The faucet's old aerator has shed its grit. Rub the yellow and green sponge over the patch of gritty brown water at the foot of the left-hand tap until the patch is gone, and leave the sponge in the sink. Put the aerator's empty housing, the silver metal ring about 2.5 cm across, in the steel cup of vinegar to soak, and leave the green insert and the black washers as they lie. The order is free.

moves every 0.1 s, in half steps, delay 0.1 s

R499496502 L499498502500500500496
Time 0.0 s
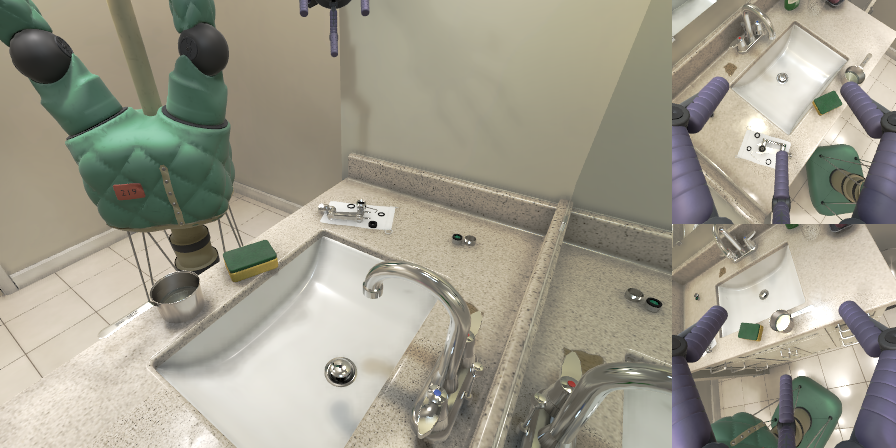C534 R377525357570558459451497413102e301443448 L497511419501562422415460467102e425434499

L504504501501498498500
L511514498503496495492
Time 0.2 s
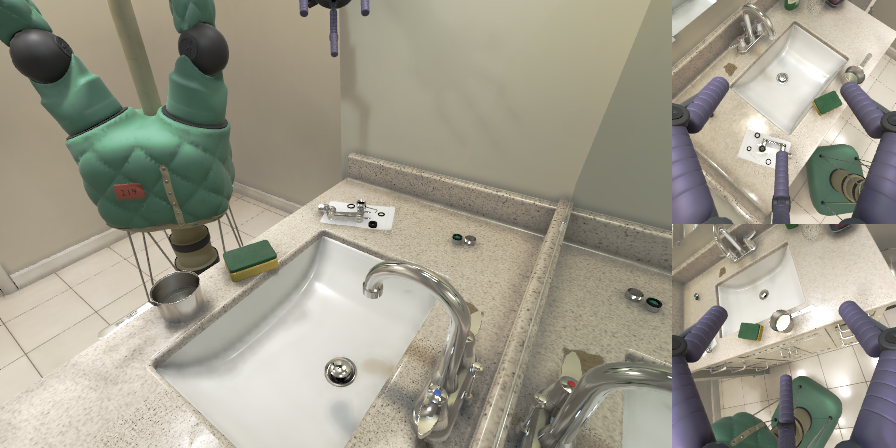C534 R377525356570558459451497413102e301443448 L497511419501562422415460467102e425434499

L526536493508490491500
L545560486512484486488
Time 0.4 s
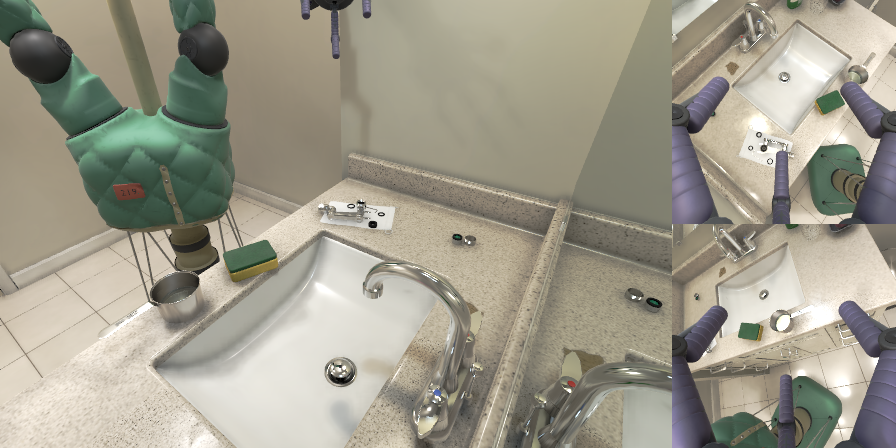C534 R377525356570559459451497413102e301443448 L498512418503563423415461465101e425434499

L561582483517476482500
R499498502 L574596479519472479496
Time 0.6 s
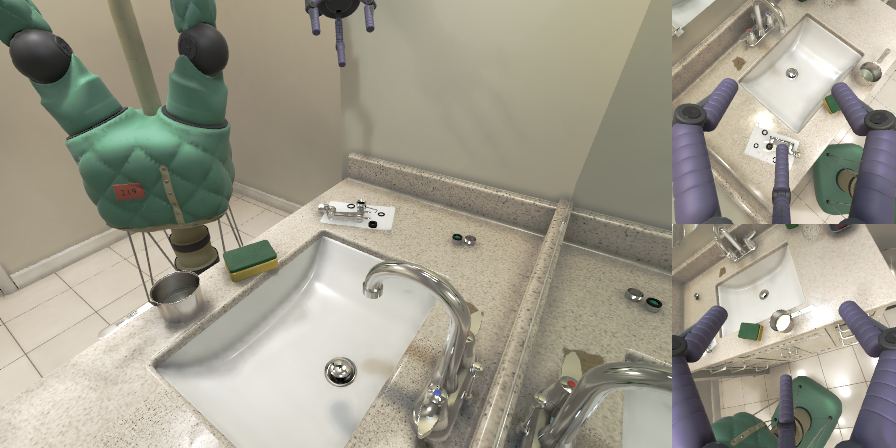C534 R377525356570558459451497413102e301443448 L501517417508566425415465460090e428435499

L579606478521470475500
L582608477522468474497
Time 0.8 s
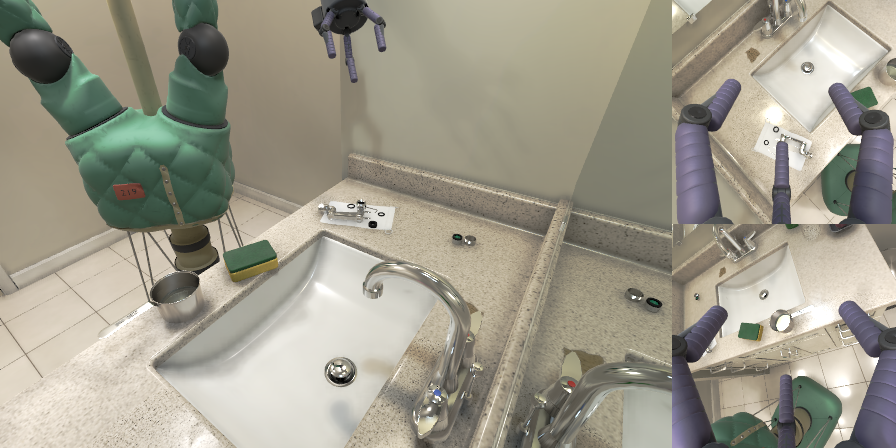C534 R377525356570559459451497413102e301443448 L509527415520569431417474451086e435437496

L582610477522468474500
L584610479522468474496
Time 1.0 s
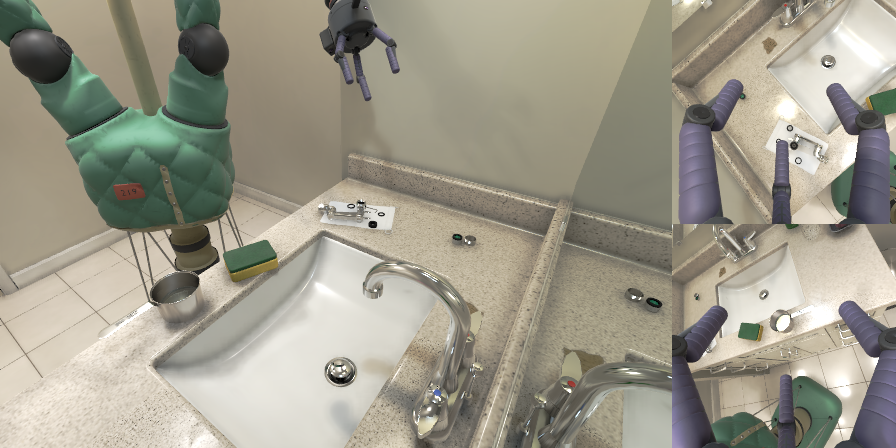C534 R377525356570559459451497413102e301443448 L514534413527571435419480445083e439438495

L581610479524468475500
L581610479525468473497
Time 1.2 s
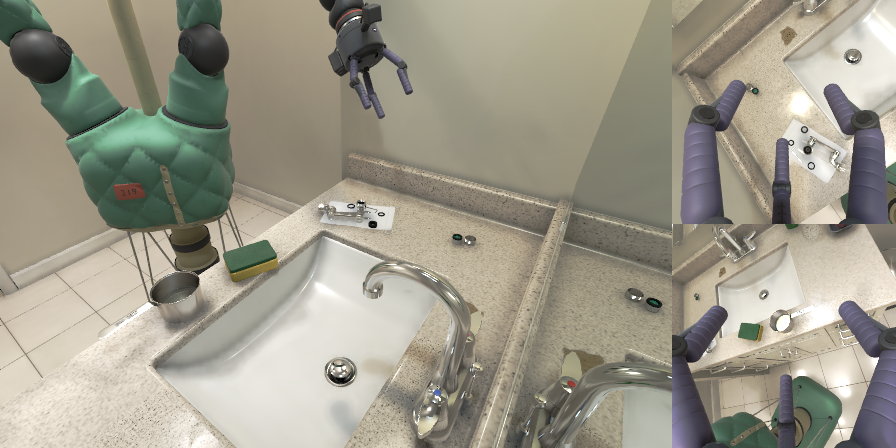C534 R377525356570559459451497413102e301443448 L523545411539573444424491435078e448444488

L580610481525468473500
L579608478523468472496
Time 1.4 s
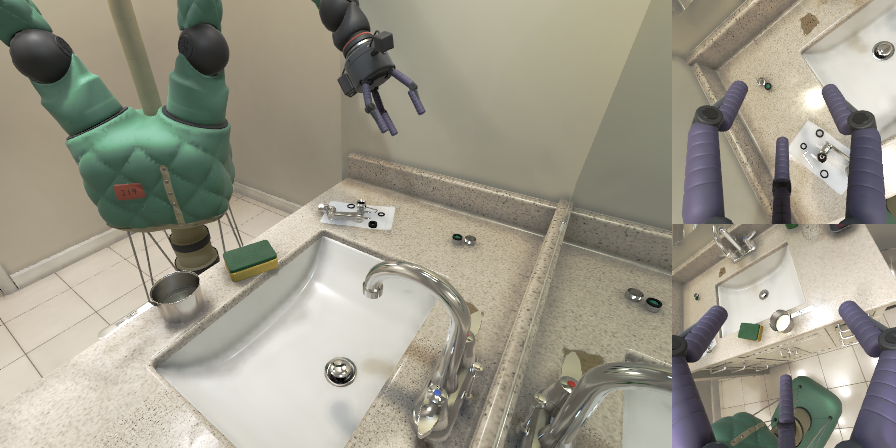C534 R377525356570559459451497413102e301443448 L527552409546574450428498431075e450447486

L579606478522468474500e557604420
L579606478522468474497
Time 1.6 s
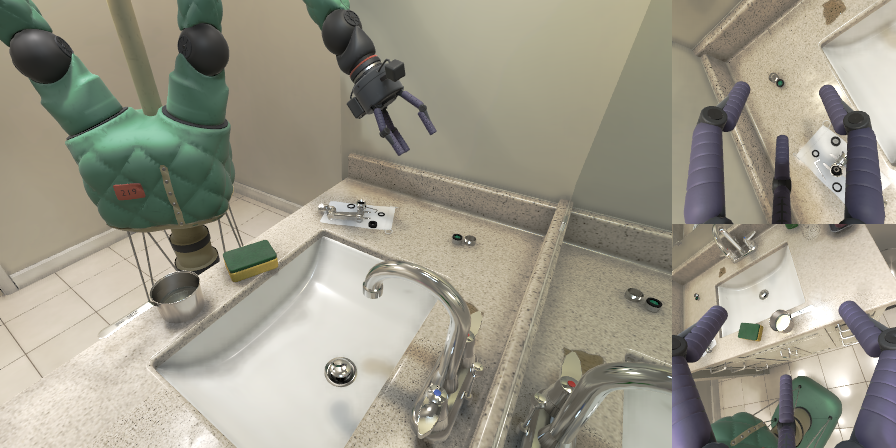C534 R377525356570559459451497413102e301443448 L534561407555573459434508425071e454455481

L580606476522468474500
L580606476523468472500
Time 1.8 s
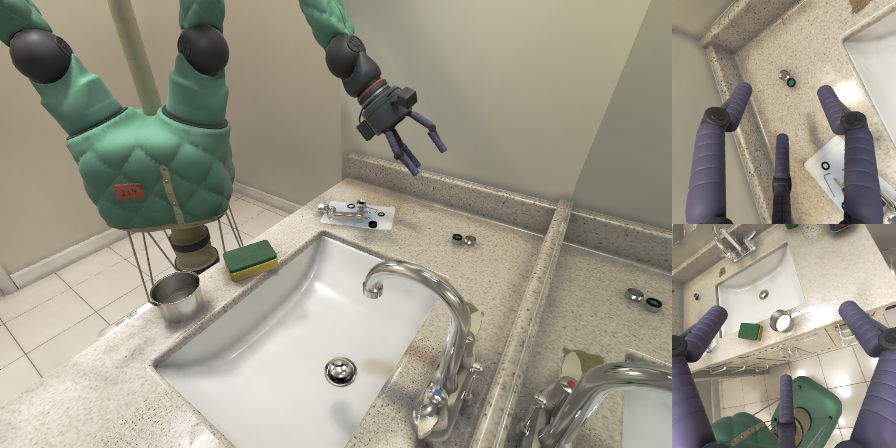C534 R377525356570558459451497413102e301443448 L540569406563572469442517421068e459463474

L578604477520470473500
L574598479520470473500
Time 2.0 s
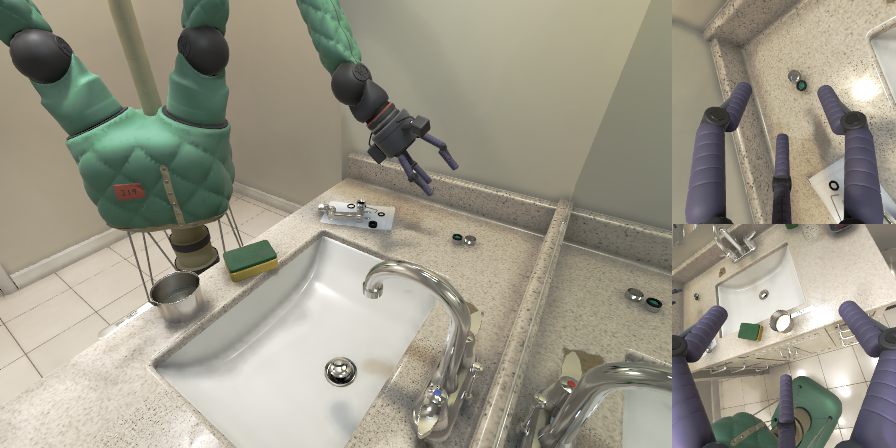C534 R377525356570558458451497413102e301443448 L547578404569569479450525417068e465471467

L561584483517474478500
L547562488514480483500
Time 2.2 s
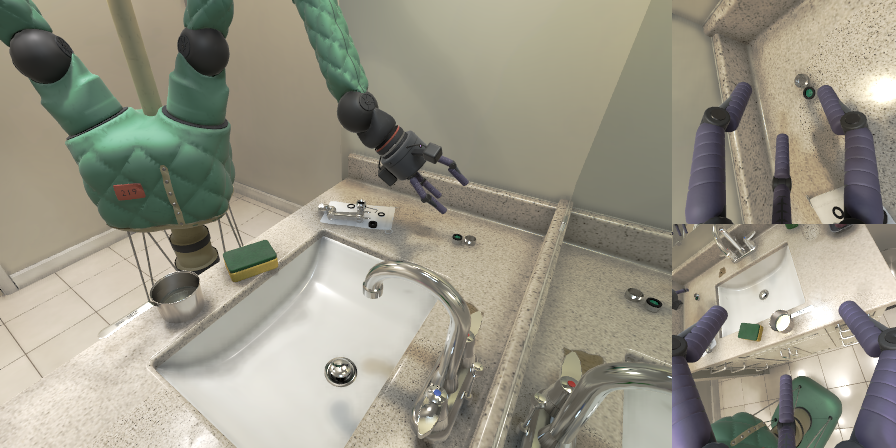C534 R377525356570559459451497413102e301443448 L553586402575565488458533415068e470480459

L529538493508488488500
L514518497
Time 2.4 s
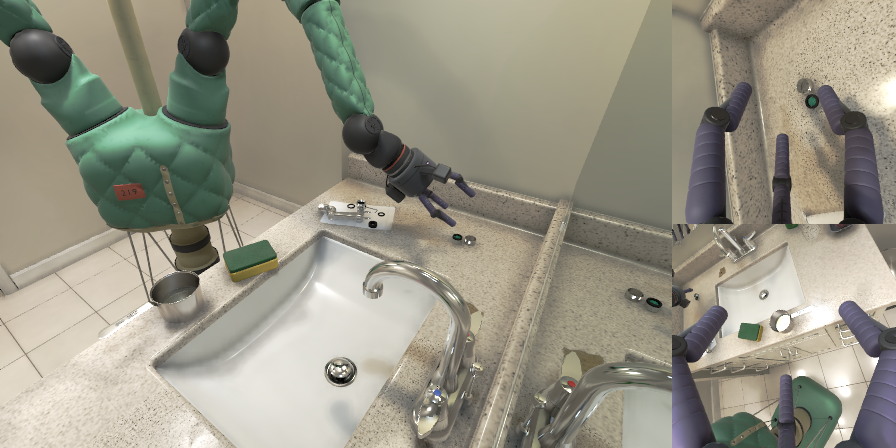C534 R377525356570559459451497413102e301443448 L557591401578562495464538415068e473488454

hold
hold
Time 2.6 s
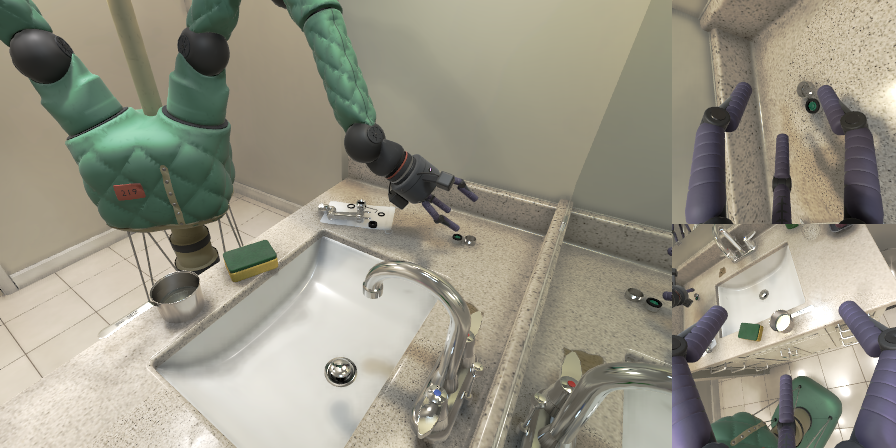C534 R377525356570559459451497413102e301443448 L558593400579561497466539414068e474491451

L499498502501500498500
L499496502
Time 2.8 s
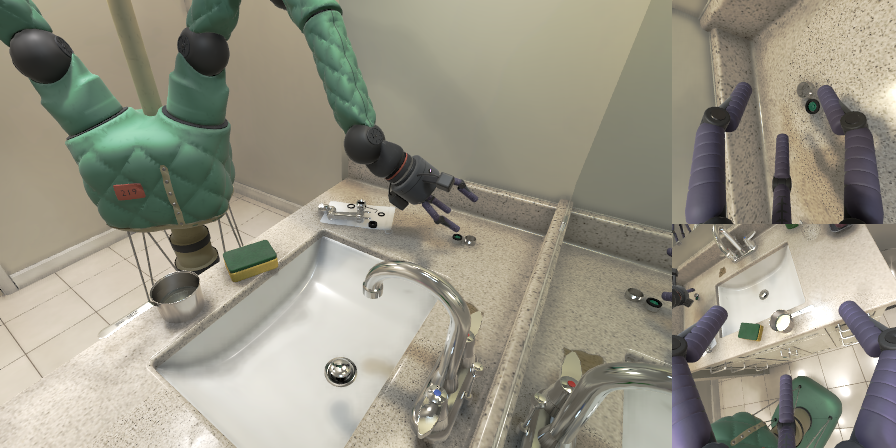C534 R377525357570559459451497413102e301443448 L558593400580560497467540414068e475492451

hold
L499494502500500500484
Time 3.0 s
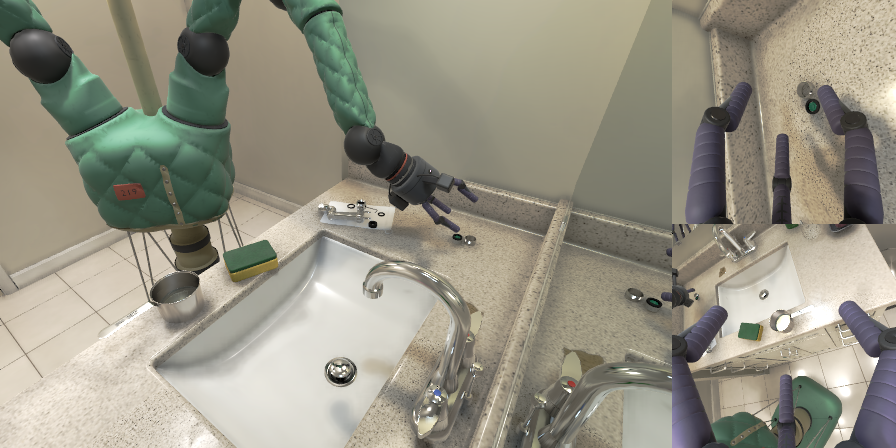C534 R377525356570559459451497413102e301443448 L558593400580560497467540415068e475492451

L502500501
L509508501500500500471
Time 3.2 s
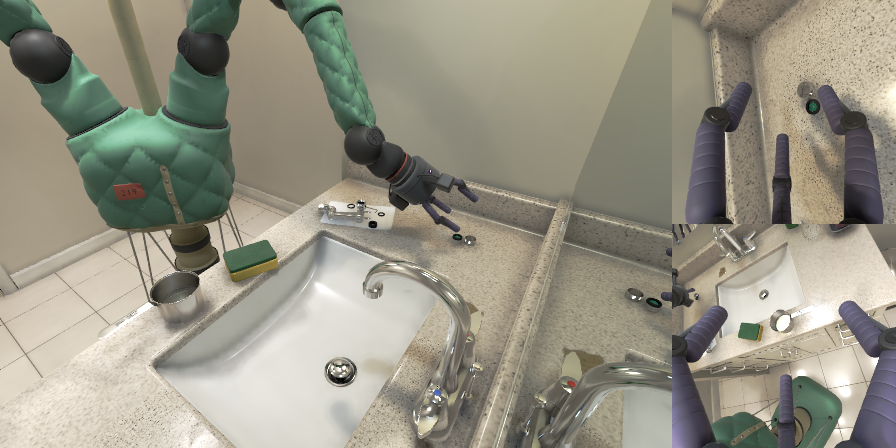C534 R377525356570559459451497413102e301443448 L558593400580560497467540415068e475492451

L522522500
L535536497
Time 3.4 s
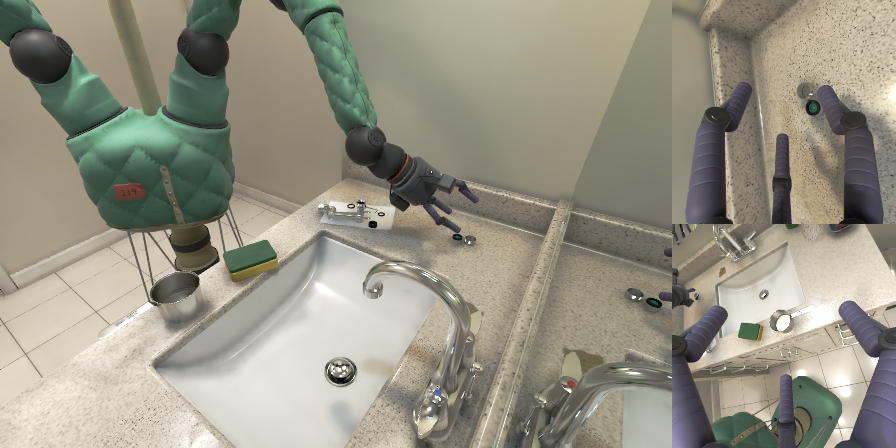C534 R377525356570559459451497413102e301443448 L559594400580560497467540415064e475492451

L541544496498500499500
L540546498
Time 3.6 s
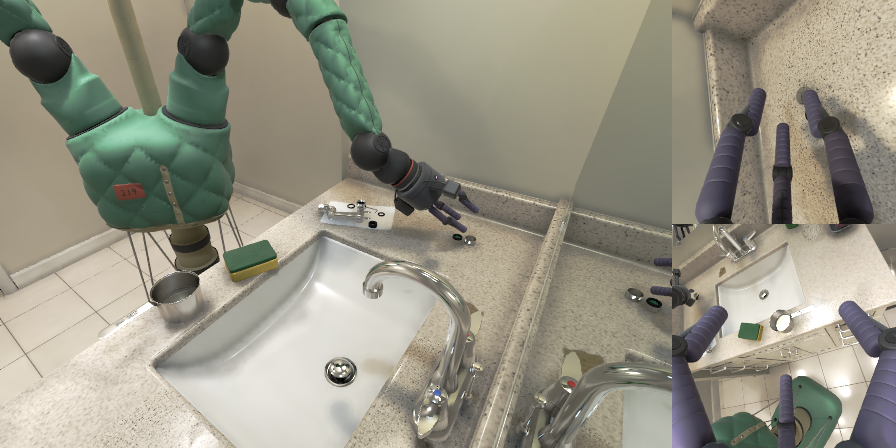C534 R377525356570559459451497413102e301443448 L562597400580560497467540415038e476495450

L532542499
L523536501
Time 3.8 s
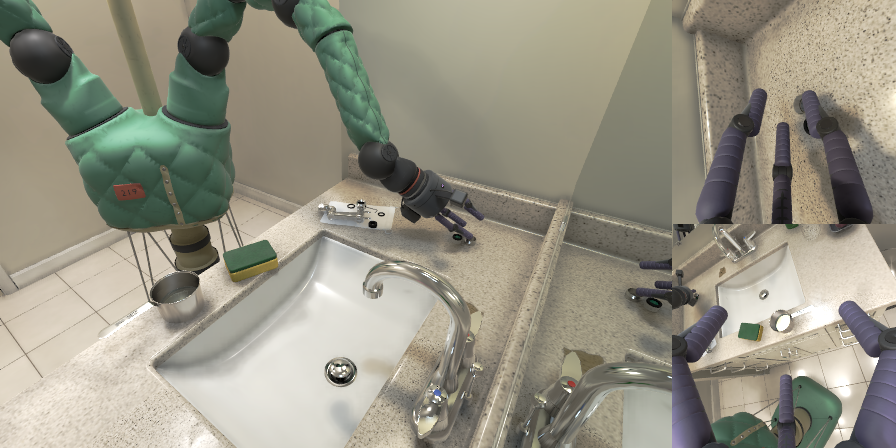C534 R377525356570559459451497413102e301443448 L565601400580560497467540414039e478499448

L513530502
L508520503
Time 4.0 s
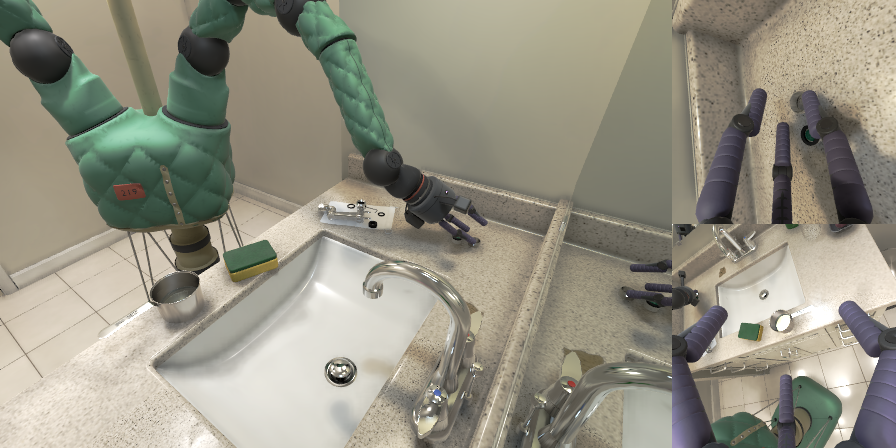C534 R377525356570559459451497413102e301443448 L567604399580560497467540414039e480503448

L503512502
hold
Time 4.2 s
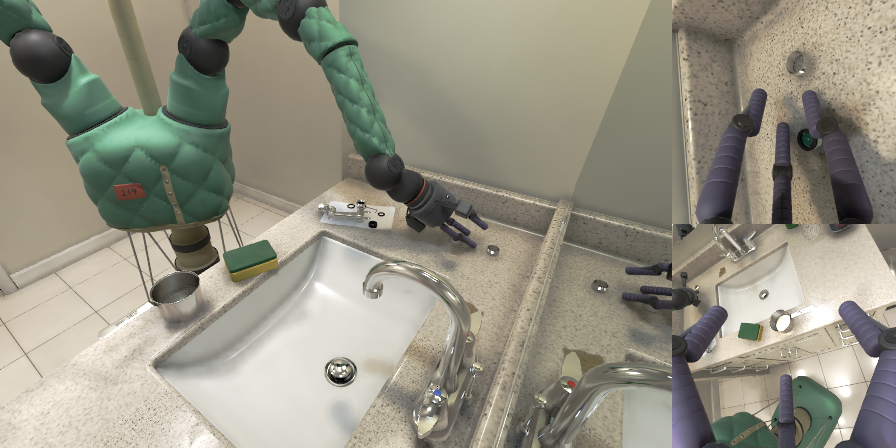C534 R377525356570559459451497413102e301443448 L568606400580560497467540414039e481505447

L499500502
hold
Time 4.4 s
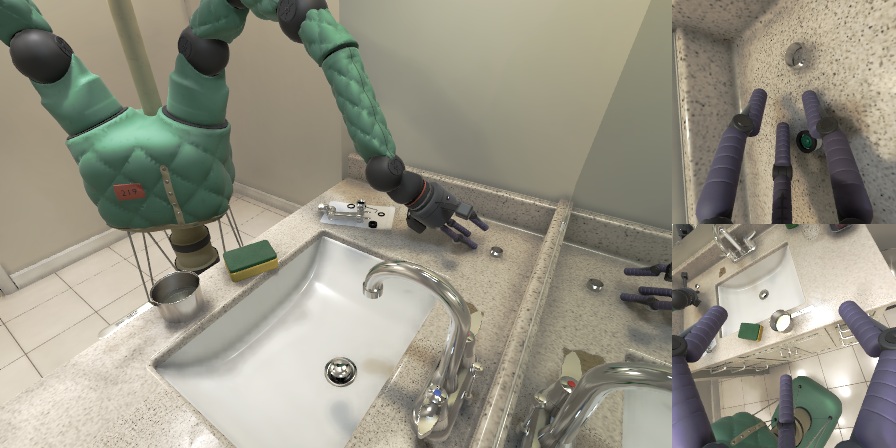C534 R377525356570559459451497413102e301443448 L568607400580560497467540414039e481506447

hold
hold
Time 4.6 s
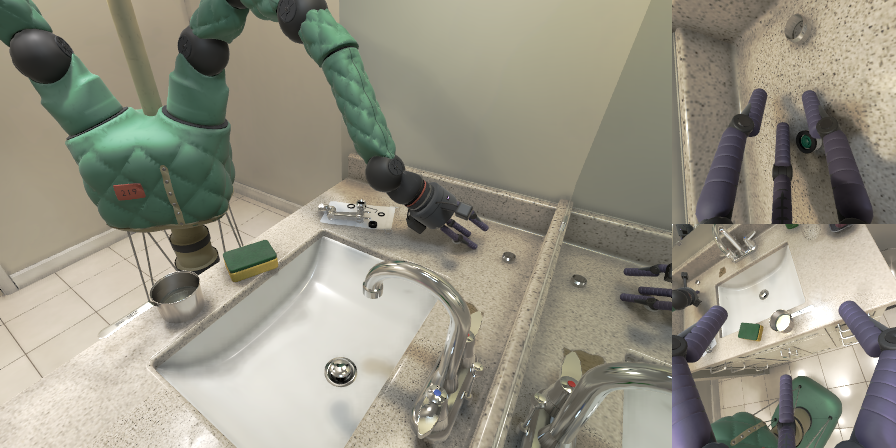C534 R377525356570559459451497413102e301443448 L568607400580560497467540414039e481506447

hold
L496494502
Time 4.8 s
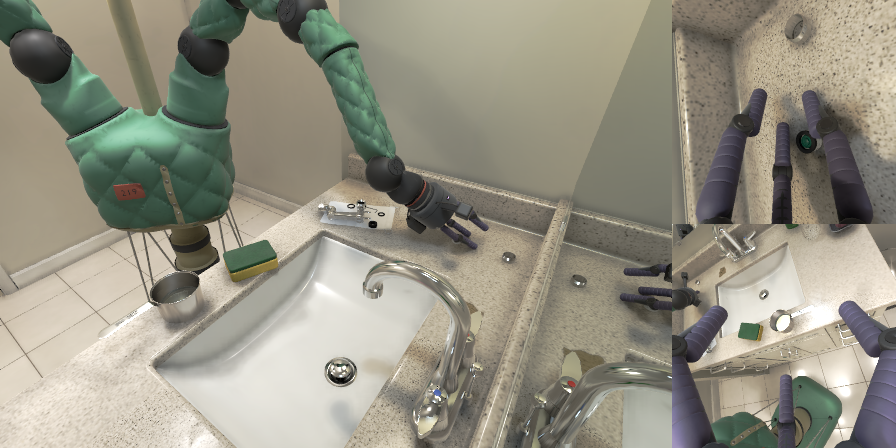C534 R377525356570559459451497413102e301443448 L568607400580560497467540414039e481506447

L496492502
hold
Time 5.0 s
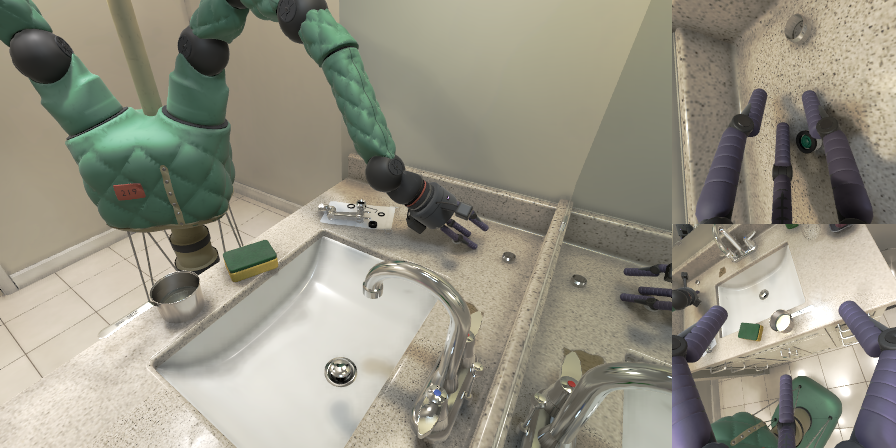C534 R377525356570559459451497413102e301443448 L568607400580560497467540414039e481506447

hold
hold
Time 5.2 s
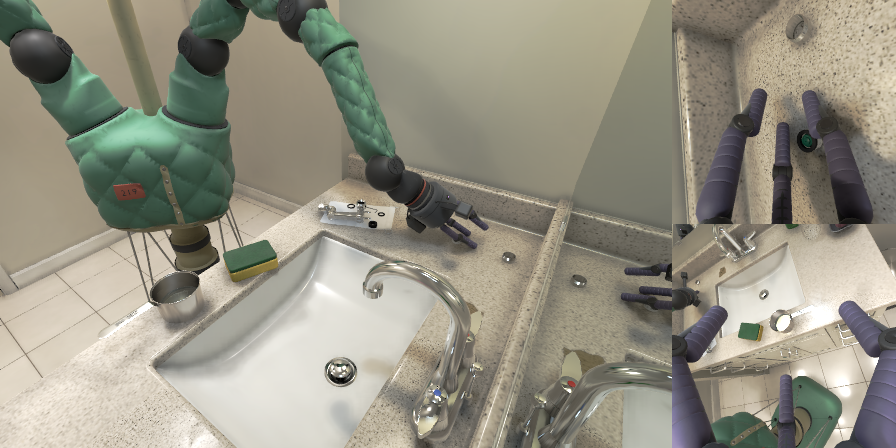C534 R377525356570559459451497413102e301443448 L568607400580560497467540414039e481506447

L496484502500500500504
L496472499
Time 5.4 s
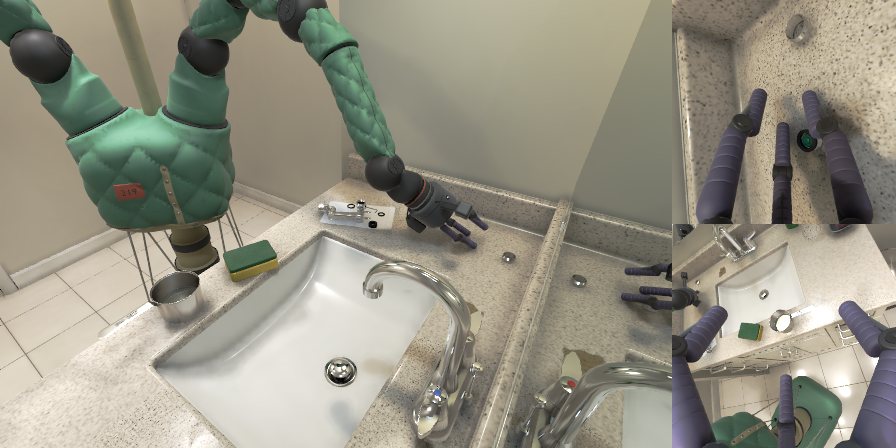C534 R377525356570559459451497413102e301443448 L568607400580560497467540414039e481506447

L499458490500498500500
L511452476500496500500
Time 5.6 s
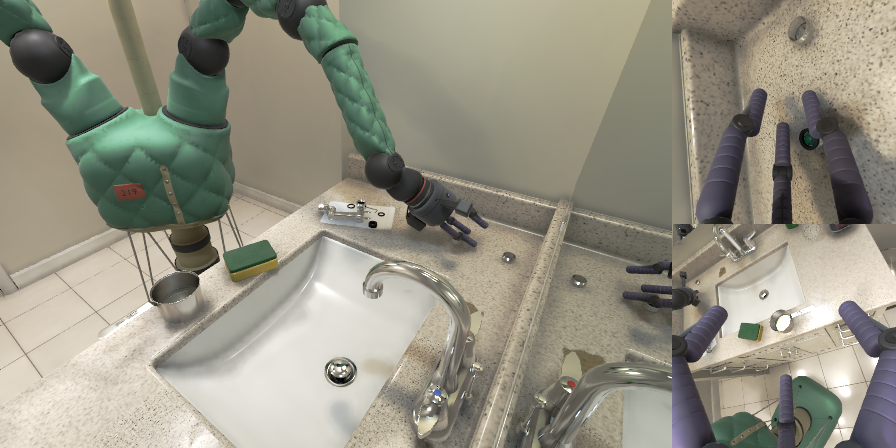C534 R377525356570559459451497413102e301443448 L568605400580560497467540414039e480505448

L531458456501492498500
L548474438501488498496
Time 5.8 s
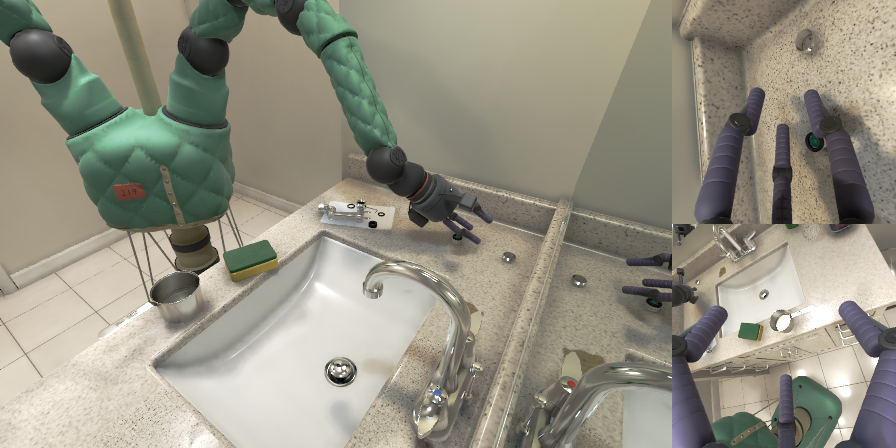C534 R377525357570559459451497413102e301443448 L570600397580560498468540414043e481503446

L558490430501488498500
L559504436500488500500
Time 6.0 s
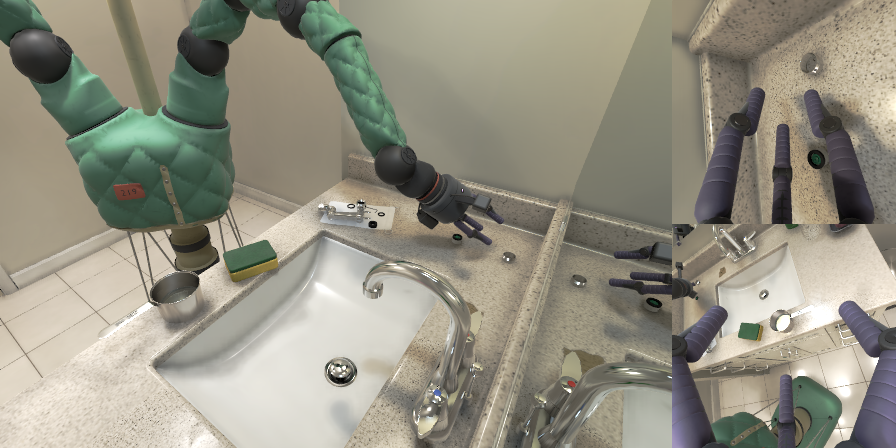C534 R377525357570559459451497413102e301443448 L573599392580560501471540413043e482504444

L547516454
L535524473498496499500
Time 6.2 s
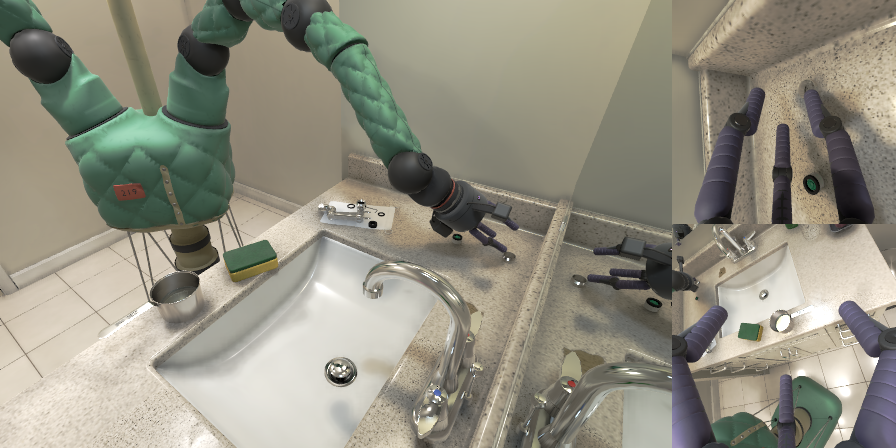C534 R377525356570559459451497413102e301443448 L578600387580560504474541412042e483509439

L522530488
L517528497
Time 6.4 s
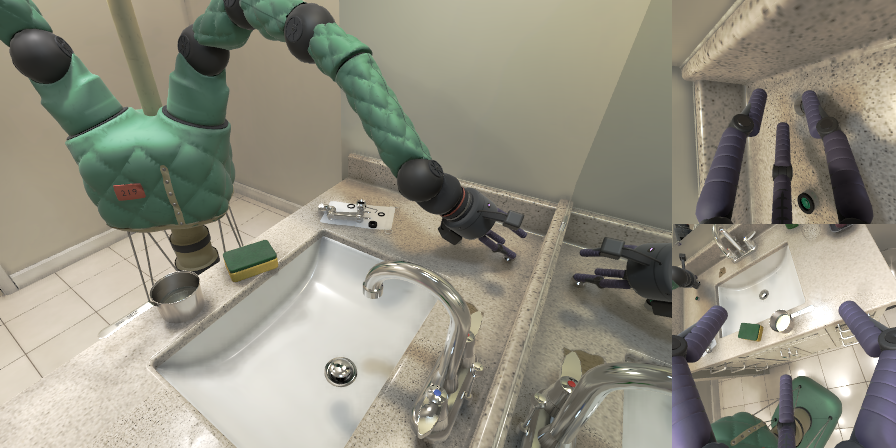C534 R377525356570559459451497413102e301443448 L581602385580560505475541412039e485513436

L510522499
L504516501
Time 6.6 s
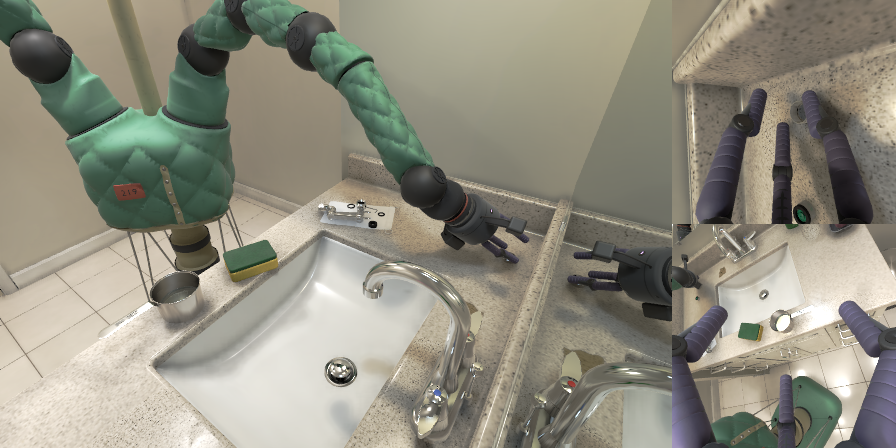C534 R377525357570559459451497413102e301443449 L582605385580560505475540412039e485517435

hold
hold
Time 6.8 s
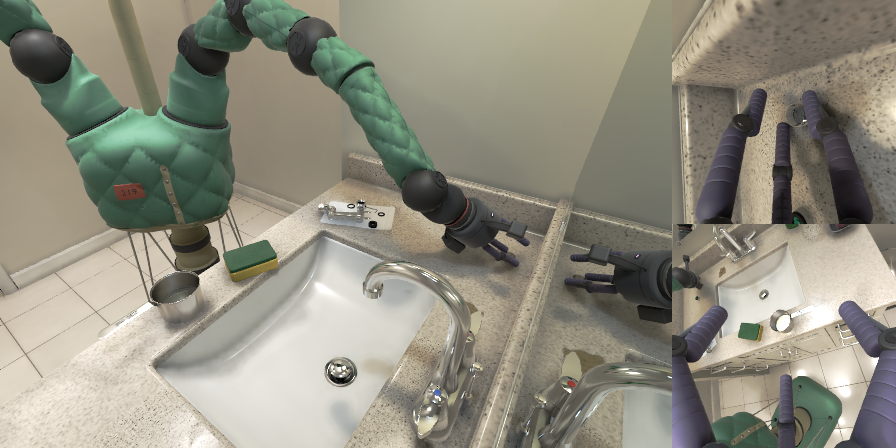C534 R377525356570559459451497413102e301443449 L583607385580560504475540412039e486519435

hold
hold
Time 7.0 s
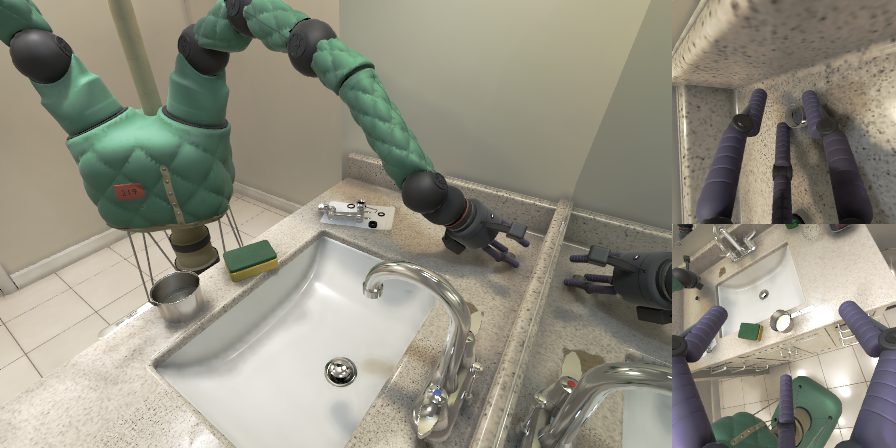C534 R377525356570559459451497413102e301443448 L583607385580559504475540412039e486520435

L499496502500500500482
hold
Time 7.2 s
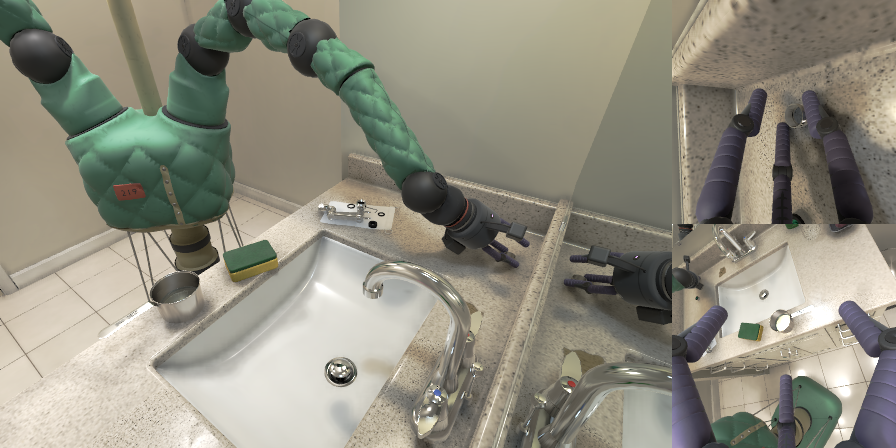C534 R377525356570559459451497413102e301443448 L583607385580559504475540412039e486520435

hold
L498496503
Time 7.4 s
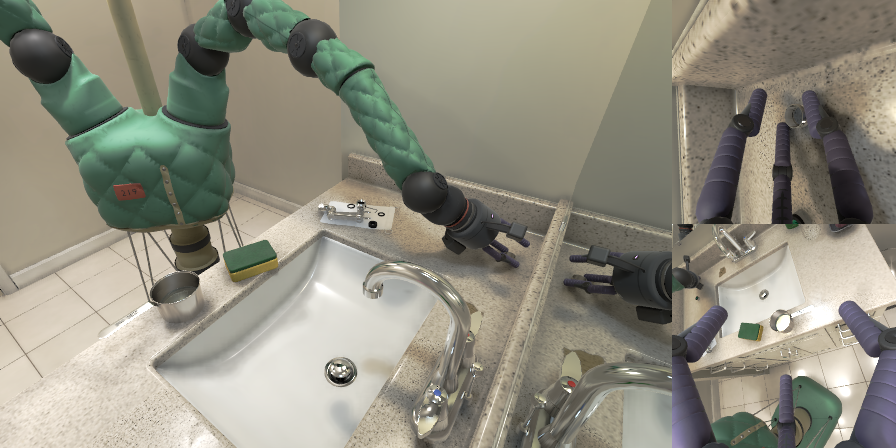C534 R377525356570559459451497413102e301443448 L583607385580559504475540412039e486520435

hold
hold
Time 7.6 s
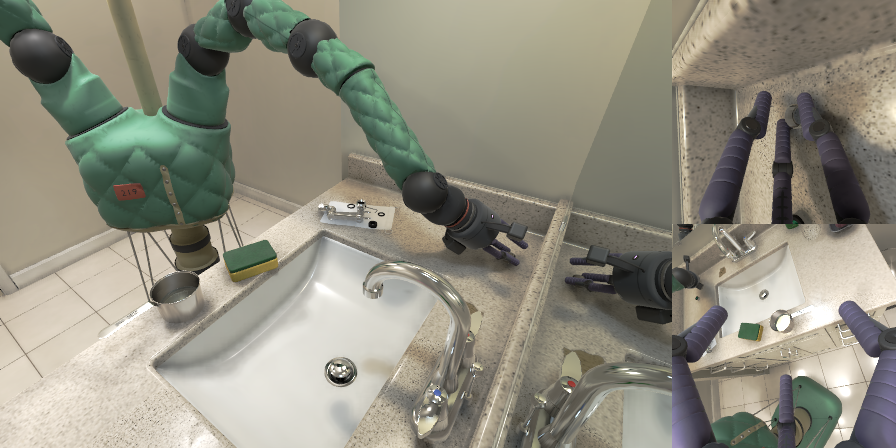C534 R377525356570559459451497413102e301443448 L583607385580559504475540412028e486520435

hold
hold
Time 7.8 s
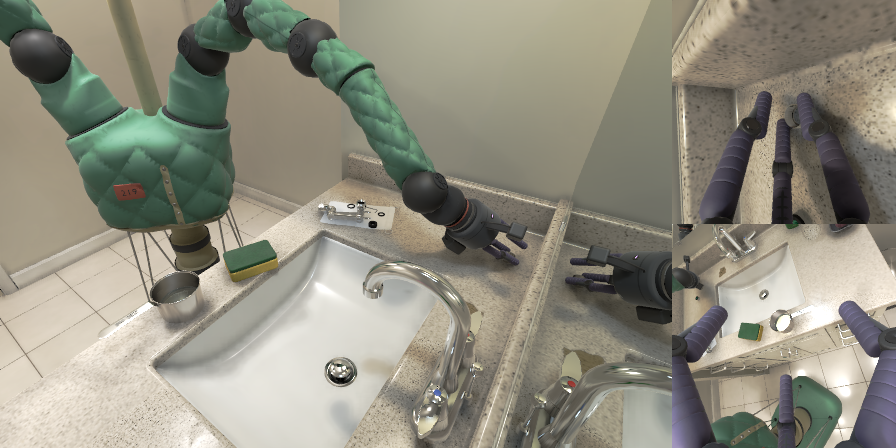C534 R377525356570559459451497413102e301443448 L583607385580559504475540412028e486520435

L497496501500500500490
hold
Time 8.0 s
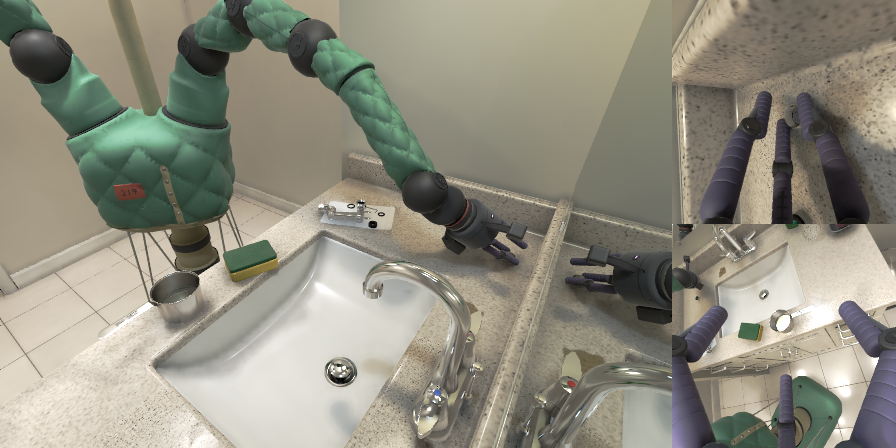C534 R377525356570559459451497413102e301443448 L583607385580559504475540412028e486520435

hold
hold
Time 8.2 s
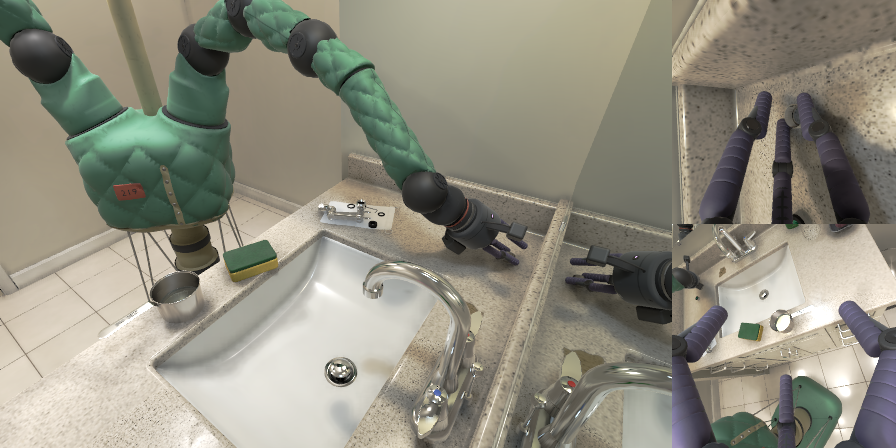C534 R377525356570559459451497413102e301443448 L583607385580560504475540412028e486520435

hold
hold
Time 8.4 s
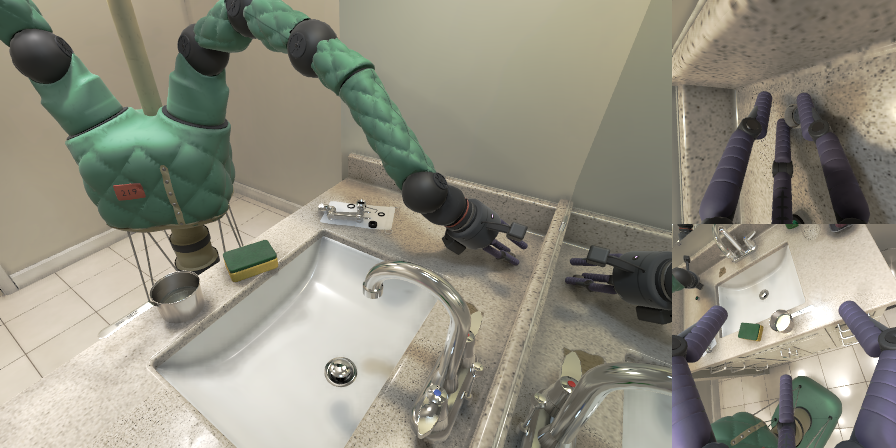C534 R377525356570559459451497413102e301443448 L583607385580560504475540412028e486520435

hold
L494486501
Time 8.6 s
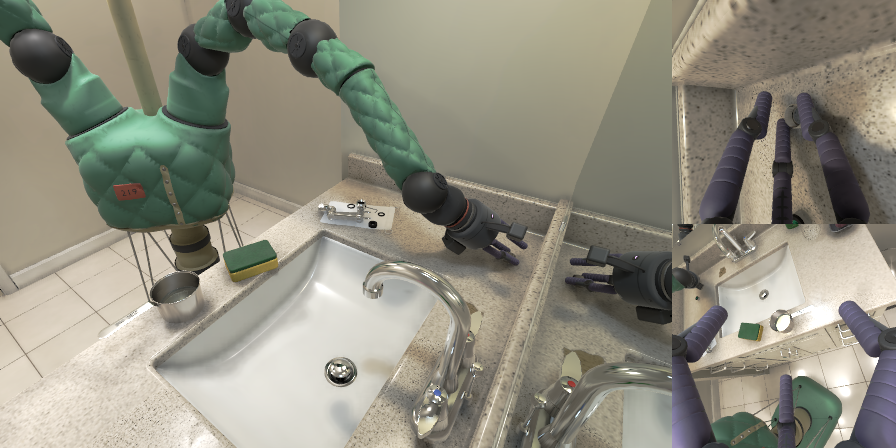C534 R377525356570559459451497413102e301443448 L583607385580560504475540412028e486520435

L489474502
L475456498
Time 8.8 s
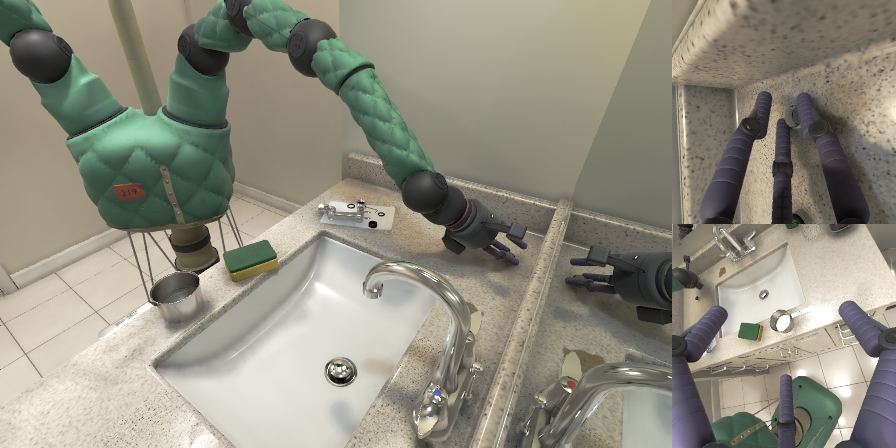C534 R377525356570559459451497413102e301443448 L583606385580560504475540412028e486519435

L458444494
L431438488499498502500
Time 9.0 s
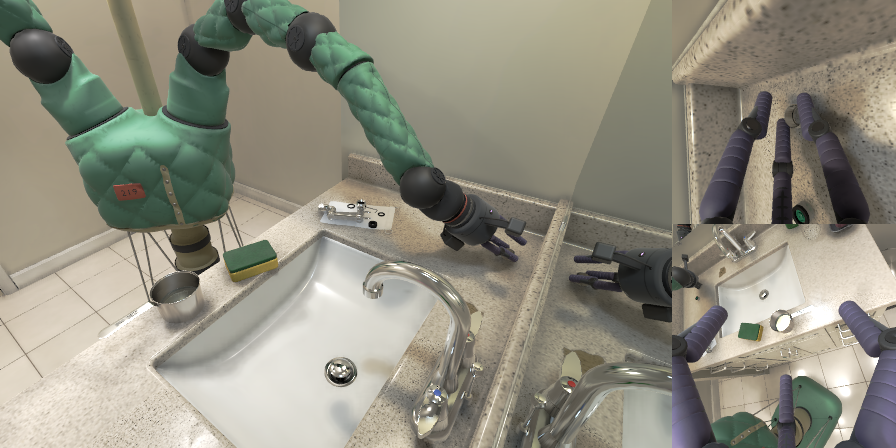C534 R377525356570559459451497413102e301443448 L581604384580559504475540412028e485517435

L406440486
L384448483499496504500
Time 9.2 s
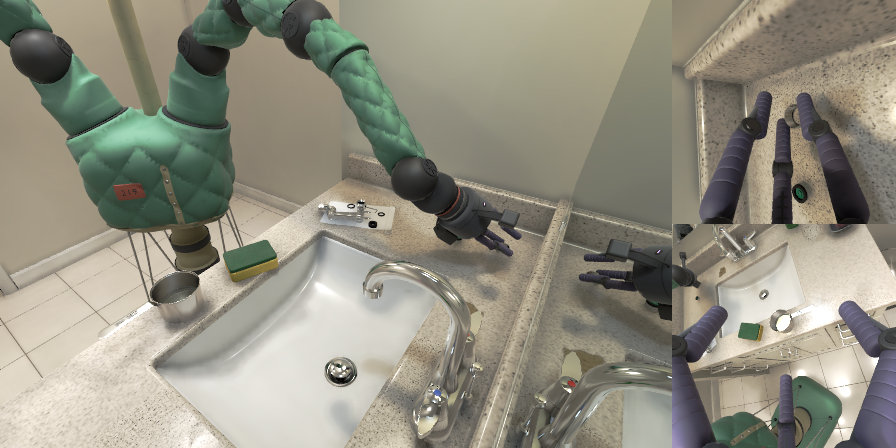C534 R377525356570559459451497413102e301443448 L576599383580560504475540412028e483512436

L367456480501496506500
L357464477500496507500
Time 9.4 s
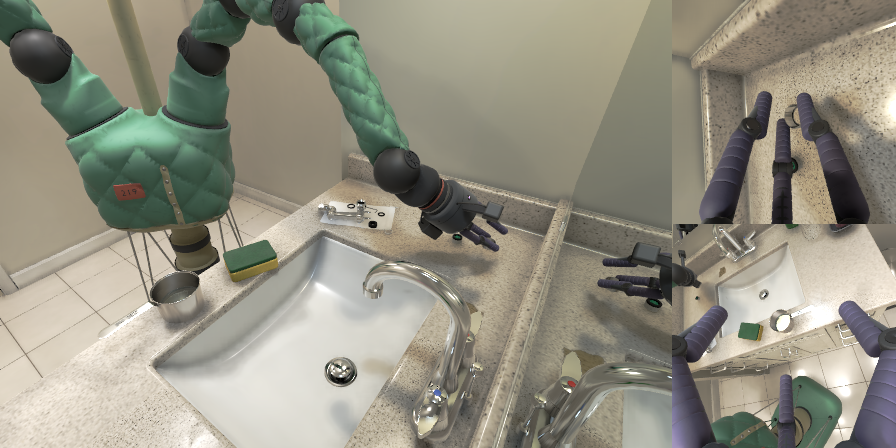C534 R377525356570559459451497413102e301443448 L567595382580560504475539412028e480505436

L351468476500496507500
L350470477500496507500
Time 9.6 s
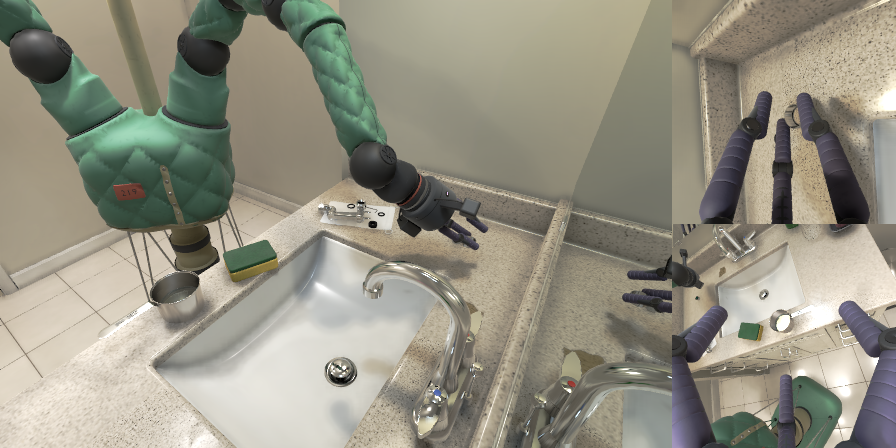C534 R377525356570559459451497413102e301443448 L556593380578562505475539411028e476500435

L350470477500496507500
L350470477500496507500
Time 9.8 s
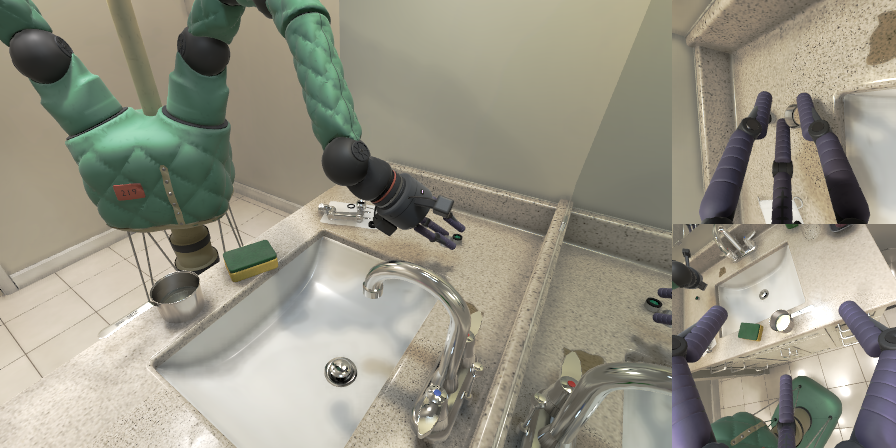C534 R377525356570559459451497413102e301443448 L544591378577563505475538411028e472495435

L349472475500496507500
L349476475500496512500
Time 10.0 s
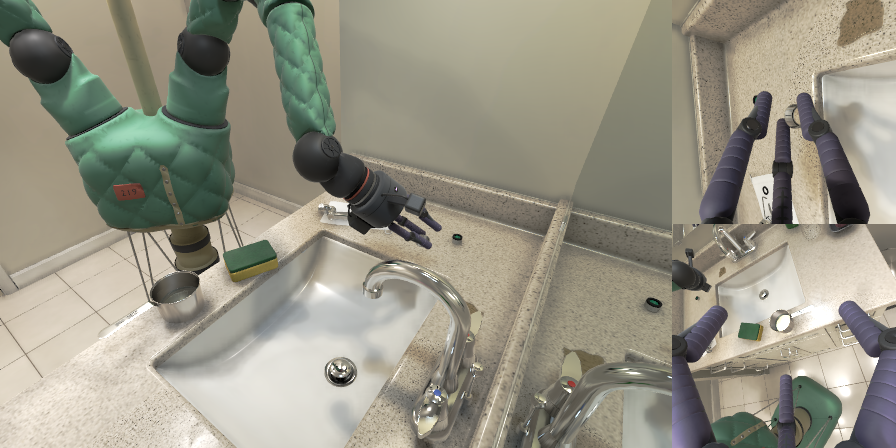C534 R377525356570559459451497413102e301443448 L533589376576565506475538411028e467491434

L348480476499496516500
L346486475497496522500
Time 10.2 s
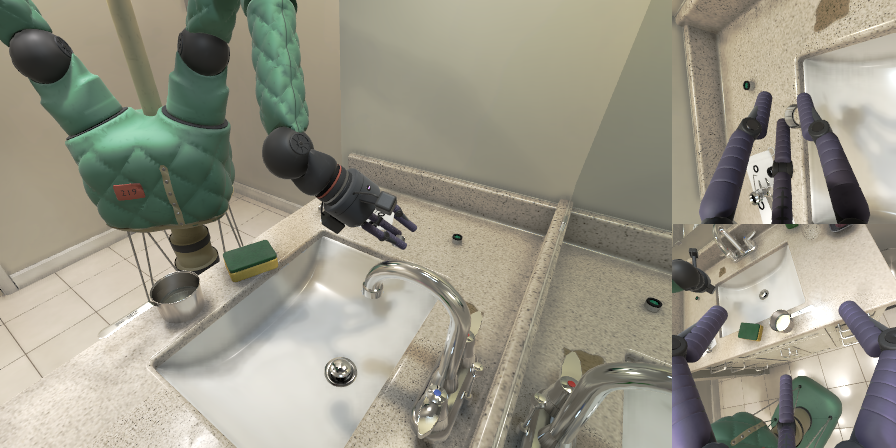C534 R377525356570559459451497413102e301443448 L521587373574567506475537410028e463488433

L346492475497496529500
L345498474497496534500
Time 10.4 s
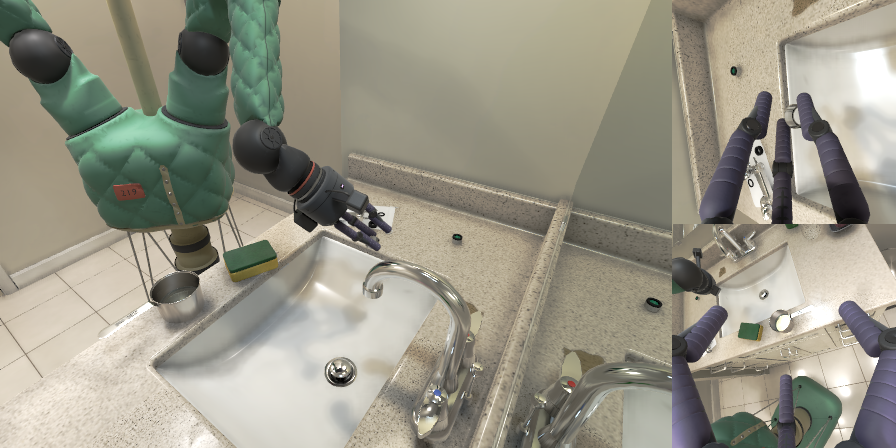C534 R377525356570559459451497413102e301443448 L507586371569572507473534410028e457483432

L345500474497496537500
L343502473496496538500e456480490
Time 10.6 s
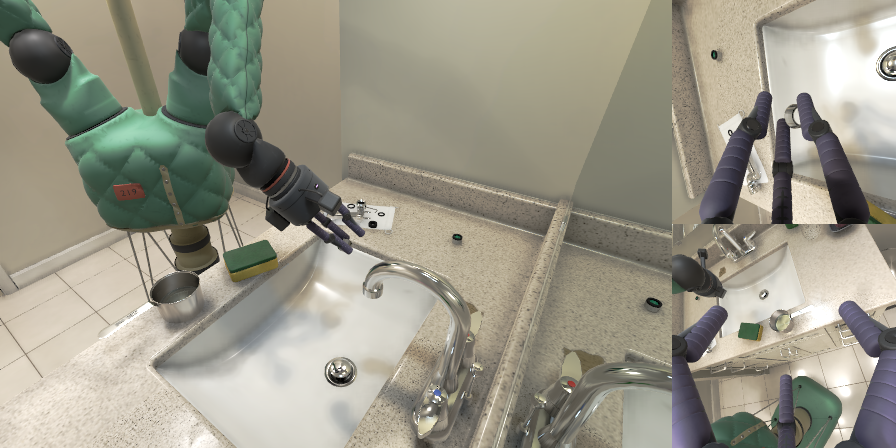C534 R377525356570559459451497413102e301443448 L498586369564577507472531409028e455482432

L343502473496498538500
L342502475495498540500
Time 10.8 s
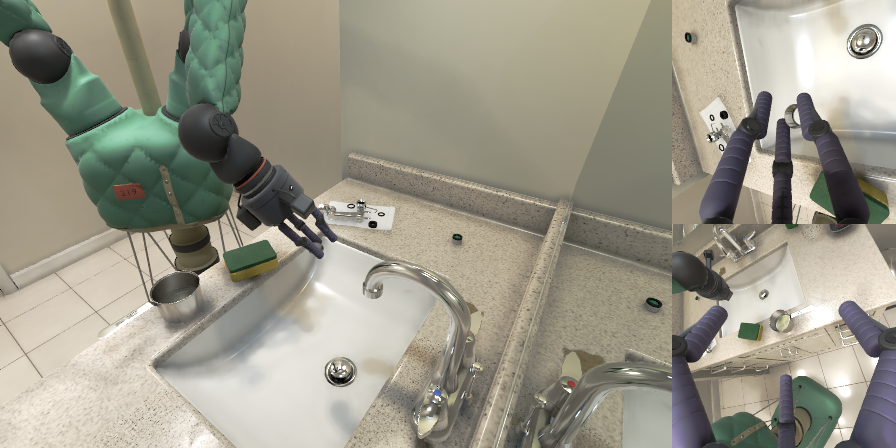C534 R377525356570559459451497413102e301443448 L483587366554584506469526409028e450479431

L342502475495498540500
L343502473495496540500
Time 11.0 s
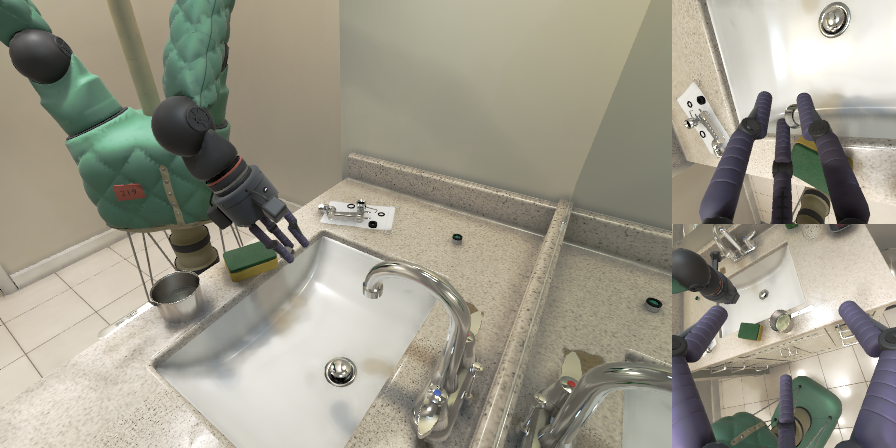C534 R377525356570559459451497413102e301443448 L474587365547588505467523408028e448479430

L343502473494496539500
L344500471494496539500
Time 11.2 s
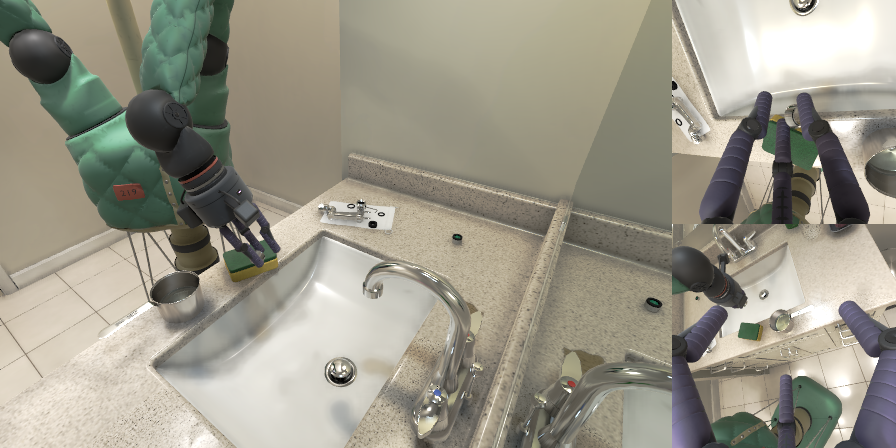C534 R377525356570559459451497413102e301443448 L462587363538592505466519408028e445477429

L345500474495498537500
L355500476496498536500
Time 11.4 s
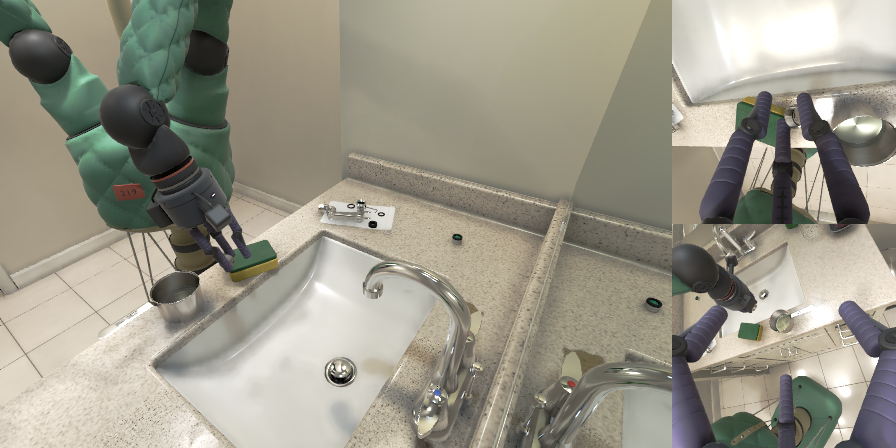C534 R377525356570559459451497413102e301443448 L450587360529596503465514407028e443476428

L370500479495498533500
L401500483497498527500
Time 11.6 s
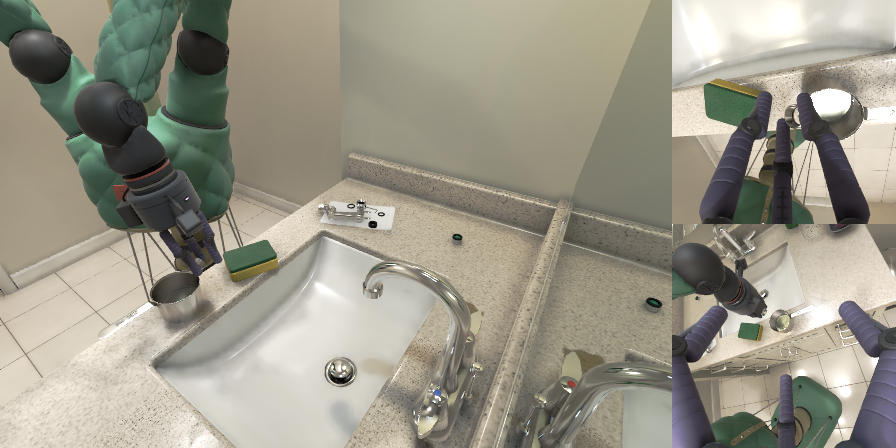C534 R377525356570559459451497413102e301443448 L439588359520598503465510407028e440476427

L428500489497498519500
L458498494
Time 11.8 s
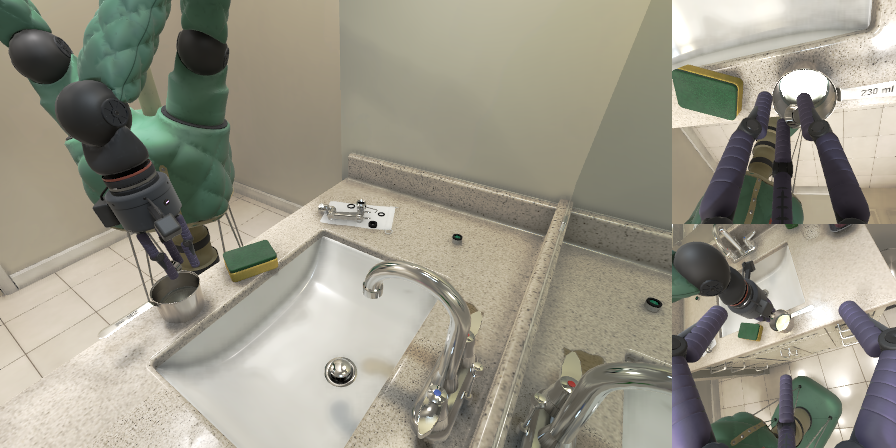C534 R376525356570558459451497413102e301443448 L431588357513599502465506407028e437475426

L478496497498500506500
hold
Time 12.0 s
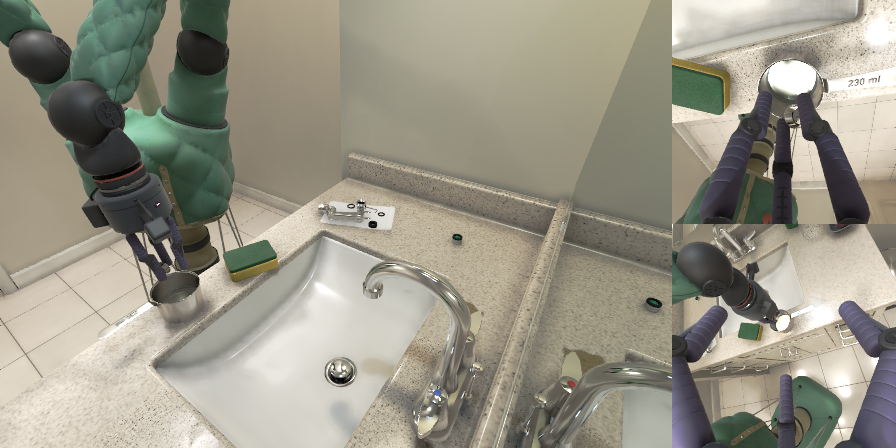C534 R377525356570558459451497413102e301443448 L427588356510599501465505406028e437475425

L497498501
hold
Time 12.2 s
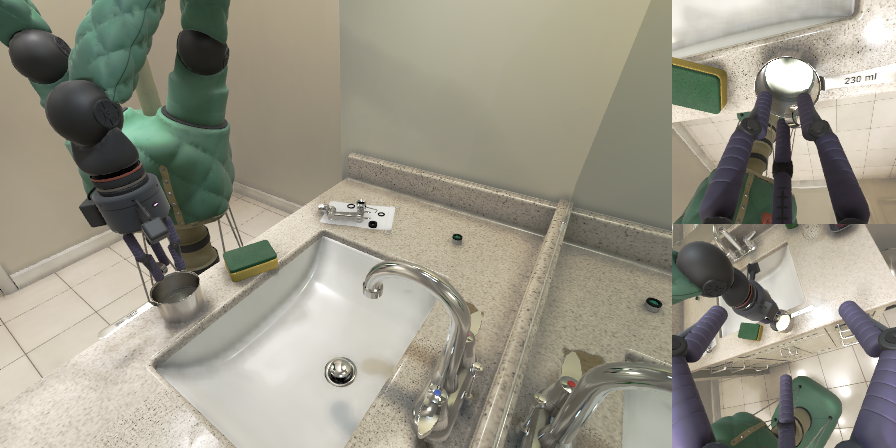C534 R377525356570558459451497413102e301443448 L427588356510600501465505407028e436475425

hold
hold
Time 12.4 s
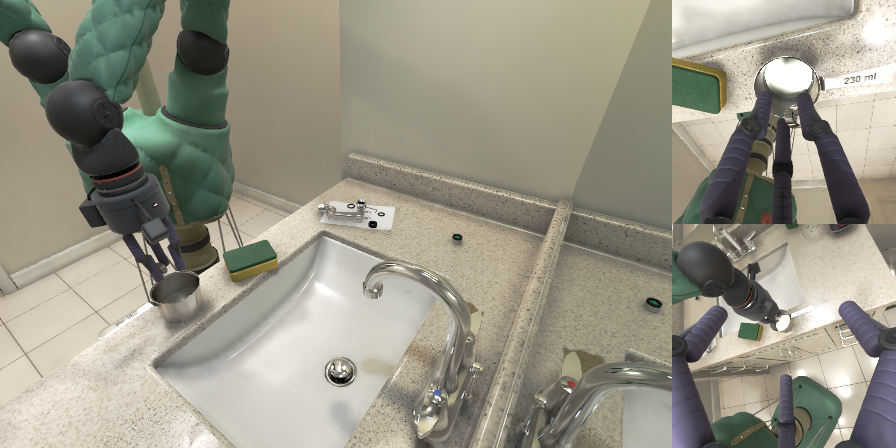C534 R377525356570558459451497413102e301443448 L427588356510600501465504407028e436475425

hold
L503498502
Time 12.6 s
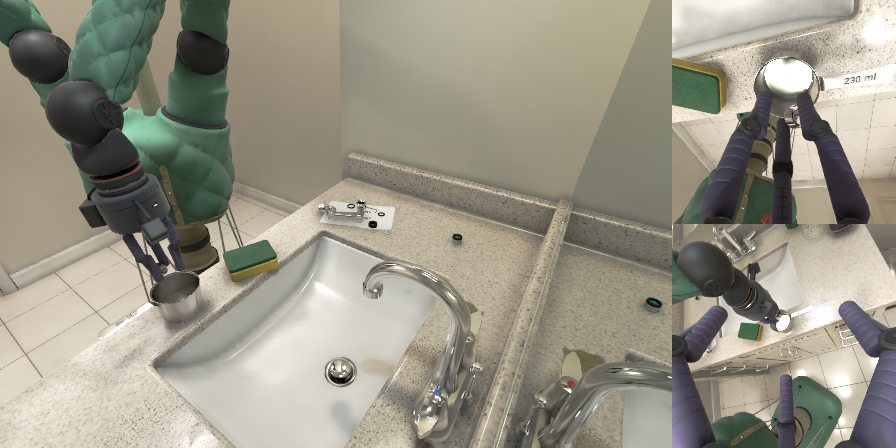C534 R377525356570558459451497413102e301443448 L427588356510600501465504407028e436475425

hold
hold
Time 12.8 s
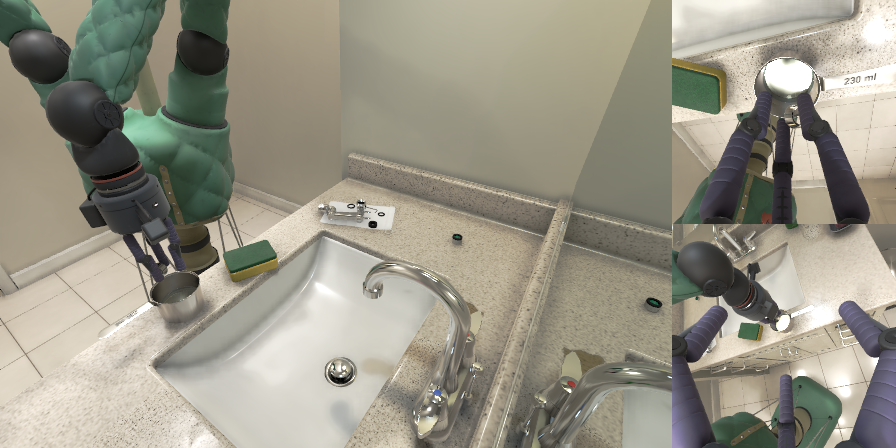C534 R377525356570558459451497413102e301443448 L427588356510600501465504407028e436475425

hold
hold
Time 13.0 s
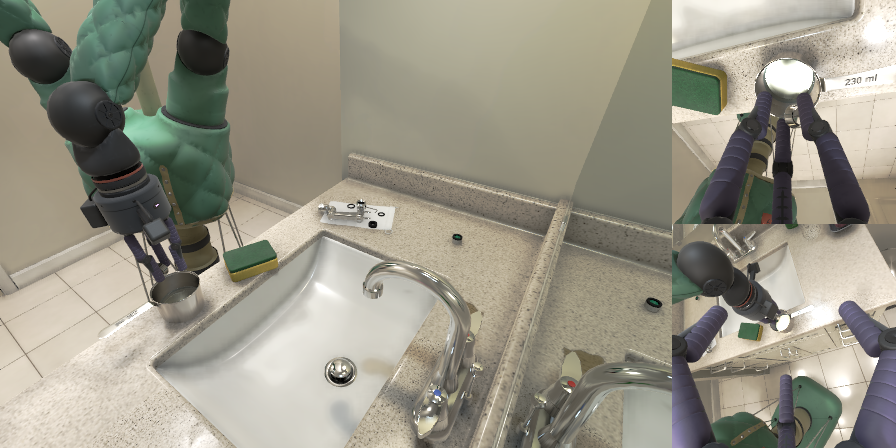C534 R377525356570558459451497413102e301443448 L427588356510600501465504407028e437475425

L499504504
L499514504
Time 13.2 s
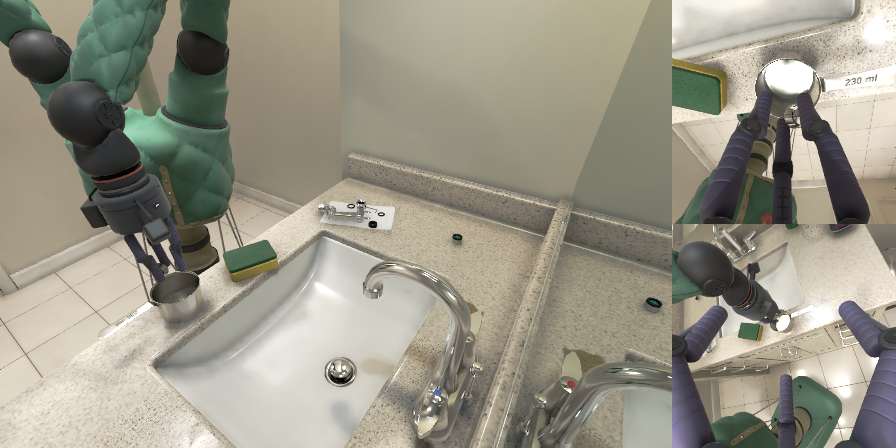C534 R377525356570558459451497413102e301443448 L427588356510600501465504407028e437475425

L499532504502500501500
L499548504
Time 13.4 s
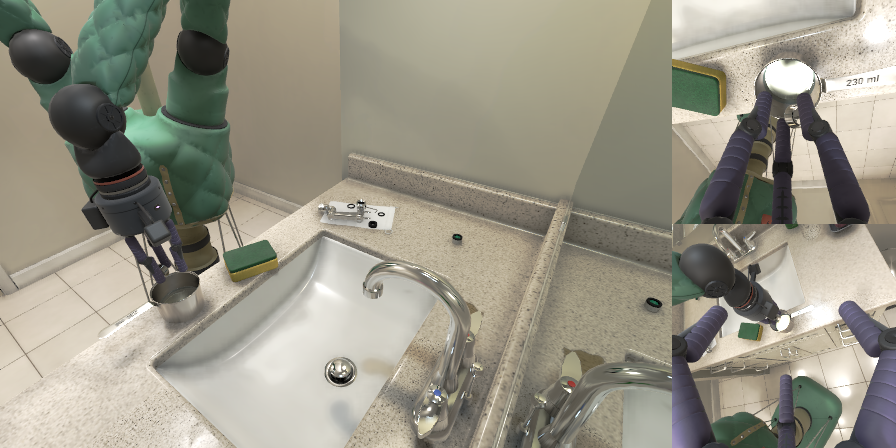C534 R377525356570558459451497413102e301443448 L427590356509600501465505407028e437477424

L501560503
L501564503499500502500
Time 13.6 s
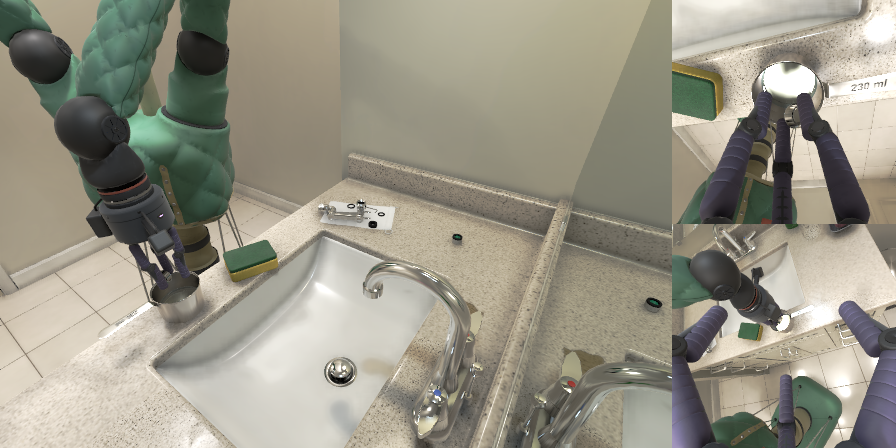C534 R377525356570558459451497413102e301443448 L427594357509600502465505407028e437478423

L501560503
L501550503
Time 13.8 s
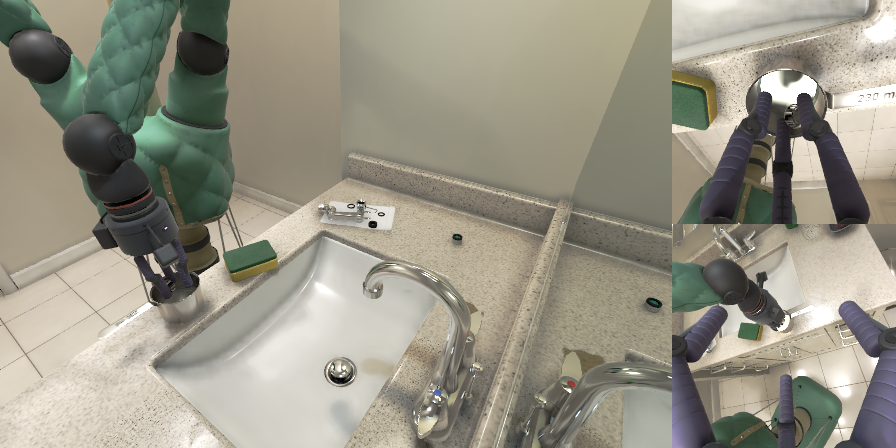C534 R377525356570558459451497413102e301443448 L427599356509600502465505407028e437481421

L499536502
L499522502500500500510
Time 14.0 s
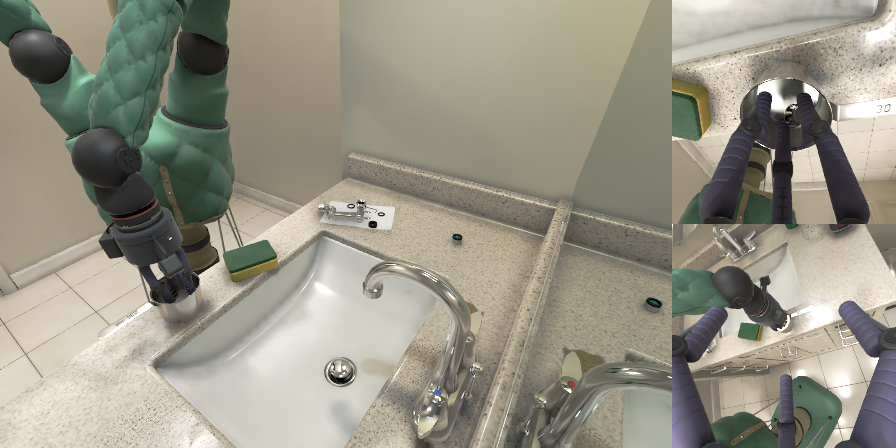C534 R377525356570558459451497413102e301443449 L427604357508600502465505407028e437485419

L499512502500500500504
hold
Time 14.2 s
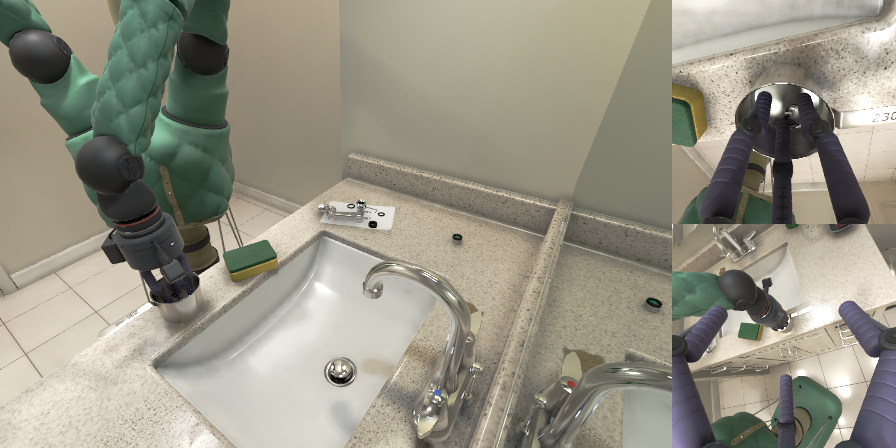C534 R377525356570558459451497413102e301443449 L427605357508600502465505407028e437485419

hold
hold
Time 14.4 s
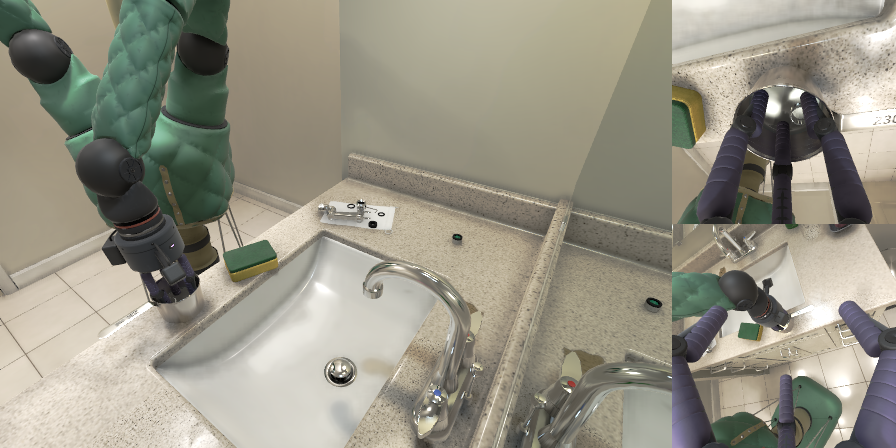C534 R377525356570558459451497413102e301443449 L427606356508600502465505407038e437486419

L501498503500500500494
L501496503
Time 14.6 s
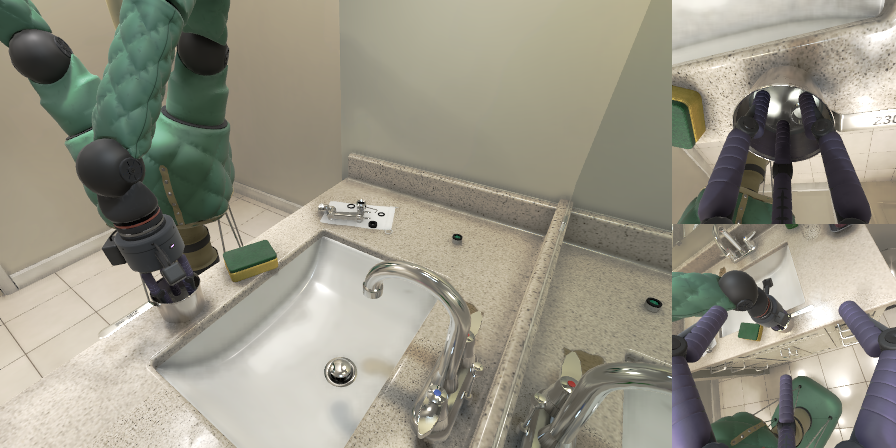C534 R377525356570558459451497413102e301443449 L427606357508600502465505407030e437486419

hold
hold
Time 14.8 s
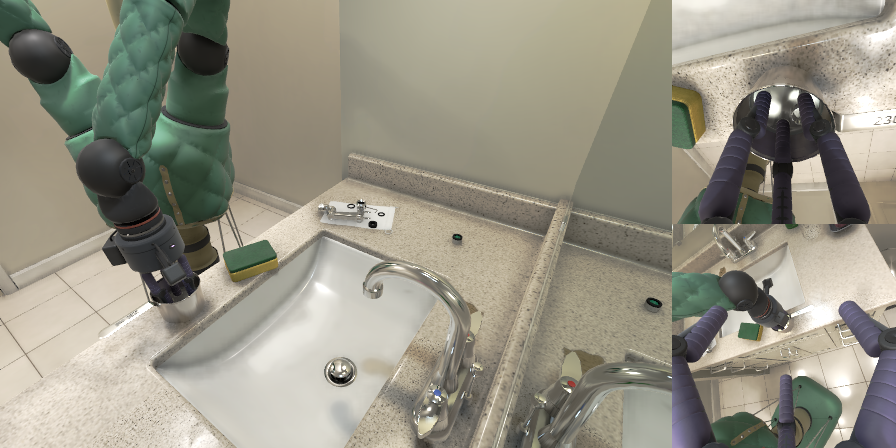C534 R377525356570558459451497413102e301443448 L427606357508600502465505407030e437486419

hold
hold
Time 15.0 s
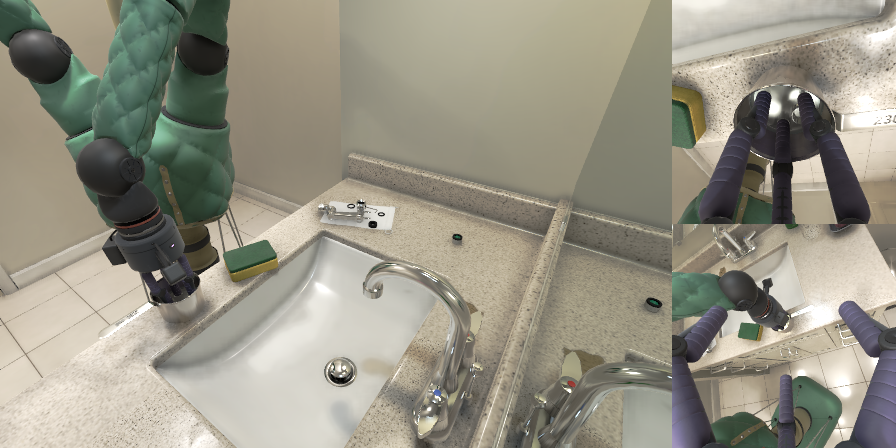C534 R377525356570558459451497413102e301443448 L427606357508600502465505407030e437486419

L499486502498500499503
L501472503498500499503
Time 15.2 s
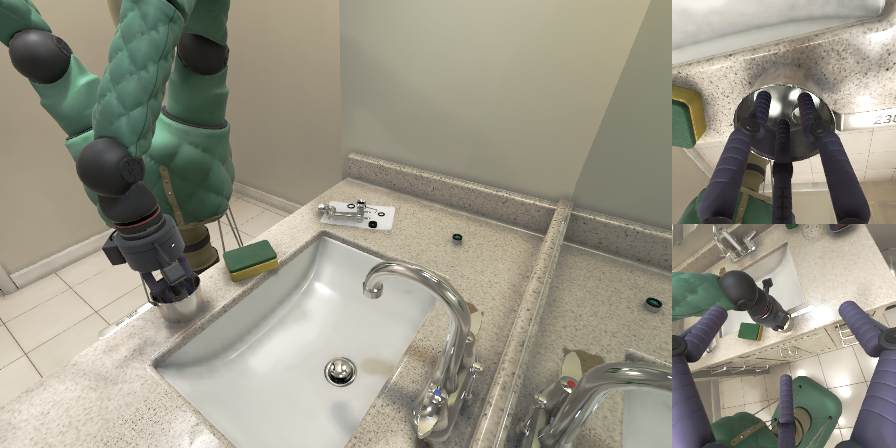C534 R377525356570558459451497413102e301443448 L427606357508600502465505407030e437486419

L501446503498498499503
L501424503500496500512
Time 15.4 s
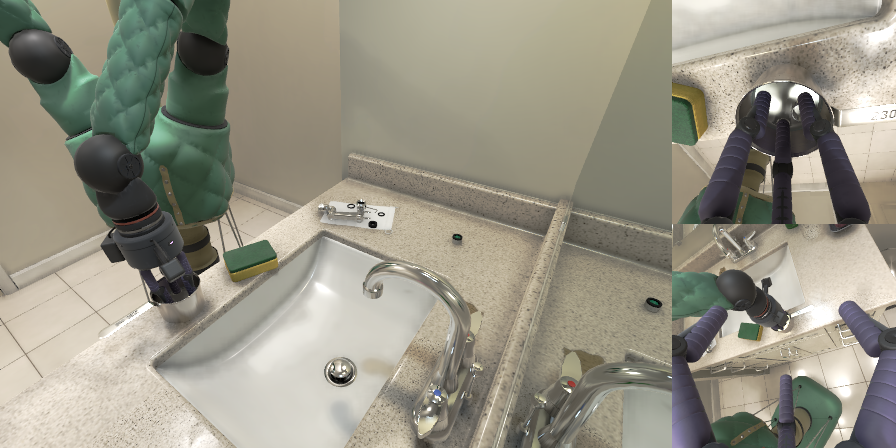C534 R377525356570558459451497413102e301443448 L427604357509600502465505407033e437485419

L504410505501494496500
L508410513503494492514
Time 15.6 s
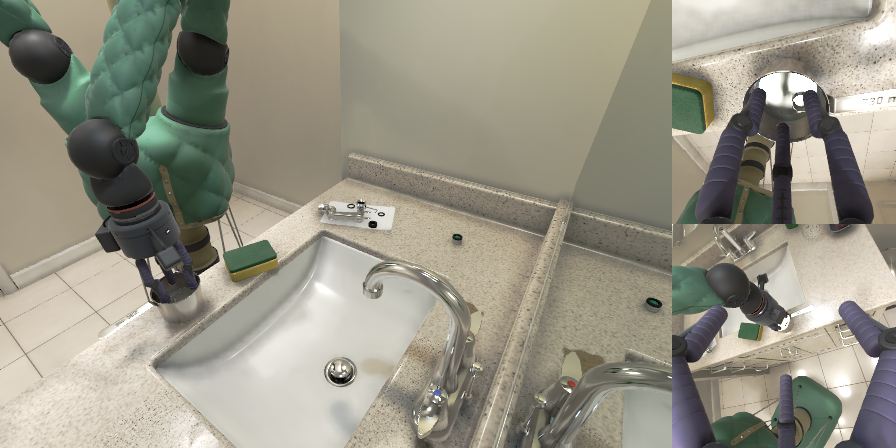C534 R377525356570558459451497413102e301443448 L427596357509600501466504406042e437479422

L518430524505494482500
L527452532509492472516e483486518
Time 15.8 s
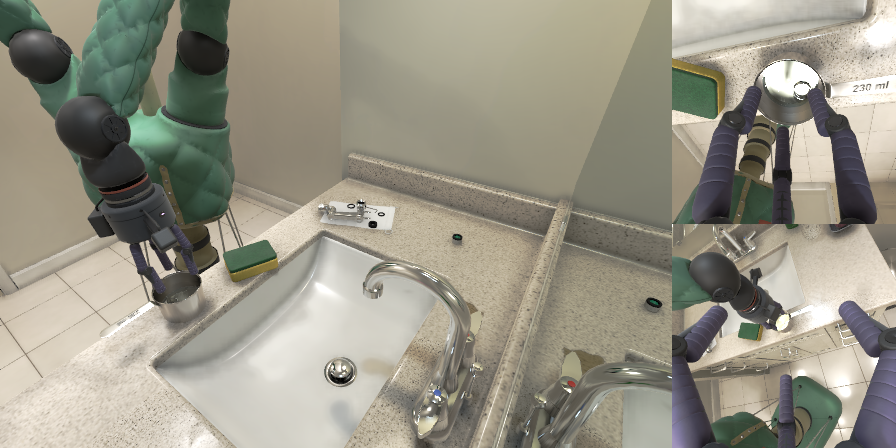C534 R377525356570558459451497413102e301443448 L428589358513599502468506406054e436476425

L536476543511492462500
L542492549513490456515
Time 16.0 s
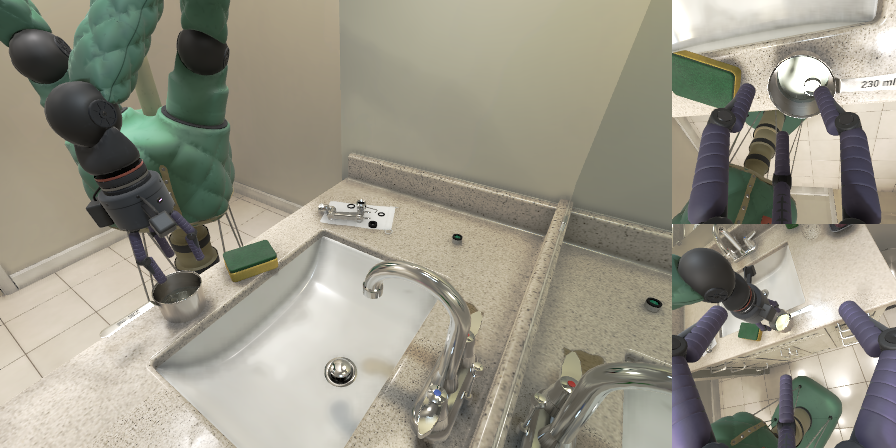C534 R377525356570558459451497413102e301443448 L430588360519598504470510405066e436475425

L546500554512492453500
L547504555513490451516
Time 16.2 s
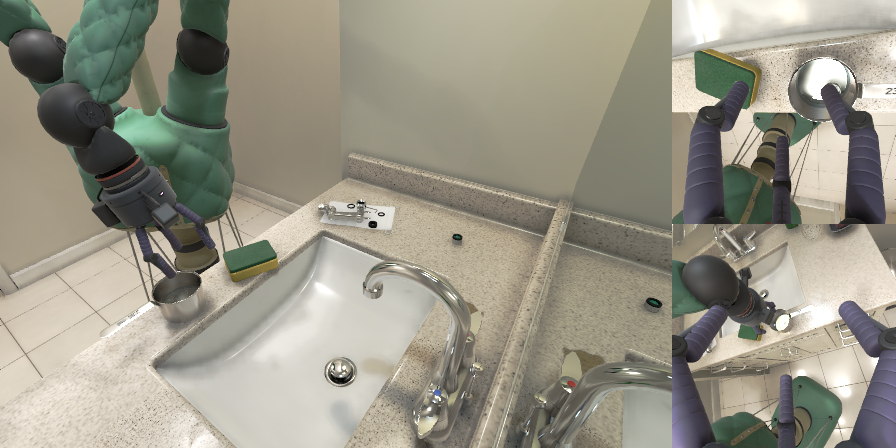C534 R377525356570558459451497413102e301442448 L433587364530595508474517405077e434475426

L547504555513492451500
L546504557514490449516
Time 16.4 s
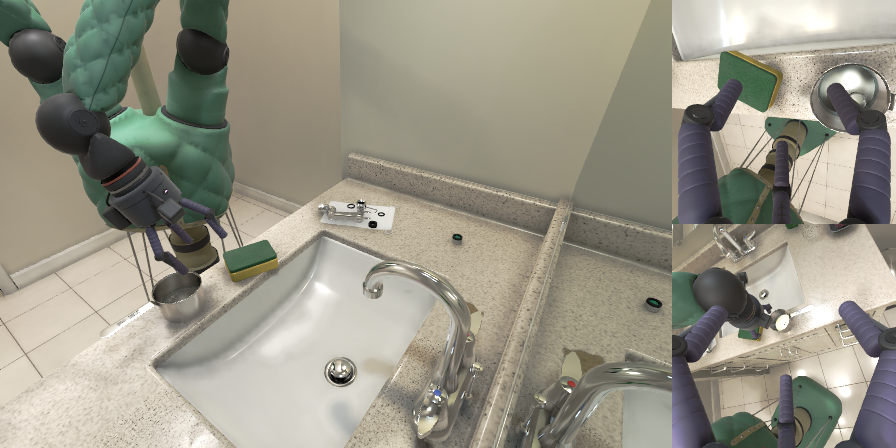C534 R377525356570558459451497413102e301442448 L437588368541590513479523405089e432477426

L546506557514492449500
L546504557514490449507
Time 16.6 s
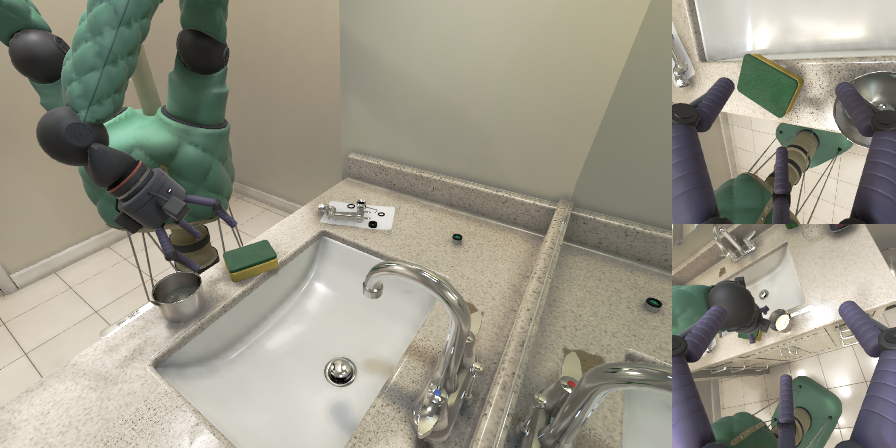C534 R377525356570558459451497413102e301442448 L441588373555581518486531406099e430480424

L544504553512492453500
L539502550511492457500
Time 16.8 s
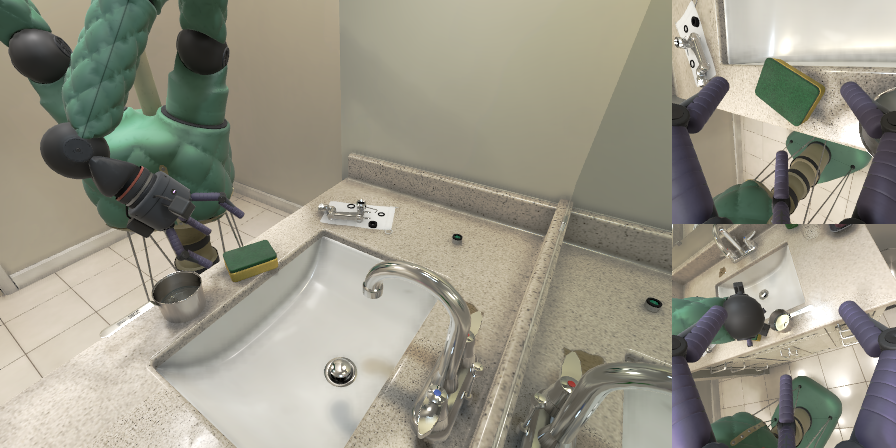C534 R376525356570558459451497413102e301442448 L444589377563575522491534407102e429482423

L531502540509494465500
L522500529508496474500
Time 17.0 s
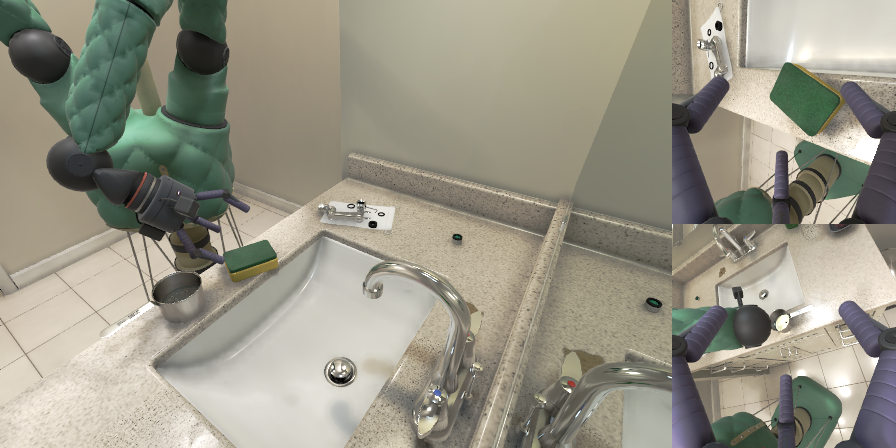C534 R376525356570558459451497413102e301442448 L447589380570567525497538407102e428485421

L512500518
hold
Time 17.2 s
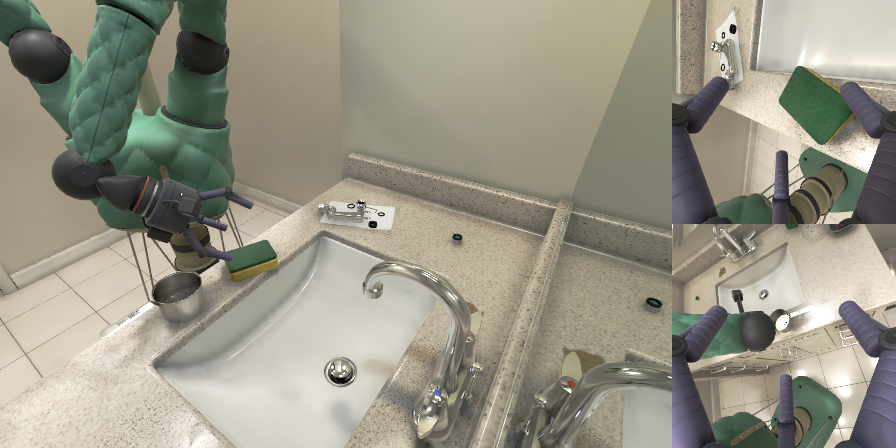C534 R377525356570558459451497413102e301442448 L449590382574561527501540408102e428487420

hold
L502498504
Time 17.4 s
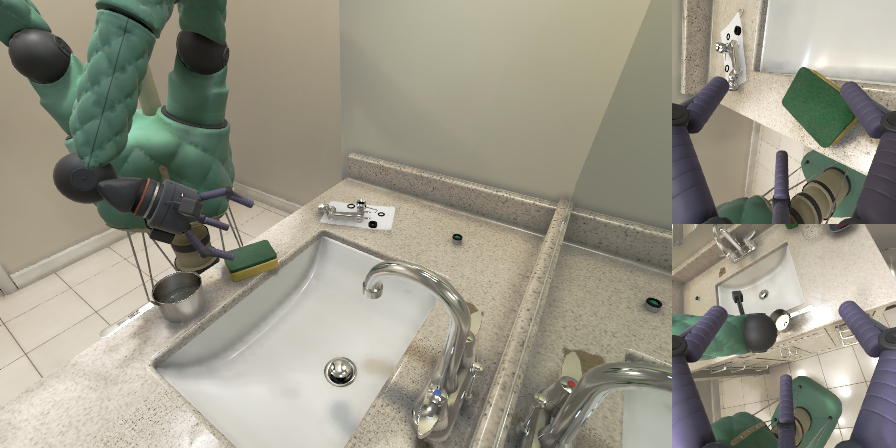C534 R376525356570558459451497413102e301442448 L449590383575560528502540408102e428488420

hold
hold
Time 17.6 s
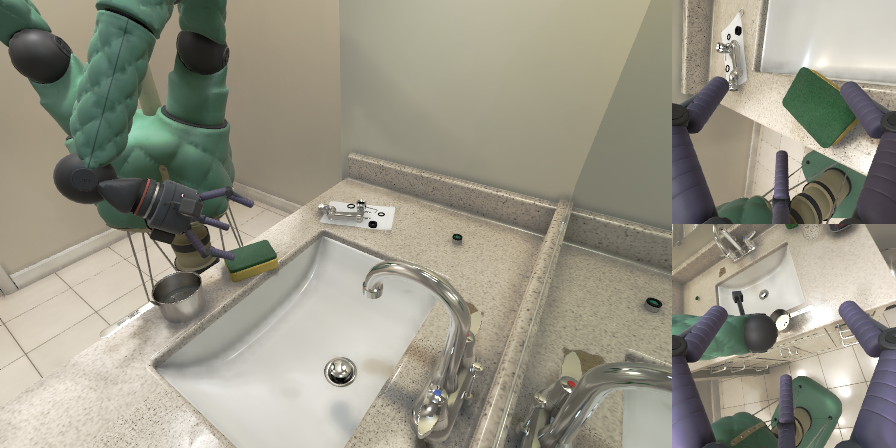C534 R376525356570558459451497413102e301442448 L449590383575559528502540409102e428488420

hold
L505508503
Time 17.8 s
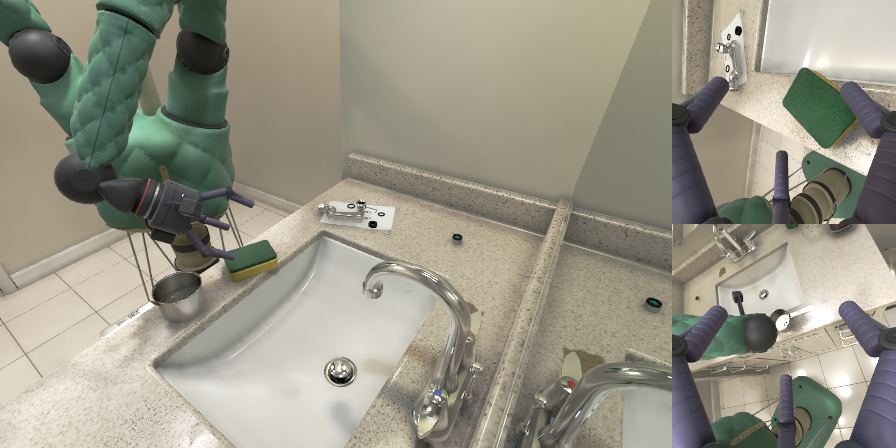C534 R377525356570558459451497413102e301442448 L449590383575559528502540409102e428488420

L511520505
L516538508499498497500
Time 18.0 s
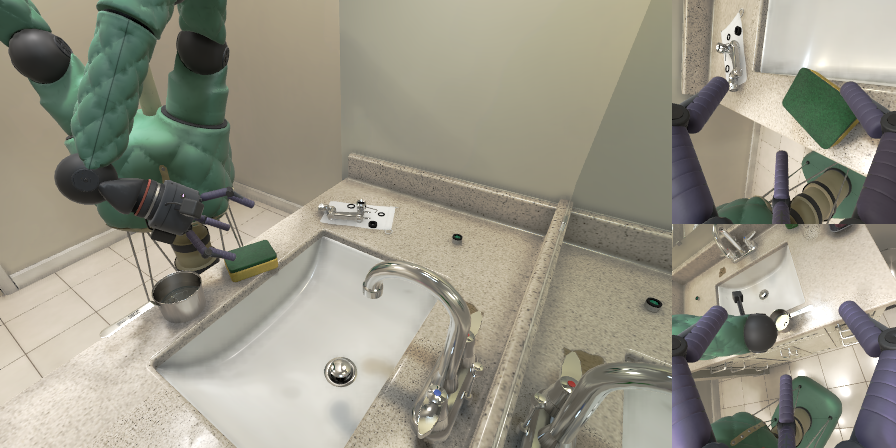C534 R376525356570558459451497413102e301442448 L450591383575559528502540409102e428489419

L521552509
L521558509
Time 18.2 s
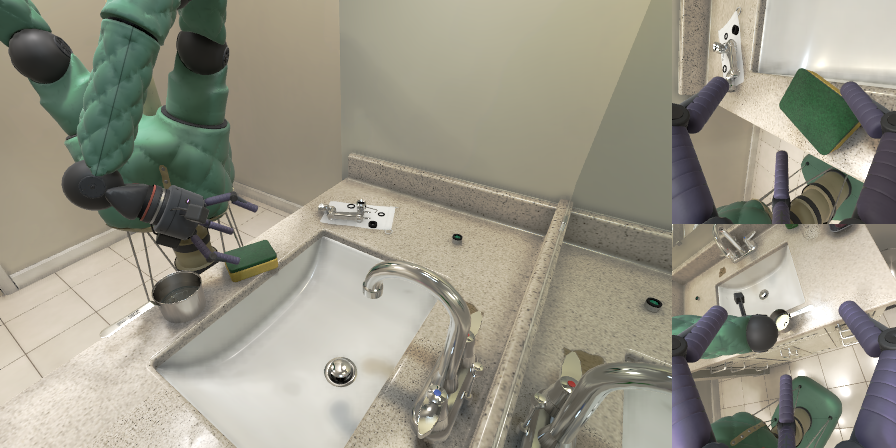C534 R376525356570558459451497413102e301442448 L451593384576559528503540409102e428490419

L519560508
L514548507
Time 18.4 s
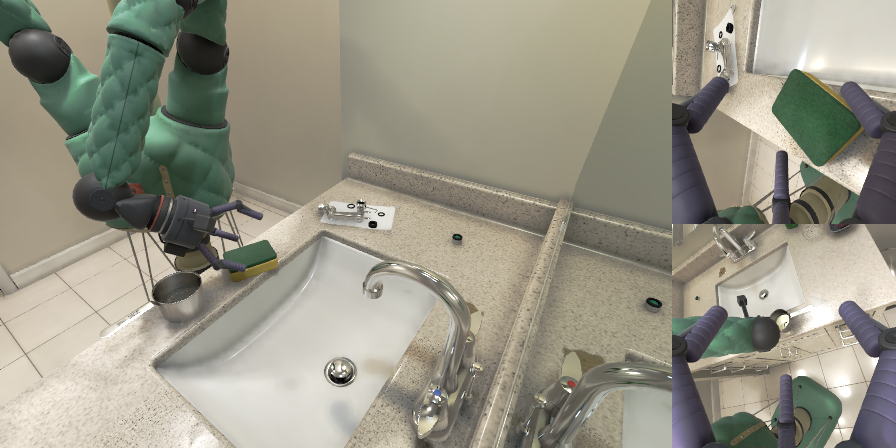C534 R377525356570558459451497413102e301442448 L453598384576559529503540409102e429494417

L510536507
hold
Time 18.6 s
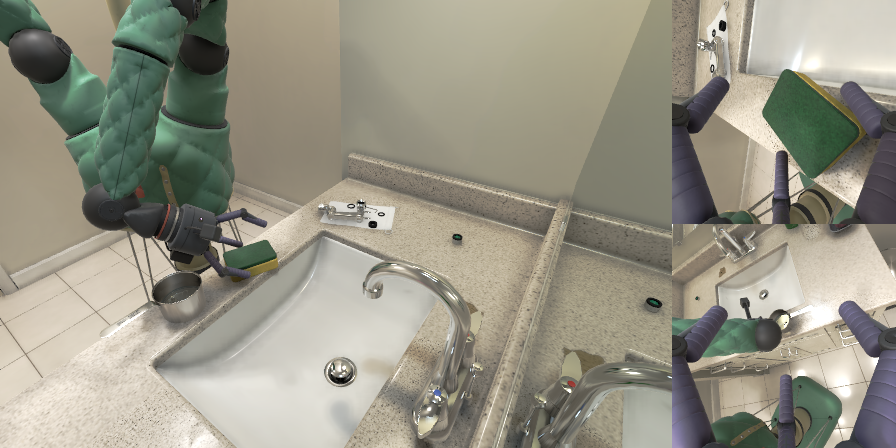C534 R377525356570558459451497413102e301442448 L454603384576558529503540409102e430497416

hold
L502502501
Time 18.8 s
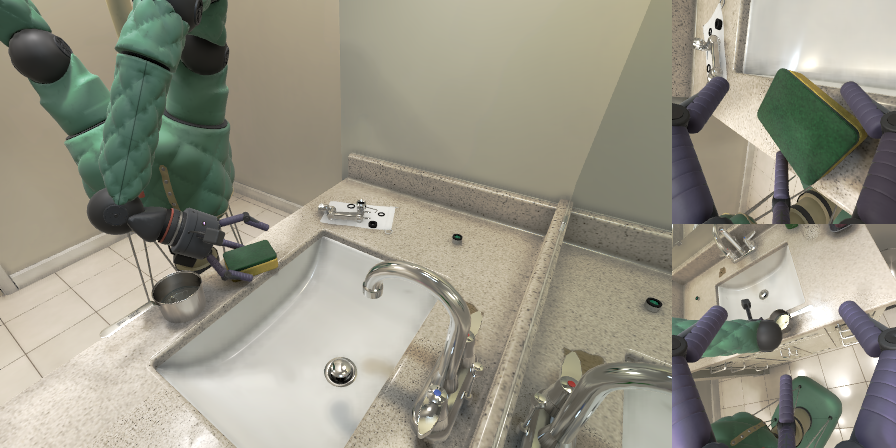C534 R377525356570558459451497413102e301442448 L454604385576558529503540409102e430499416

hold
hold
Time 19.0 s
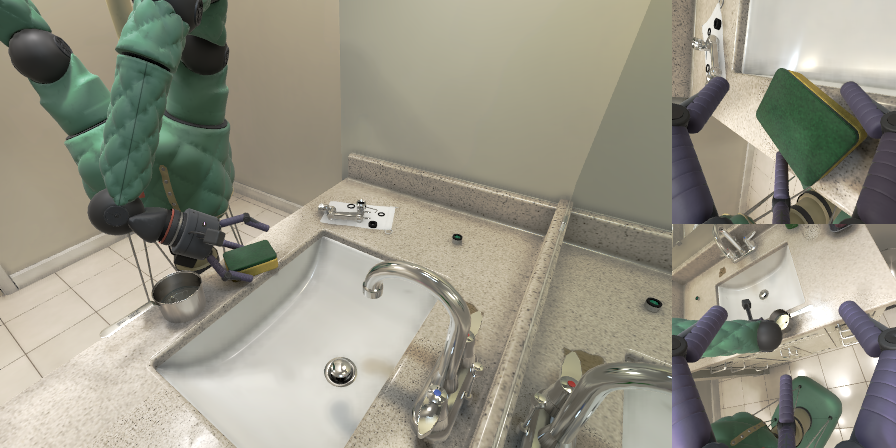C534 R377525356570558459451497413102e301442448 L454605385576559528503540409102e430499416

hold
L499498502500500500460
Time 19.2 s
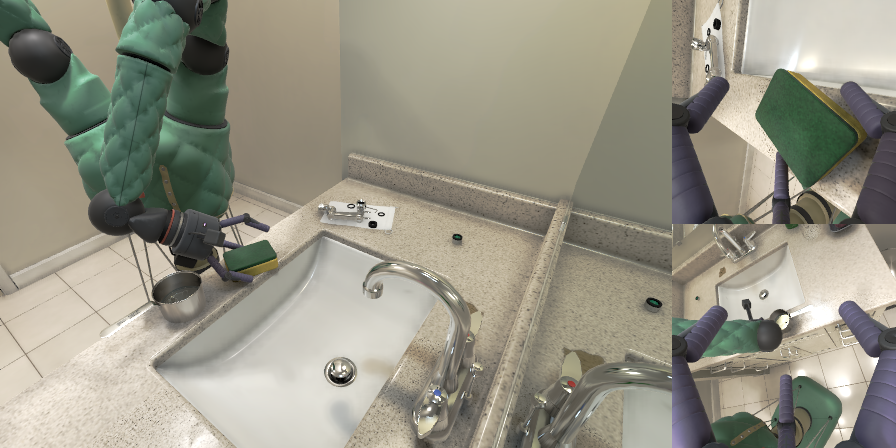C534 R377525356570558459451497413102e301442448 L454605385576559528503540408102e430499416

L499496502500500500460
L499496502500500500460
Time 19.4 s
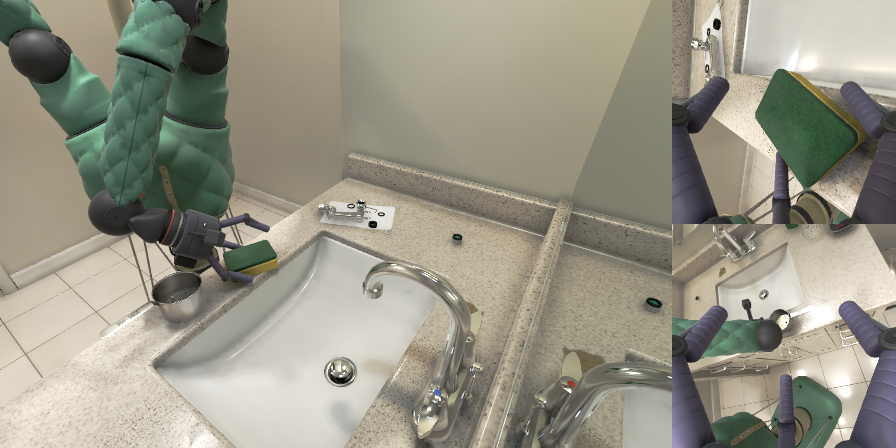C534 R377525356570558459451497413102e301442448 L454605385576559528503540409102e430499416

hold
L501498503500500500460
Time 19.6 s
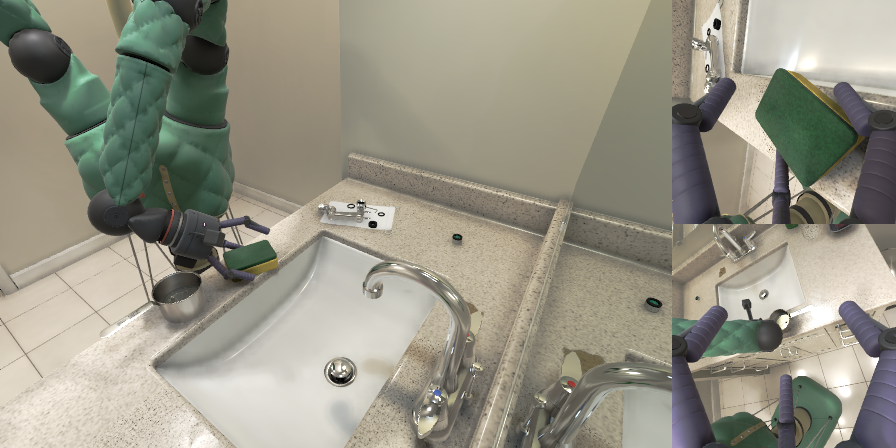C534 R377525356570558459451497413102e301442448 L454605385576559528503540409085e430499416

L501498503500500500464
hold
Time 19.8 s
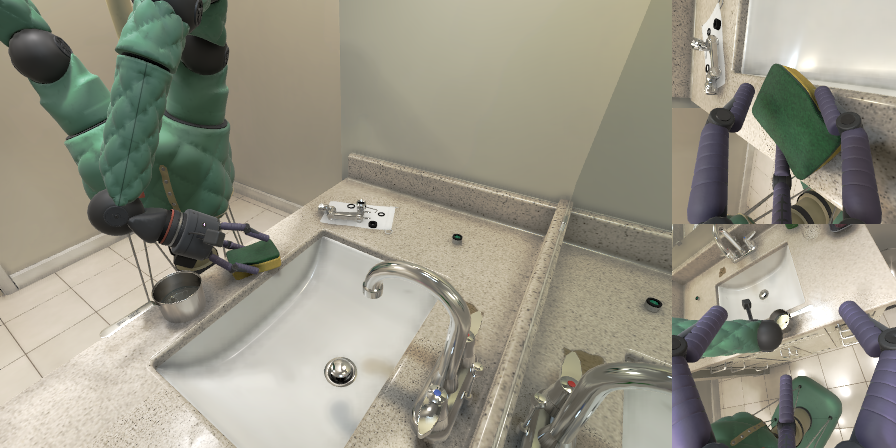C534 R377525356570558459451497413102e301442448 L454605385576559528503540409063e430499416

hold
hold
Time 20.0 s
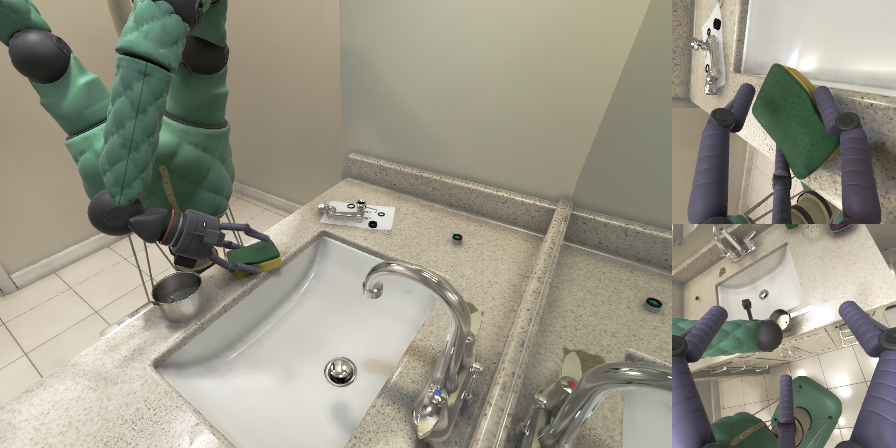C534 R377525356570558459451497413102e301442448 L454605385576559528503540409057e430499416

hold
hold
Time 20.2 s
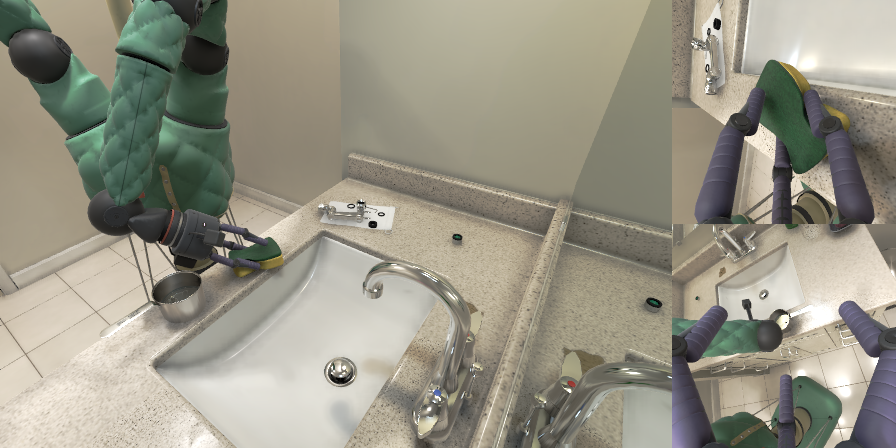C534 R376525356570558459451497413102e301442448 L454605385576559528503540409042e430499416

hold
hold
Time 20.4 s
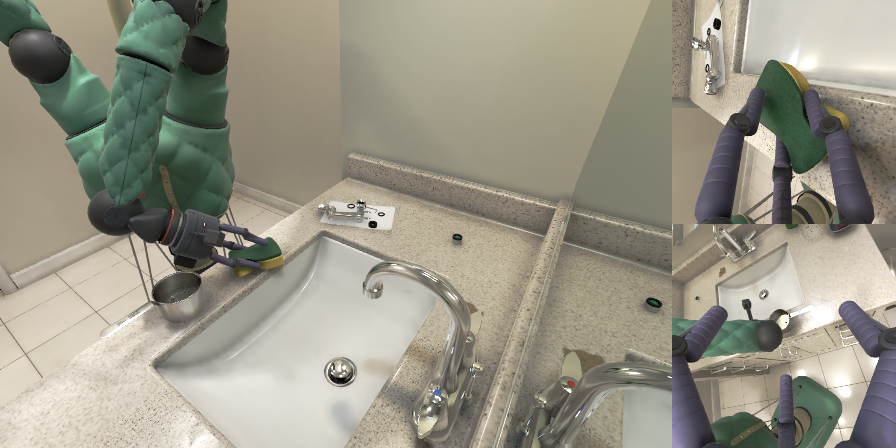C534 R377525356570558459451497413102e301442448 L454605385576559528503540409042e430499416

hold
L504486501
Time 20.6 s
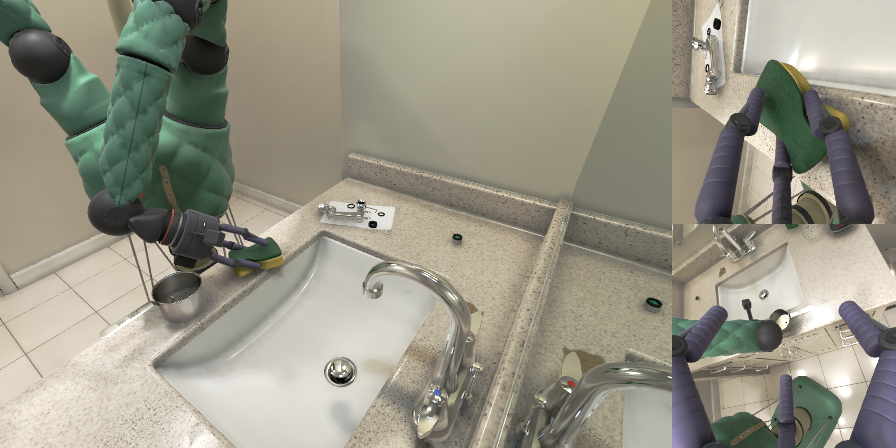C534 R377525356570558459451497413102e301442448 L454605385576559528503540409042e430499416

L513472499
L528452494500504500500
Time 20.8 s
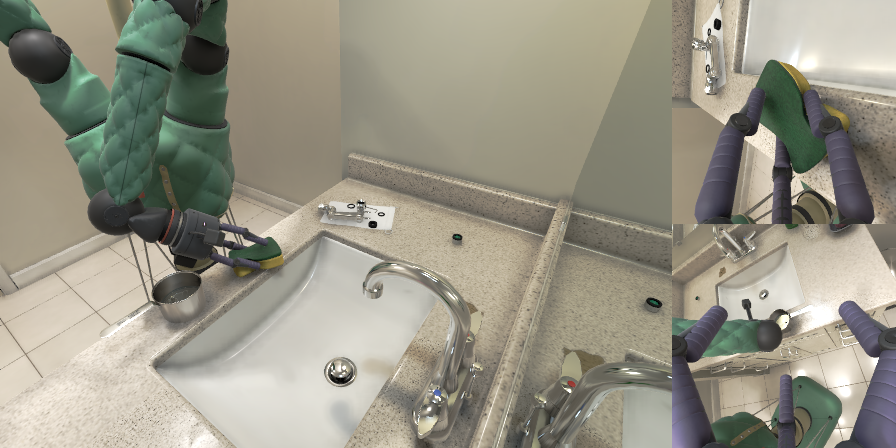C534 R377525356570558459451497413102e301442448 L455604385576559528503540409042e430499416

L545440489500508500500
L570444481500516500500
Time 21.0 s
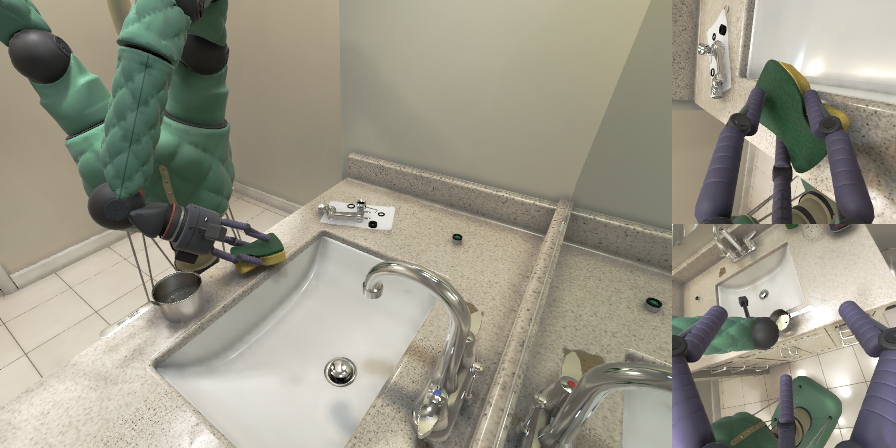C534 R377525356570558459451497413102e301442448 L457601384576559528502540409042e431497417

L593458475500526500500
L615476471500536500500
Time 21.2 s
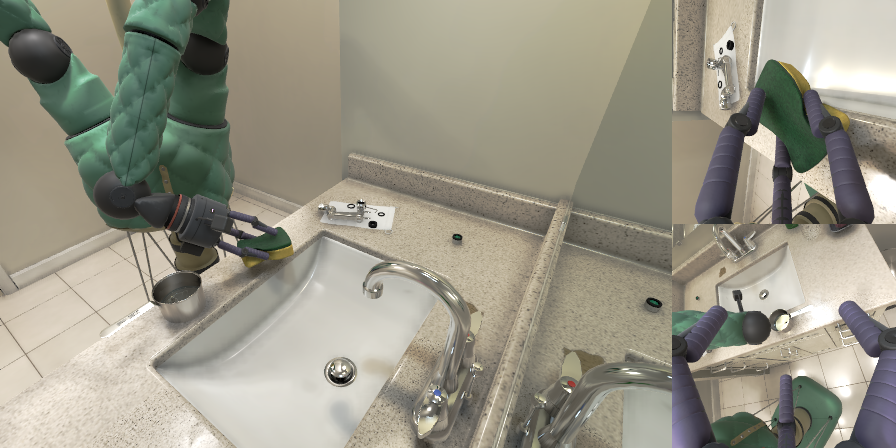C534 R376525356570558459451497413102e301442448 L464596382578559523496540409042e435492420

L630490466500544500500
L637498463500548500500
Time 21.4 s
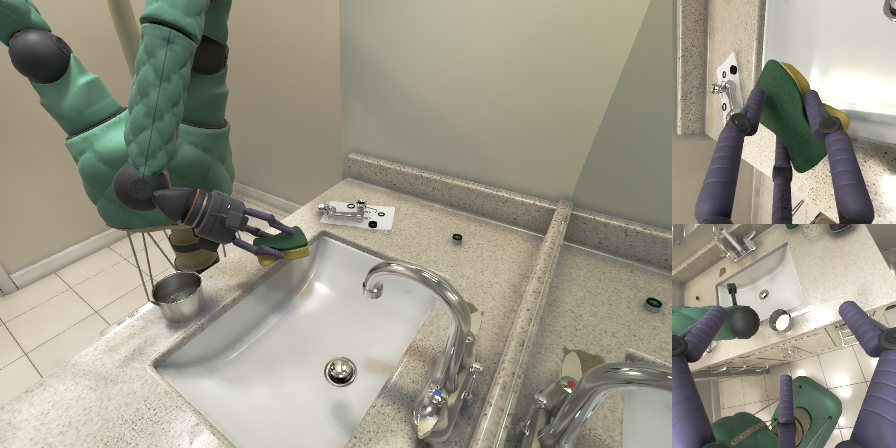C534 R376525356570558459451497413102e301442448 L471595380579559517489540409042e438491421

L640504463498550499500
L639504460498550499500
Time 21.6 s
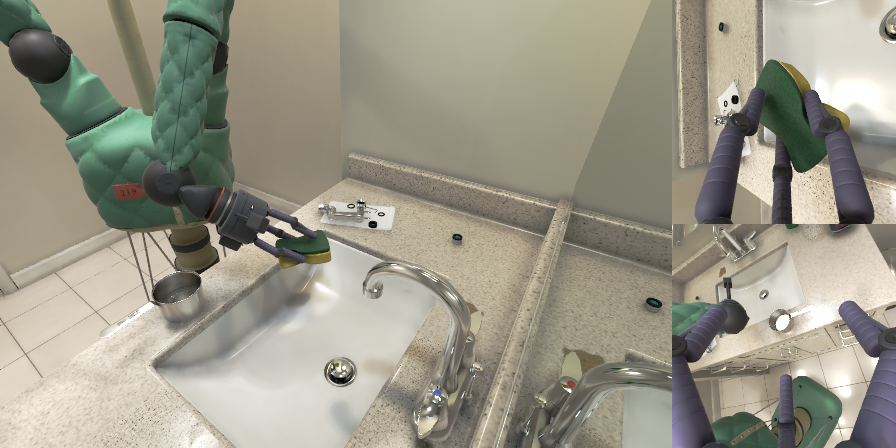C534 R377525356570558459451497413102e301442448 L482595377581559507478540411042e444490424

L638506462498552499500
L638506462499552497500
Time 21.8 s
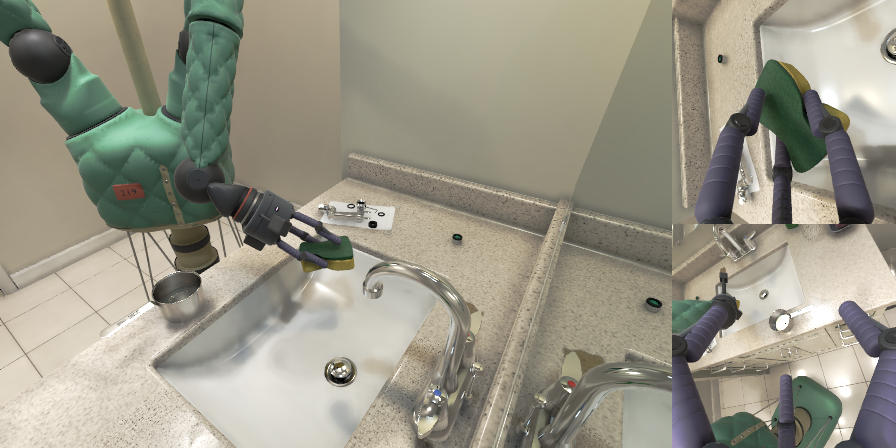C534 R377525356570558459451497413102e301442448 L493596373581559496466540415042e450489427

L640506463498552499500
L638506462500552500500
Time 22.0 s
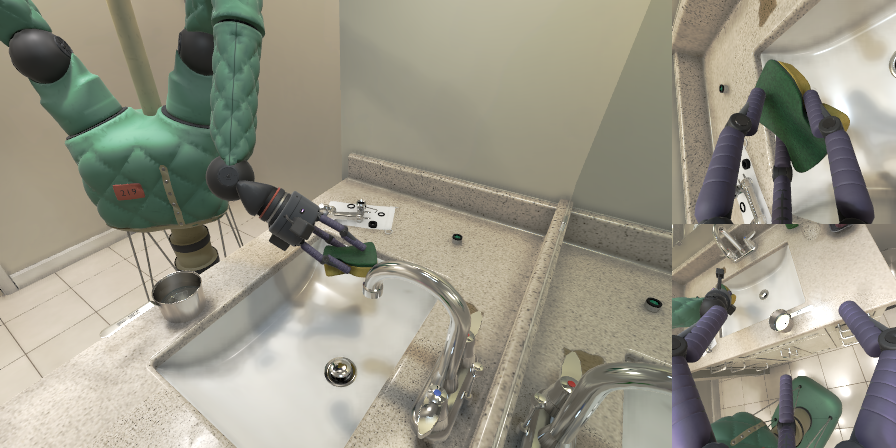C534 R377525356570558459451497413102e301442448 L504596370580558485455540420042e455490430

L638504462500552500500
L635506462500552500500
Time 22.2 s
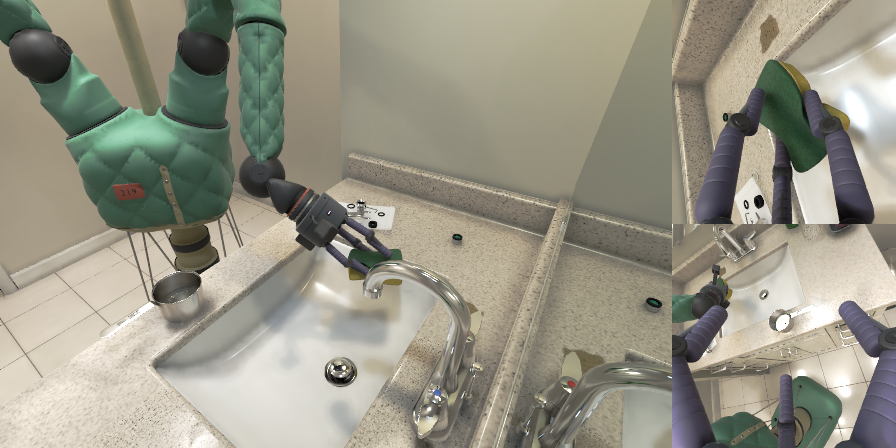C534 R377525356570558459451497413102e301442448 L515597367577558474445540427042e461491434

L630508463498548499500
L613518467500540500500
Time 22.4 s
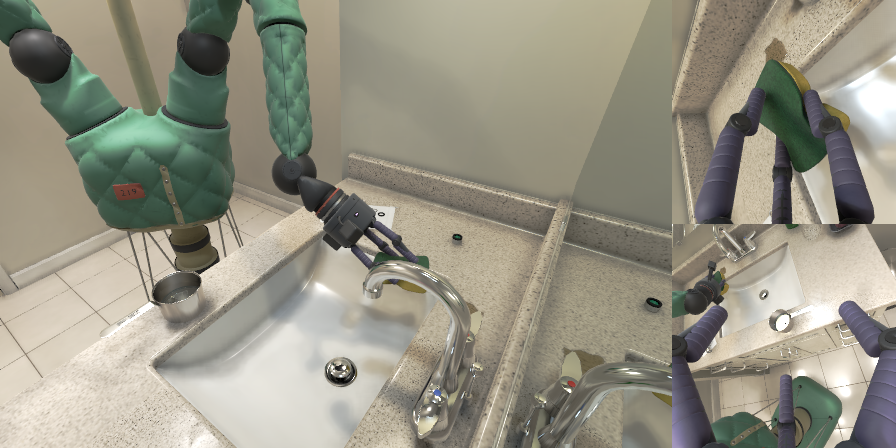C534 R377525356570558459451497413102e301442448 L526598364573558464436541435042e466492437

L595524469500530500500
L571534472500520500500
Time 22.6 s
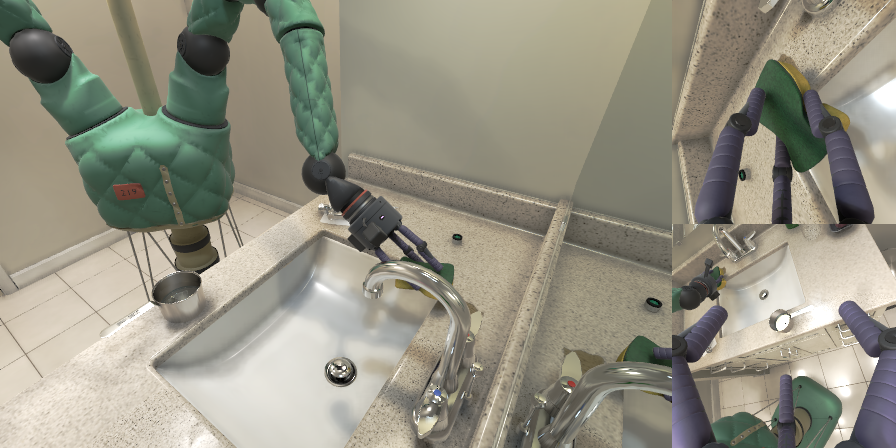C534 R377525356570559459451497413102e301442448 L535599361569558456429541442042e471495439

L553536475
L533532479
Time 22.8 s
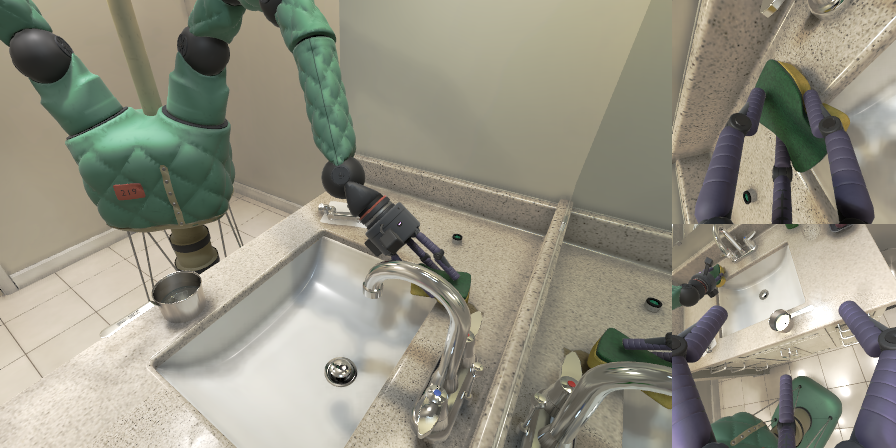C534 R377525356570559459451497413102e301442448 L542603358566558453426541447042e475501438

L522524485
hold
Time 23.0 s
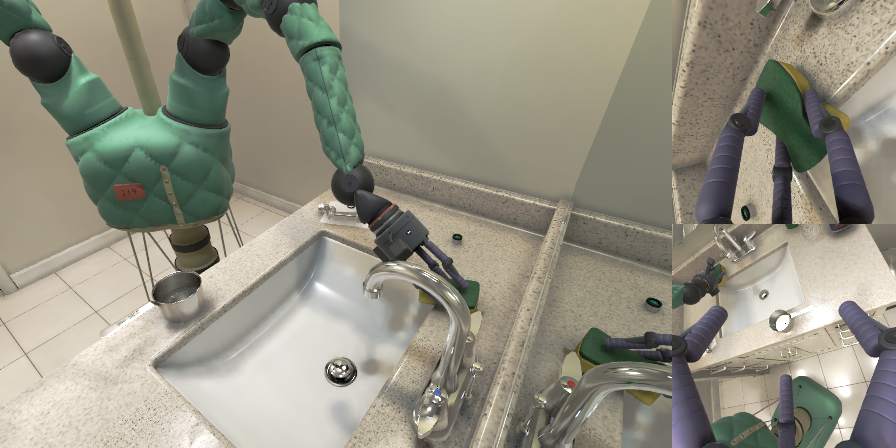C534 R377525356570559459451497413102e301442448 L544605357566558452426541447042e476503438

hold
hold
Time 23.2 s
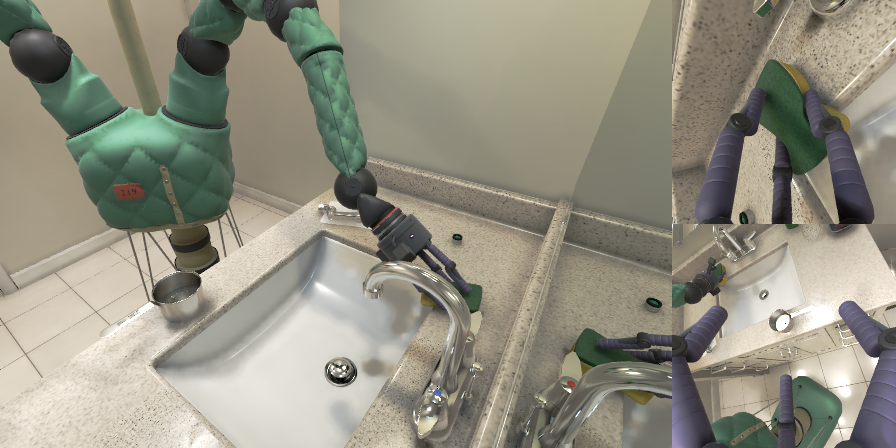C534 R377525357570558459451497413102e301442448 L545606356566558452425541447042e477505437

hold
hold
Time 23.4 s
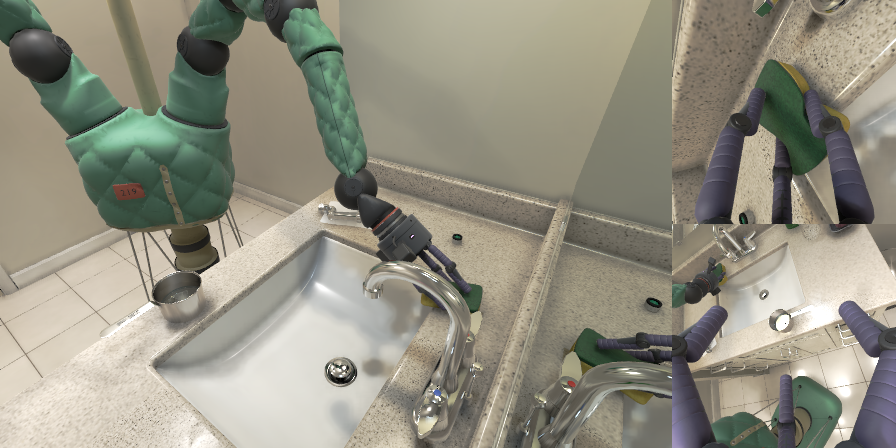C534 R377525357570559459451497413102e301442448 L545606356566558452425541447042e477505437

hold
L518502490
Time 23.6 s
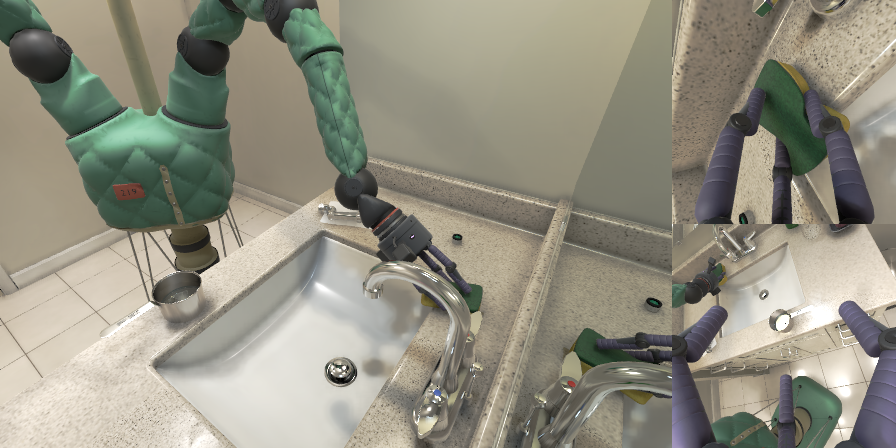C534 R377525356570559459451497413102e301442448 L545606356566558452425541447042e477505437

L538504482
L554504473
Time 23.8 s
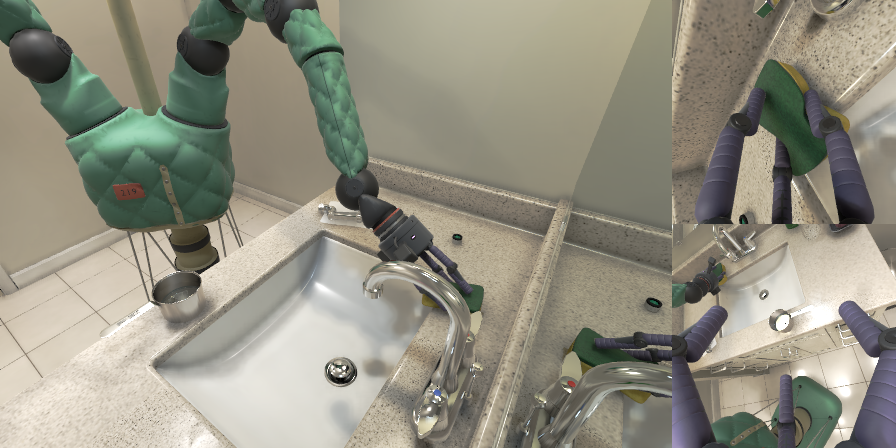C534 R377525357570558459451497413102e301442448 L546606356566558452425541447042e477505437

L552502472
L523502491
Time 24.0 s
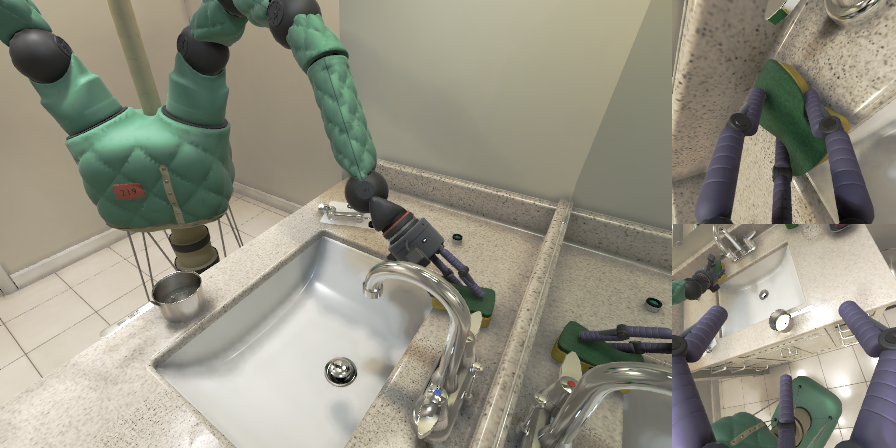C534 R377525356570559459451497413102e301442448 L551606353566558452425541447042e479509435

L488500511
L455502525
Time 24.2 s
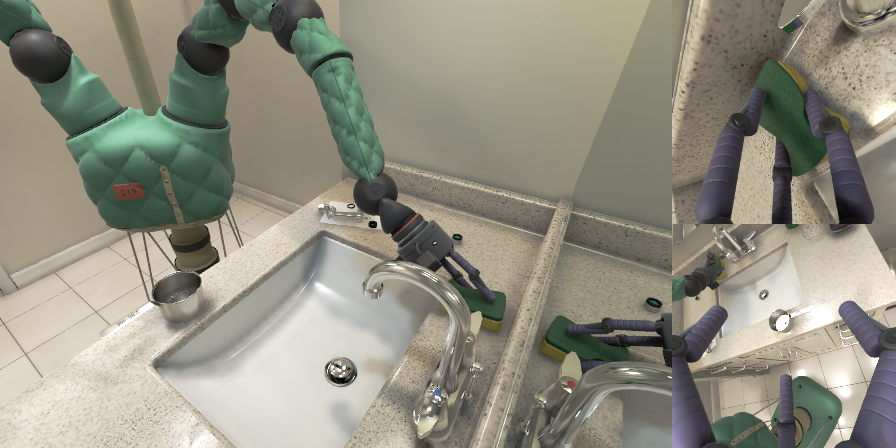C534 R377525356570559459451497413102e301442448 L552606353566558452426541447042e479509435

L443502525
L461502501
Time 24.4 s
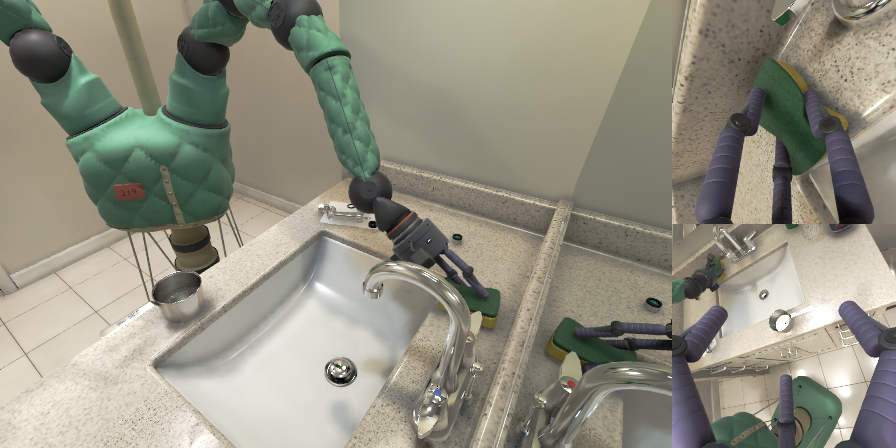C534 R377525356570559459451497413102e301442448 L549606355566558452426541447042e478507436

L490502475
L519502457
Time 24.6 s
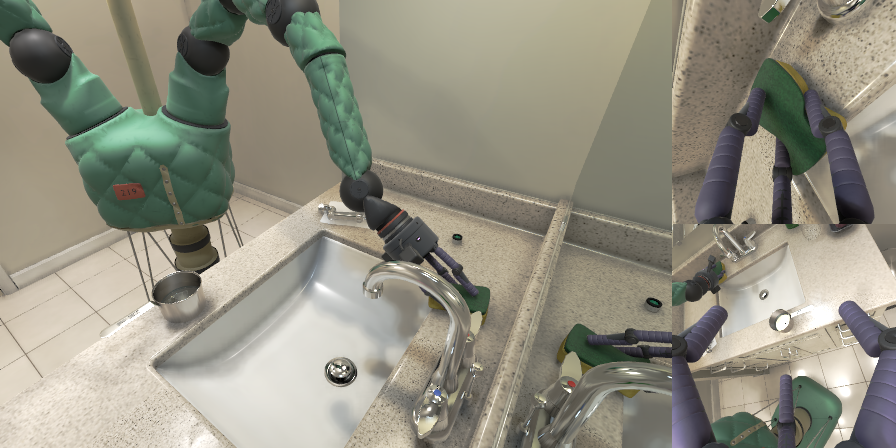C534 R377525357570558459451497413102e301442448 L547606354566558452426541447042e477507435

L530502455
L512502479
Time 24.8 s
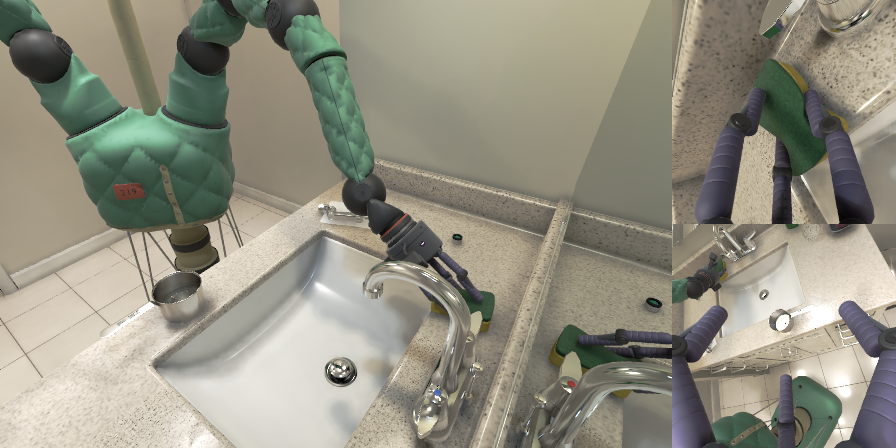C534 R377525357570559459451497413102e301442448 L549606351566558452426541447042e478508434

L484502506
L460500531
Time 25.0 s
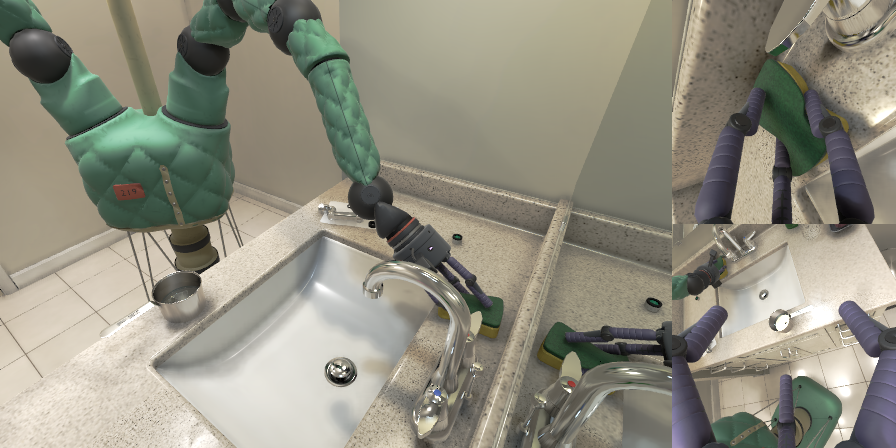C534 R377525356570559459451497413102e301442448 L550606349566558452426541447042e478510433

L451502542
L460502536
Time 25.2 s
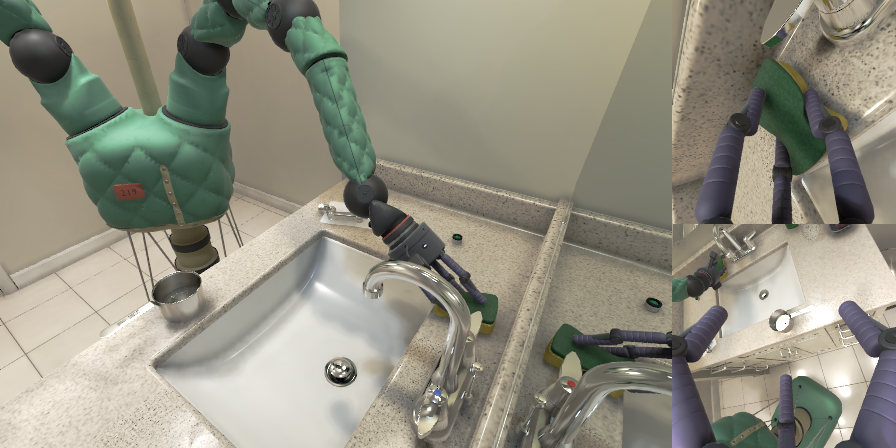C534 R377525356570559459451497413102e301442448 L547606352566558452426541447042e477507435

hold
hold
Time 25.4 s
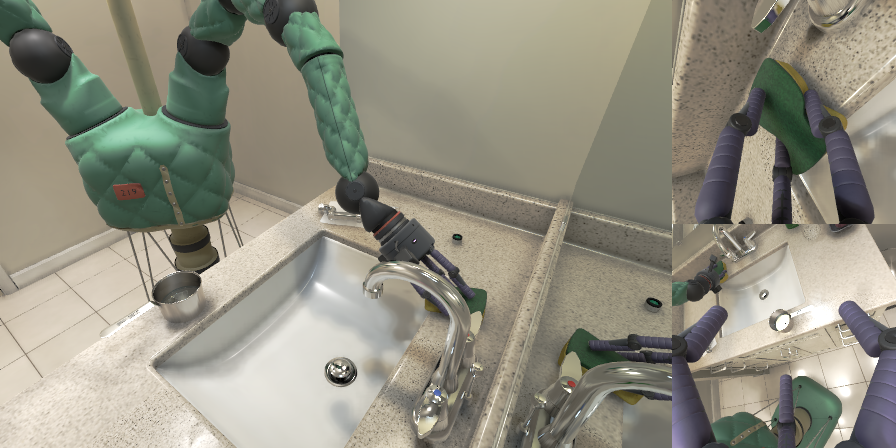C534 R377525357570559459451497413102e301442448 L545606354566558452426541447042e477507435

L491504506
hold
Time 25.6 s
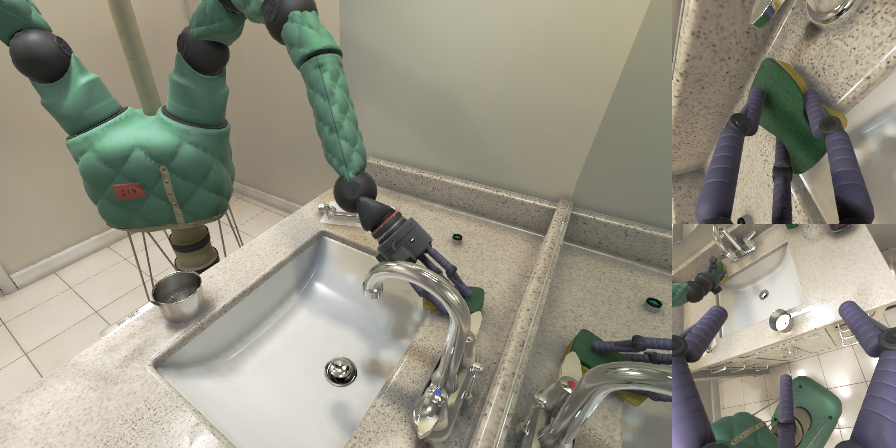C534 R377525356570559459451497413102e301442448 L544606354566558452426541447042e476506436

L492502504
L492500504
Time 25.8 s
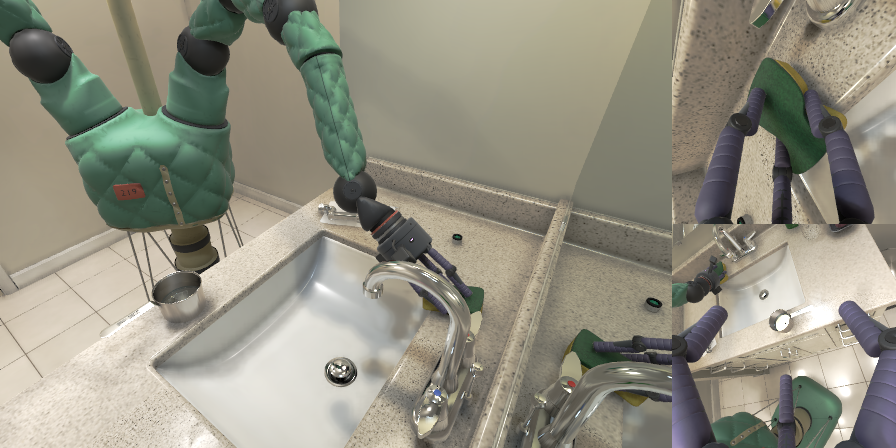C534 R377525356570559459451497413102e301442448 L544606354566558452426541447042e476506436

L487496508
L478488512502502501500
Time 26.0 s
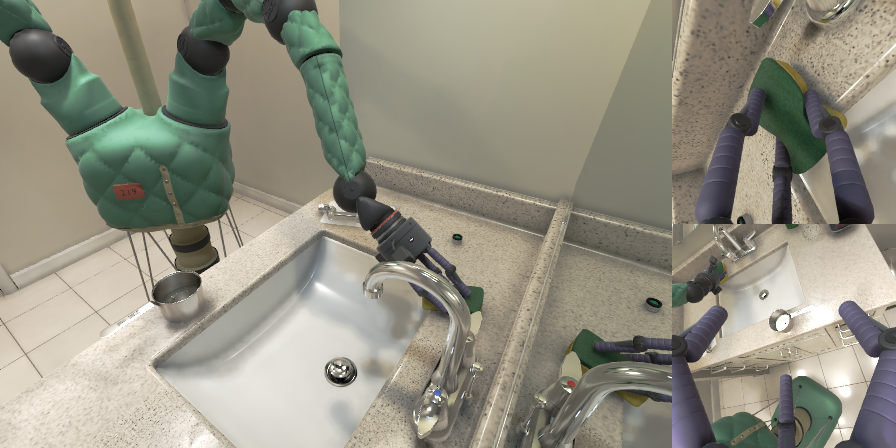C534 R377525356570559459451497413102e301442448 L544606355566558452426541447042e476506436

L457480517503506502500
L436474520503512502500
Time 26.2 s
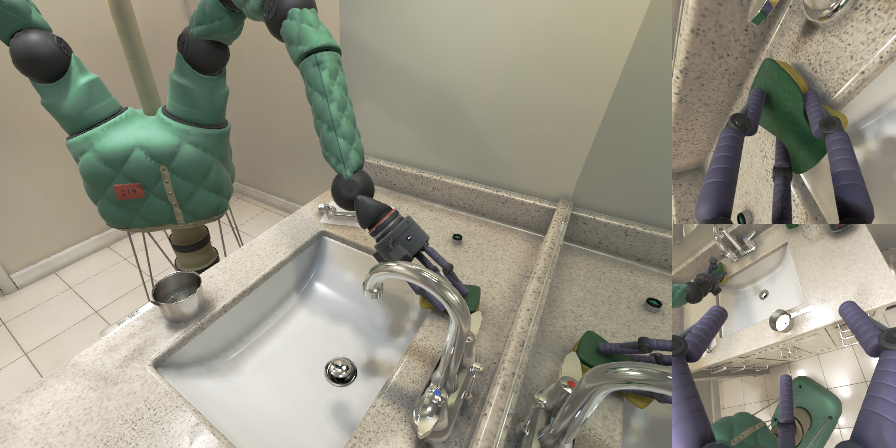C534 R377525356570559459451497413102e301442448 L542606355565558452425541448042e476505436

L408478523506522506500
L386488521509530508500
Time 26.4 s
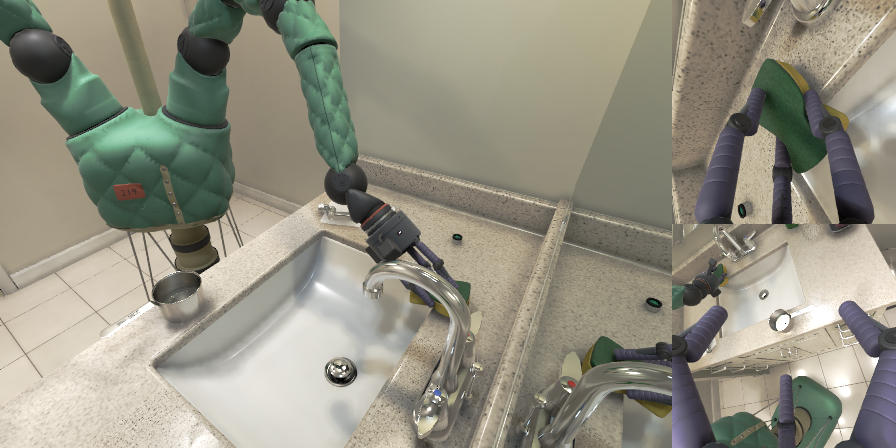C534 R377525356570559459451497413102e301442448 L538604357563559450423541451042e475502438

L370504519511536512500
L364520518513540513500
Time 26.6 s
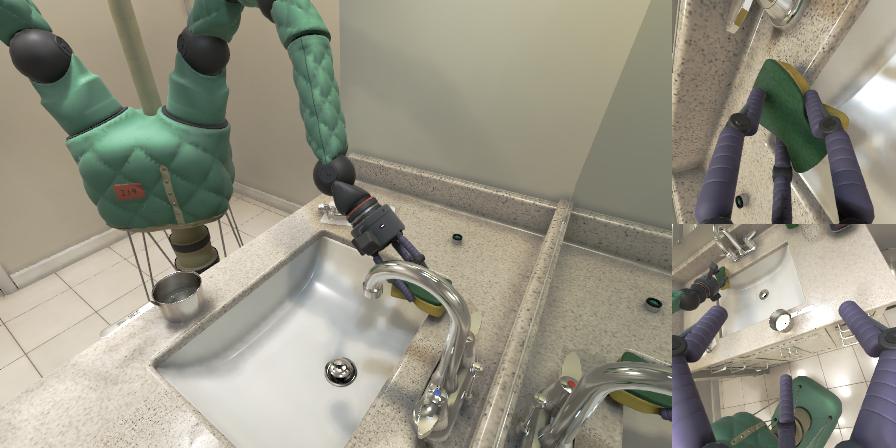C534 R377525357570559459451497413102e301442448 L529603359558562447419540458042e473497441

L367542516516542513500
L373562514516542513500
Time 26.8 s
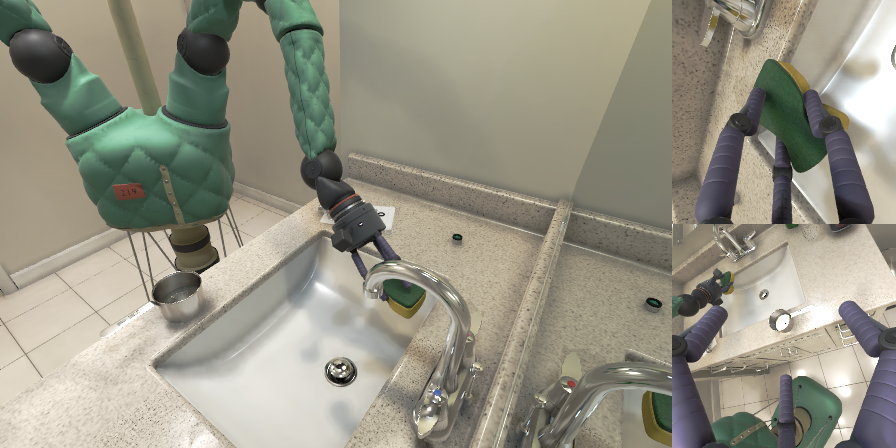C534 R377525356570559459451497413102e301442448 L518605360550566443413538468042e471494443

L382580516517542511500
L390592514517540511500
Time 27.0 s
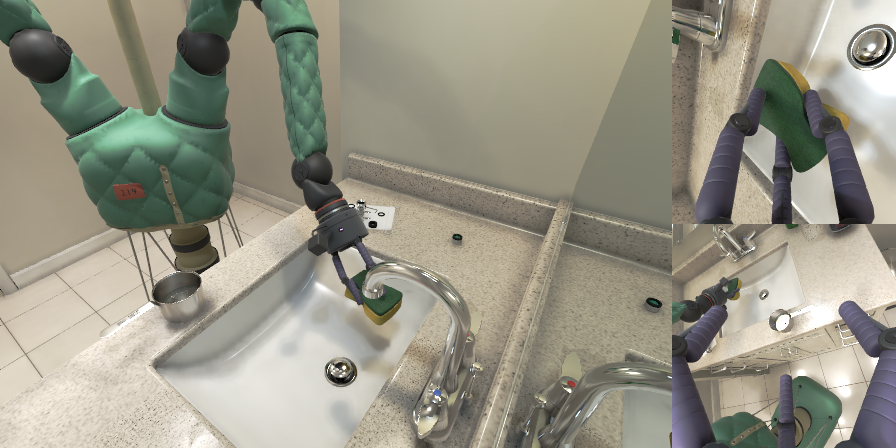C534 R377525356570559459451497413102e301442448 L509610361541570441409537480042e469494443

L403594513517536511500
L419588511513530509500
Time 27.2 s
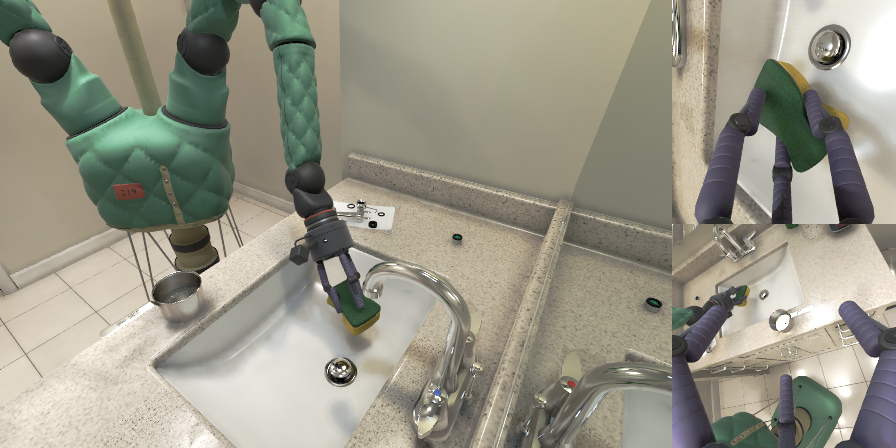C534 R377525356570559459451497413102e301442448 L500618361533573440407535492042e469497442

L441576509510522507500
L461564508507514504500
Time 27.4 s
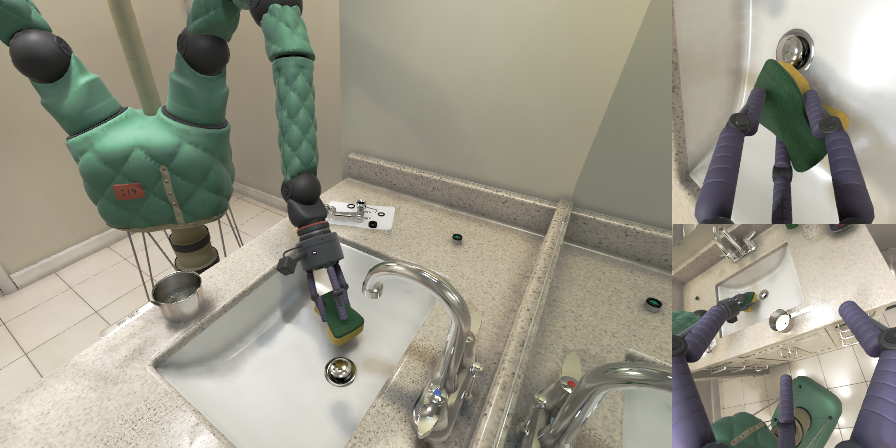C534 R377525356570559459451497413102e301442448 L494625362526576441405533500042e469501441

L480546506
L491530503
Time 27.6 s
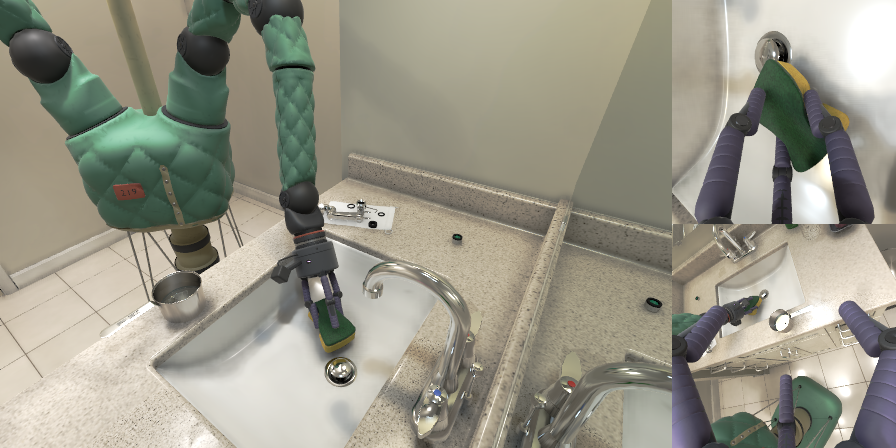C534 R377525356570559459451497413102e301442448 L491630363523578441405531505042e469505439

hold
hold
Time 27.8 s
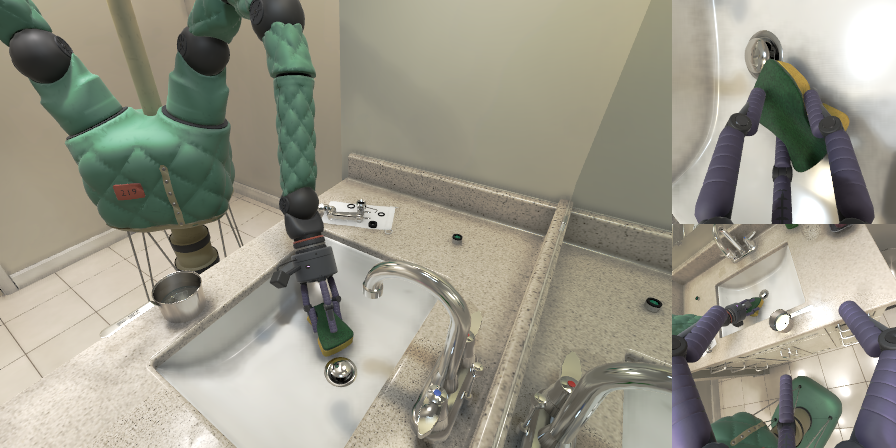C534 R377525356570559459451497413102e301442448 L491633363522578442405531505042e470507438

L499498502
hold
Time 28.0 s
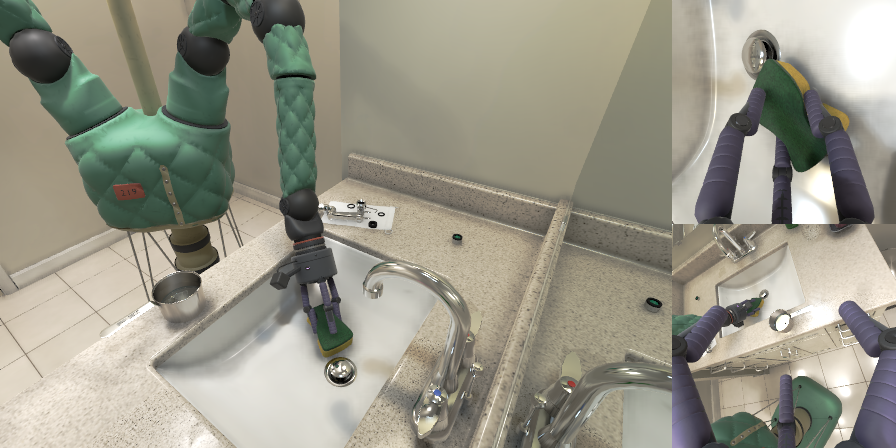C534 R377525356570559459451497413102e301442448 L491633363522578442405531505042e470508438

hold
hold
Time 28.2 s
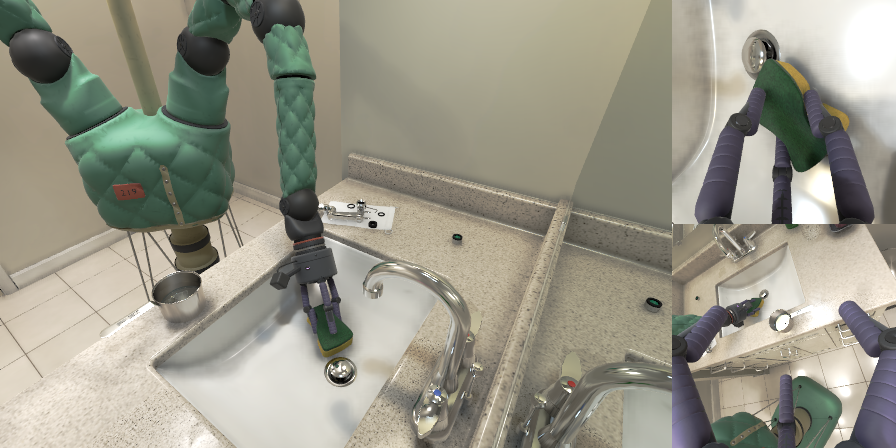C534 R377525356570559459451497413102e301442448 L491633363522578442405531505042e470508438

hold
L497496501
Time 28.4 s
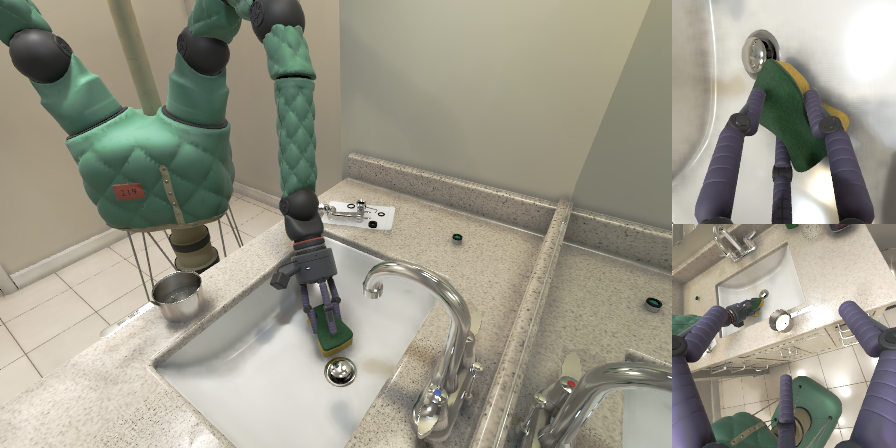C534 R377525356570559459451497413102e301442448 L491633363522578442405531505042e470508438

hold
hold
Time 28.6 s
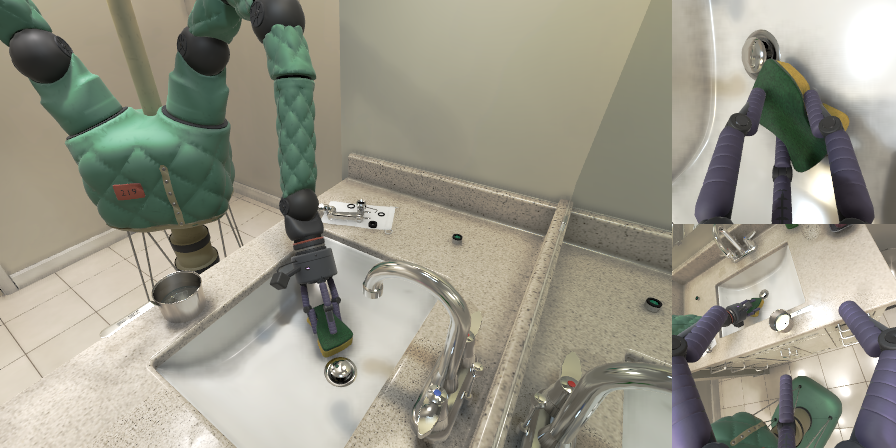C534 R377525356570559459451497413102e301442448 L491633363522578442405531505042e470508438

hold
L499496502500500500540
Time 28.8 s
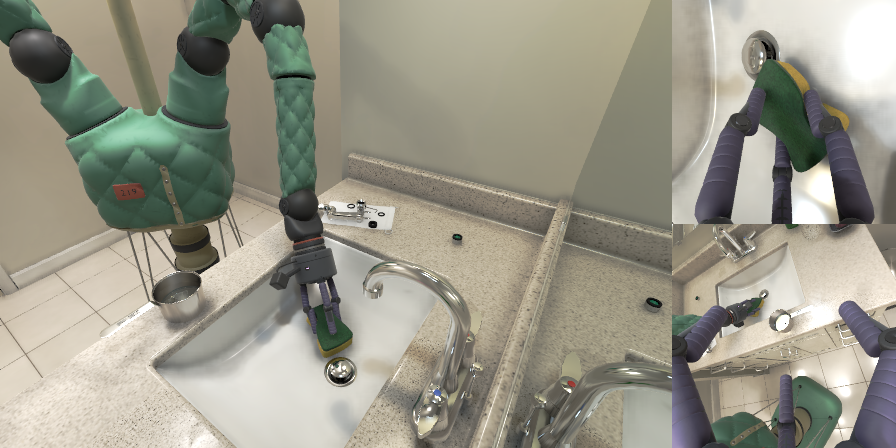C534 R377525356570559459451497413102e301442448 L490633363522578442405531505042e470508438

L499496502500500500540
L499496502500500500540
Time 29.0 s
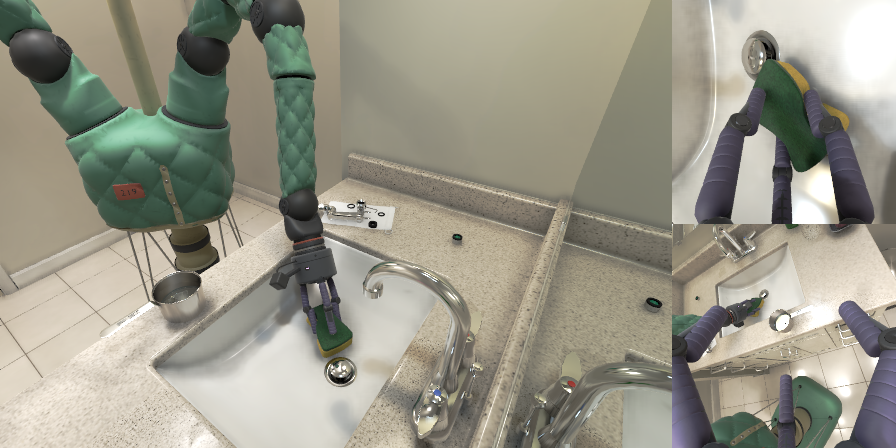C534 R377525356570559459451497413102e301442448 L490633363522578442405531505042e470508438

L499496502500500500540
L499496502500500500540
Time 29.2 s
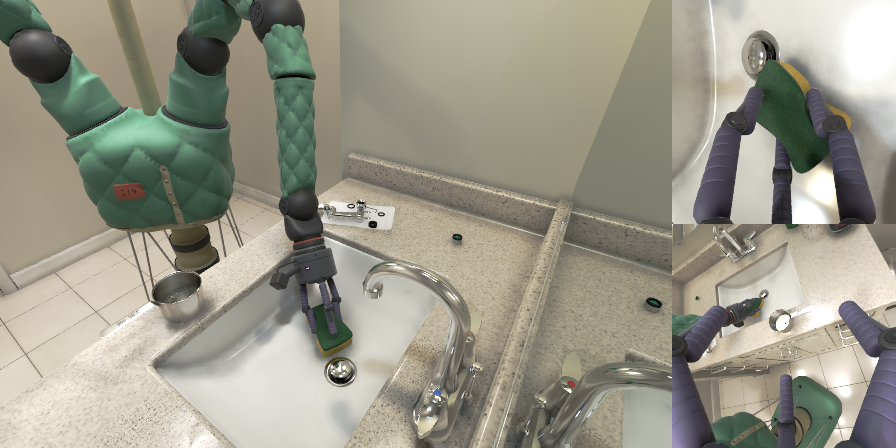C534 R377525356570559459451497413102e301442448 L490633363522578442405531505053e470508438

L499496502500500500528
hold
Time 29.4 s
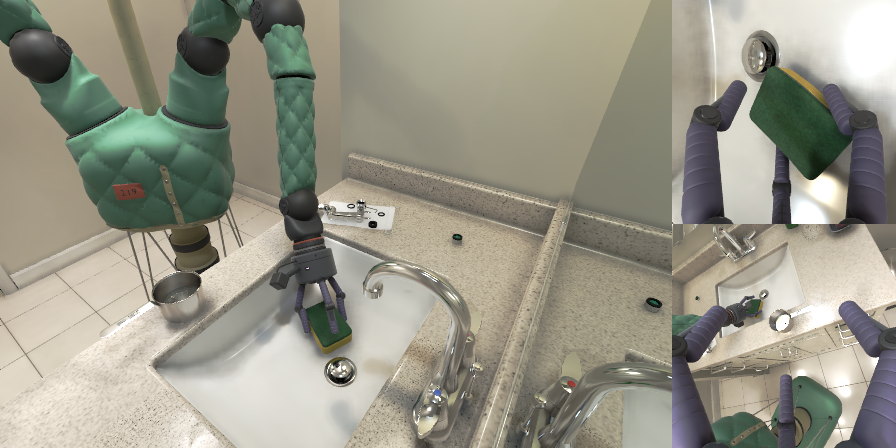C534 R377525356570559459451497413102e301442448 L490633363522578442405531505082e470508438

hold
hold
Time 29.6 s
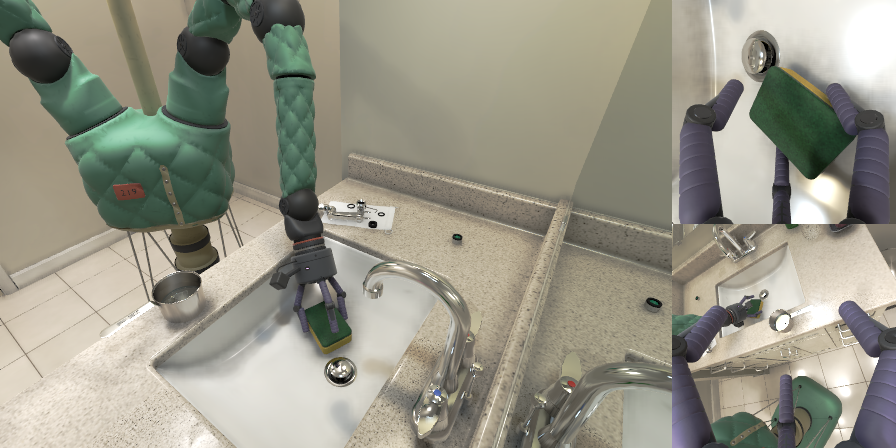C534 R377525356570559459451497413102e301442448 L490633363522578442405531505083e470508438

hold
L499494502
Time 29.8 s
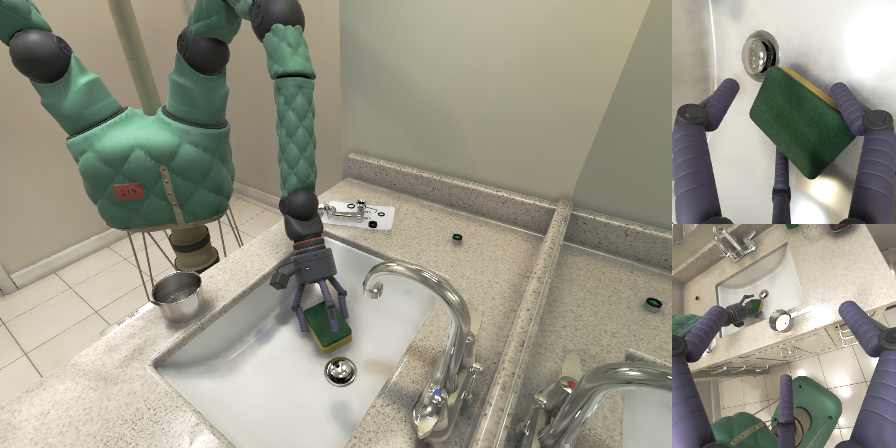C534 R377525356570559459451497413102e301442448 L490633363522578442405531505088e470508438

L498486503
L496470507498500499500
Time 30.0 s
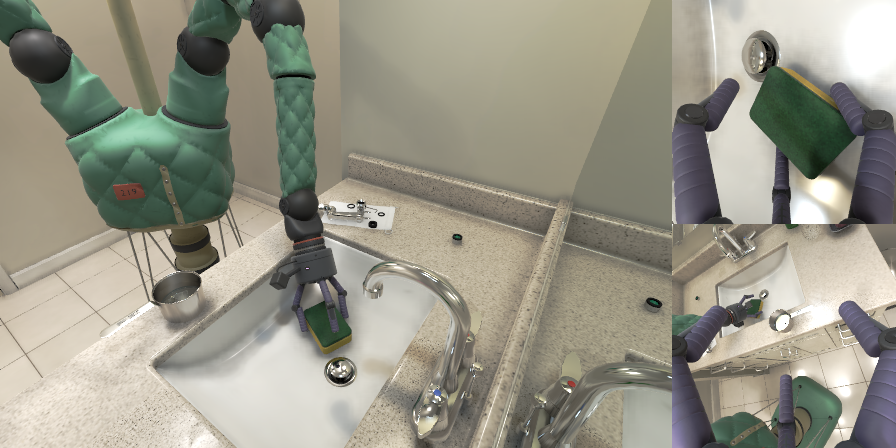C534 R377525356570559459451497413102e301442448 L490633363522578442405531505088e470508438

L494444513
L492420519497500498500
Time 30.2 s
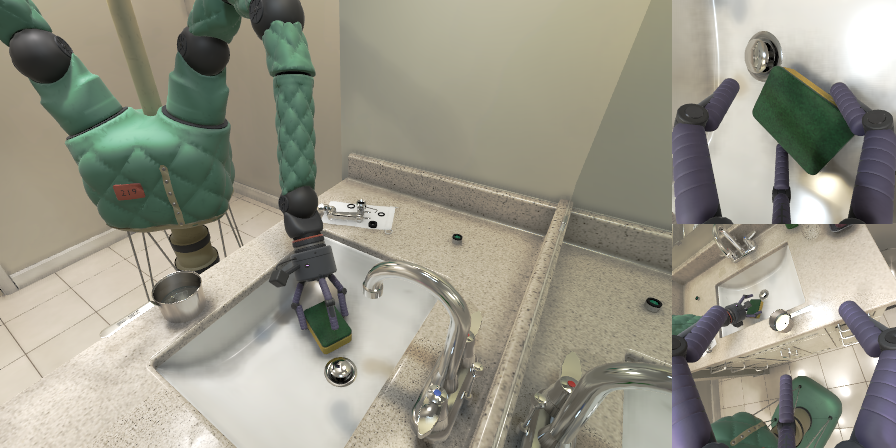C534 R377525356570559459451497413102e301442448 L490631363522578442405531505088e470506439

L490394527492500497500
L488378533489500495500
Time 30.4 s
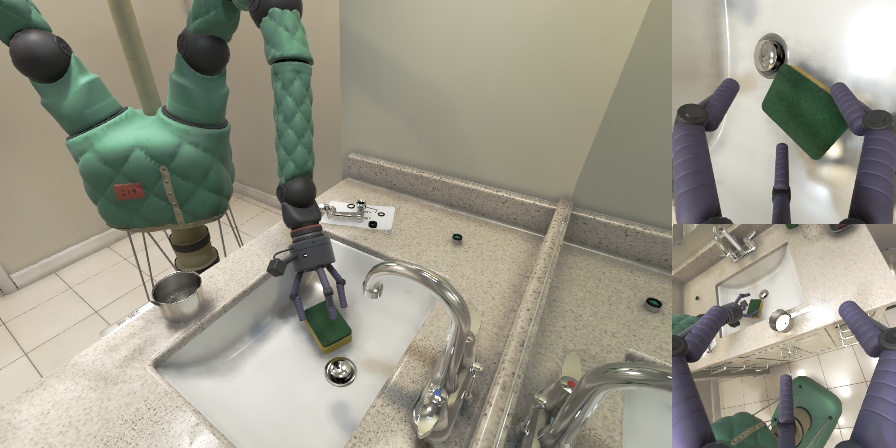C534 R377525356570559459451497413102e301442448 L490625364523577441405532505088e469502441

L484370539484500495500
L482366541483500493500
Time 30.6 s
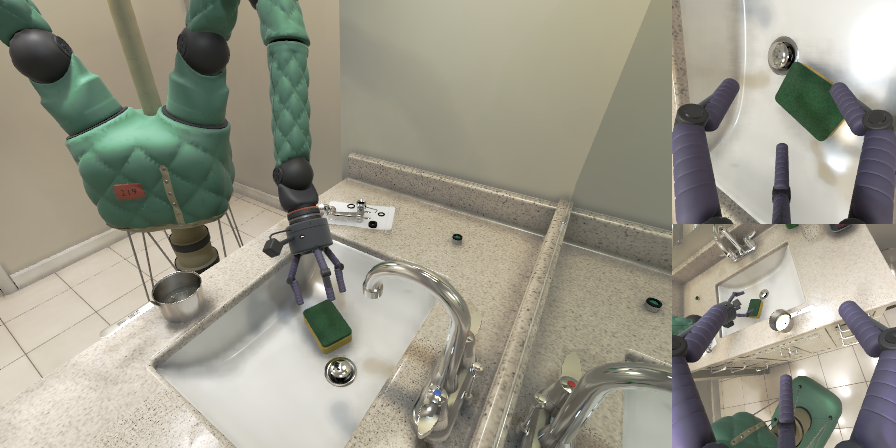C534 R377525356570559459451497413102e301442448 L489615367524575439406533504088e467494445

L481366543479502491500
L481366543479502491500e459416581
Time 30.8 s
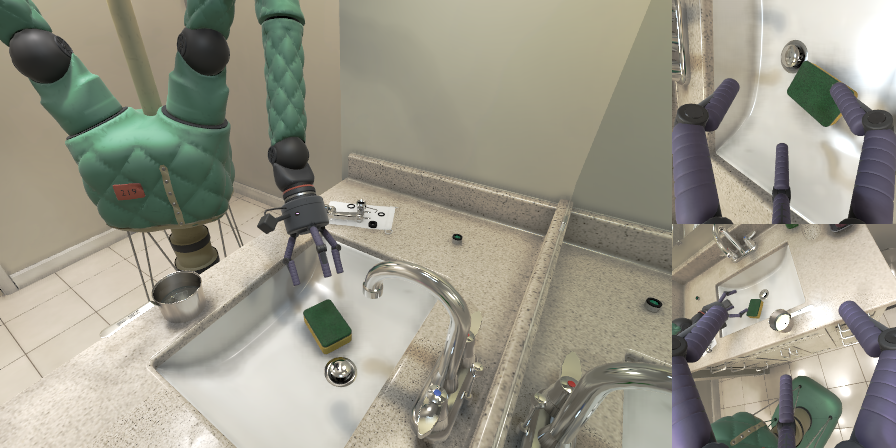C534 R377525356570559459451497413102e301442448 L487602371526571434407536502088e464483453

L481374543478500493500
L485386538480500494500
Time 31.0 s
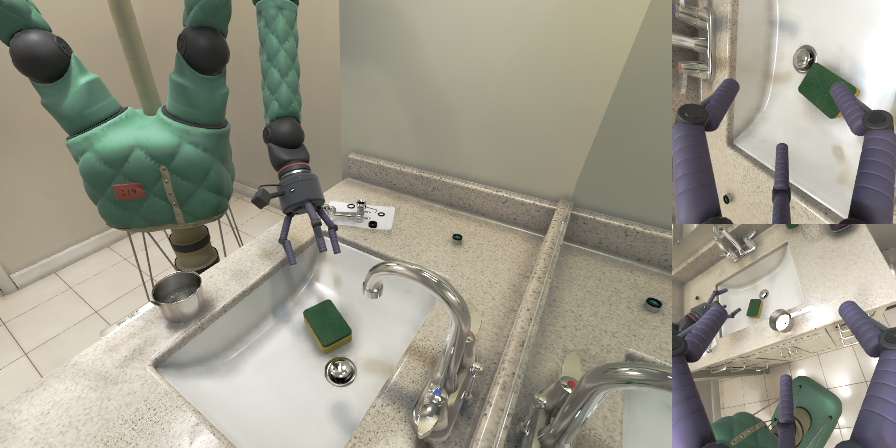C534 R377525356570559459451497413102e301442448 L486595374527567431407538501088e462479456

L486410532484500495500
L490436522
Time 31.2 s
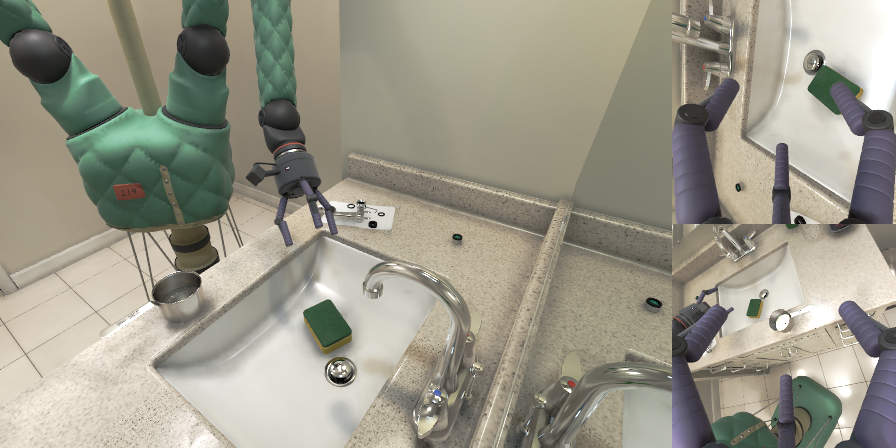C534 R377525357570559459451497413102e301443448 L485586376528563428408539498088e459473463

L494462513494500498500
hold
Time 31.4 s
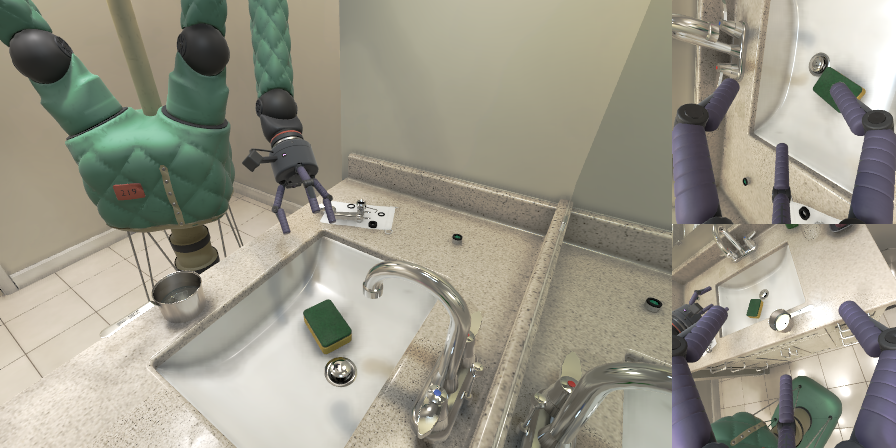C534 R377525356570559459451497413102e301443448 L484581378529561426408540497088e457470466

L498490503
hold
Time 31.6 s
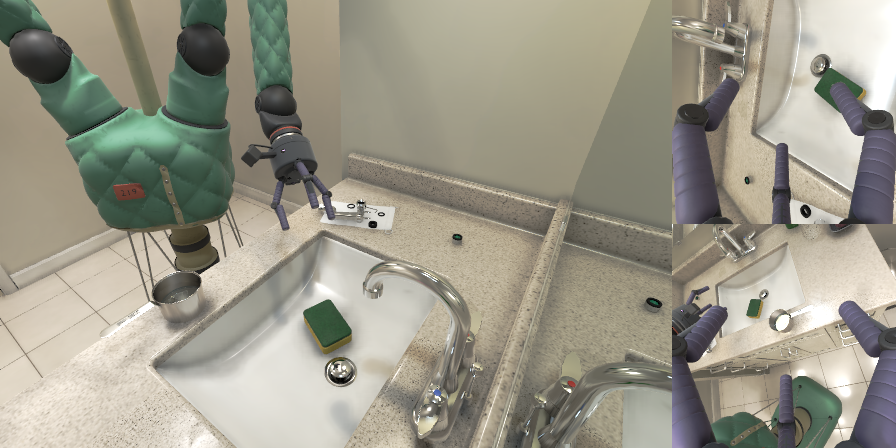C534 R377525356570559459451497413102e301443448 L484580378529560426408540497088e456469468

hold
hold
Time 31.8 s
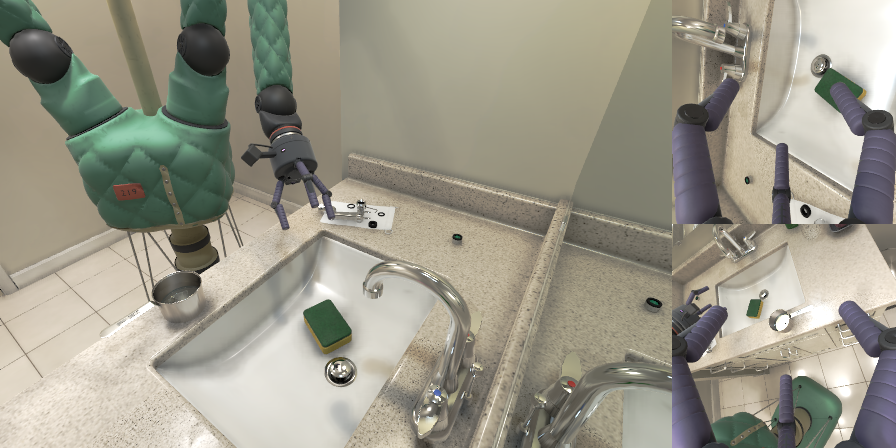C534 R377525356570559459451497413102e301443448 L484580378529560425408540497088e456468468

hold
hold
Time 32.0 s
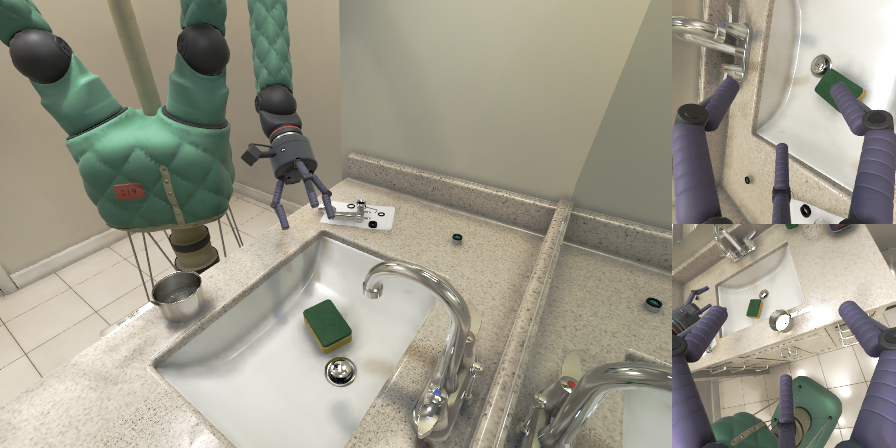C534 R377525356570559459451497413102e301443448 L484580378529560425408540497088e456468468

hold
hold
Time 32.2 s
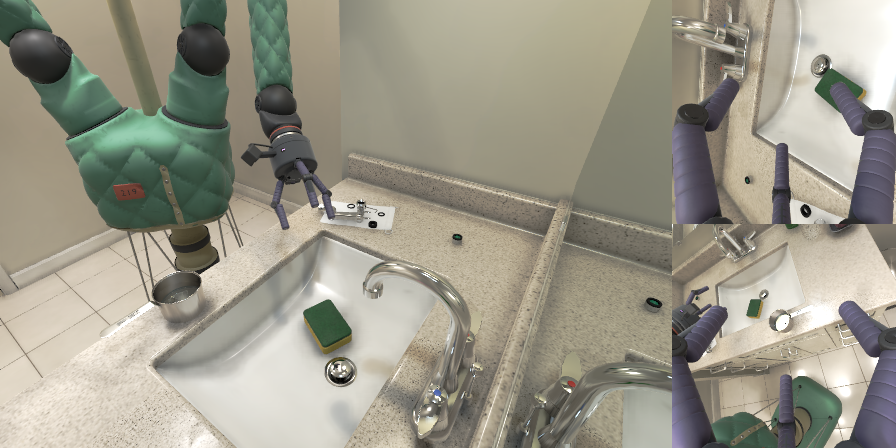C534 R377525356570559459451497413102e301443448 L484580378529560425408540497088e456468468

hold
hold
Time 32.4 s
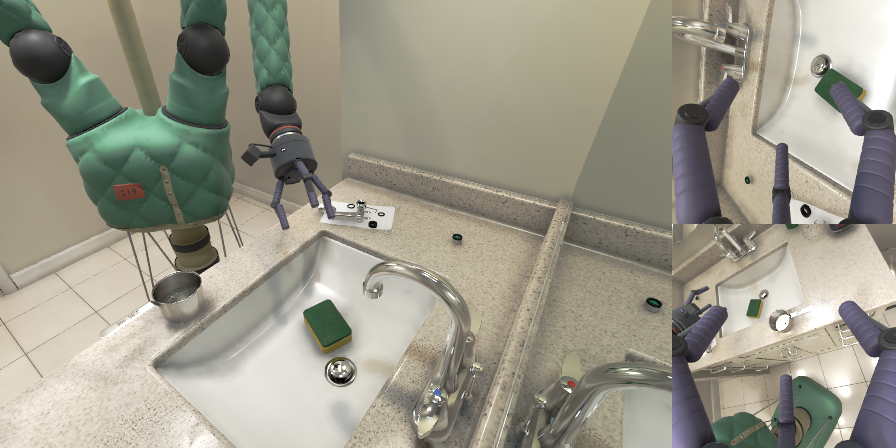C534 R377525356570559459451497413102e301443448 L484580378529560425408540497088e456468468

hold
hold
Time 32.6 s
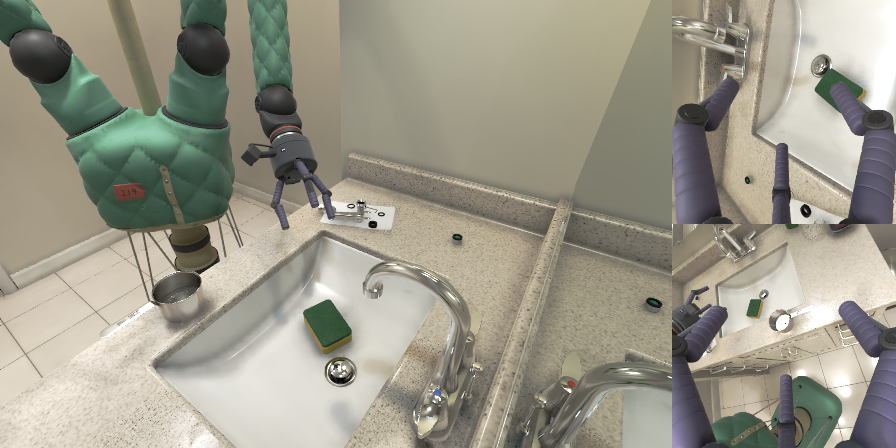C534 R377525356570559459451497413102e301443448 L484580378529560425408540497088e456468468

hold
hold
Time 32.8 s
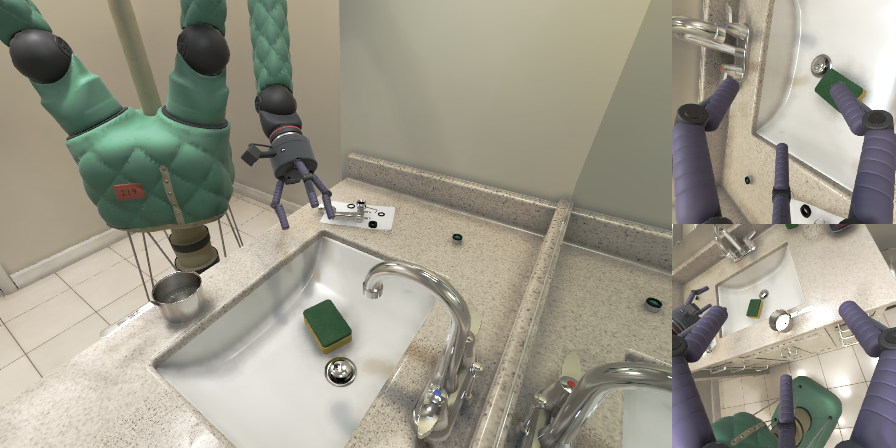C534 R377525356570559459451497413102e301443448 L484580378529560425408540497088e456468468

hold
hold
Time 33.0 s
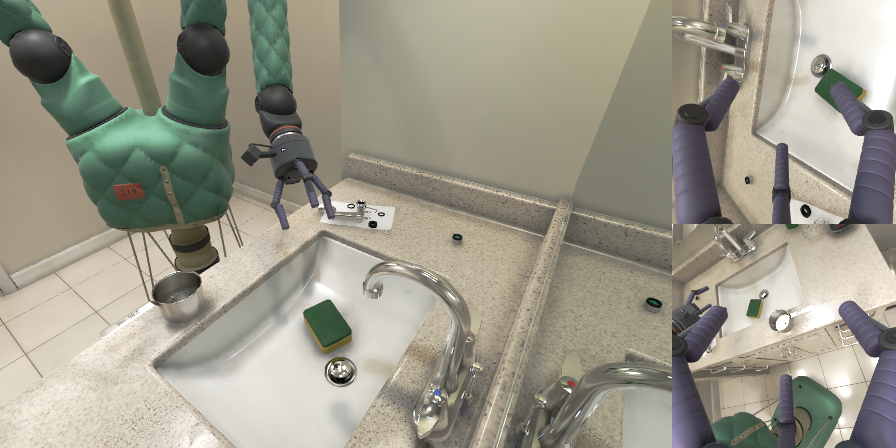C534 R377525356570559459451497413102e301443448 L484580378529560425408540497088e456468468

done
